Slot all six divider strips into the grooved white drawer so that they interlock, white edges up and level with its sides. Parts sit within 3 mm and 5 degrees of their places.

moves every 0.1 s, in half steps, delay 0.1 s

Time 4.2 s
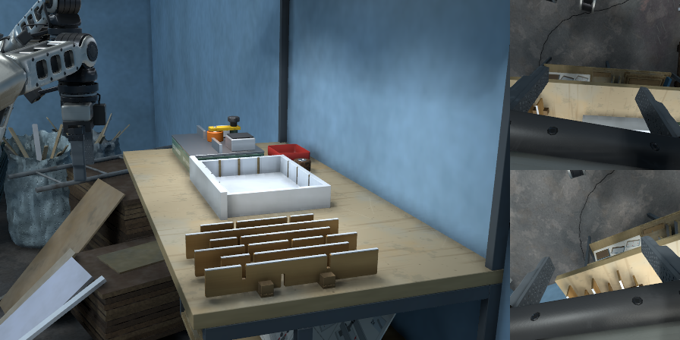C515 R422573515500600500485500599110e401532448 L400551574500600500485500599110e352530616

hold
R500496500 L500496500
R500486500e500486500 L500486500e500486500
R500474500e500472500 L500474500e500472500
R500462500e500462500 L500462500e500462500
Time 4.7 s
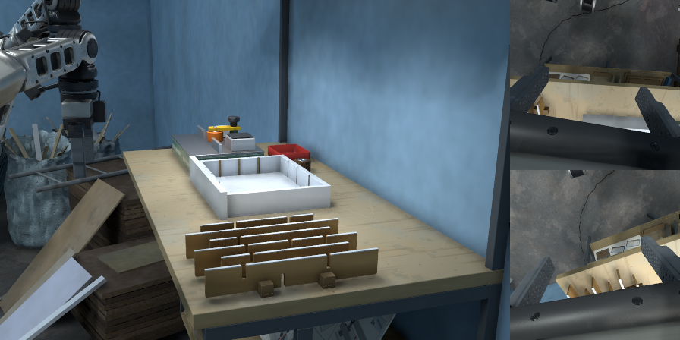C515 R422571515500600500485500599110e401531448 L400548574500600500485500599110e352529616

R500452500e499458502 L500452500e501458498
R500448500e499456502 L500448500e502456496
R500454500e500458500 L500456500e501458498
R500460500e500460500 L500460500e500460500
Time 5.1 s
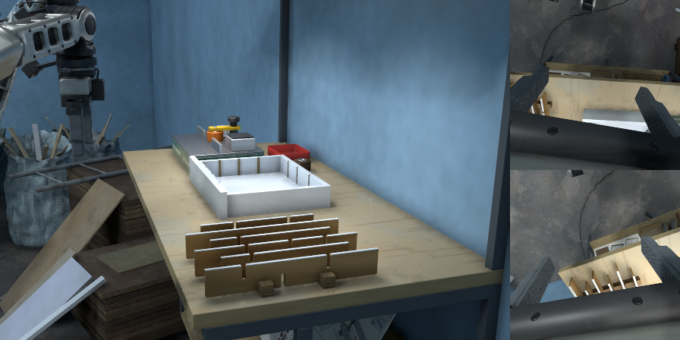C515 R422561515500600500485500599110e400522448 L400538574500600500485500599110e353520616

R500460500e500460500 L500460500e500460500
R500460500e500458500 L500458500e500458500
R500460500e500458500 L500460500e500458500
R500460500e500458500 L500460500e500460500
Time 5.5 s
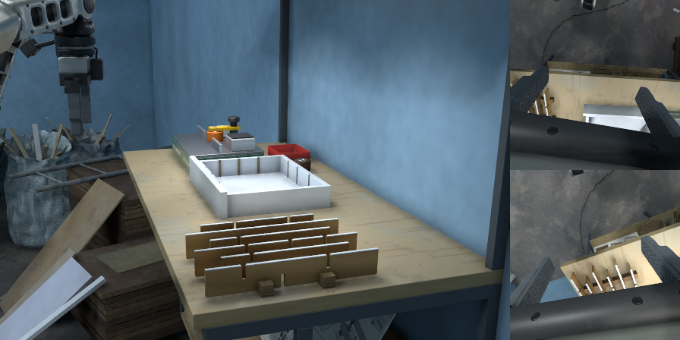C515 R422552515500600500485500599110e400513448 L400529574500600500485500599110e353511616

R500458500e500460500 L500458500e500458500
R500458500e500458500 L500458500e500458500
R500460500e500458500 L500462500e499460502
R500460500e500460500 L500460500e500460500
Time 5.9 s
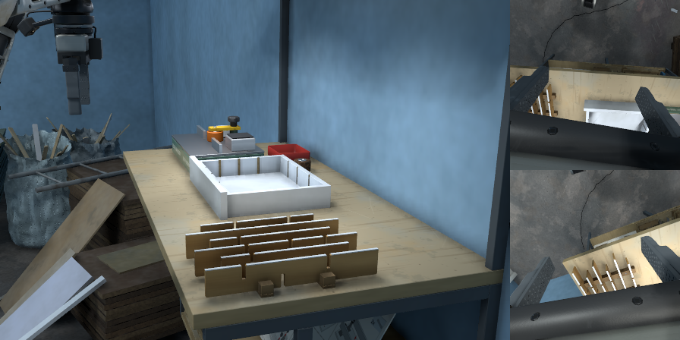C515 R422543515500600500485500599110e400504448 L400520574500600500485500599110e353502616

R500462500e501460498 L500462500e500460500
R500472500e502462496 L500472500e497462505
R500486500e502476496 L500486500e499476506
hold
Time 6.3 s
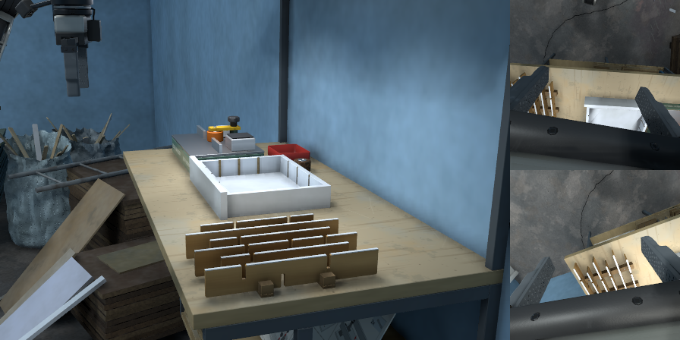C515 R422536515500600500485500599110e401495448 L400513574500600500485500599110e352494616

hold
hold
L500498500
L500498500500500500460
R503502495 L504504495500500500460
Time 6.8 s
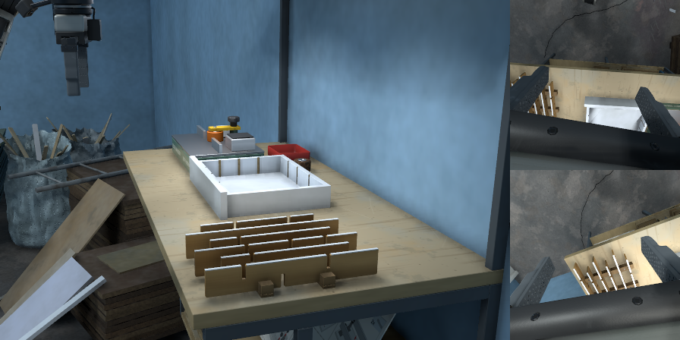C515 R422536515500600500485500599110e401494448 L400513574500600500485500599110e352493616

R507504486500502500500 L508514488500500500460e518508504
R517510468500504500500 L517530475500500500470e527508504
R526518450500506500500 L526546459500498500500
R535524432500508500500 L533560445
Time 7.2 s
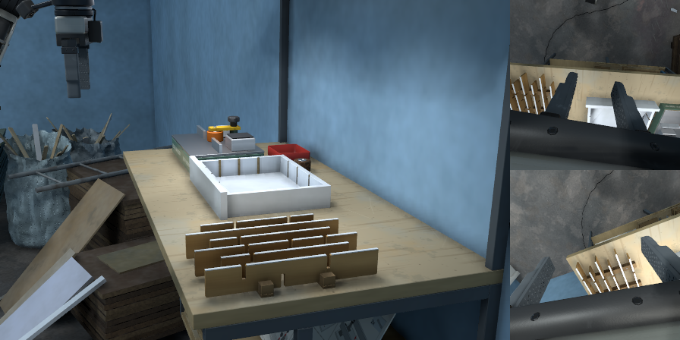C515 R424537512500600500487500599110e401495445 L402517572500600500485500599040e356494617

R543528419500510500500e498528439 L539572437
R546530413500510500500e495530437 L543578434500498500500
R547532412500510500500e495534437 L545578433
R547532412500510500500e495536442 L544578432498498499500
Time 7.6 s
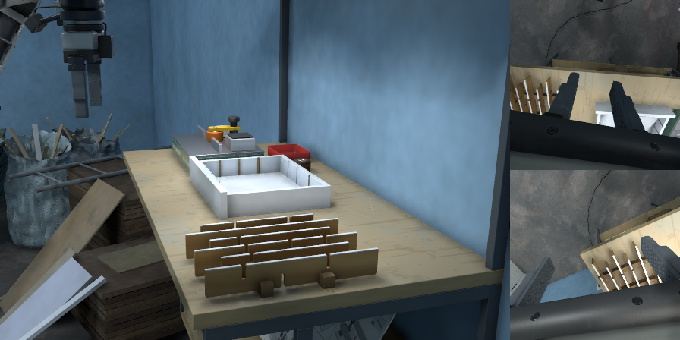C515 R432543496500600500494500600110e401501432 L410532559500600501484499599040e364493612

R547532412498510499500 L545580430498498499500
R547532412498510499500 L544580432e555502446
R547532412500510500500 L545578433498498499500e555504442
R546530409500512500500 L545578433
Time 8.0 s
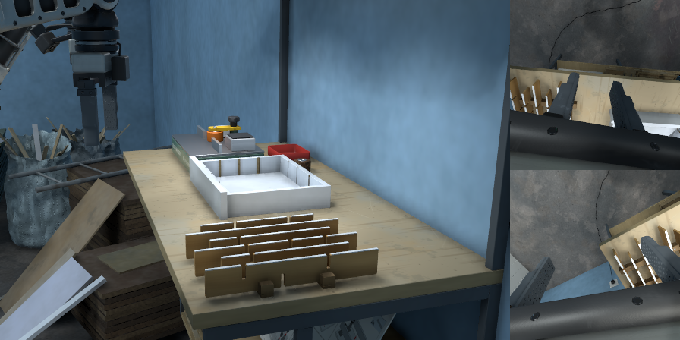C515 R442550476500600500501500600110e400509420 L419549544499600500483499599040e376493601

R545532411498512499500 L544578432500498500500
R547532412498510499500e492530472 L545578433500498500500
R547532412498510499500e493526477 L546578431499496497500
R547530412500510500500e496526480 L542574436
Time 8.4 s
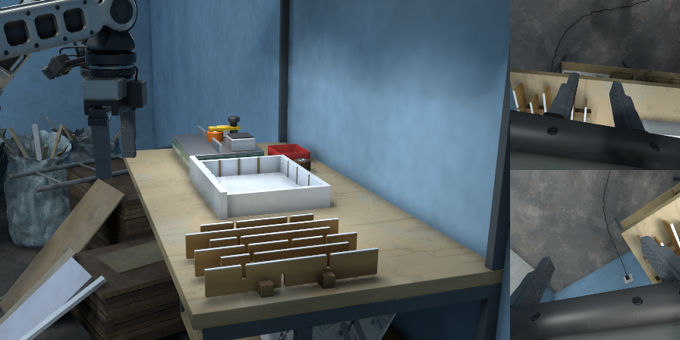C515 R452557457500600500509500600110e398517412 L428566529499600501481499598040e389497588

R547532412500510500500e501524485 L538564445
R543528419498510499500 L530550457
R537524431498508499500 L520532472
R527518449498506499500 L511516487
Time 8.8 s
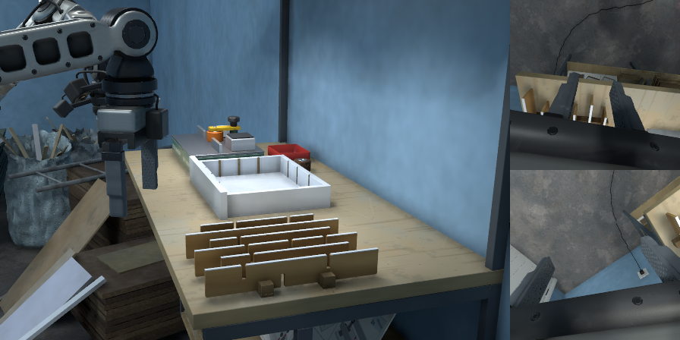C515 R462564438499600500517500599110e398522408 L436580517500600500480500598040e398505575

R518512467
R510506485501502498500 L500500500
R503502495
hold
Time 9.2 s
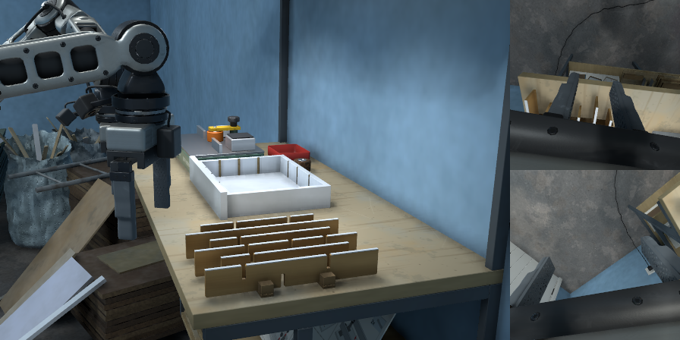C515 R466567430500600500520500598110e399525408 L437582515500600500480500598040e400506573

hold
L500500500
hold
B501500499
B507500495
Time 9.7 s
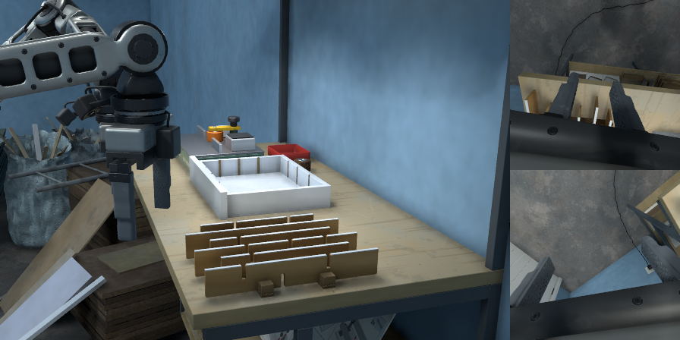C515 R466567430500600500520500598110e398525408 L437582515500600500480500598040e400506573

B517500488
B530499480
B541499472
R504502497 B550499466
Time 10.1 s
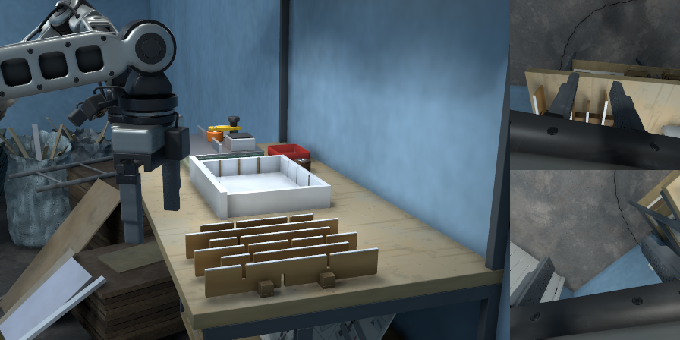C515 R471566425500600500524500597110e401525407 L446582512501600500485500599040e408506572

B557498461
L501500498 B562497457
B565497454
R501502498499502502500 B566497454
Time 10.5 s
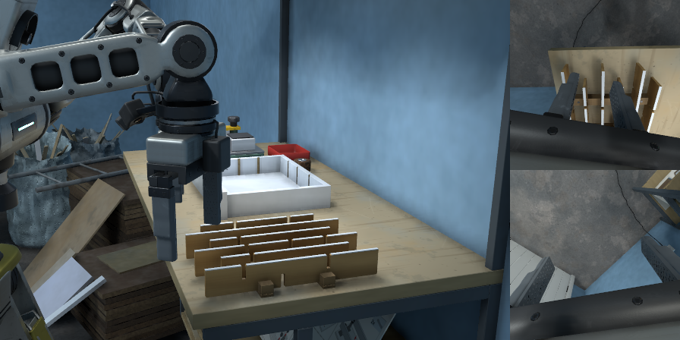C515 R484566412500600500536500593110e412525402 L470582501501600500497500600040e438506566

B564498456
B560498458
B554498462
B546498468
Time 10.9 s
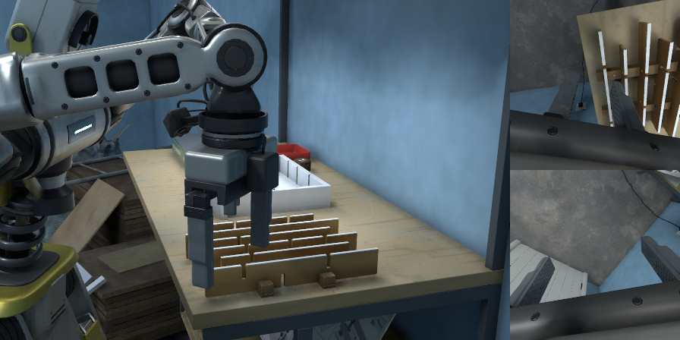C515 R496567395499600500548500587110e424525396 L494582486500600500510500600040e471506554

B537499474
B526500481
R498498504 B514500490
B504500500
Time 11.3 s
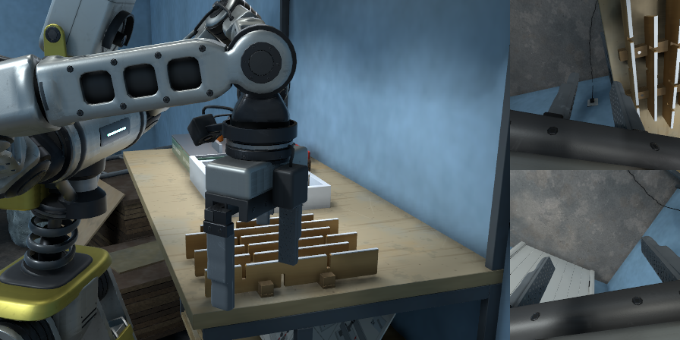C515 R502567386499600500555500584110e431525391 L506582476500600500517500599040e490506544

L496498503 B500500513
B499500529
R504500502500498500500 L504500502500498500500 B500500544
R505500503 L504502502 B501500556
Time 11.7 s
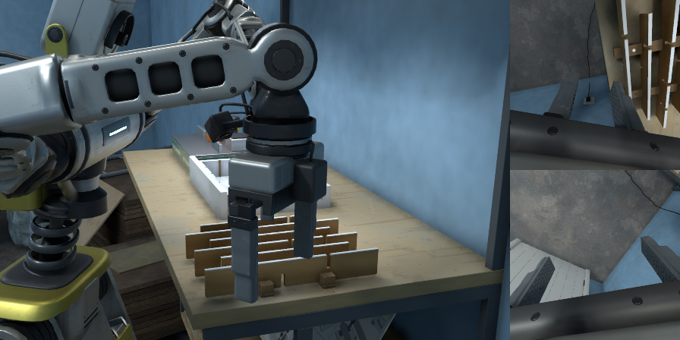C515 R509566391500600500550500587110e436525391 L507582482500600500511500599040e490506547

L501500503 B501500564
B500500569
B500500571
R499500502 B500500568
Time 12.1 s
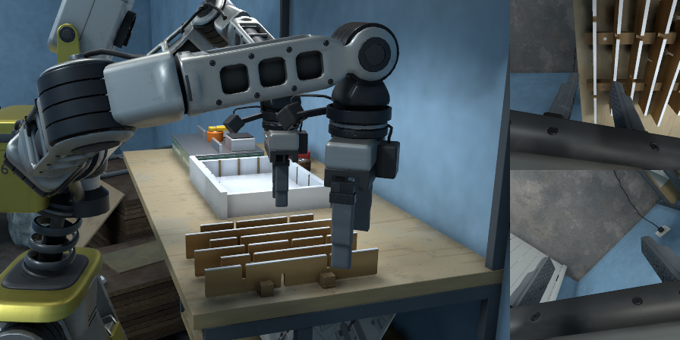C515 R531566413500600500531500595110e459525398 L512582501500600500491500600040e483506561

B500500561
B500500551
R499500497 B500500538
B500500523
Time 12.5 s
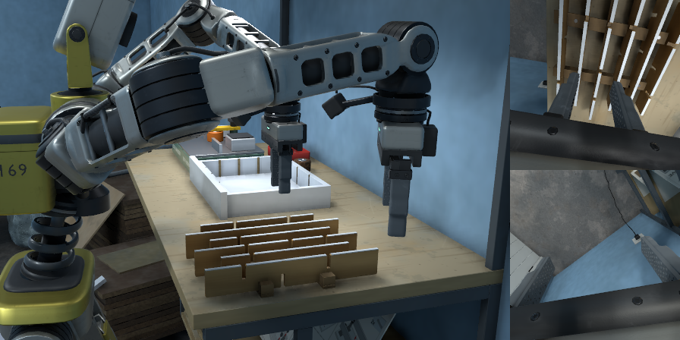C515 R547566435499600500514500599110e480525408 L513582519500600500474500597040e473506573

R500500496
R498500495 L500500496
hold
hold
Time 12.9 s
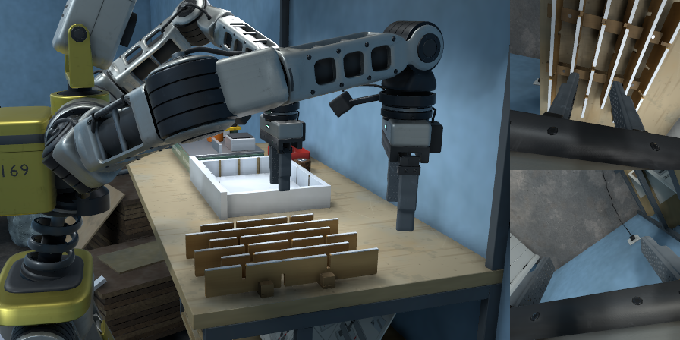C515 R549567438500600500512500599110e484525411 L513582521500600500471500596040e470506575

hold
L500508500500500500496
L500520500500500500488
L501540503
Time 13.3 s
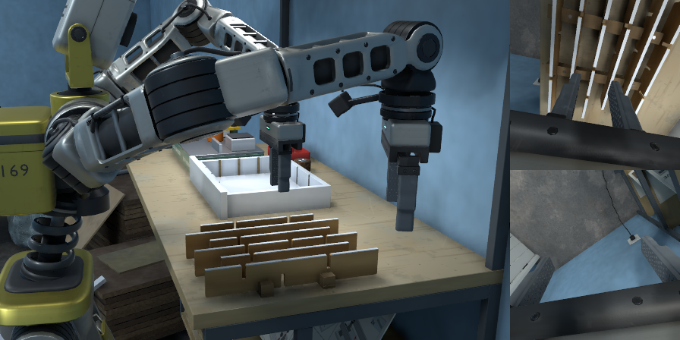C515 R549566438500600500512500599110e483525411 L513583520500600500471500596028e471506575

L500556504
L500574504500498500500
L502586505e522532491
L501584503e521532488
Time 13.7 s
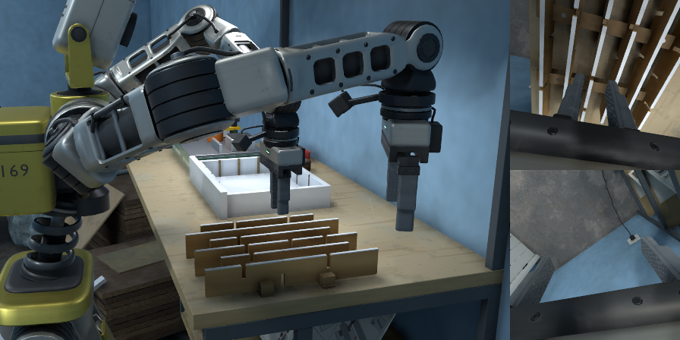C515 R549566438500600500512500599110e483525411 L513597521500600500470500596028e474511575

L501574503e519532489
L499560502e517530493
L500548500e516530499
L501536498e513528504
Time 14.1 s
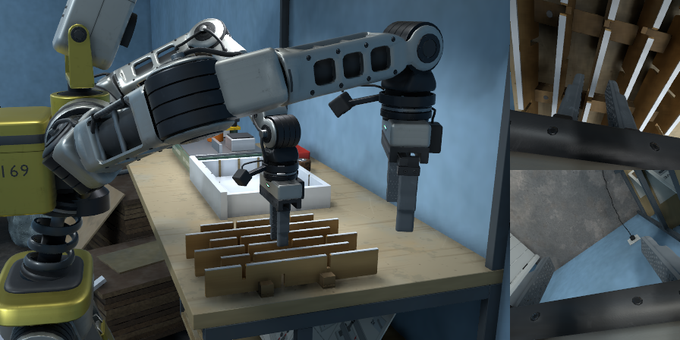C515 R549566438500600500512500599110e483525411 L513612522500600500470500596028e478518573

L500524500e511522505
L500510500e505510504
Le501502503
L500500500
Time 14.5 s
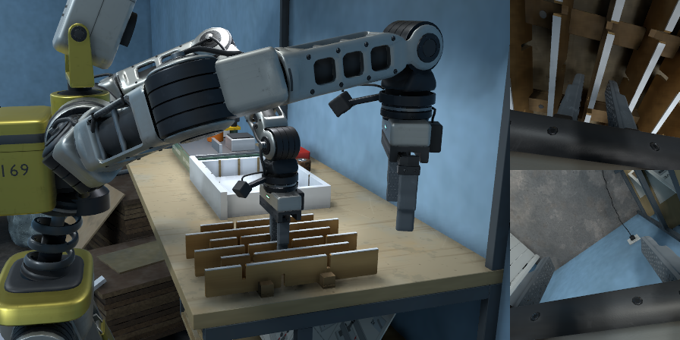C515 R549566438500600500512500599110e483525411 L513616522500600500470500596028e481523573

L500500500500500500472
hold
hold
hold
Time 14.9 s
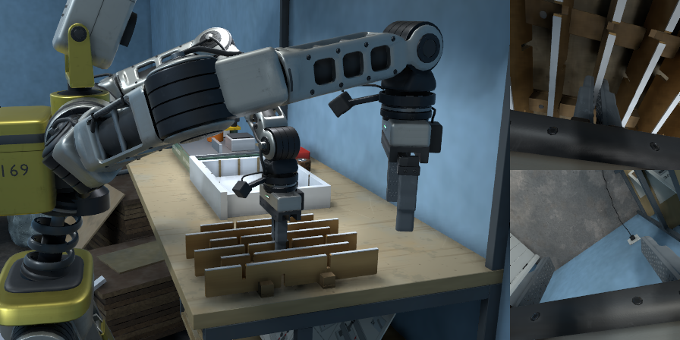C515 R549567438500600500512500599110e483525411 L513616522500600500470500596005e481523573

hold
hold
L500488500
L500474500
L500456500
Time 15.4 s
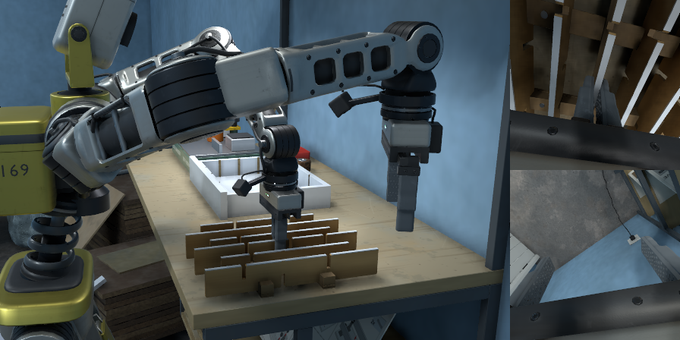C515 R549567438500600500512500599110e483525411 L513614522500600500470500596005e480522574

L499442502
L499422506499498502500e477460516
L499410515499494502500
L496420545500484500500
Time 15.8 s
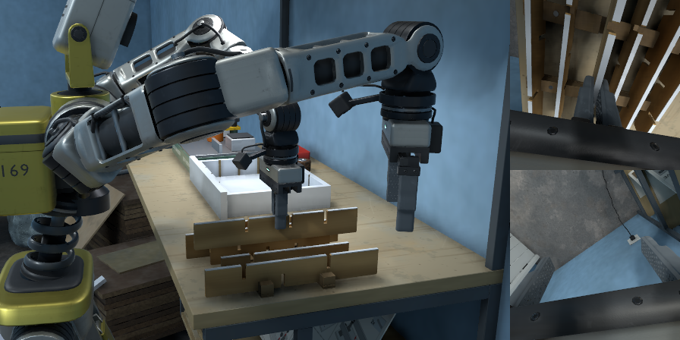C515 R549567438500600500512500599110e483525411 L513600523500600500469500595005e477516576

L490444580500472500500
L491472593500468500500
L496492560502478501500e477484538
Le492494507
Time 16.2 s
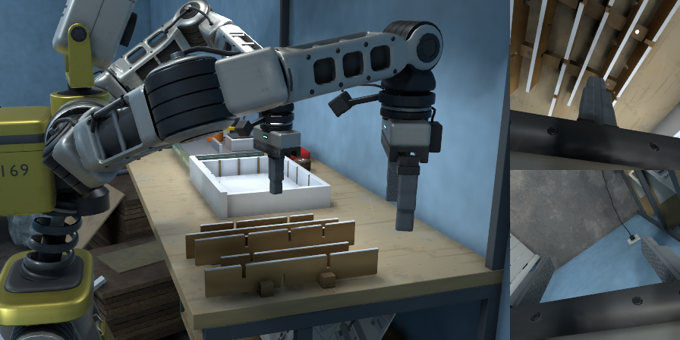C515 R549566438500600500512500599110e483525411 L512590539501600500452501588000e469508589

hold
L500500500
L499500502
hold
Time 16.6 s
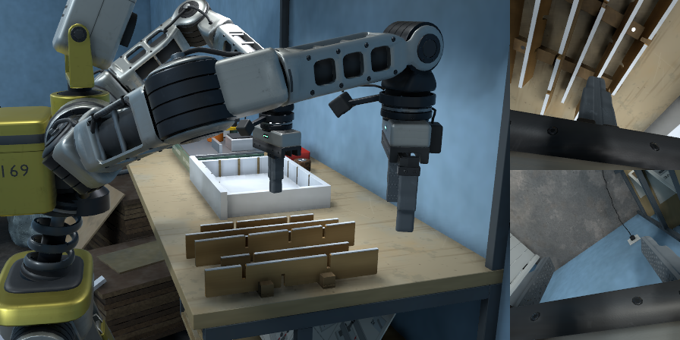C515 R549567438500600500512500599110e483525411 L512590539500600500451500587000e468507590

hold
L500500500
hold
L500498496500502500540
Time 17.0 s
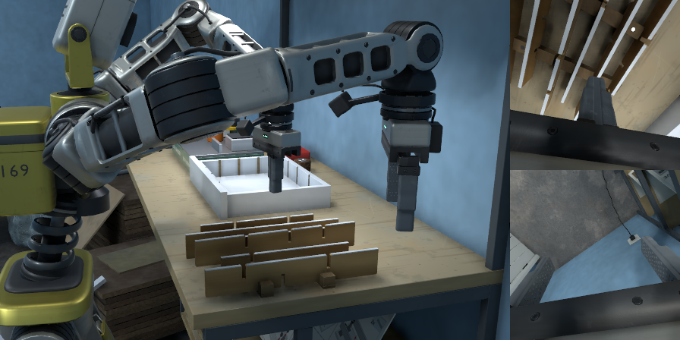C515 R549566438500600500512500599110e483525411 L512590539500600501451500587000e468507590

L501496489500504500500
L501494479500508500500
L505488462500512500500
L506484452498516499500
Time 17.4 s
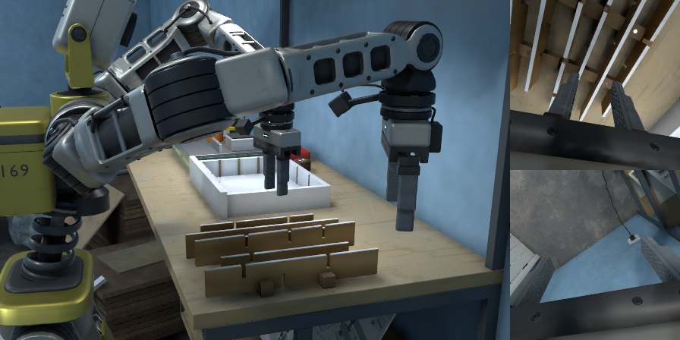C515 R549566438500600500512500599110e483525411 L512589536500600501454500589040e469508588

L503484448498518499500
L502486454500516500500
L502490468500512500500
L502494483
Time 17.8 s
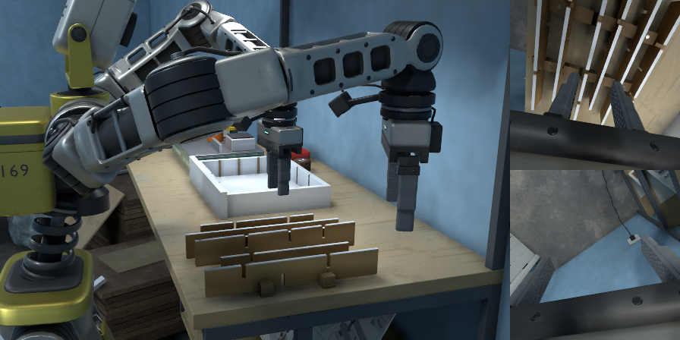C515 R549566438500600500512500599110e483525411 L512586526500600500466500594040e471509582

L501498494
hold
hold
L500508500500502500496
L500520500500502500488
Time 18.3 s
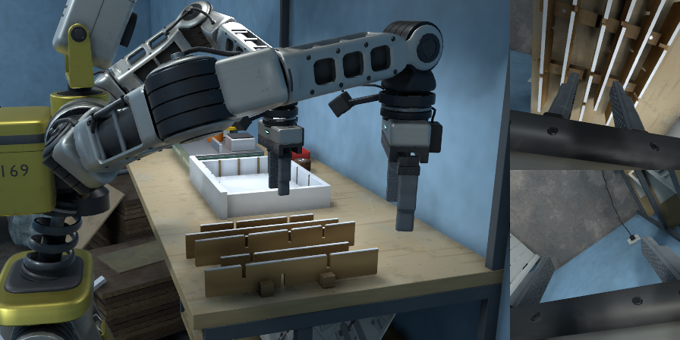C515 R549567438500600500512500599110e483525411 L513585524501600500467500594040e472509580

L502538501e507510495
L502554501e512516493
L500570500e520526492
L500580500e522532491
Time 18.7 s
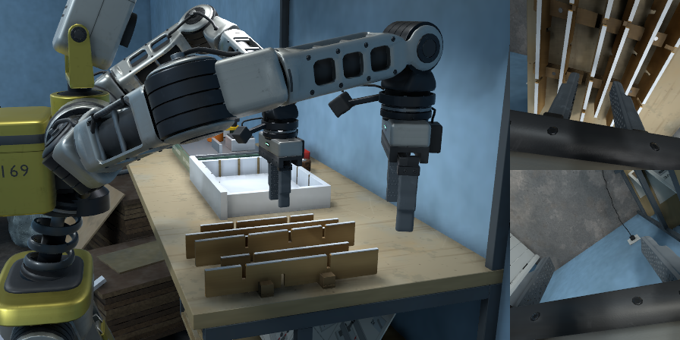C515 R549567438500600500512500599110e483525411 L513593524500600500468500595035e474511579

L500576500e520532490
L500562500e516528490
L500542500e510520494
L500526500e506512496
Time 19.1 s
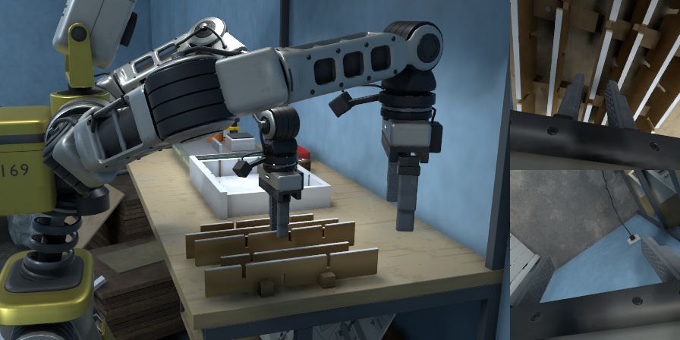C515 R549567438500600500512500599110e483525411 L513608524500600500468500595028e478518577

Le503504499
hold
L500500500
L500500500500500500472
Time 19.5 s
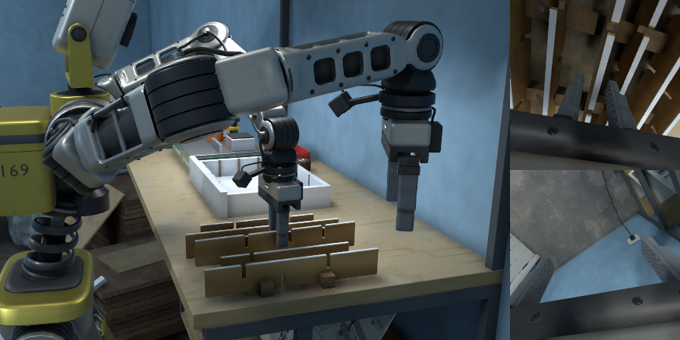C515 R549566438500600500512500599110e483525411 L513612524500600500468500595028e479520576

hold
hold
hold
hold
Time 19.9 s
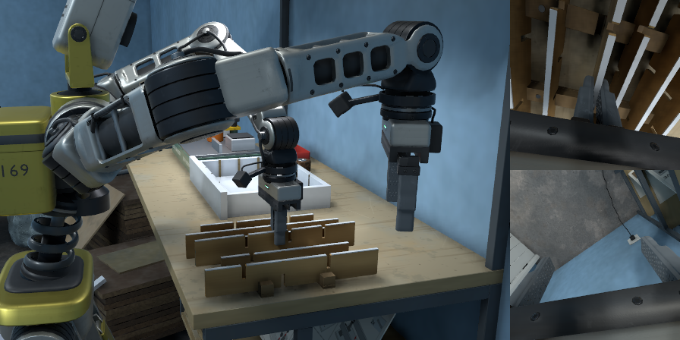C515 R549567438500600500512500599110e483525411 L513612524500600500468500595005e479520576

hold
L500488500
L500474500
L500458500
L500442500
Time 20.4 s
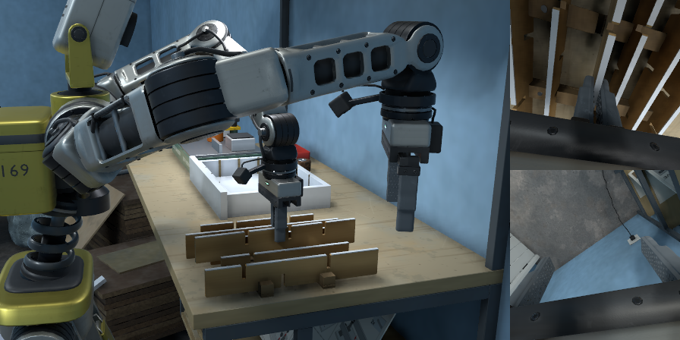C515 R549567438500600500512500599110e483525411 L513609524501600500468500595005e478519577

L500422504500498500500
L500410513499494502500e471458519
L496422545499484502500
L492444576500474500500
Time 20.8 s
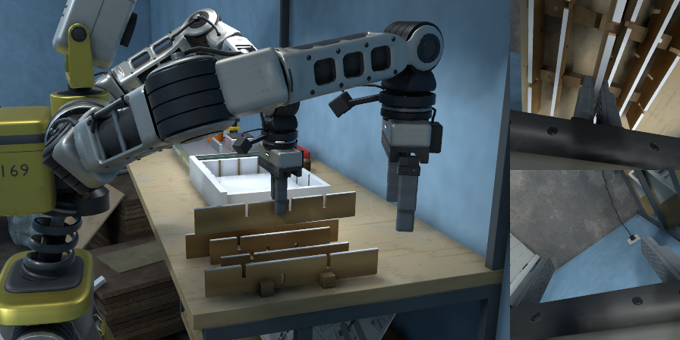C515 R549567438500600500512500599110e483525411 L513594525500600500466501594005e474512580

L490472599500466500500
L489492606502462501500e458482569
L489502606502462501500e459490567
L489502606502462501500e462510579
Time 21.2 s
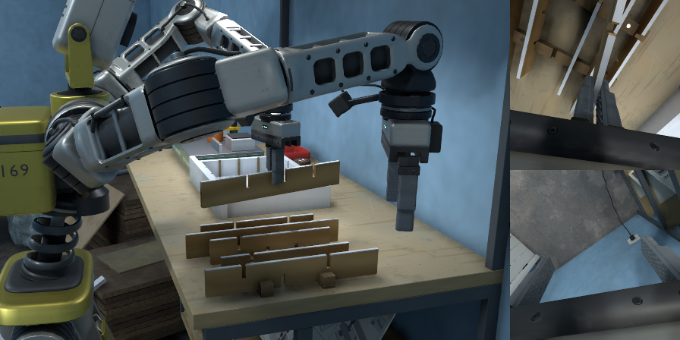C515 R549566438500600500512500599110e483525411 L511586545500600499445501583005e465506595

L490504608500462500500e463530591
L490504608499462502500e461538590
L489504606501462503500e457538579
L489504606502464501500e456542574
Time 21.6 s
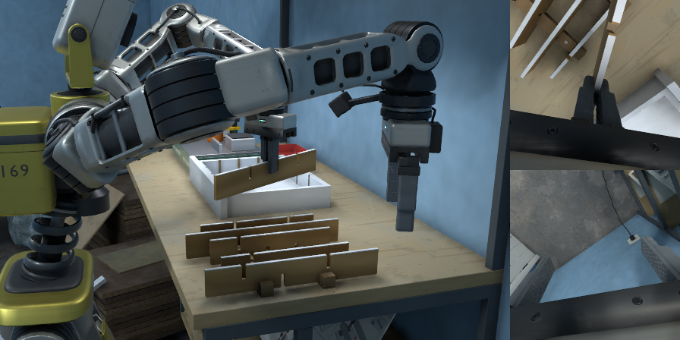C515 R549566438500600500512500599110e483525411 L509587568500600499423501564005e457511614

L491504607502464501500e451546570
L490502608502462501500e451544561
L488502608502462501500e451544552
L489502606500462500500e452540544
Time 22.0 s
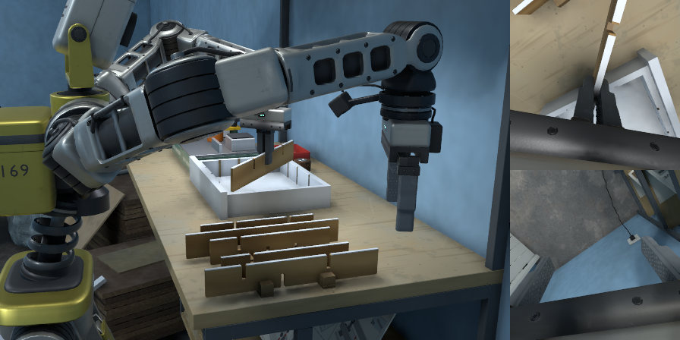C515 R549566438500600500512500599110e483525411 L507588591500600500409500540005e447520629

L491504607500462500500e454534536
L491504607502462501500e461536530
L488504608502462501500
L489506606502462501500
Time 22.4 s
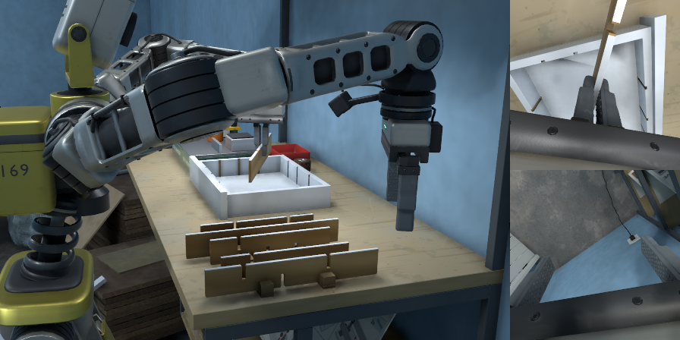C515 R549566438500600500512500599110e483525411 L505588615500600500401500513005e437529637

L490516604502462501500
L492528600503464499500
L492536587501470498500e488532512
L493540570500476500500
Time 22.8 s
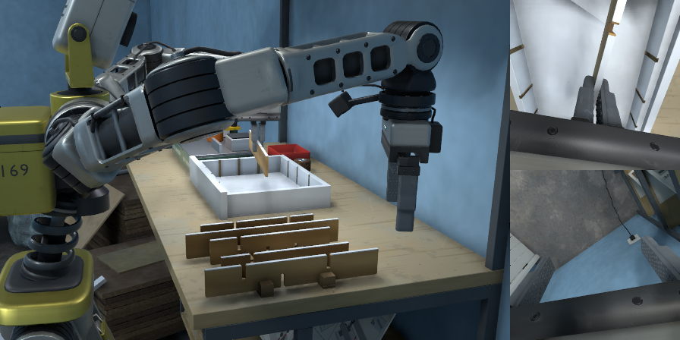C515 R549567438500600500512500599110e483525411 L503592637500600500401499484005e431534640

L494532548502484501500
L498520528503490499500
L499508511
hold
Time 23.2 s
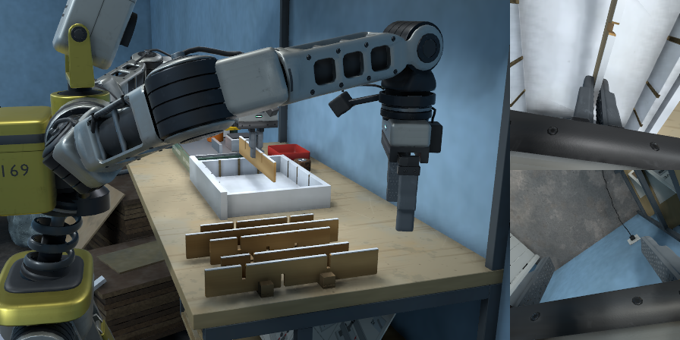C515 R549567438500600500512500599110e483525411 L502599648500600500404500471005e431538642

hold
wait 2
L498502499498500499500
L499506497496500500500
L497510496496500500500
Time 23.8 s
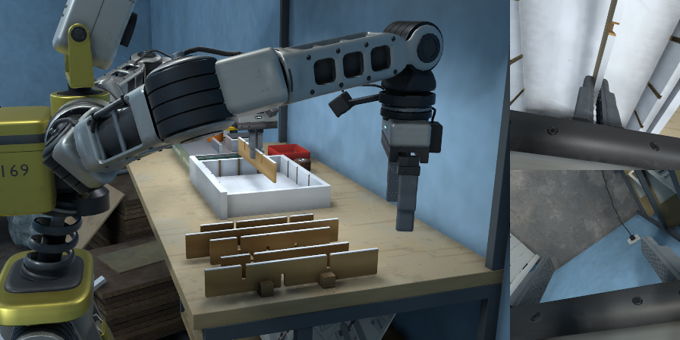C515 R549567438500600500512500599110e483525411 L502599649500600500404500471005e430539642

L499510497496500498500
L500512500496500498500
L500512500
L500510500
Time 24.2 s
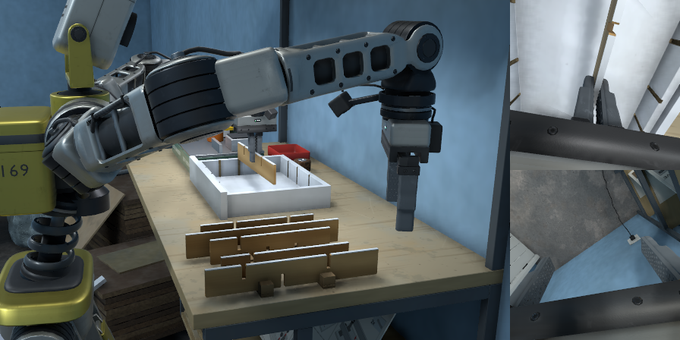C515 R549566438500600500512500599110e483525411 L502602648501600497404500471005e430540642

L499510502
L498510504
L498510504
L499510502
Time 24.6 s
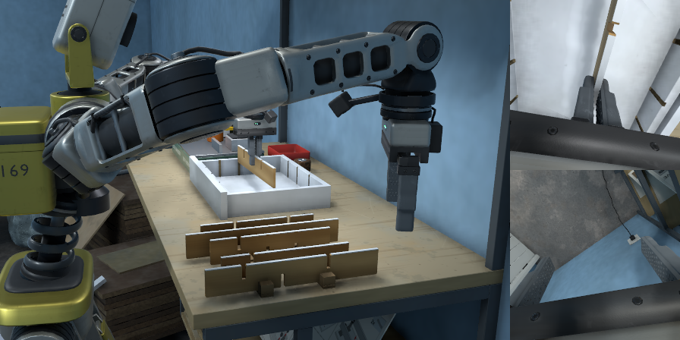C515 R549566438500600500512500599110e483525411 L501604649501600497404500471005e430541642

L500512500
L501512498502500501500
L501512498504500502500
L501510498504500502500
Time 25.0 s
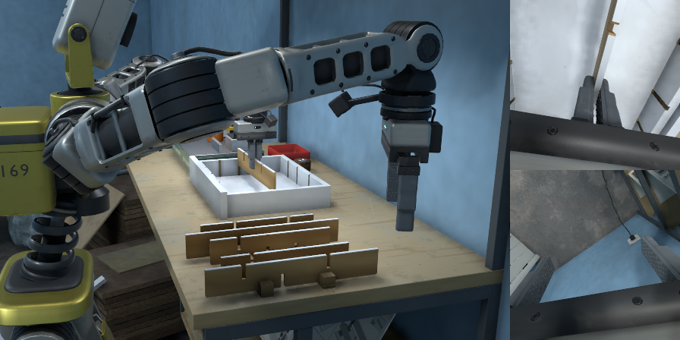C515 R549566438500600500512500599110e483525411 L502607649500600498404500471005e430541642

L501510498504500502500
L501510498
L500512500
L500512500
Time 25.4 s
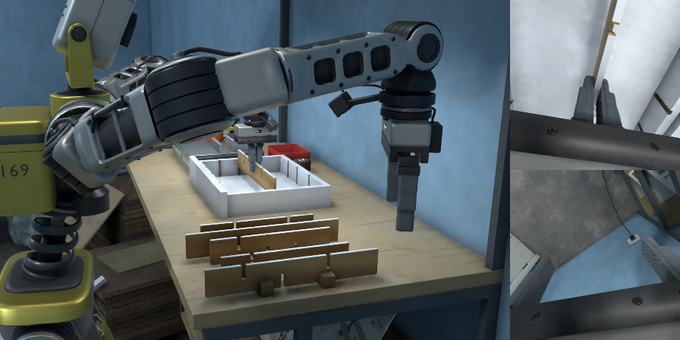C515 R549567438500600500512500599110e483525411 L502609648499600500404499471005e431542642

L500512500
L500510500
L500510500
L500510500
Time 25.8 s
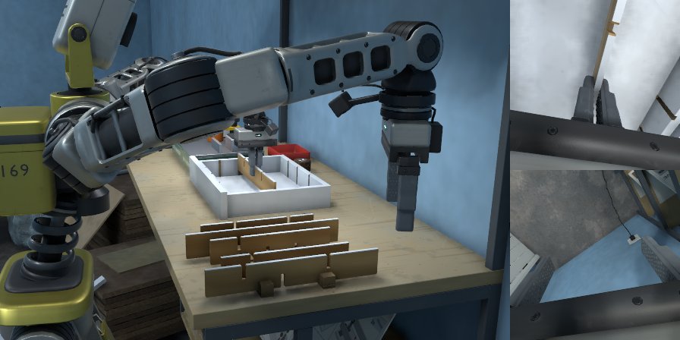C515 R549567438500600500512500599110e483525411 L502612648499600500404499471005e432542642

L500510500
L500510500
L500512500
L500512500
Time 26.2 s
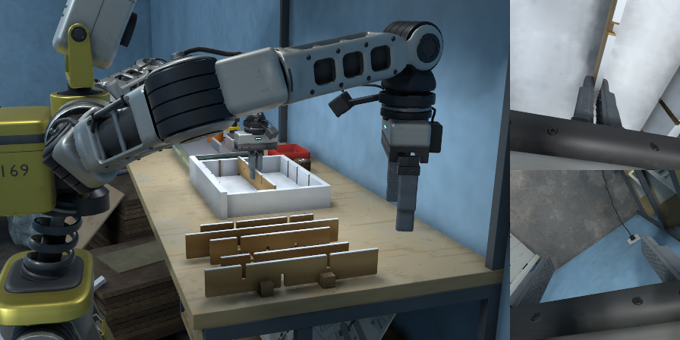C515 R549567438500600500512500599110e483525411 L502614648499600500404499471005e432543642

L500510500
L500508500
hold
hold
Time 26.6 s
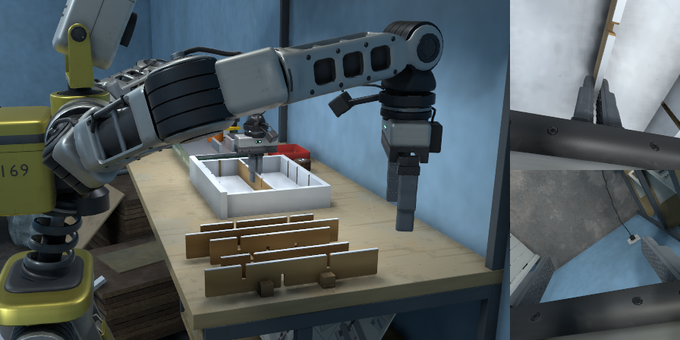C515 R549566438500600500512500599110e483525411 L502616648499600500404499471005e432544642

L498504499500500500521
L498502499
hold
hold
hold
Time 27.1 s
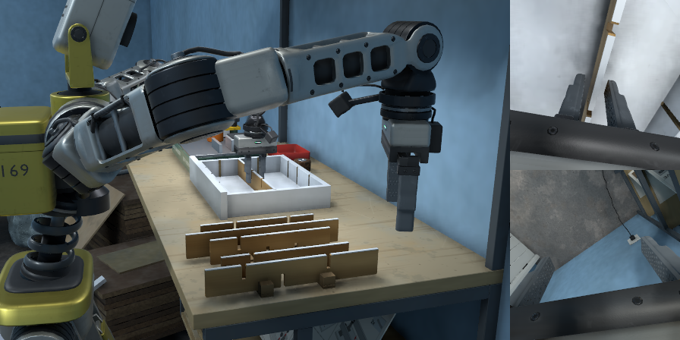C515 R549567438500600500512500599110e483525411 L502616648499600500404499471026e432544642

L500498500
L502494501
L502486501
L501472498500500500514
L499446497
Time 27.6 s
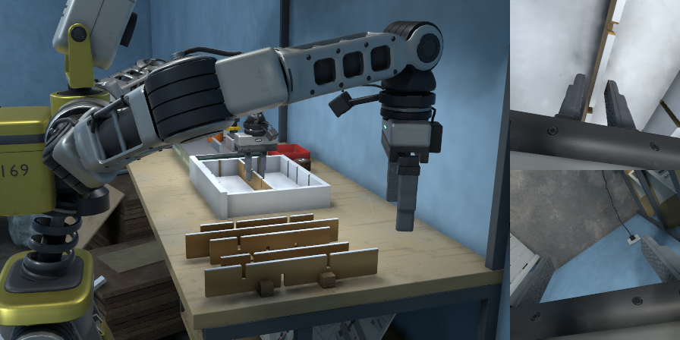C515 R549567438500600500512500599110e483525411 L502614648499600500404499471026e432543642

L500428487500506500500e487476498
L500426453498522499500e490472497
L501440420500538500500e497476496
L499464400500548500500e504482495
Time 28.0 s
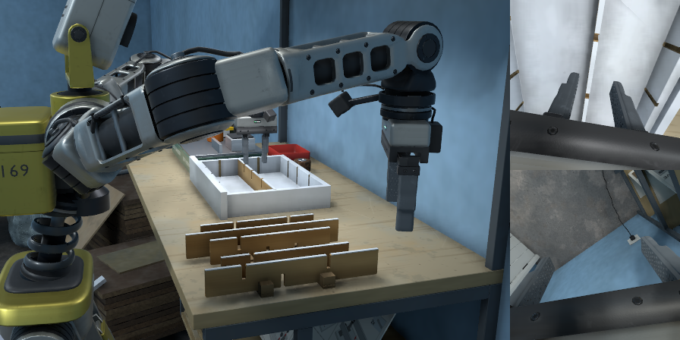C515 R549566438500600500512500599110e483525411 L502600642500600500402500481040e430539642

L499484391500552500500e514486494
L499492386500552500500e522486491
L500494385499554502500e530484488
L500494385497554501500e536482484
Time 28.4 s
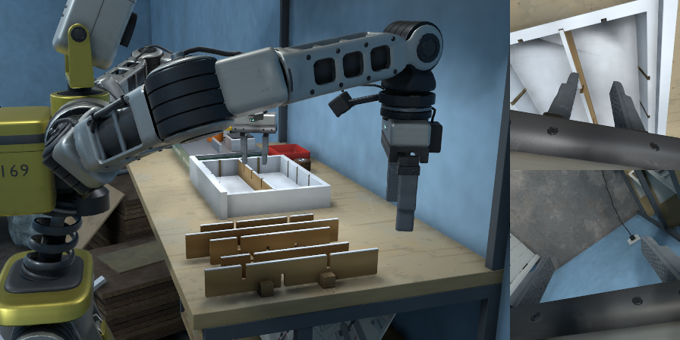C515 R549567438500600500512500599110e483525411 L501596618500600501402500520040e432535641

L499494386497554501500
L499494386500552500500
L500494385500552500500
L500494385498554499500
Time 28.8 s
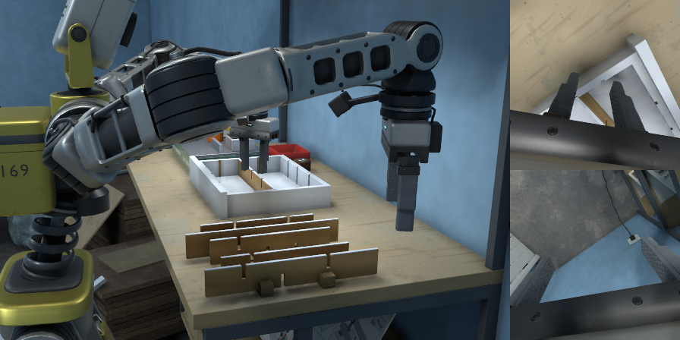C515 R549566438500600500512500599110e483525411 L501594593500600501418499557040e442532636

L499494386497554501500e561478456
L499494386497552501500e564474446
L499492391500550500500
L498494402500546500500
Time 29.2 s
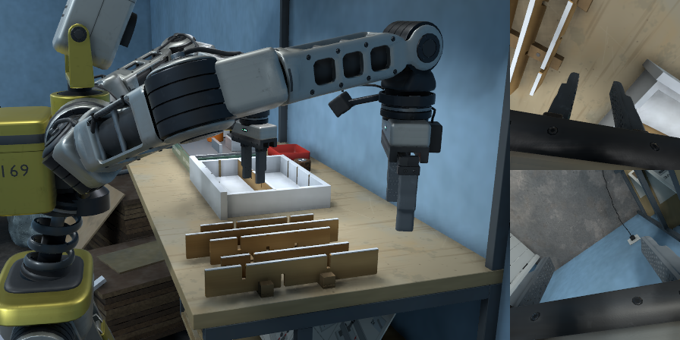C515 R549567438500600500512500599110e483525411 L500593568500600500446500584040e455527626

L499496420498538499500
L500498445498526499500
L500498467498516499500
hold
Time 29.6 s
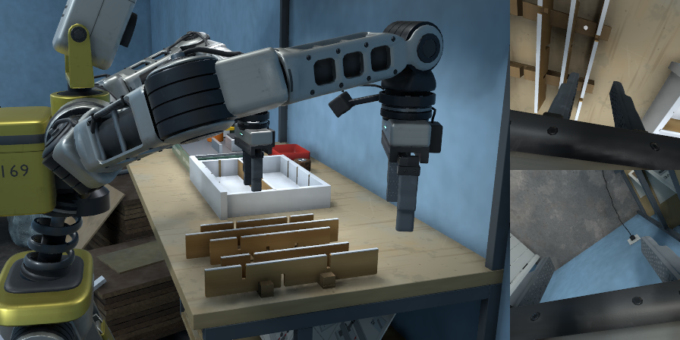C515 R549567438500600500512500599110e483525411 L500592553500600500469500595040e465525616

hold
hold
L500500500
L500504500500500500496
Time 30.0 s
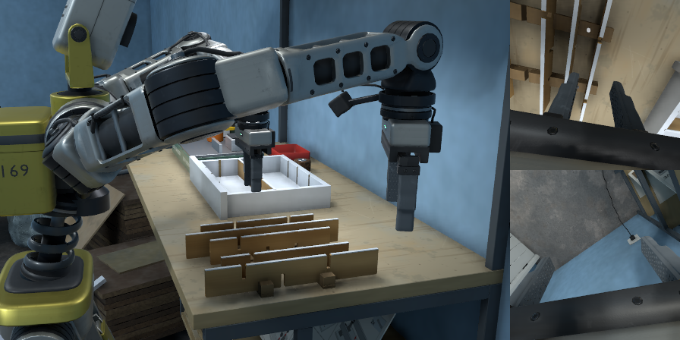C515 R549566438500600500512500599110e483525411 L500592552500600500470500596040e466525615

L500514500
L500530500500500500491
L500556500
L500576500e516526494
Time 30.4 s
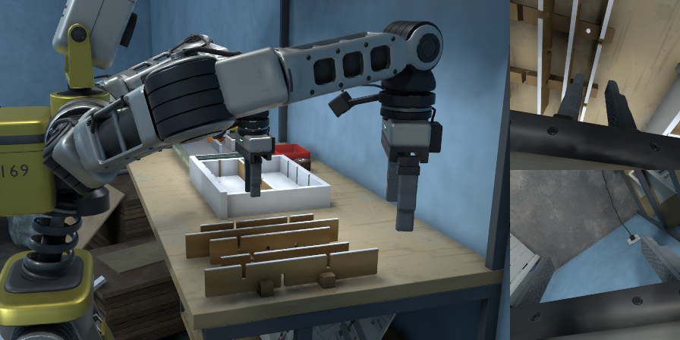C515 R549566438500600500512500599110e483525411 L500597552500600500470500596028e467527615

L500582500e519534493
L498574499500500500500e517532493
L498556499e512524494
L500532500e506514496
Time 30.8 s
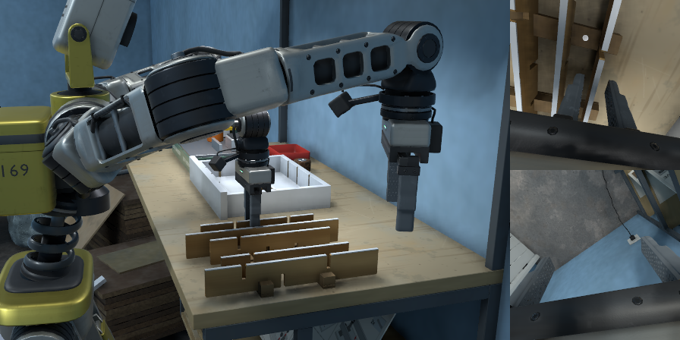C515 R549567438500600500512500599110e483525411 L500613552500600500471500596028e470534614

L500512500e503508499
hold
L500500500
L500500500500500500472
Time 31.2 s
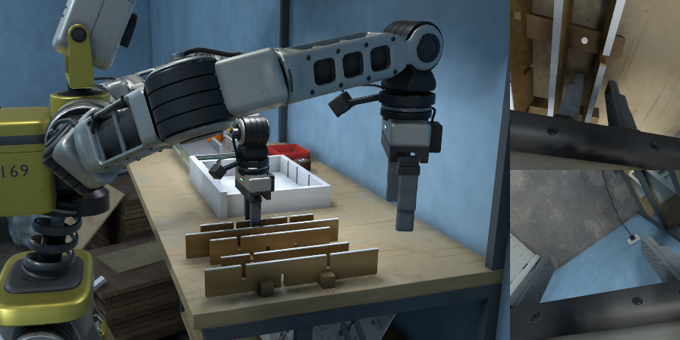C515 R549566438500600500512500599110e483525411 L500616552500600500470500596028e471536613

hold
hold
hold
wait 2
L500488500
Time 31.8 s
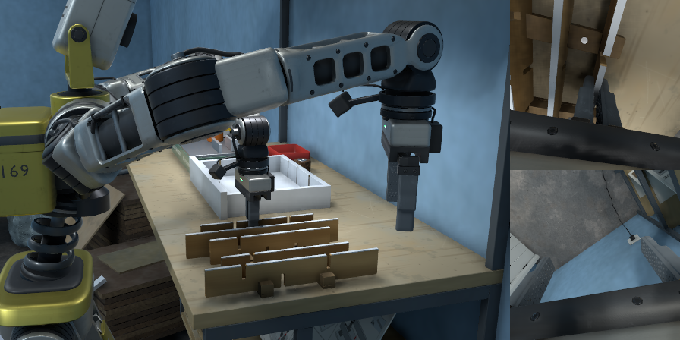C515 R549566438500600500512500599110e483525411 L500616552500600500470500596005e471536613

L500472500
L502454501
L501438503
L501416507500492500500
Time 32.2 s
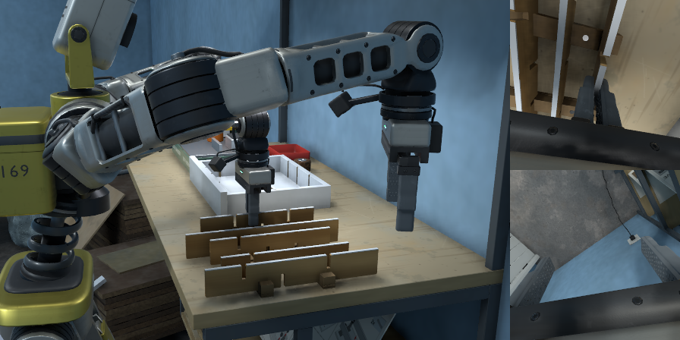C515 R549567438500600500512500599110e483525411 L500611552500600500470500596005e470533614

L500406518500484500500
L502424541500464500500
L504454562501446503500e454474536
L503478572501438503500
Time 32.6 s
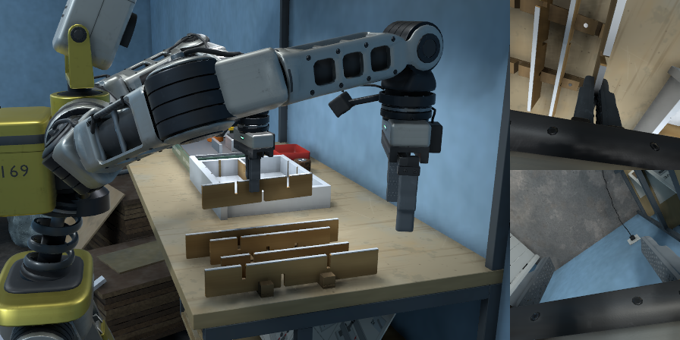C515 R549567438500600500512500599110e483525411 L500593557500600500457500590005e463526618

L503490572500438500500
L503498572501438498500
L503500572503438499500
L503500572502438501500
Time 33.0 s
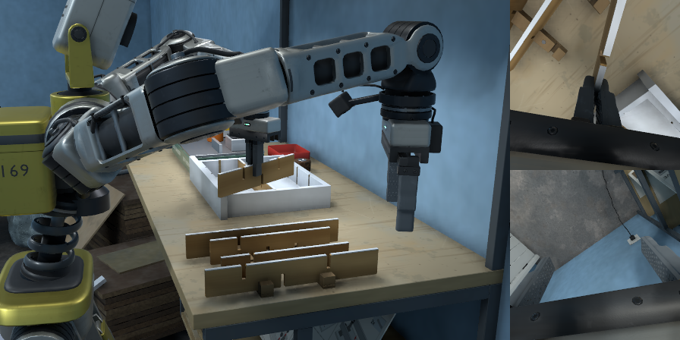C515 R549567438500600500512500599110e483525411 L501590572500600499421500561005e454525626

L503500572500436500500e462502524
L505500573500436500500
L504500571500438500500
L503500572502438501500
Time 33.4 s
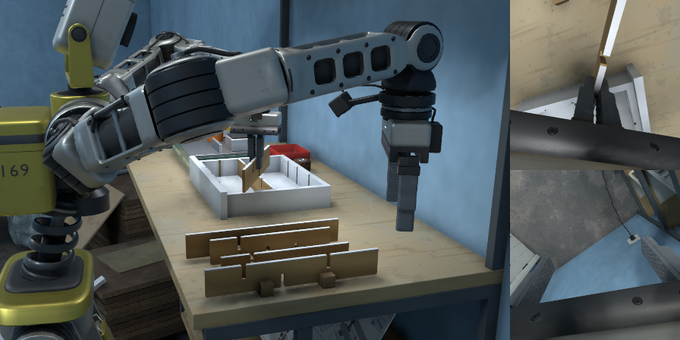C515 R549566438500600500512500599110e483525411 L502590588500600500402500518005e445526632

L503500572502438501500
L503498572500438500500
L503500572501438498500e472502511
L503500572503438499500
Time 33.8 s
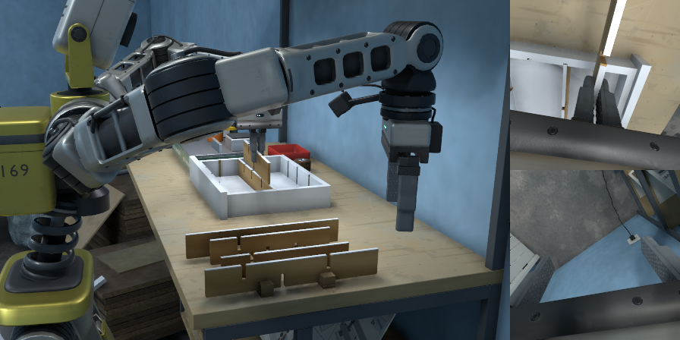C515 R549567438500600500512500599110e483525411 L503590604500600499404499471005e439529636

L504498571502438501500
L504500571500438500500
L503500572500438500500e486520511
L503500572502438501500e489520510
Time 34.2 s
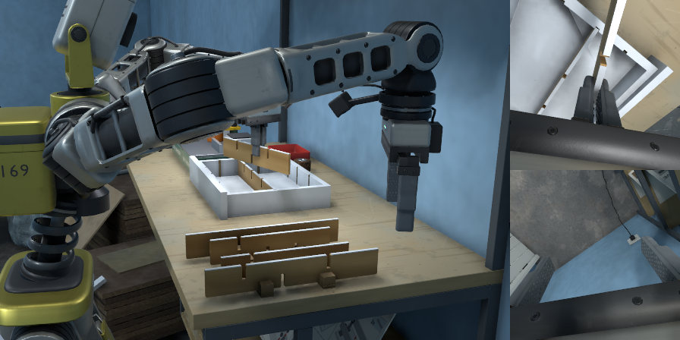C515 R549567438500600500512500599110e483525411 L504590619500600500428500431005e434530638

L503502572502438501500e493512505
L504504571500438500500
L503508572500438500500
L503516572502438501500
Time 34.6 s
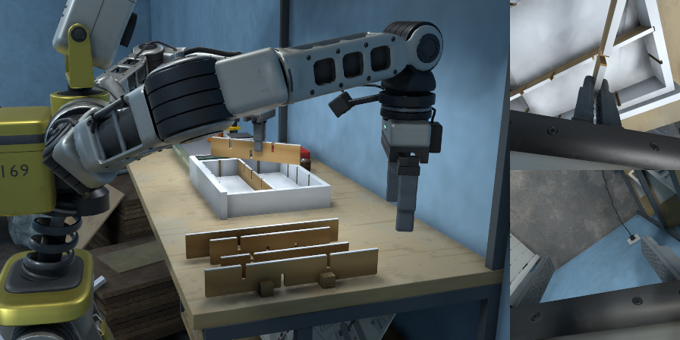C515 R549567438500600500512500599110e483525411 L505590635500600499467499406005e433533640

L504524571503438499500
L503530563503444499500
L502530556500454500500e508522502
L501524538500468500500
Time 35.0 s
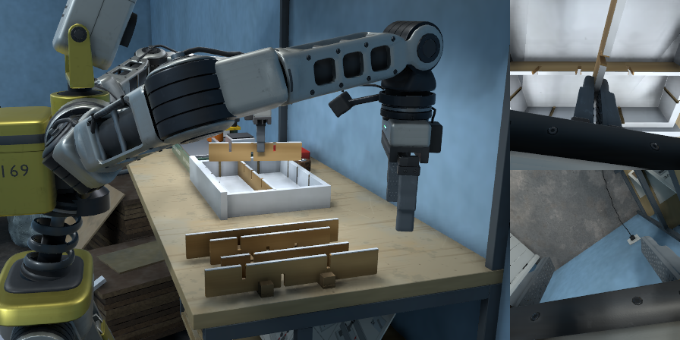C515 R549566438500600500512500599110e483525411 L505595650500600500512500401005e434536640

L502516523501480498500
L502506510503490499500
hold
hold
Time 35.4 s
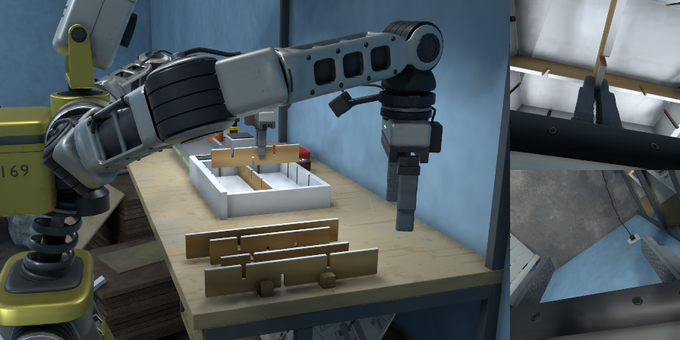C515 R549566438500600500512500599110e483525411 L506599656500600500530500404005e435539640

hold
L498504499499500497500
L499508497500500496500
L498510499503500495500
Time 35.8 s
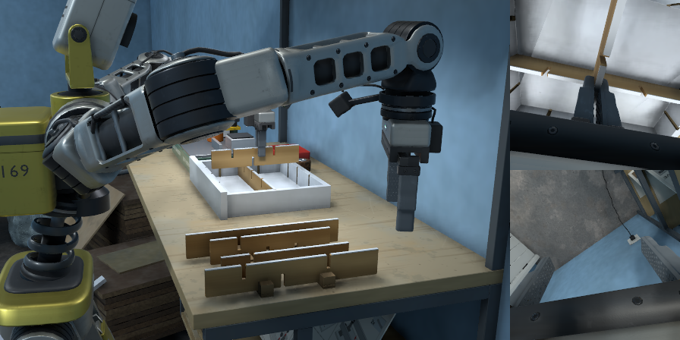C515 R549567438500600500512500599110e483525411 L505599656501600500530500405005e435539640

L500510500503500495500
L500510500
L500512500
L498512499
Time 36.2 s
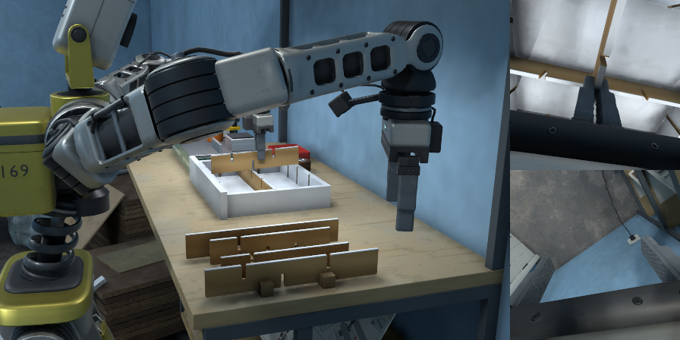C515 R549566438500600500512500599110e483525411 L506602656504600501530500405005e433540641

L496512498
L496510498
L498510499
L500512500
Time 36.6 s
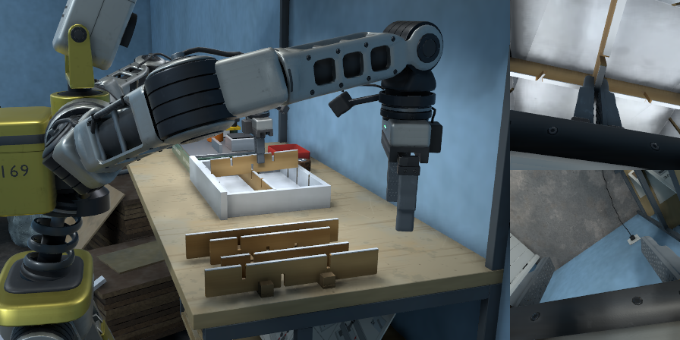C515 R549567438500600500512500599110e483525411 L505604656504600501530500404005e432541642

L500512500499500502500
L500512500498500504500
L502510501497500505500
L502510501
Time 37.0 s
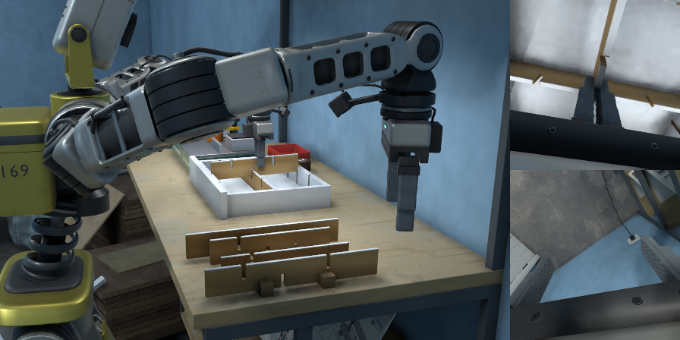C515 R549567438500600500512500599110e483525411 L505607656502600501530500404005e434541641

L502510501499500502500
L500512500501500503500
L500512500
L500510500500500500500
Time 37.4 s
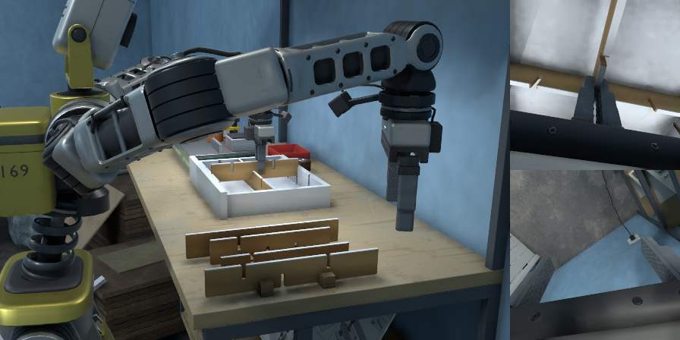C515 R549566438500600500512500599110e483525411 L505609656500600500530500405005e436542641

L500510500
L500510500
L500512500
L500512500
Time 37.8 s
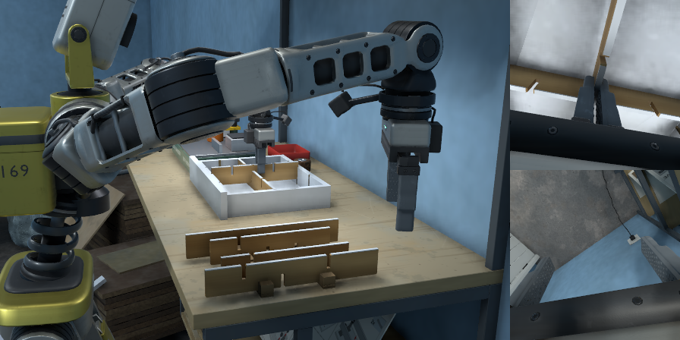C515 R549566438500600500512500599110e483525411 L505612656500600500530500405005e436543641

L500510500
L500510500
L500510500
L500510500
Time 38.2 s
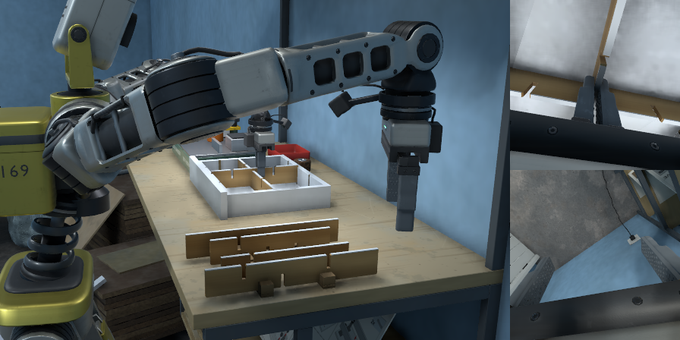C515 R549567438500600500512500599110e483525411 L505614656500600500530500405005e436544641

L500512500
L500510500
hold
hold
L500500500
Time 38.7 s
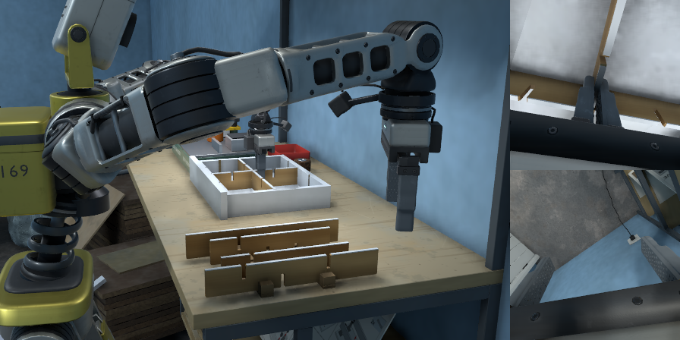C515 R549567438500600500512500599110e483525411 L505616656500600500530500405005e437544641

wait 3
L500502500500500500521
hold
L500504500
L500502500
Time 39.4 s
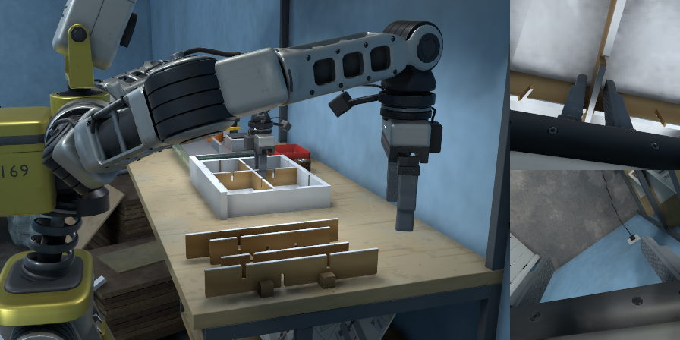C515 R549567438500600500512500599110e483525411 L505616656500600500530500405026e437544641

hold
hold
L500494500
L500486500
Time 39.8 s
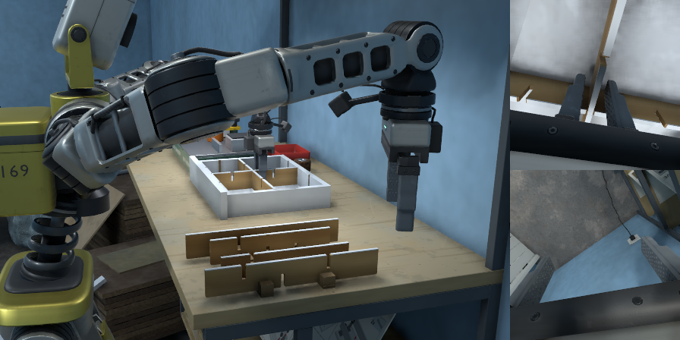C515 R549566438500600500512500599110e483525411 L505616656500600500530500405026e437544641

L500472500500500500514
L501446498
L502428486
L505428453
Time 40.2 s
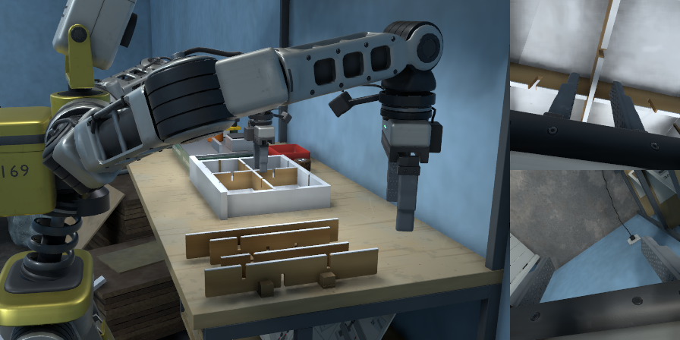C515 R549566438500600500512500599110e483525411 L506607655500600500530500405040e436542641

L506442423
L510466401
L513486391e513478491
L513494389
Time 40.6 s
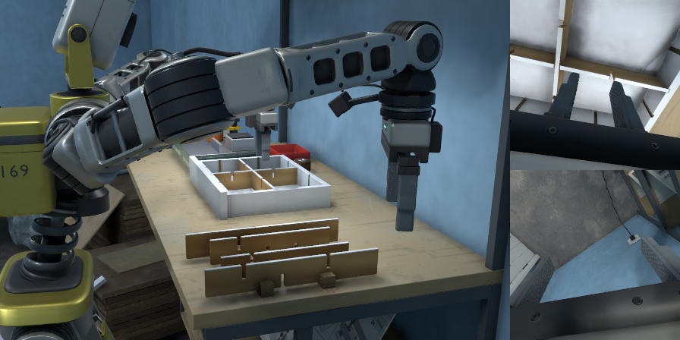C515 R549566438500600500512500599110e483525411 L507597638500600500530500404040e435538640

L512496388
L512496388
L512496388
L512496388
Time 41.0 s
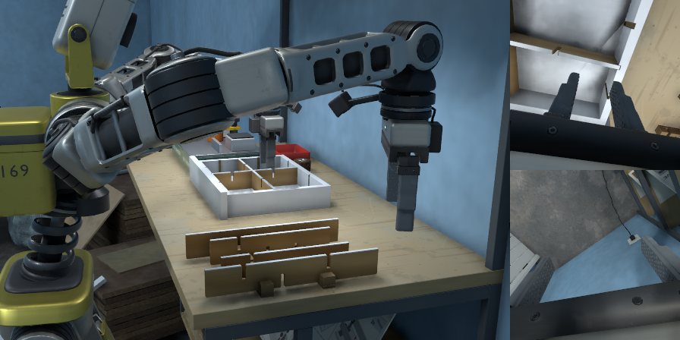C515 R549566438500600500512500599110e483525411 L509596614500600501530501405040e440534637

L512496388e549478468
L511498390e552476461
L511496390e555478455
L512496388e557482452
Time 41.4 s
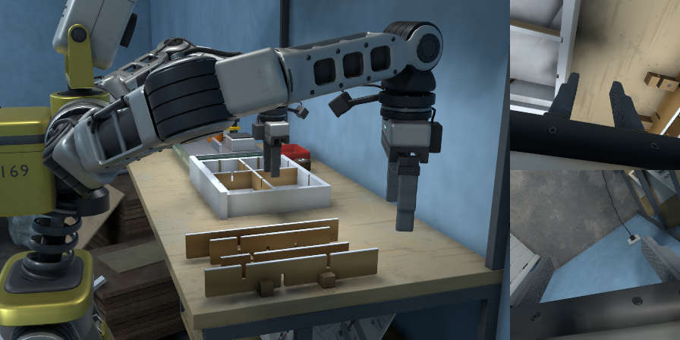C515 R549567438500600500512500599110e483525411 L511595589500600501530501405040e451530630

L512496388e557484445
L512496388e558488439
L512496388e554486433
L512496388
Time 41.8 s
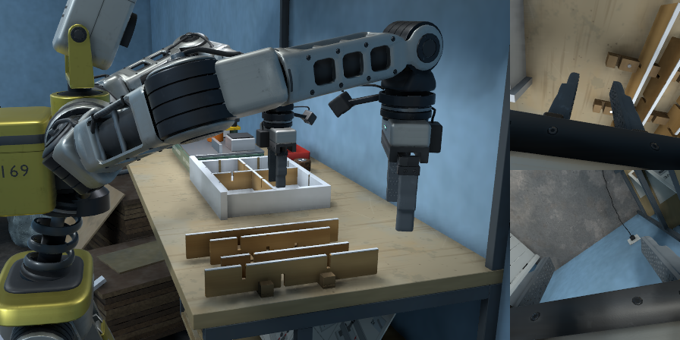C515 R549566438500600500512500599110e483525411 L514594565500600500530500405040e463526618

L513496391
L511496390
L512496388
L512496388
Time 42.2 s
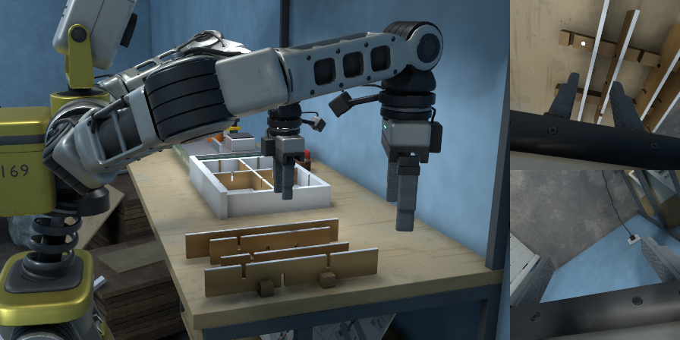C515 R549567438500600500512500599110e483525411 L516593541500600500530500405040e474524601

L512496388
L511496390
L511496394
L510498405
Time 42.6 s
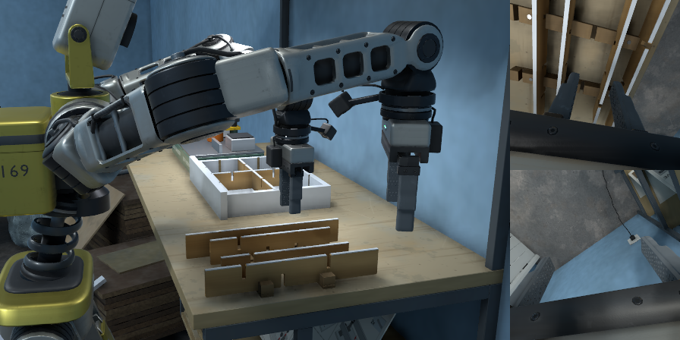C515 R549567438500600500512500599110e483525411 L518592517500600500530500405040e481526580

L508498419
L505498444
L504498469
L502498486
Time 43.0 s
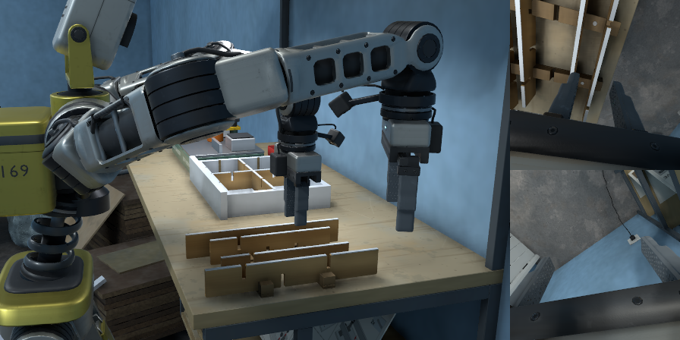C515 R549567438500600500512500599110e483525411 L519592502500600500530501405040e482529564

L502500496
hold
hold
hold
L500512500500500500496
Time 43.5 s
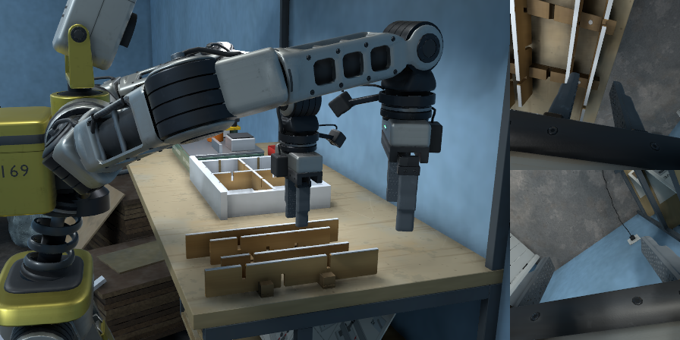C515 R549566438500600500512500599110e483525411 L520592501500600500530500405040e482529562

L500526500500500500488
L498552499
L498572499
L498582499
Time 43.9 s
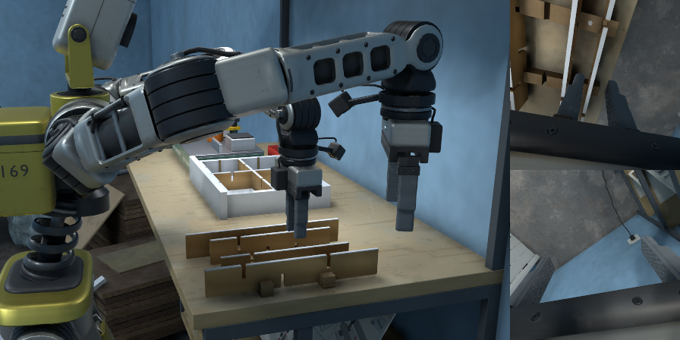C515 R549566438500600500512500599110e483525411 L520600501500600500530500405028e483532562

L500580500
L500560500
L502536501
L500516500
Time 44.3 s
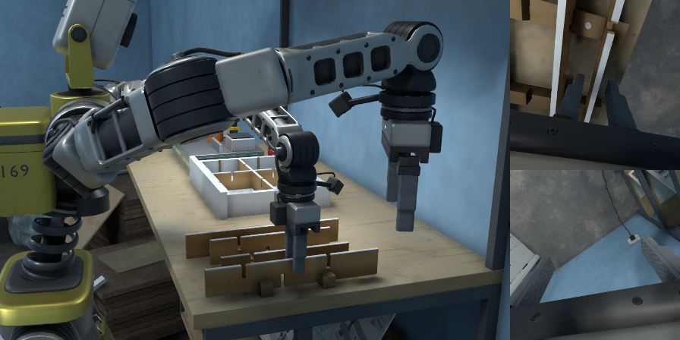C515 R549567438500600500512500599110e483525411 L519615501500600500530500405028e485540561

hold
hold
L500500500500500500472
hold
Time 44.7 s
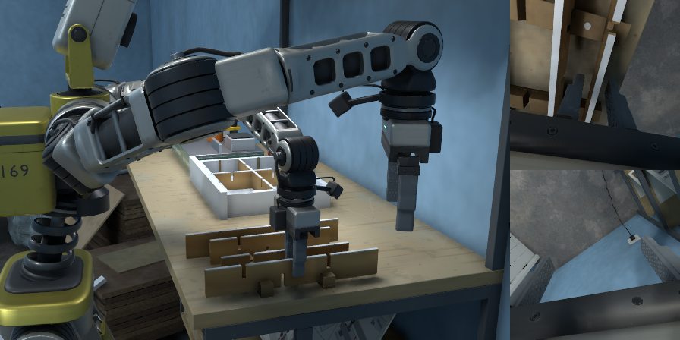C515 R549567438500600500512500599110e483525411 L519616500500600500530500405028e485541561

hold
hold
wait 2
L500488500
L500474500
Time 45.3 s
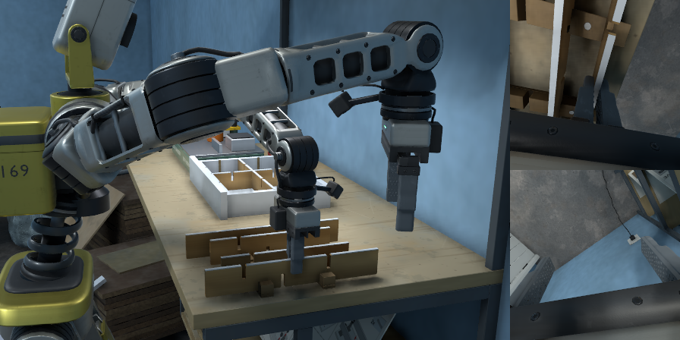C515 R549567438500600500512500599110e483525411 L519616500500600500530500405005e485541561

L502456501
L501440503
L499420506500502500500
L499408515500504500500
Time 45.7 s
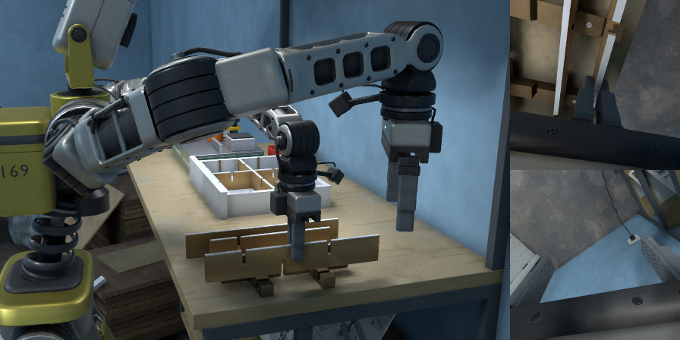C515 R549567438500600500512500599110e483525411 L520607501500600500530500405005e485536562

L498422546500514500500
L498444579499524502500e488458572
L497470598499530502500e487474591
L497490607502532501500e485490597
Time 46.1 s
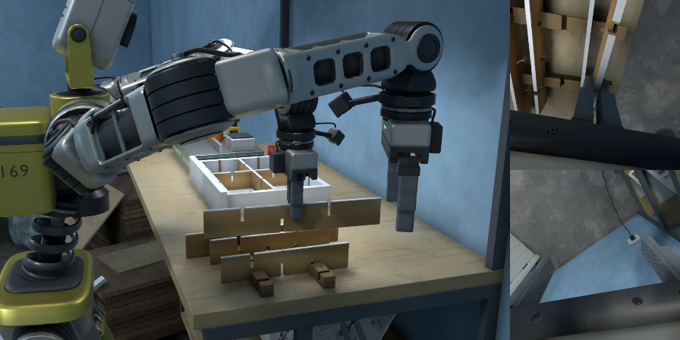C515 R549567438500600500512500599110e483525411 L519591510500600500520500402005e482527572

L495500611502532501500e480498597
L497500612500532500500
L498500610500532500500
L496500609502532501500
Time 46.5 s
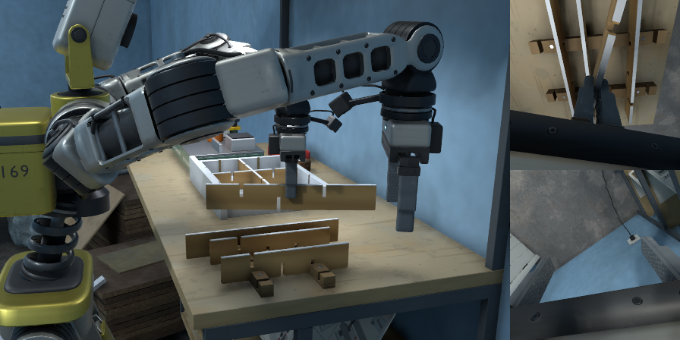C515 R549567438500600500512500599110e483525411 L519590534500600500496500400005e478525593

L495500611502532501500
L496500609500532500500
L496500609500532500500
L496500609502532501500
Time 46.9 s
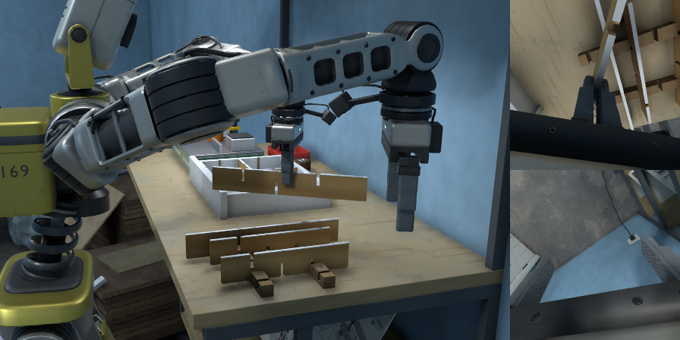C515 R549567438500600500512500599110e483525411 L518590558500600500472500404005e470528611

L498500610502532501500e453512557
L495500611500532500500e451510552
L497498612500534500500
L498500610500534500500
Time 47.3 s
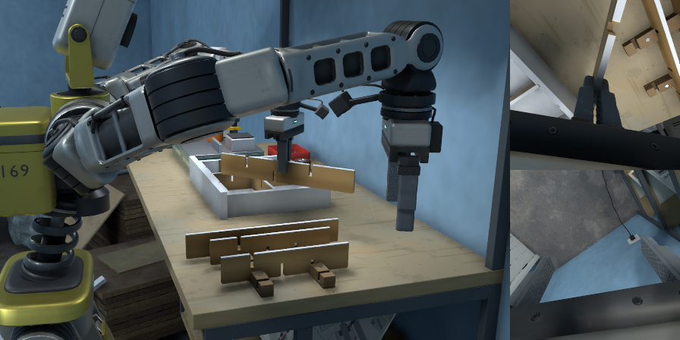C515 R549566438500600500512500599110e483525411 L518590582500600500449500414005e460531624

L496500609502532501500
L496500609502532501500
L496498609500532500500
L496500609500534500500
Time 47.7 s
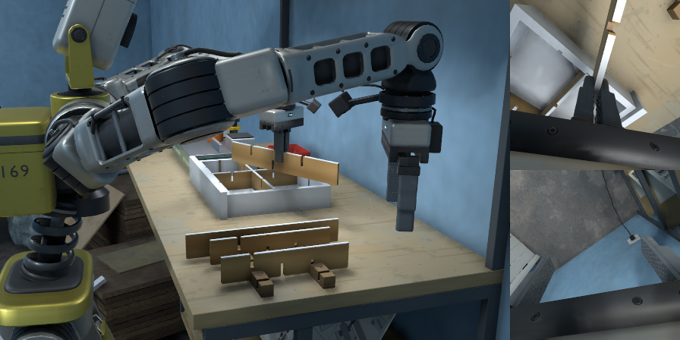C515 R549567438500600500512500599110e483525411 L517590606500600500430500429005e451535632

L495500611500534500500e475506515
L496502609500532500500
L497510607501532498500
L497524603503532499500
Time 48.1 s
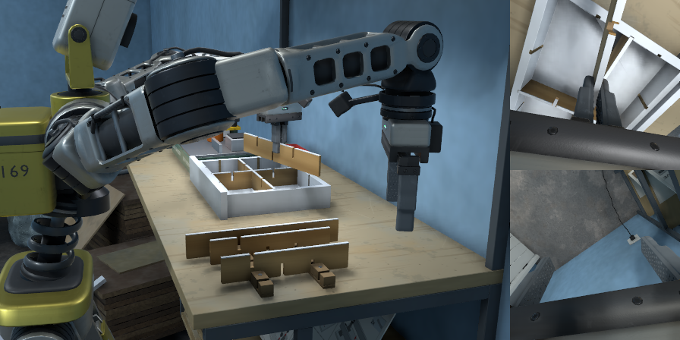C515 R549566438500600500512500599110e483525411 L517590629500600499415499448005e445537636

L498532592502528501500
L498534574502522501500
L501528549501516498500
L500518529501510498500
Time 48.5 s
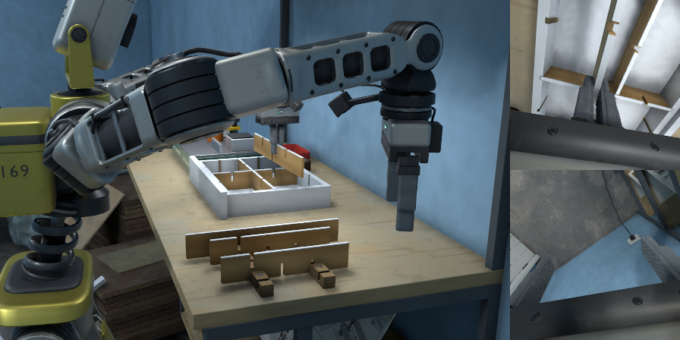C515 R549567438500600500512500599110e483525411 L516596649499600500406499466005e446542637

L501508512
L501502503
hold
hold
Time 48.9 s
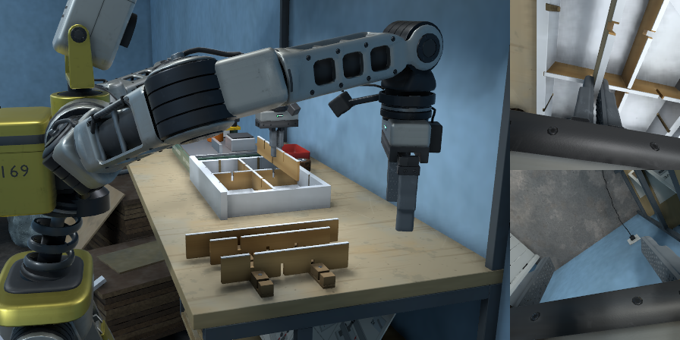C515 R549567438500600500512500599110e483525411 L516599653500600500404500471005e446543636

hold
L500504500498500499500
L501508498496500500500
L501512498496500500500
L500510500496500498500
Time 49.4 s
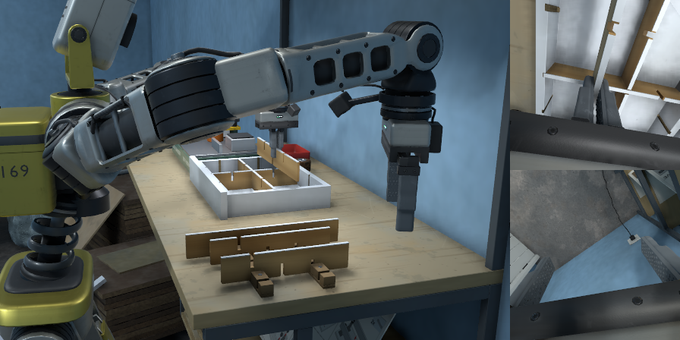C515 R549567438500600500512500599110e483525411 L516600653500600499404500470005e446544637

L500510500
L500510500498500499500
L499512502
L498510504
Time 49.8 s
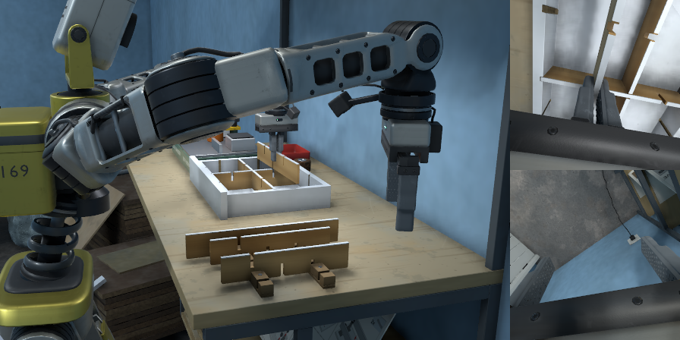C515 R549566438500600500512500599110e483525411 L517602653501600497404500471005e446545637

L498510504
L499510502
L500512500
L500512500502500501500
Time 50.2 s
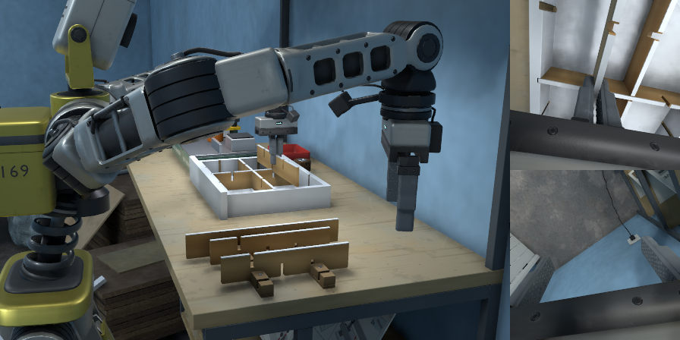C515 R549566438500600500512500599110e483525411 L516605653501600496404500471005e446546637

L501510498504500502500
L499510497504500502500
L501512498504500502500
L500512500
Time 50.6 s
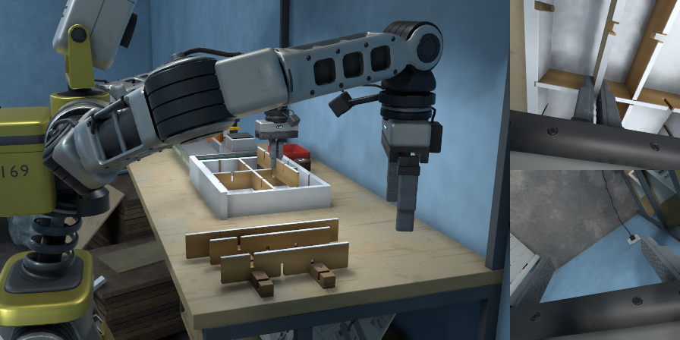C515 R549567438500600500512500599110e483525411 L516607653500600498404500471005e447546637

L501510498
L500510500
L500510500
L500510500
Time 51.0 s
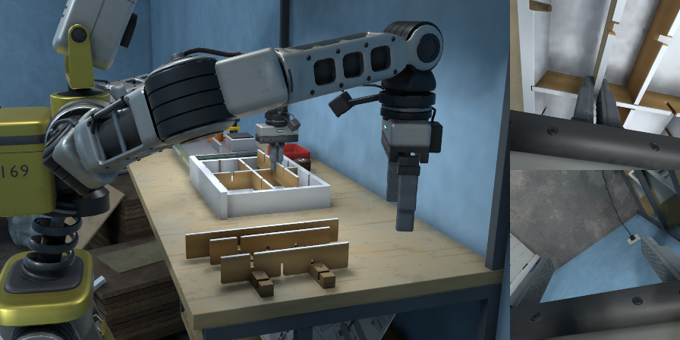C515 R549567438500600500512500599110e483525411 L516610653499600499404499470005e447547637

L500510500
L500512500
L500512500
L500510500
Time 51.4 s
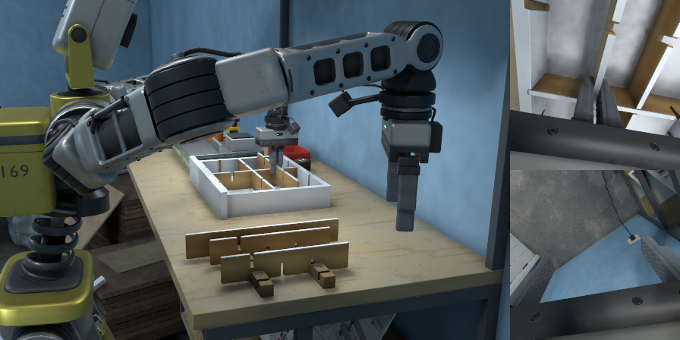C515 R549567438500600500512500599110e483525411 L516612653499600499404499471005e447548637

L500510500
L500510500
L500510500
L500512500
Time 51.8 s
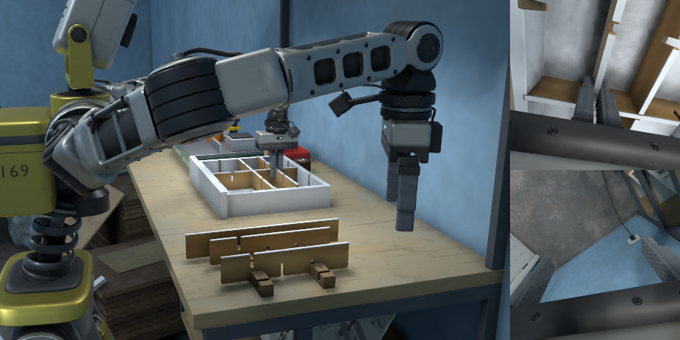C515 R549567438500600500512500599110e483525411 L516614653499600499404499471005e447549637

L500510500
hold
L498504499500500500500
hold
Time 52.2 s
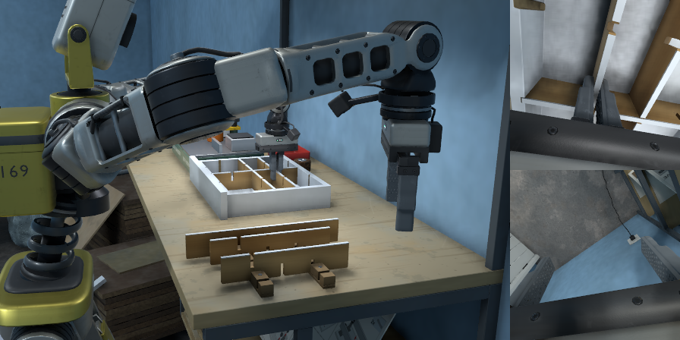C515 R549566438500600500512500599110e483525411 L516616653500600500404500471005e447550637

hold
L500500500
hold
hold
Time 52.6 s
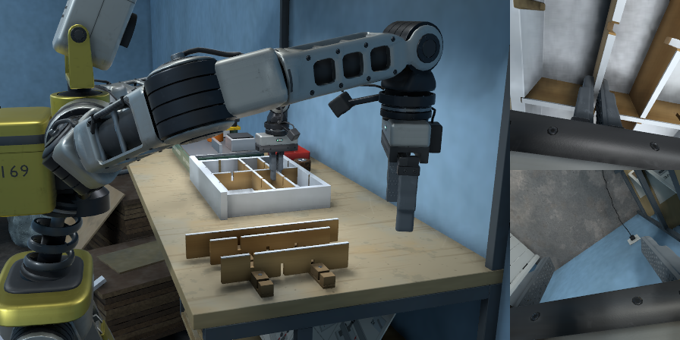C515 R549567438500600500512500599110e483525411 L516616653500600500404500471005e447550637

hold
L500502500500500500521
hold
L500502500
hold
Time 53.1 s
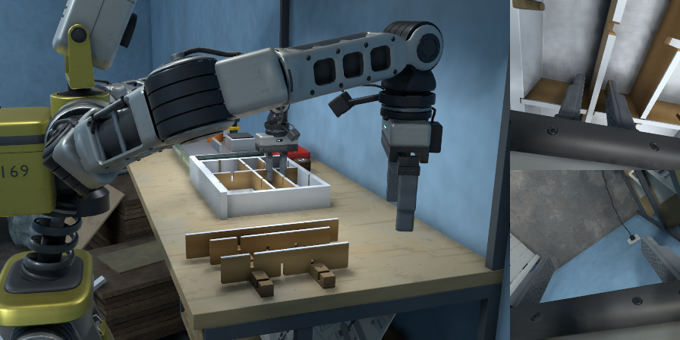C515 R549567438500600500512500599110e483525411 L516616653500600500404499471026e447550637

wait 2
L500494500
L500486500
L500470500500500500514
L499446497
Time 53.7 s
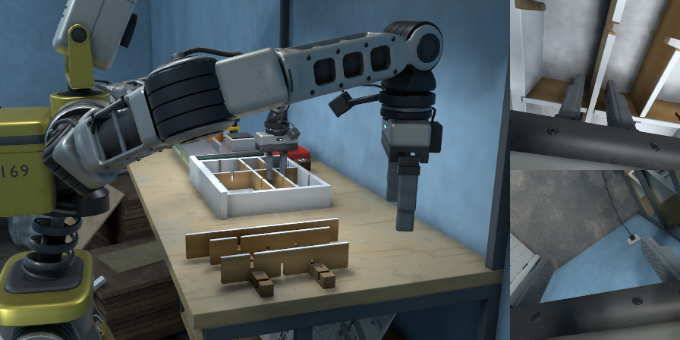C515 R549566438500600500512500599110e483525411 L516615653500600500404500471026e447549637

L502428483500494500500
L503428453500484500500
L501442423500476500500
L502466403500470500500
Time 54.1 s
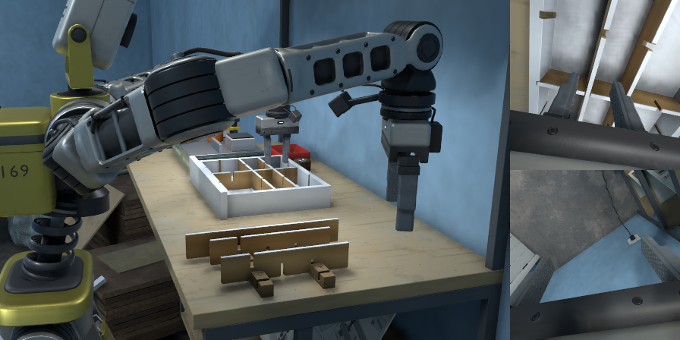C515 R549566438500600500512500599110e483525411 L517601648500600500406500465040e446544637

L505486393500466500500
L505494389500464500500e511484492
L505496389499464502500
L505496389499464502500
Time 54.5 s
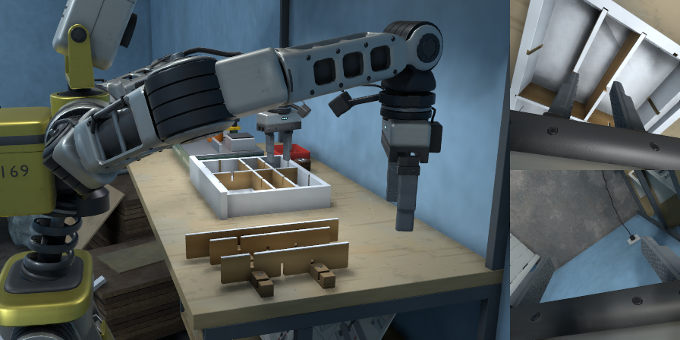C515 R549567438500600500512500599110e483525411 L517596626500600500417500444040e446541636

L503496388500464500500
L503496388498464499500
L505496389498464499500
L505496389500464500500e544480464
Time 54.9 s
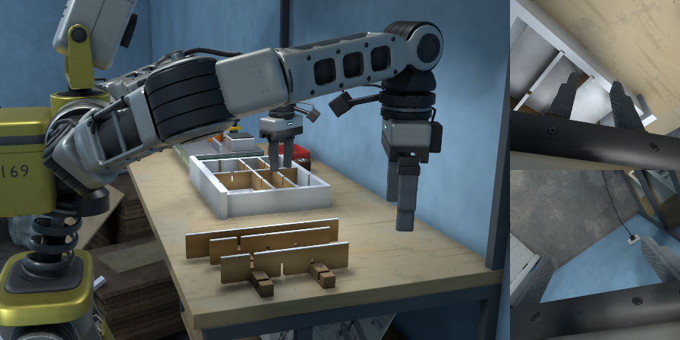C515 R549566438500600500512500599110e483525411 L517595602500600500435500424040e452538632

L505496389500464500500e547478458
L504496391500464500500e547480454
L504496391498464499500
L505496389497464501500
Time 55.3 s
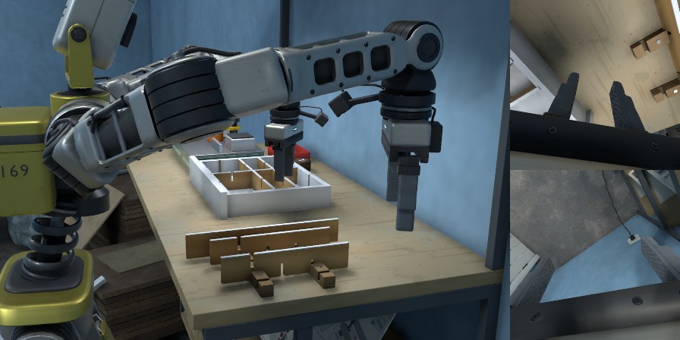C515 R549566438500600500512500599110e483525411 L518595578500600501457501410040e462534623

L505494389499464502500
L504496391500464500500
L504496391500464500500
L505496389498464499500
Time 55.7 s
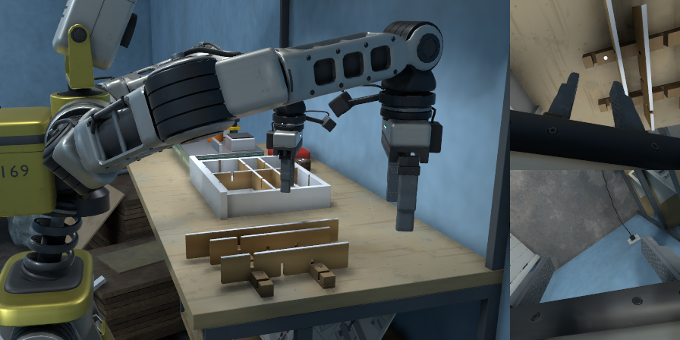C515 R549567438500600500512500599110e483525411 L519594554499600500483500401040e473531609

L503496388498464499500
L502496390500464500500
L504496395501466498500e522488408
L503496406501470498500
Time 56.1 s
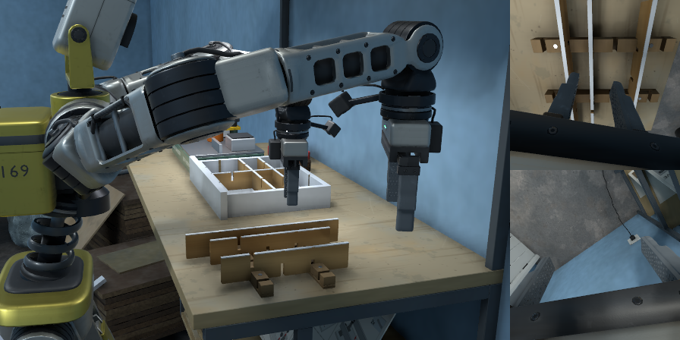C515 R549566438500600500512500599110e483525411 L519593530499600500510500400040e481530590

L502496426500476500500
L502498450498484499500
L500500471498490499500
L502500487
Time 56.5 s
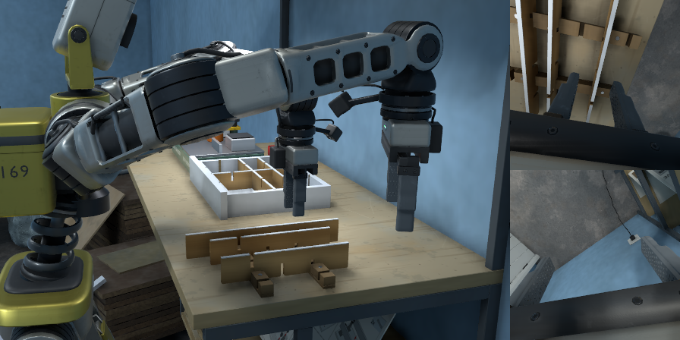C515 R549567438500600500512500599110e483525411 L519592514500600500528500404040e483529575

hold
L500500500
hold
L500504500500500500496
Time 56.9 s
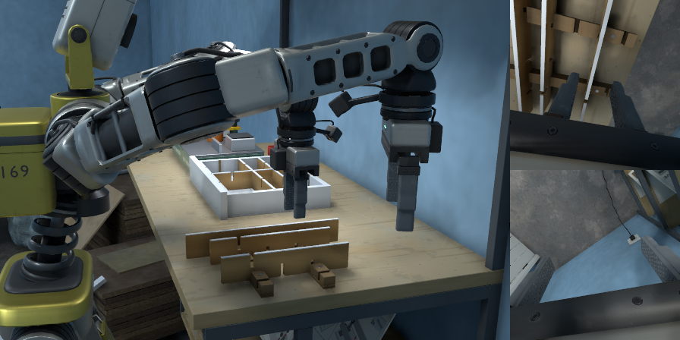C515 R549566438500600500512500599110e483525411 L519592512500600500530500404040e483529574

L502514501
L500532500500500500492
L500558500
L500576500
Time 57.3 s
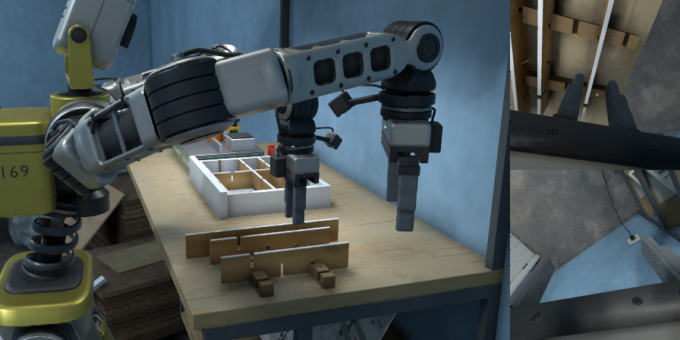C515 R549566438500600500512500599110e483525411 L520597512500600500530500404028e483531574

L500584500
L500574500
L500552500
L500530500
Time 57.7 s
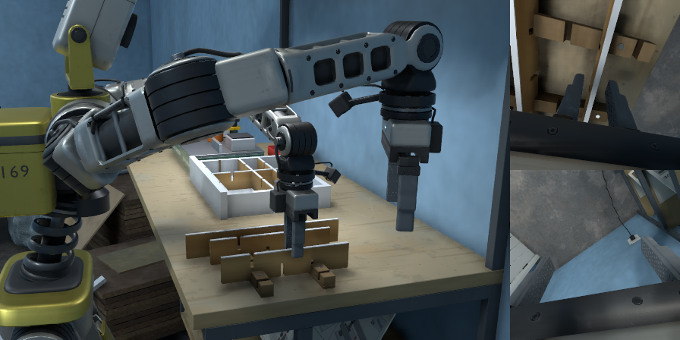C515 R549567438500600500512500599110e483525411 L520613512499600500530500404028e486539573

hold
hold
L499500502500500500472
hold
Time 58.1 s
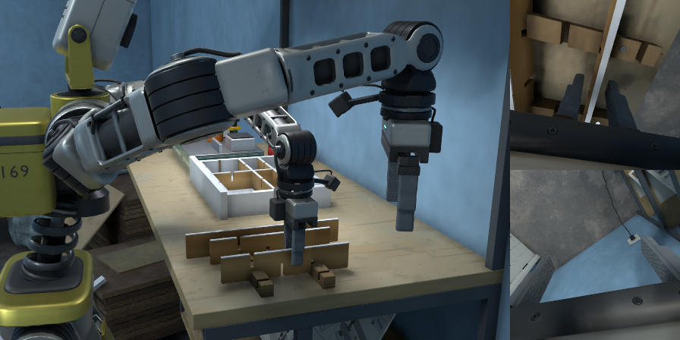C515 R549567438500600500512500599110e483525411 L520616512500600500530500404028e486541573

L500500500
hold
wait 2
L500488500
L500476500
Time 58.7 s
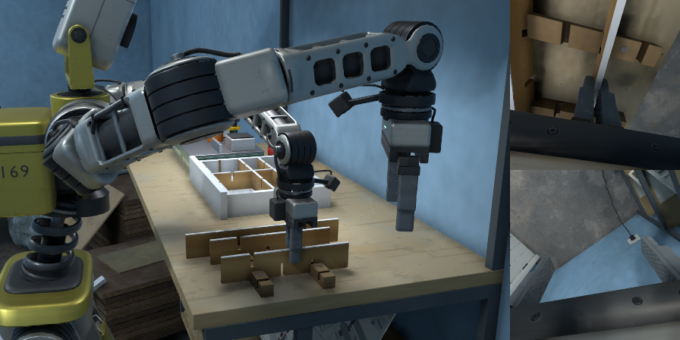C515 R549567438500600500512500599110e483525411 L519616512500600500530500404005e486541573

L500460500
L500446500
L501424503
L499412511
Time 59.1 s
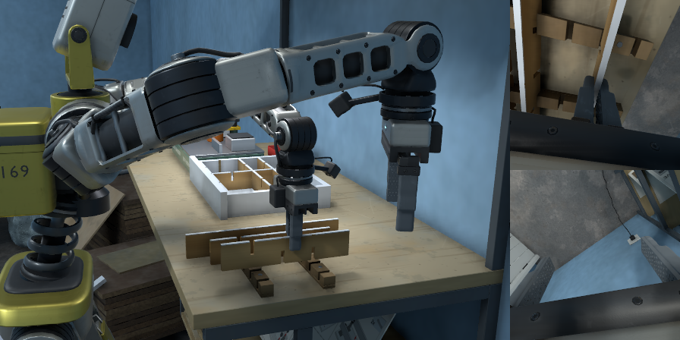C515 R549567438500600500512500599110e483525411 L520608512500600500530500404005e485537574

L497420539
L495440571
L493464592
L493486603
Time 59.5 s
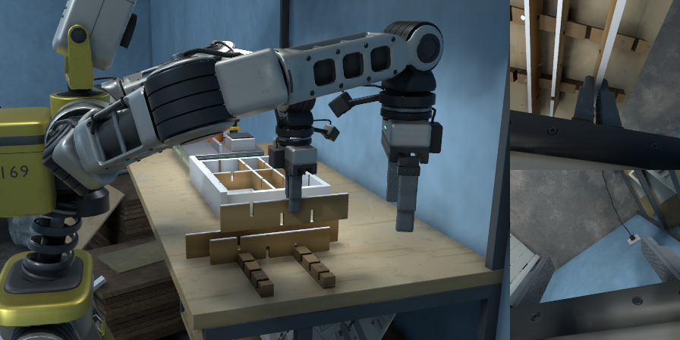C515 R549567438500600500512500599110e483525411 L519592520500600500530500404005e482528582

L493498607
L493500607
L492500605e460496578
L492500605
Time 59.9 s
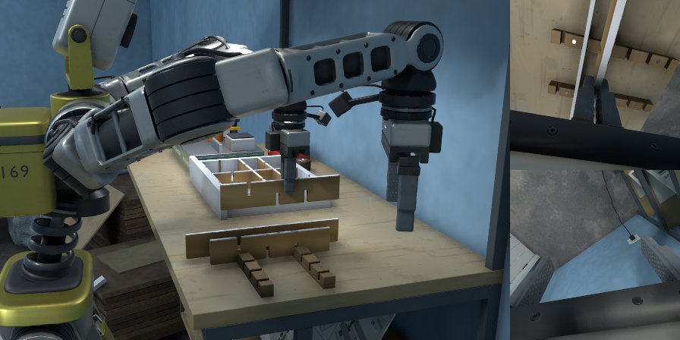C515 R549567438500600500512500599110e483525411 L518590543500600500529500404005e475527601

L492500605
L493500607
L493500607
L492500605
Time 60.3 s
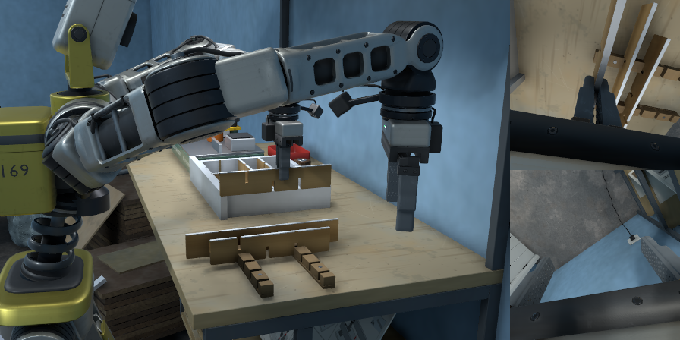C515 R549567438500600500512500599110e483525411 L516590566500600500529500404005e466528617

L492500605
L494500606
L493500607e451508537
L491500607
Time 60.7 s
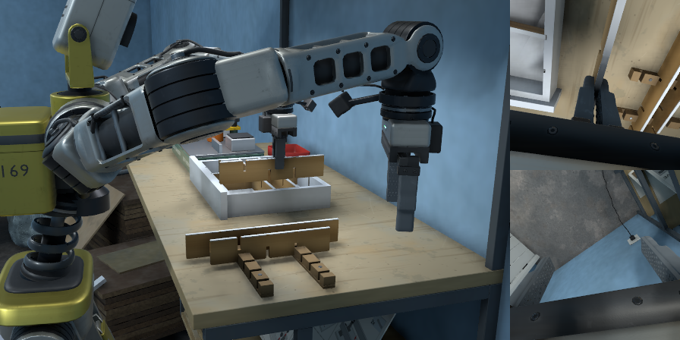C515 R549567438500600500512500599110e483525411 L515590589500600500529500404005e455532628

L492498605
L492502605
L493512603
L494524599
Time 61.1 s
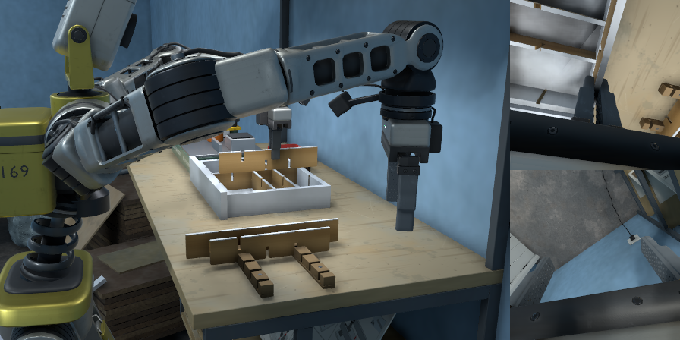C515 R549566438500600500512500599110e483525411 L513590612500600500529500404005e445534635

L494532586
L495532571
L495526547
L498518528
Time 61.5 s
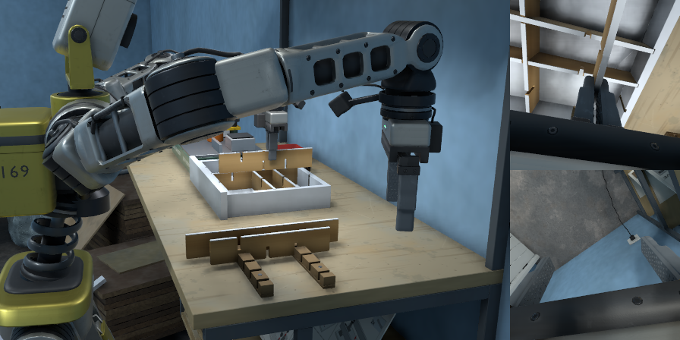C515 R549566438500600500512500599110e483525411 L512596631500600500530500404005e441539638

L500508513
hold
hold
hold
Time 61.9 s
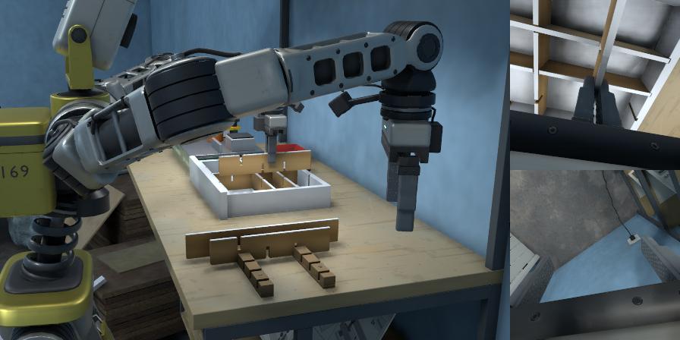C515 R549567438500600500512500599110e483525411 L512598635500600500530500404005e440540639

hold
L501500498
L501504498501500498500
L501510498502500496500
L498512499501500494500e491500505
L498512499501500494500e487498505
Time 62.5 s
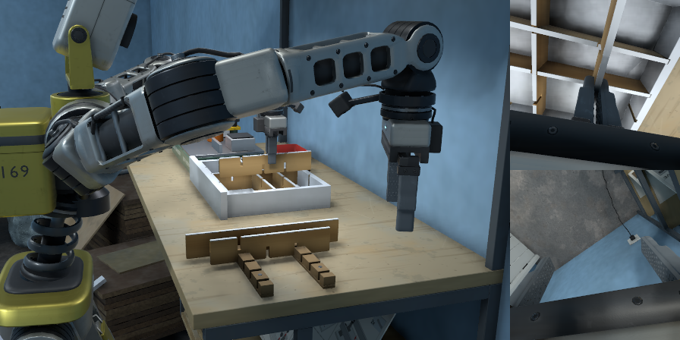C515 R549567438500600500512500599110e483525411 L512599634501600501529500404005e440541639

L498510499
L500510500
L500512500
L498510499
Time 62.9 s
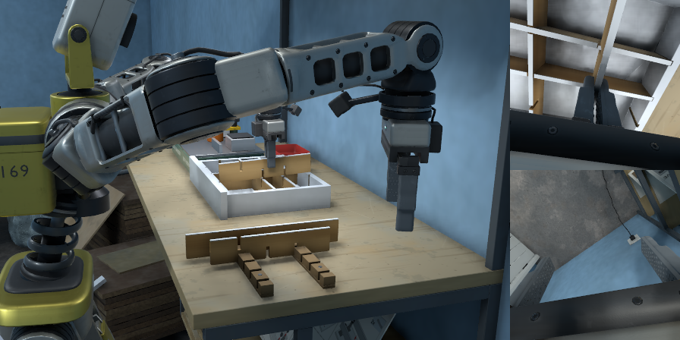C515 R549567438500600500512500599110e483525411 L512602634504600501529500404005e438541640

L496510498
L496510498
L500512500
L500512500498500504500
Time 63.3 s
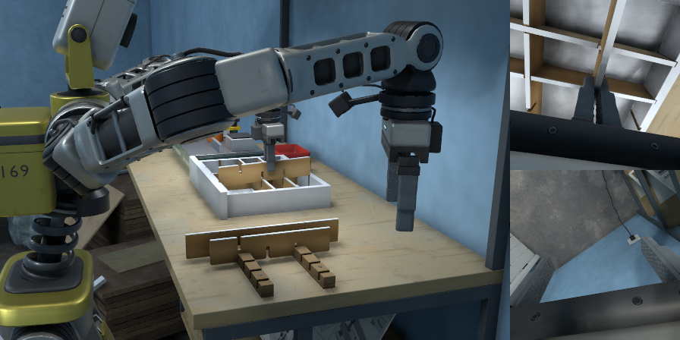C515 R549567438500600500512500599110e483525411 L512604634504600501529500404005e438541640

L500512500
L502510501500500504500
L502510501500500504500
L502510501498500504500
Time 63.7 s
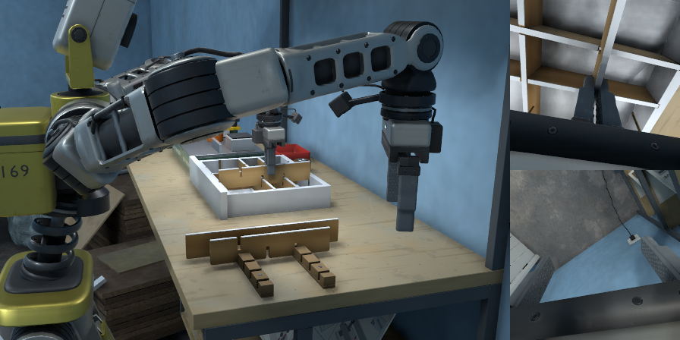C515 R549567438500600500512500599110e483525411 L512607634502600500529500404005e440542639

L500512500
L500510500
L500510500
L500510500
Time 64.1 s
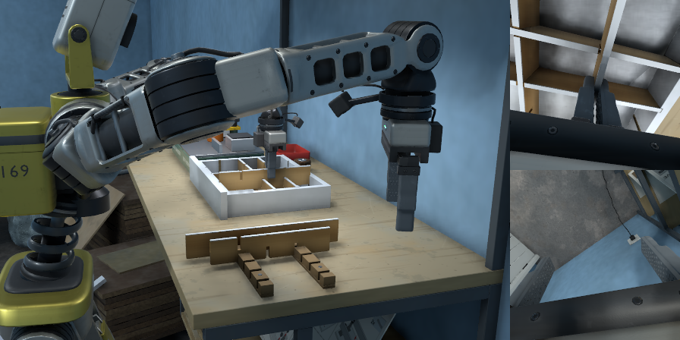C515 R549566438500600500512500599110e483525411 L512609634500600500529500404005e441543639

L500512500
L500512500
L500512500
L500510500
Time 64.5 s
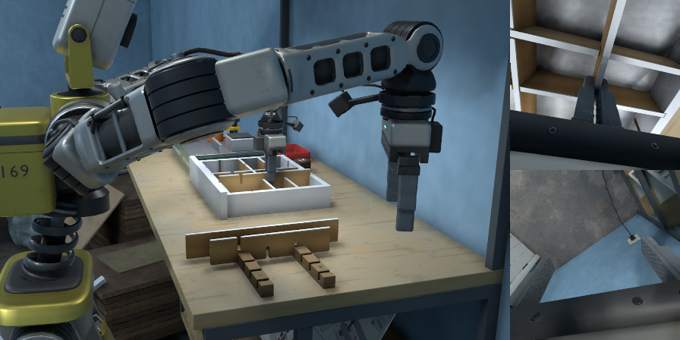C515 R549566438500600500512500599110e483525411 L512612634500600500529500404005e441544639

L500510500
L500510500
L500512500
L500512500
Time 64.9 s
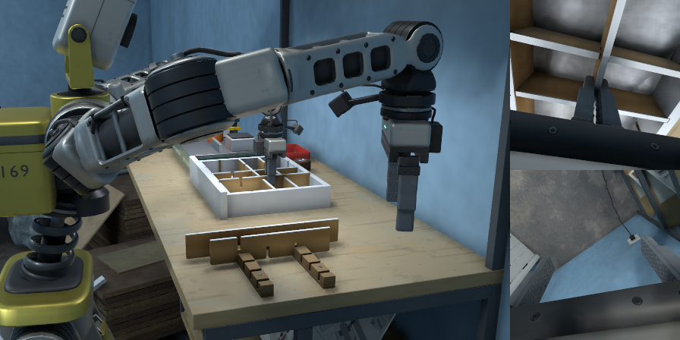C515 R549567438500600500512500599110e483525411 L512614634500600500529500404005e441545639

L500510500
hold
hold
L500500500
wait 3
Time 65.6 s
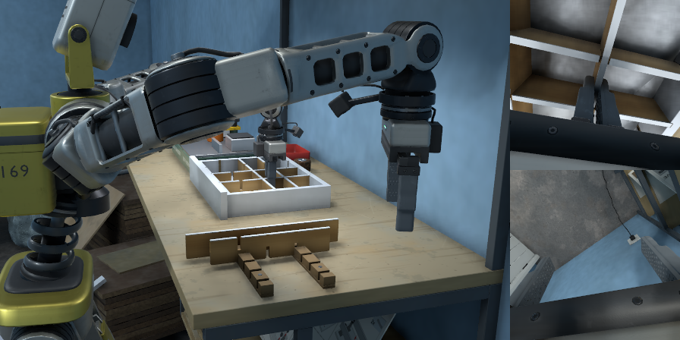C515 R549567438500600500512500599110e483525411 L512615634500600500529500404005e442545639

hold
L500500500500500500521
L500502500
hold
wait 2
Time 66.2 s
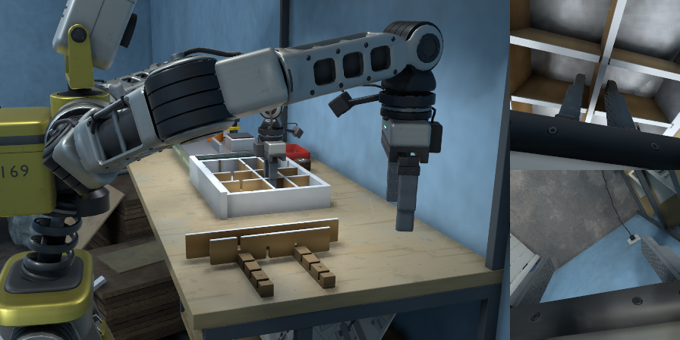C515 R549566438500600500512500599110e483525411 L512616634500600500529500404026e442546639

L500498500
L500492500
L500484500
L500468500500500500514
L501444498
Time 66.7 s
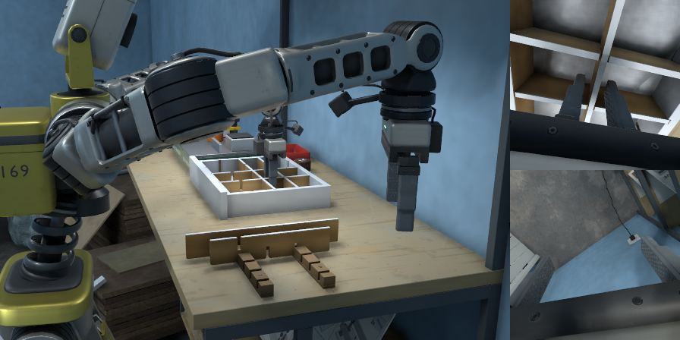C515 R549567438500600500512500599110e483525411 L512613634500600500529500404028e441545639

L501430480
L501428452
L501444423
L502468403
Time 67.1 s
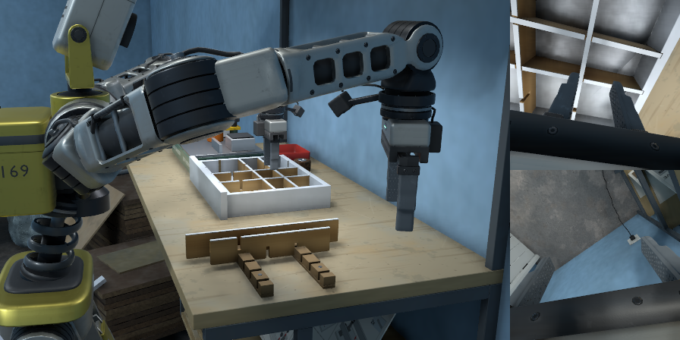C515 R549566438500600500512500599110e483525411 L512599627500600500530500404040e441541639

L504486395e528478483
L503492393
L501494392
L503494393
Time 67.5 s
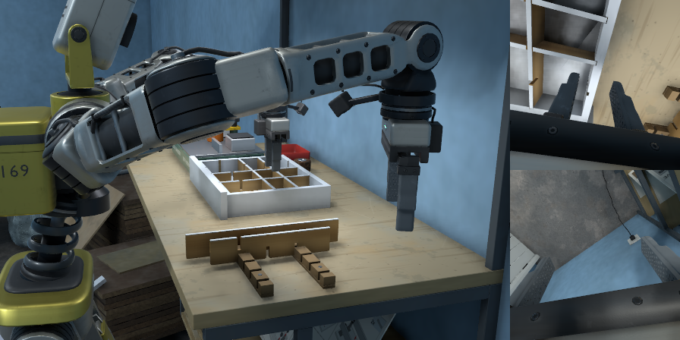C515 R549566438500600500512500599110e483525411 L512596605500600500529500404040e446536635

L503496393
L503496393
L503494393e551480454
L503494393
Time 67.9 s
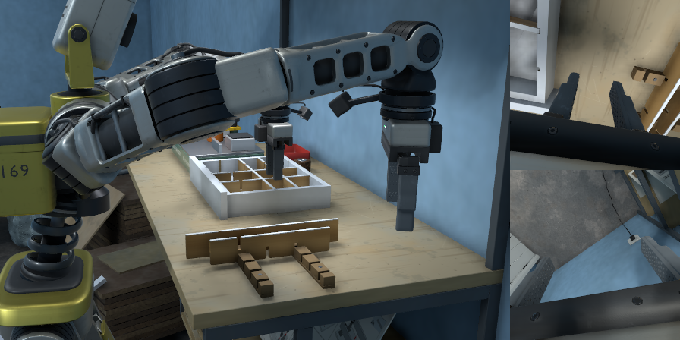C515 R549567438500600500512500599110e483525411 L513594581500600500530500404040e456533628

L503494393
L501496392
L503494393
L503494393
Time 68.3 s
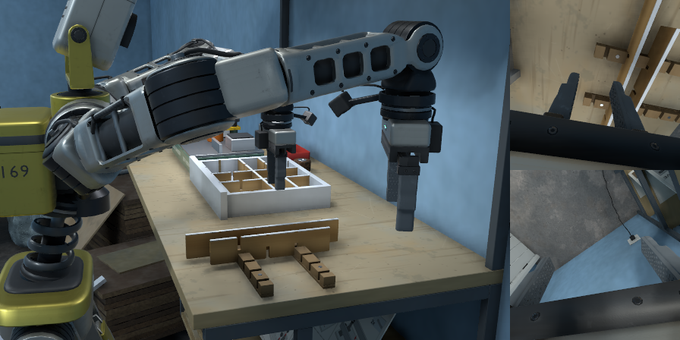C515 R549566438500600500512500599110e483525411 L513593558500600500530500404040e467530616

L502494399
L502496412
L501496434
L501498456e513492464
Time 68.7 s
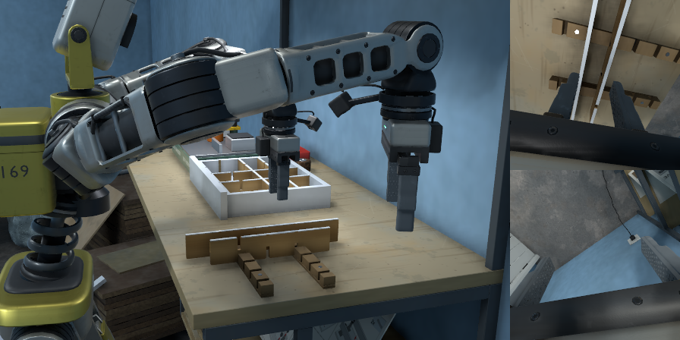C515 R549567438500600500512500599110e483525411 L513592537500600500529500404040e476528601

L501500476
hold
hold
hold
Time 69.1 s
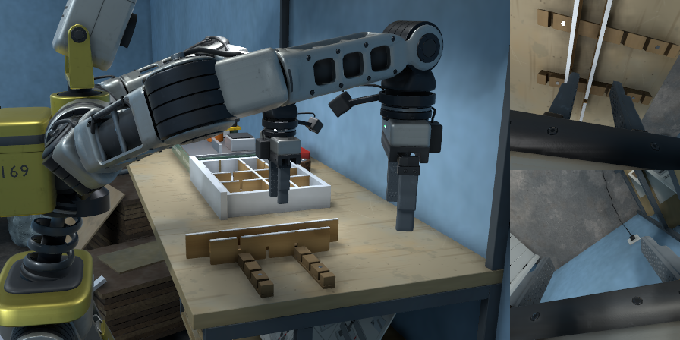C515 R549566438500600500512500599110e483525411 L513592533500600500530500404040e478527595

hold
L500512500500500500496
L500526500500500500488
L500552500
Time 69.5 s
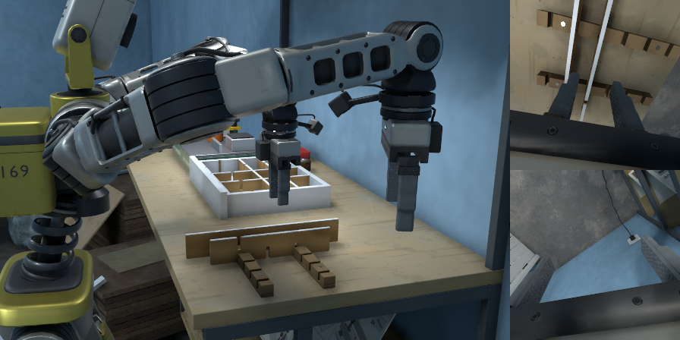C515 R549566438500600500512500599110e483525411 L513594533500600500530500404028e478528595

L500572500
L500582500
L500578500
L500560500
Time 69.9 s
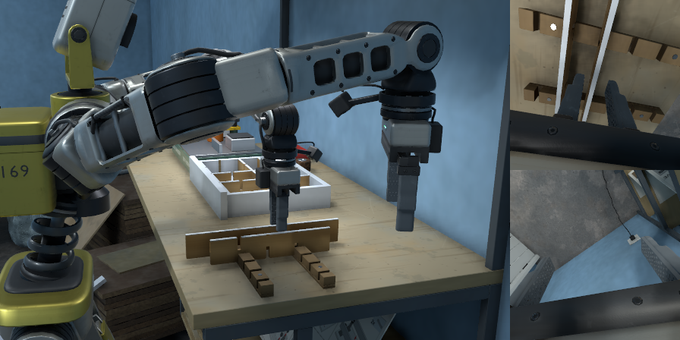C515 R549567438500600500512500599110e483525411 L513609533500600500529500404028e480534595

L500536500
L500516500
hold
hold
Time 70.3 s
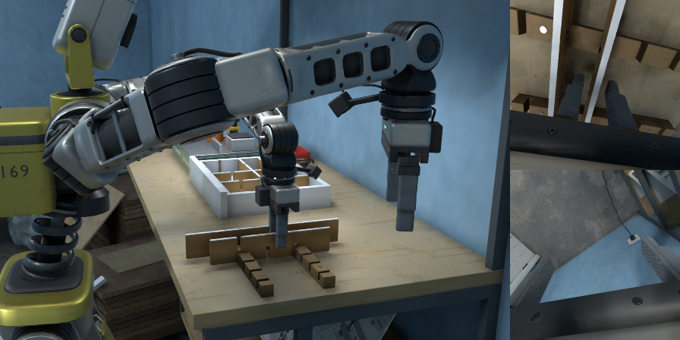C515 R549566438500600500512500599110e483525411 L513616533500600500529500404028e482539594

L500500500500500500472
hold
hold
hold
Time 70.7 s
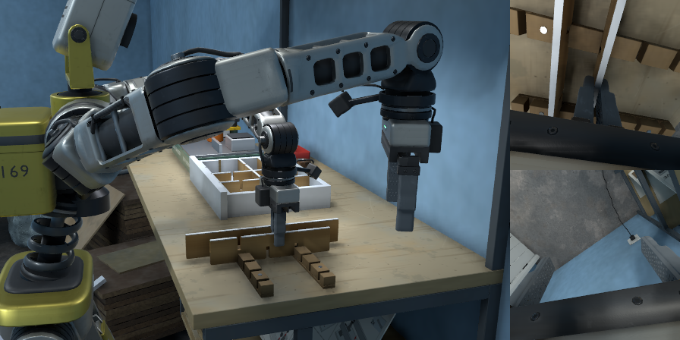C515 R549567438500600500512500599110e483525411 L513616533500600500529500404005e482539594

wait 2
L500488500
L500474500
L502456501
L500442500
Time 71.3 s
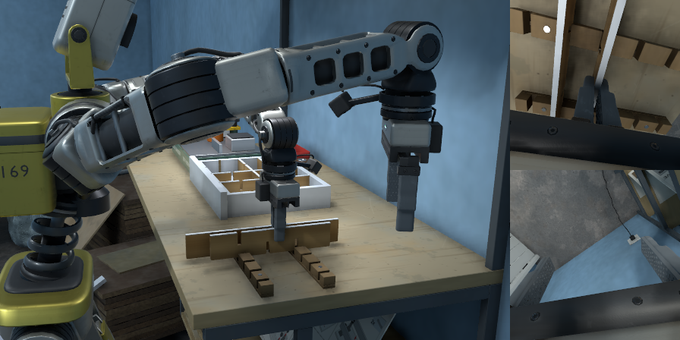C515 R549567438500600500512500599110e483525411 L513612533500600500529500404005e481538595

L500420504
L498410514
L495422547
L490444580
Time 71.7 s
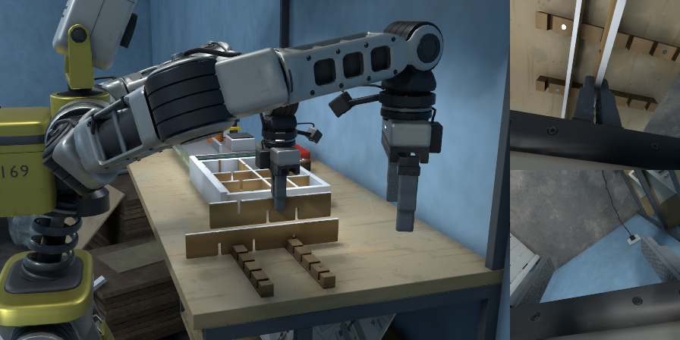C515 R549567438500600500512500599110e483525411 L513595535500600500529500404005e478530597

L489470601
L488490608e448496577
L489500610
L489500610
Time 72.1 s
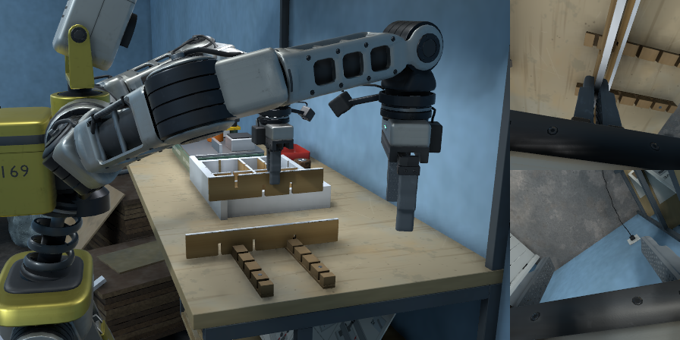C515 R549567438500600500512500599110e483525411 L511590557500600499529499404005e469527613

L487500609
L487500609
L487500609
L489500610
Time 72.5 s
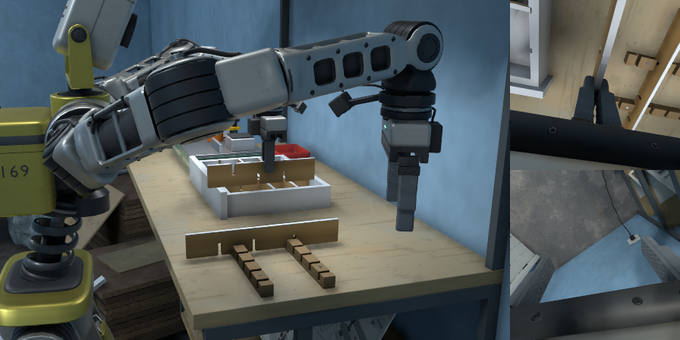C515 R549567438500600500512500599110e483525411 L508590581500600499529499404005e456531627

L489500610e442512537
L490500608e445510531
L490500608
L489500610
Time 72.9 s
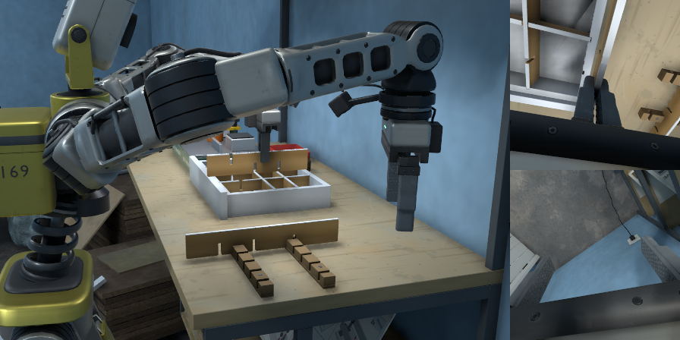C515 R549566438500600500512500599110e483525411 L506590605500600499529499404005e443534636

L487500609
L487500609
L489500610
L489500610
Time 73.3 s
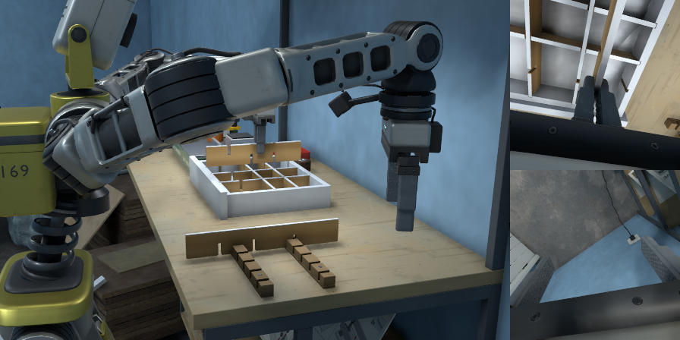C515 R549567438500600500512500599110e483525411 L504590629500600499529499404005e434538641

L488500608e485500504
L488502608
L490510608
L490522604
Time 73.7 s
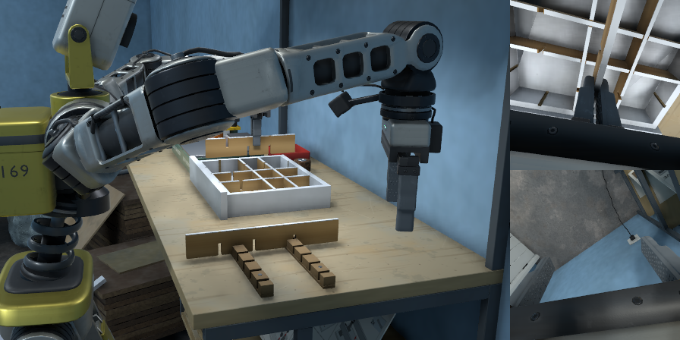C515 R549567438500600500512500599110e483525411 L502590652500600499529499404005e431539642

L492530591
L493534574
L496528549
L500518529
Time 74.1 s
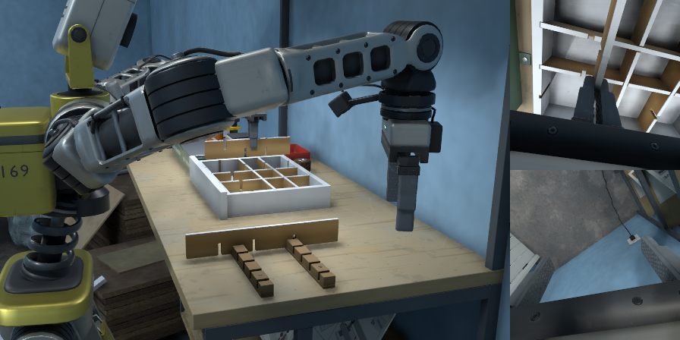C515 R549566438500600500512500599110e483525411 L500597671500600499530499404005e434542641

L500508513
hold
hold
L501500498
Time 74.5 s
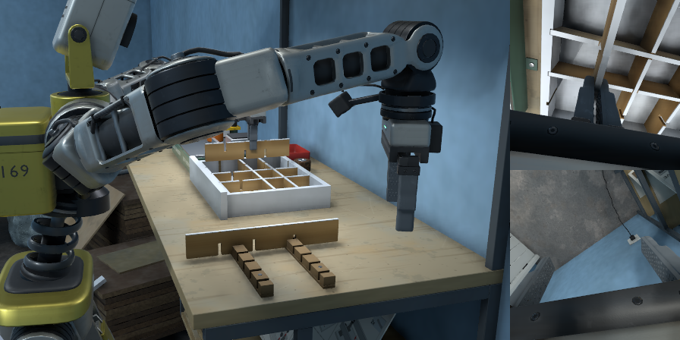C515 R549566438500600500512500599110e483525411 L500598674500600500529500404005e435543641

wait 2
L500502500
L503506499502500496500
L503510499503500495500
L500512500501500494500
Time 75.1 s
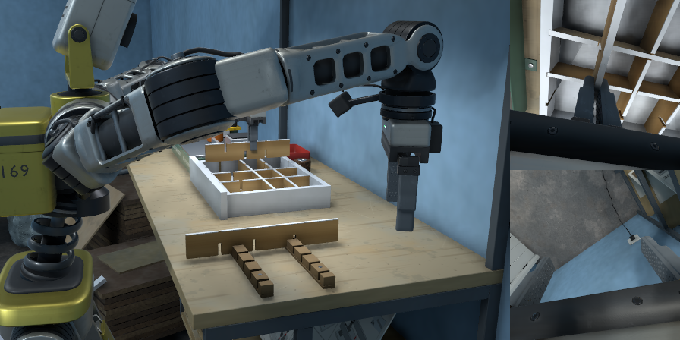C515 R549567438500600500512500599110e483525411 L500599673501600500529500404005e435544641

L497512501500500496500
L498510499501500498500
L500510500
L498510499
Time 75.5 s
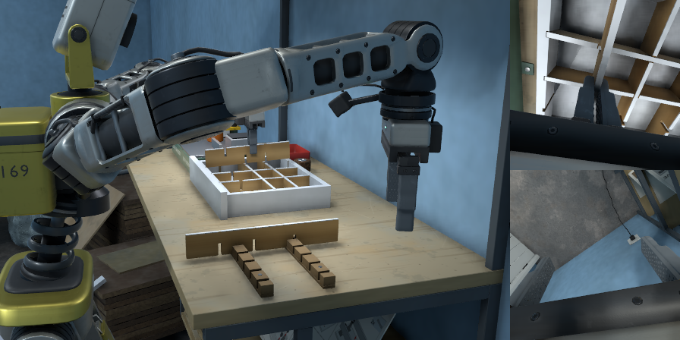C515 R549566438500600500512500599110e483525411 L500602673504600501529500404005e432545642

L496512498
L496512500
L498510499
L500510500499500502500
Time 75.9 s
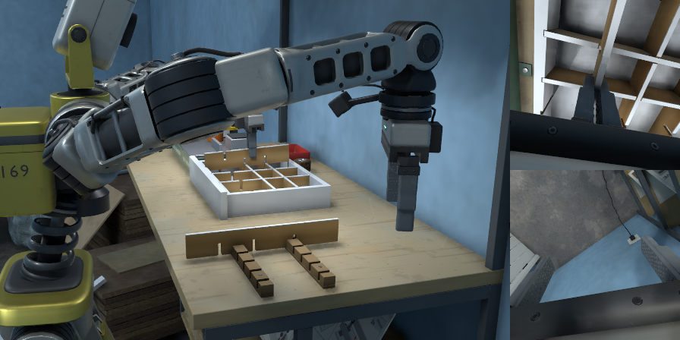C515 R549566438500600500512500599110e483525411 L499604673504600501530500404005e432545642

L502512501498500504500
L502512501497500505500
L502510501
L503510499500500504500
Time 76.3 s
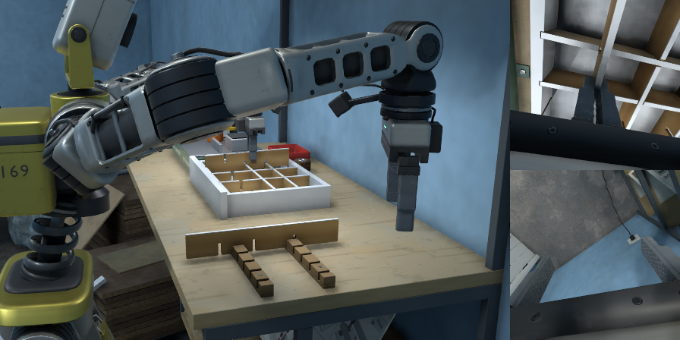C515 R549567438500600500512500599110e483525411 L500607673502600500530500404005e434546642

L500510500
L500510500
L500512500
L500512500
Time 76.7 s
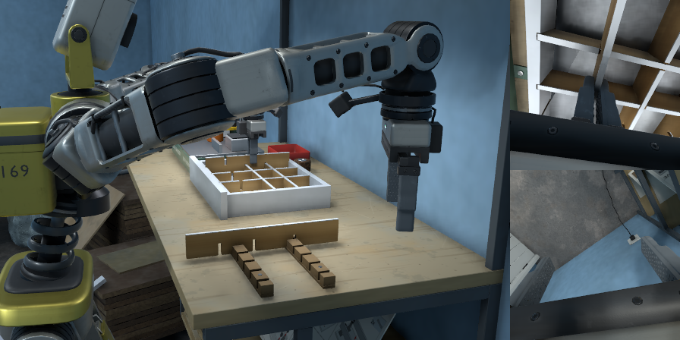C515 R549567438500600500512500599110e483525411 L500609673500600500530500404005e436547641

L500510500
L500510500
L500510500
L500510500
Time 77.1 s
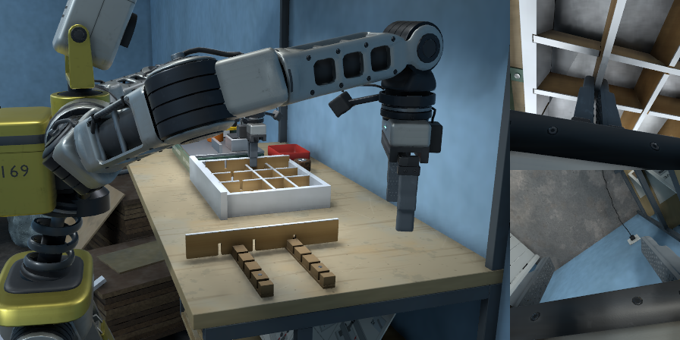C515 R549567438500600500512500599110e483525411 L500611673500600500530500404005e436548641

L500512500
L500512500
L500510500
L500510500
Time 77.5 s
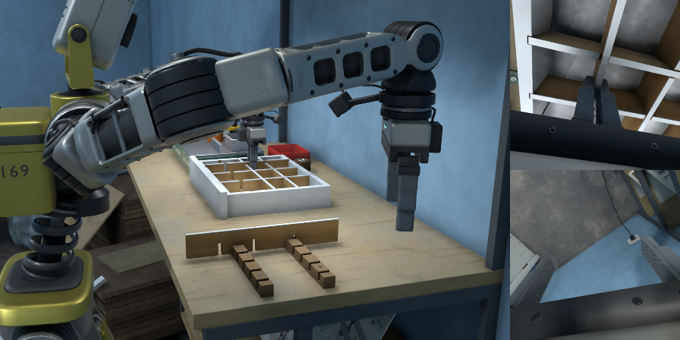C515 R549567438500600500512500599110e483525411 L500614673500600500530500404005e436549641

L500510500
L500506500
hold
hold
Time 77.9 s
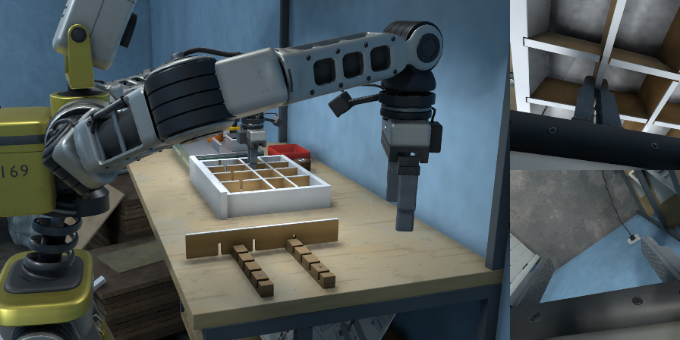C515 R549566438500600500512500599110e483525411 L500615673500600500530500404005e436549641

L500504500500500500521
hold
L500504500
hold
L500498500
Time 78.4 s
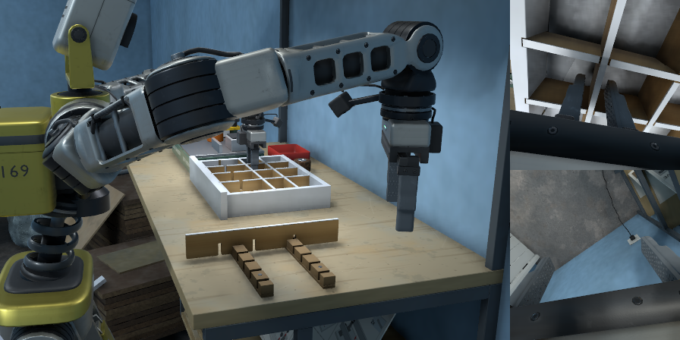C515 R549567438500600500512500599110e483525411 L500616673500600500530500404026e436550641

L500496500
L500492500
L500484500
L501466498500500500514
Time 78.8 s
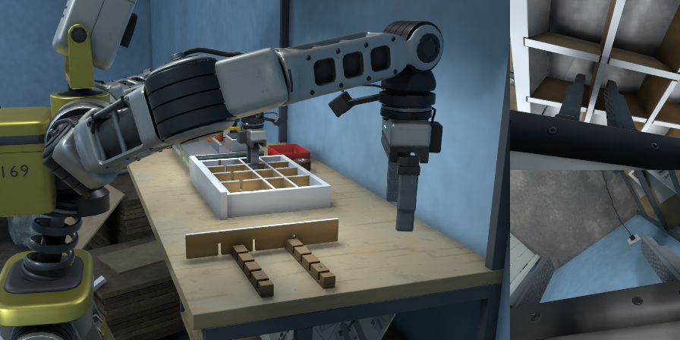C515 R549566438500600500512500599110e483525411 L500615673500600500530500404026e436549641

L501440498
L502426481
L503426448e479466503
L503440419
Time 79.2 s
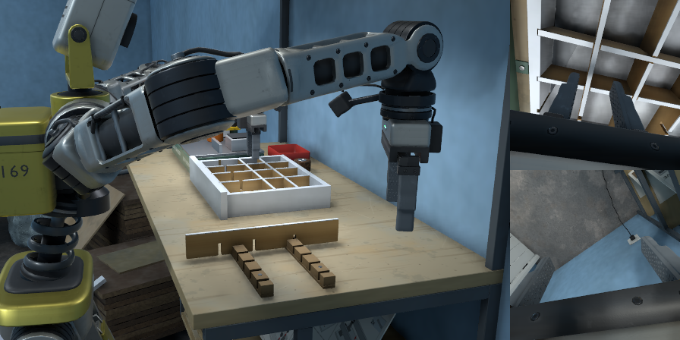C515 R549567438500600500512500599110e483525411 L500602670500600500530500404040e435545642

L506460401
L508478391
L508486386497500501500
L506486385
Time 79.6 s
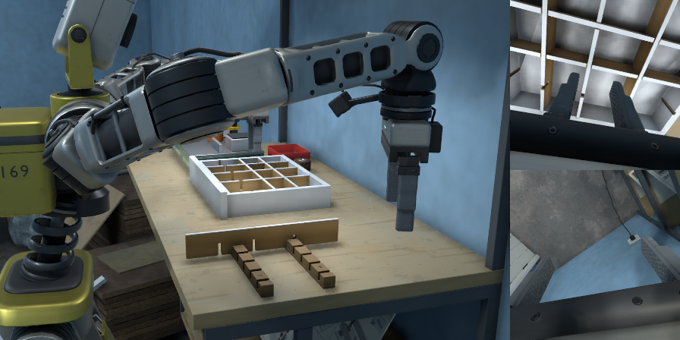C515 R549566438500600500512500599110e483525411 L501594649500600501530501404040e430541642

L506486385
L508486386e520480492
L508488386e528474487
L507486388
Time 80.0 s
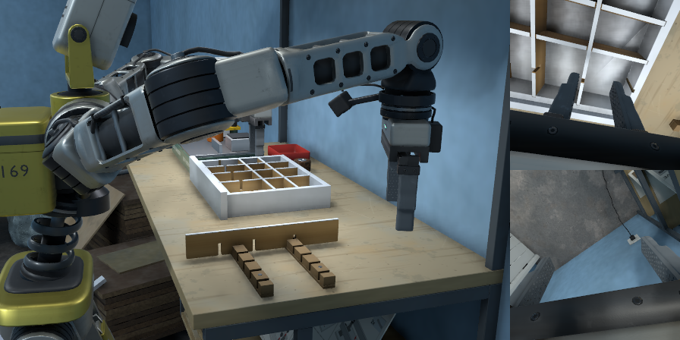C515 R549566438500600500512500599110e483525411 L502591624500600500530500404040e432539641

L507486388
L507486388
L507488388
L507486388
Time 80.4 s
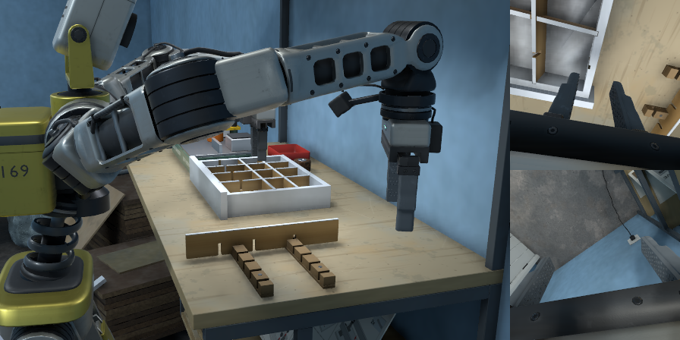C515 R549567438500600500512500599110e483525411 L504588600500600500530500405040e440534637

L507486388e558470459
L505486387
L507484388
L507486388
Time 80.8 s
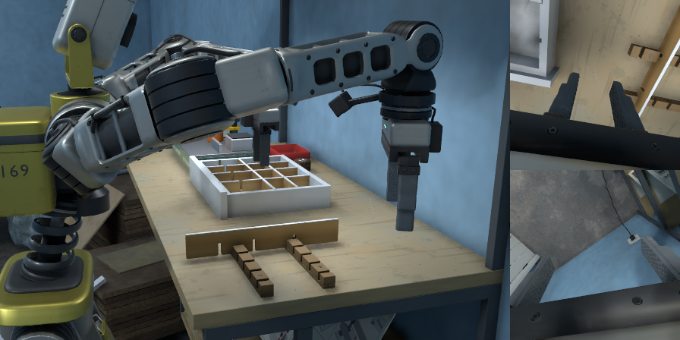C515 R549566438500600500512500599110e483525411 L505585576500600500530500404040e453528628

L507486388
L506486394
L506488405e544478432
L505490425
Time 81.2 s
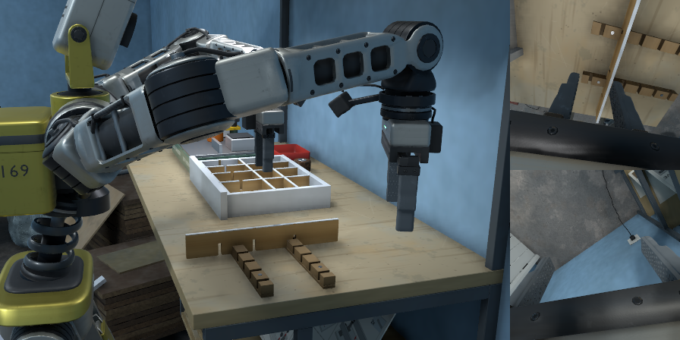C515 R549567438500600500512500599110e483525411 L506582552499600500530500404040e465523614

L505492449
L502496472
hold
hold
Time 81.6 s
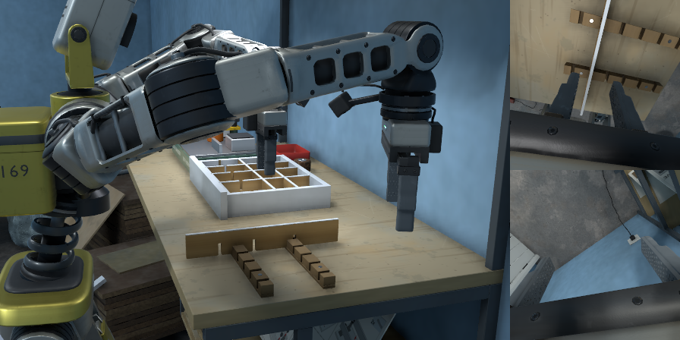C515 R549567438500600500512500599110e483525411 L507580542500600500530500404040e470521605

hold
L500500500
L500502500500500500496
L500510500
L500524500500500500492
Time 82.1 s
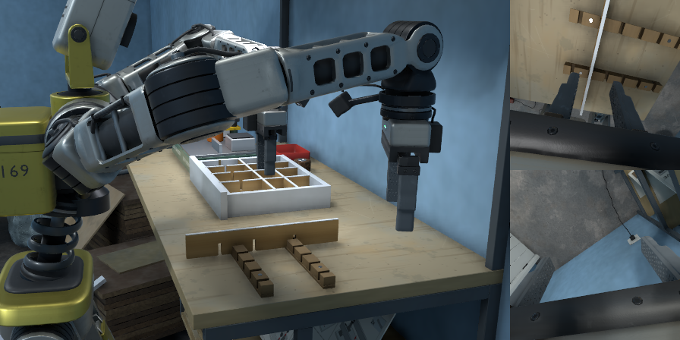C515 R549566438500600500512500599110e483525411 L507580543500600500530500404036e470521605

L500548500
L500570500
L500592500
L500604500
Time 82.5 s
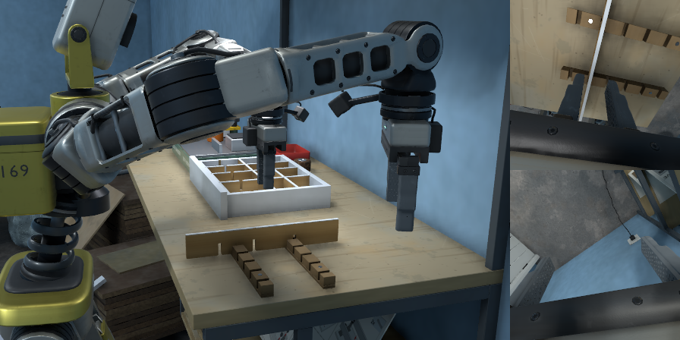C515 R549566438500600500512500599110e483525411 L507590543500600500530500404028e472525605

L500598500
L498584499
L498562499
L500538500
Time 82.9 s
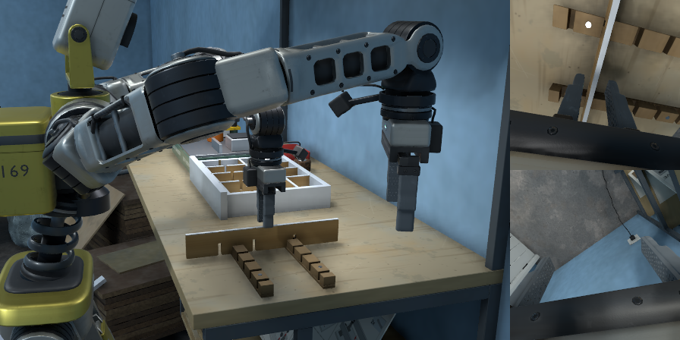C515 R549566438500600500512500599110e483525411 L507611542499600500530500405028e476535605

L500518500
hold
hold
L500498500500500500472
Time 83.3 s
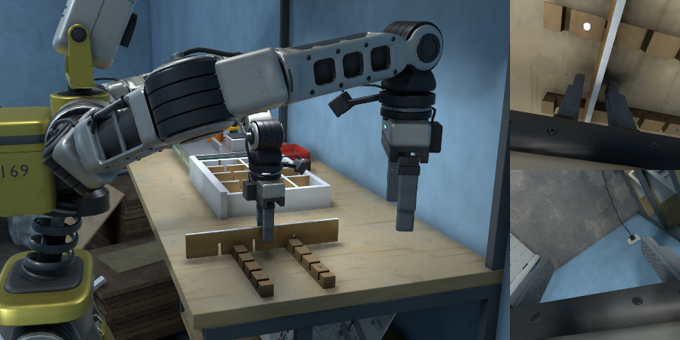C515 R549566438500600500512500599110e483525411 L506616542500600500530500404028e477538604

hold
hold
hold
hold
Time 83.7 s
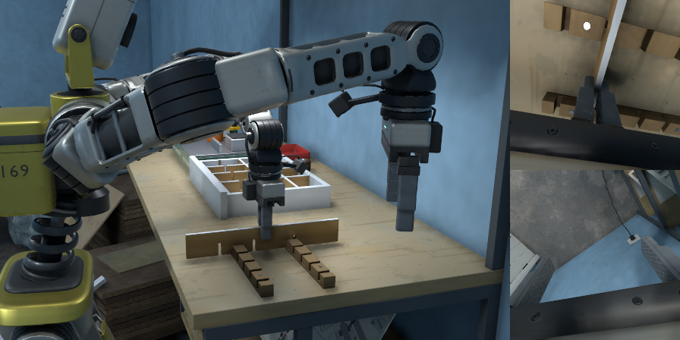C515 R549567438500600500512500599110e483525411 L506616542500600500529500404005e477538604

hold
L500490500
L500476500e496482498
L500458500e491470500
L500444500e489470504
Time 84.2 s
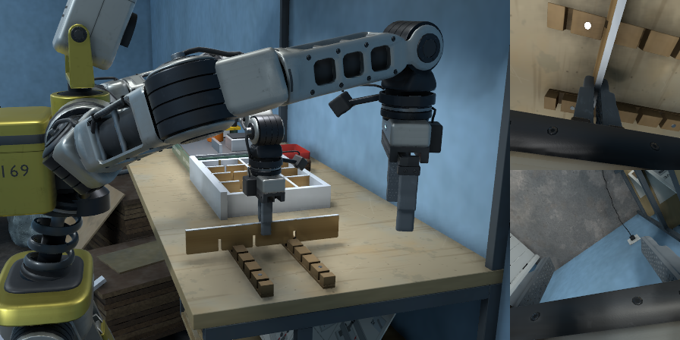C515 R549566438500600500512500599110e483525411 L506613542500600500530500404005e477536604

L500424504500502500500e483462507
L498412513500506500500e479460512
L492420540500518500500
L485440573502532501500
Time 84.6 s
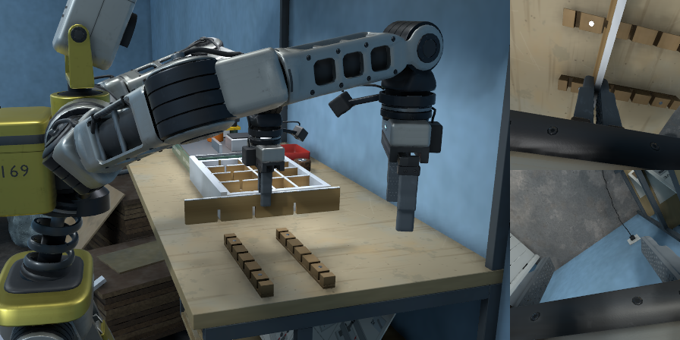C515 R549566438500600500512500599110e483525411 L506596544500600499526499403005e473528606

L481466595502542501500
L480486606500546500500
L478498609500548500500
L478502609502548501500
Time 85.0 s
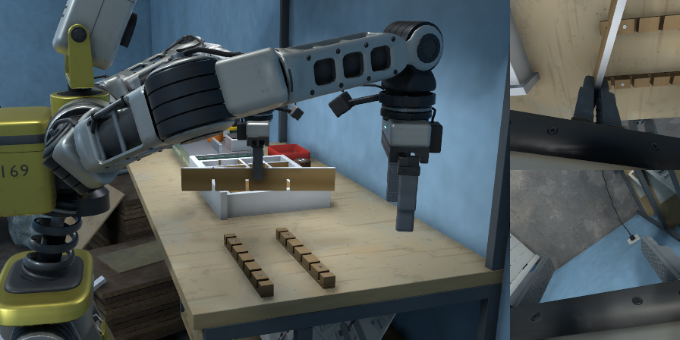C515 R549567438500600500512500599110e483525411 L502590565500600500495500400005e461528621

L479502608502548501500
L477500607500548500500e425522550
L477498607500548500500e424520543
L479498608502550501500e427524536
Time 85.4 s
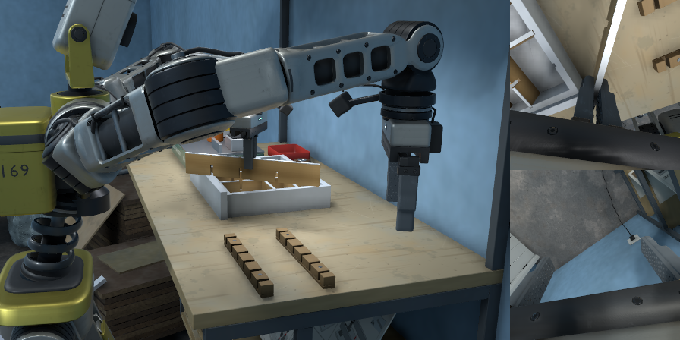C515 R549566438500600500512500599110e483525411 L498590589500600500460500408005e445534635

L479500608502550501500e430528531
L479500608502548501500e432526525
L479500608500548500500e438522519
L479502608500548500500
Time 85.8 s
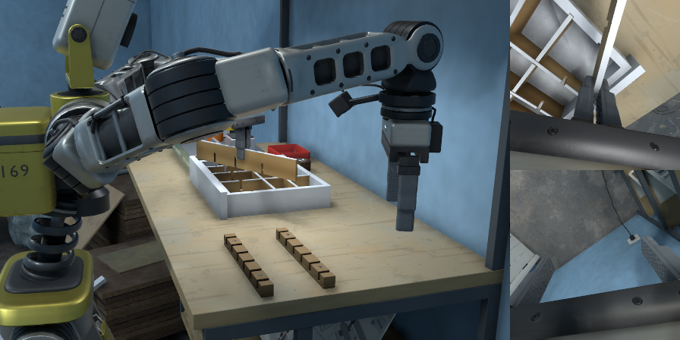C515 R549566438500600500512500599110e483525411 L493590612500600500430500429005e430539642

L478512605502548501500
L480524601502546501500
L482532589502540501500
L486534571500532500500
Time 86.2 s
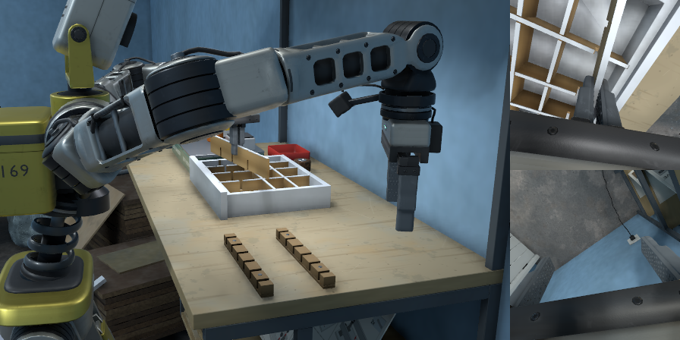C515 R549567438500600500512500599110e483525411 L489593635500600500410500457005e419544645

L491528547500522500500
L496518527502514501500
L497508512
hold
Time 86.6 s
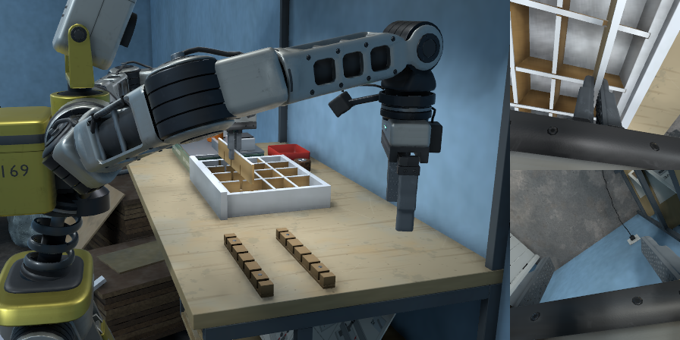C515 R549567438500600500512500599110e483525411 L487599644499600501404499470005e416547645

hold
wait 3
L502504501498500499500
L503508499496500498500
L500512500495500497500
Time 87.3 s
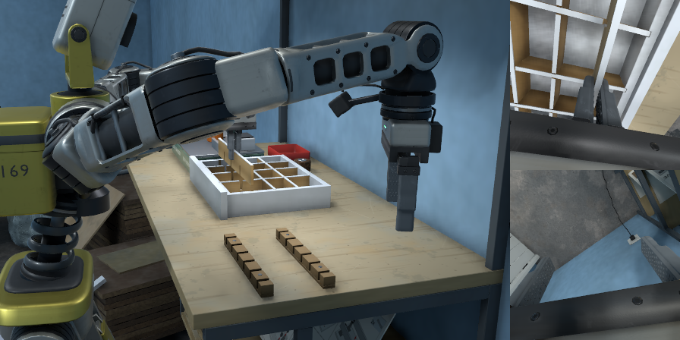C515 R549567438500600500512500599110e483525411 L487599644499600500404500470005e416547645

L499512502
L499512502498500499500
L500510500498500499500
L500510500
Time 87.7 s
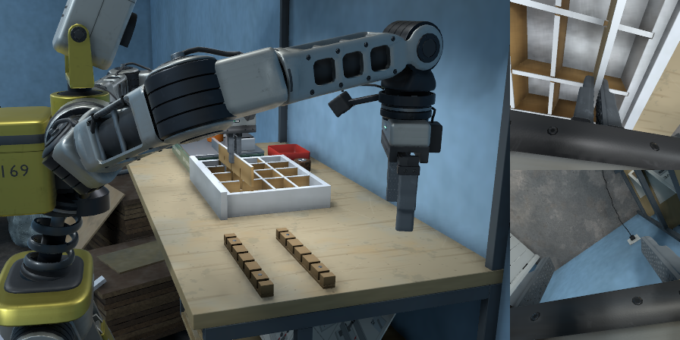C515 R549566438500600500512500599110e483525411 L488602644501600498404500471005e415548645

L499510502
L498510504
L499510502
L500512500
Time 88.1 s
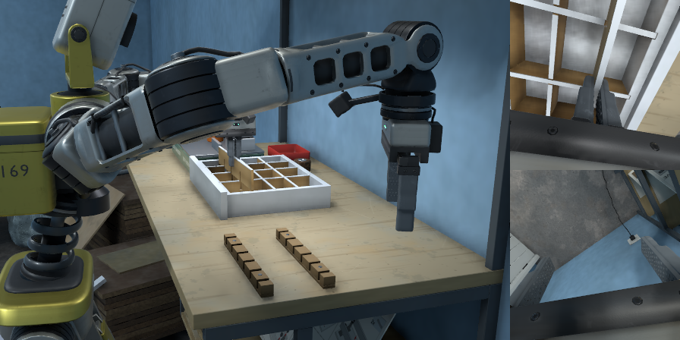C515 R549567438500600500512500599110e483525411 L487604644501600497404500471005e415548645

L500512500502500501500
L501510498504500502500
L501510498504500502500
L501512498504500502500
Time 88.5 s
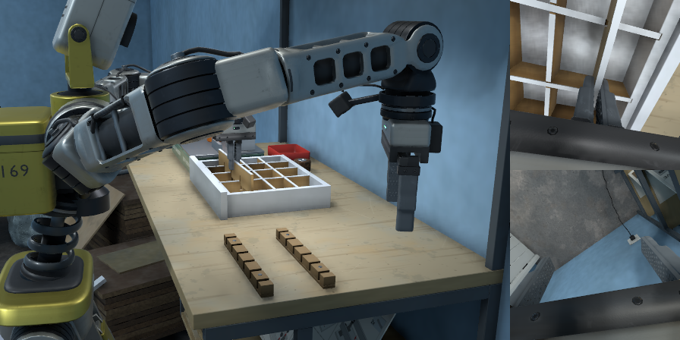C515 R549567438500600500512500599110e483525411 L487606644500600498404500471005e415549645

L501512498
L501510498
L500510500
L500510500
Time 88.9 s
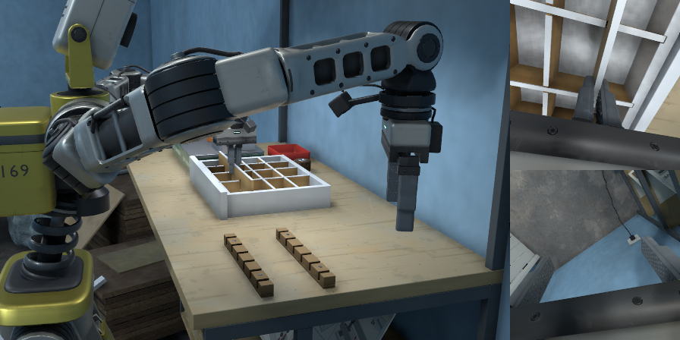C515 R549567438500600500512500599110e483525411 L488609644499600500404499471005e416549645

L500510500
L500510500
L500512500
L500512500
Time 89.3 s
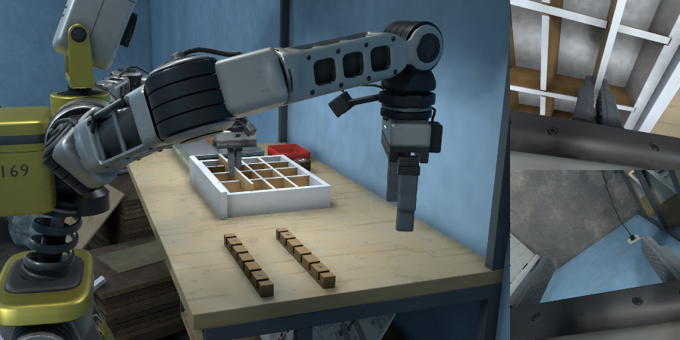C515 R549567438500600500512500599110e483525411 L488611644499600500404499471005e416550645

L500510500
L500510500
L500510500
L500512500
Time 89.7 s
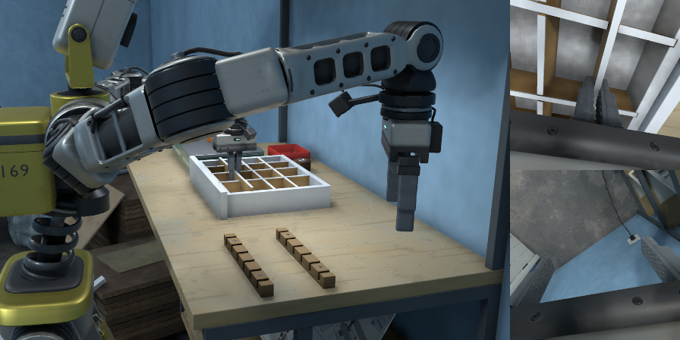C515 R549567438500600500512500599110e483525411 L487614644499600500404499471005e416550645

L500512500
L500508500
hold
hold
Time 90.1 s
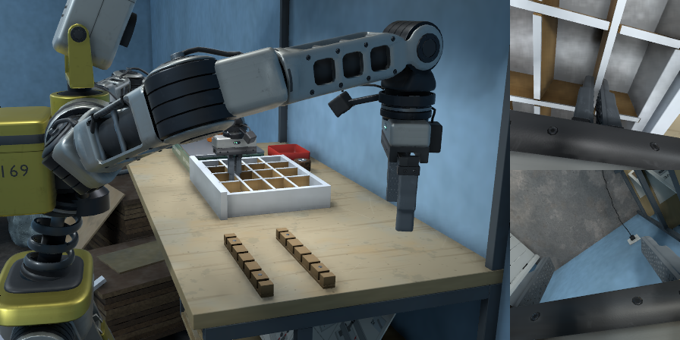C515 R549567438500600500512500599110e483525411 L487616644499600500404499471005e416550645

L500500500
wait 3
L500500500500500500521
L500502500
hold
hold
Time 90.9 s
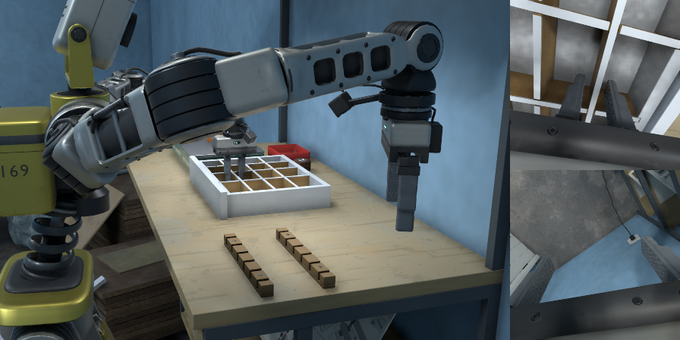C515 R549567438500600500512500599110e483525411 L487616644499600500404499470026e416550645

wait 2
L500496500
L500488500
L500472500501500498540
L500450500500500500540
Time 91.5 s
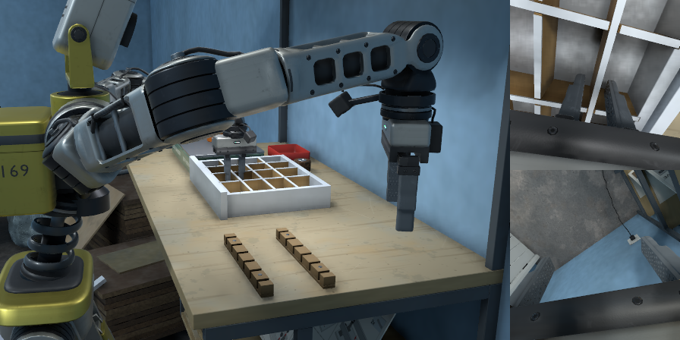C515 R549566438500600500512500599110e483525411 L488615644499600500404500471026e416550645

L498430495500500500540
L493416483500500500521
L482412469
L472418451
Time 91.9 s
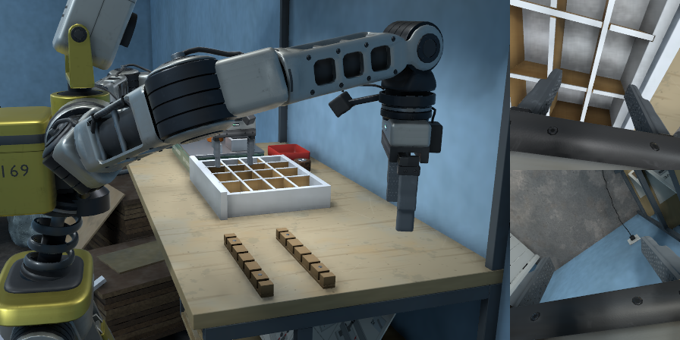C515 R549567438500600500512500599110e483525411 L487601643500600500404500471080e415548645

L468428442
L469444445
L473458454
L481474466
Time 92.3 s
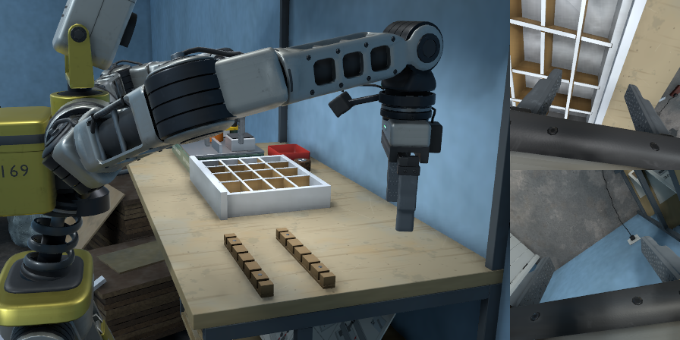C515 R549567438500600500512500599110e483525411 L480585632500600501404501471080e411547645

L490486480
hold
L499498497
L500500500
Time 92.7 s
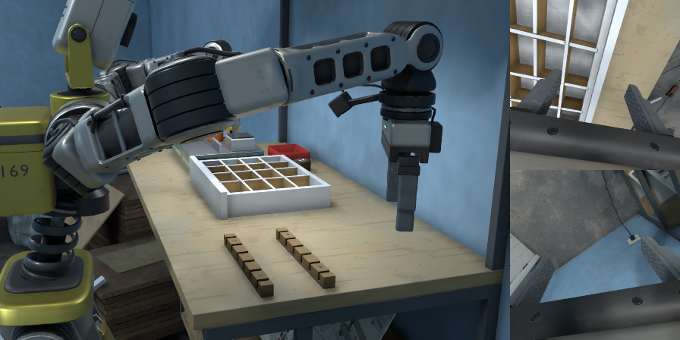C515 R549567438500600500512500599110e483525411 L478581627500600501404500470080e411546645

hold
hold
hold
hold
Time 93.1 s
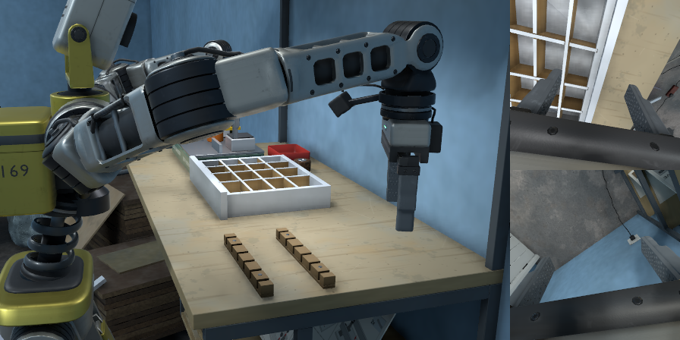C515 R549566438500600500512500599110e483525411 L478581627500600500404500470080e411546645

hold
hold
hold
hold
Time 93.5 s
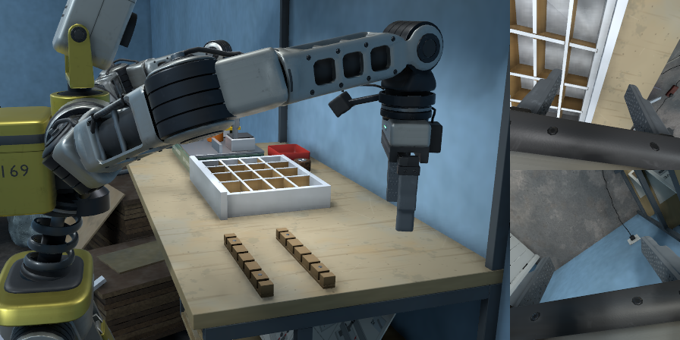C515 R549566438500600500512500599110e483525411 L478581627500600500404500471080e411546645

done
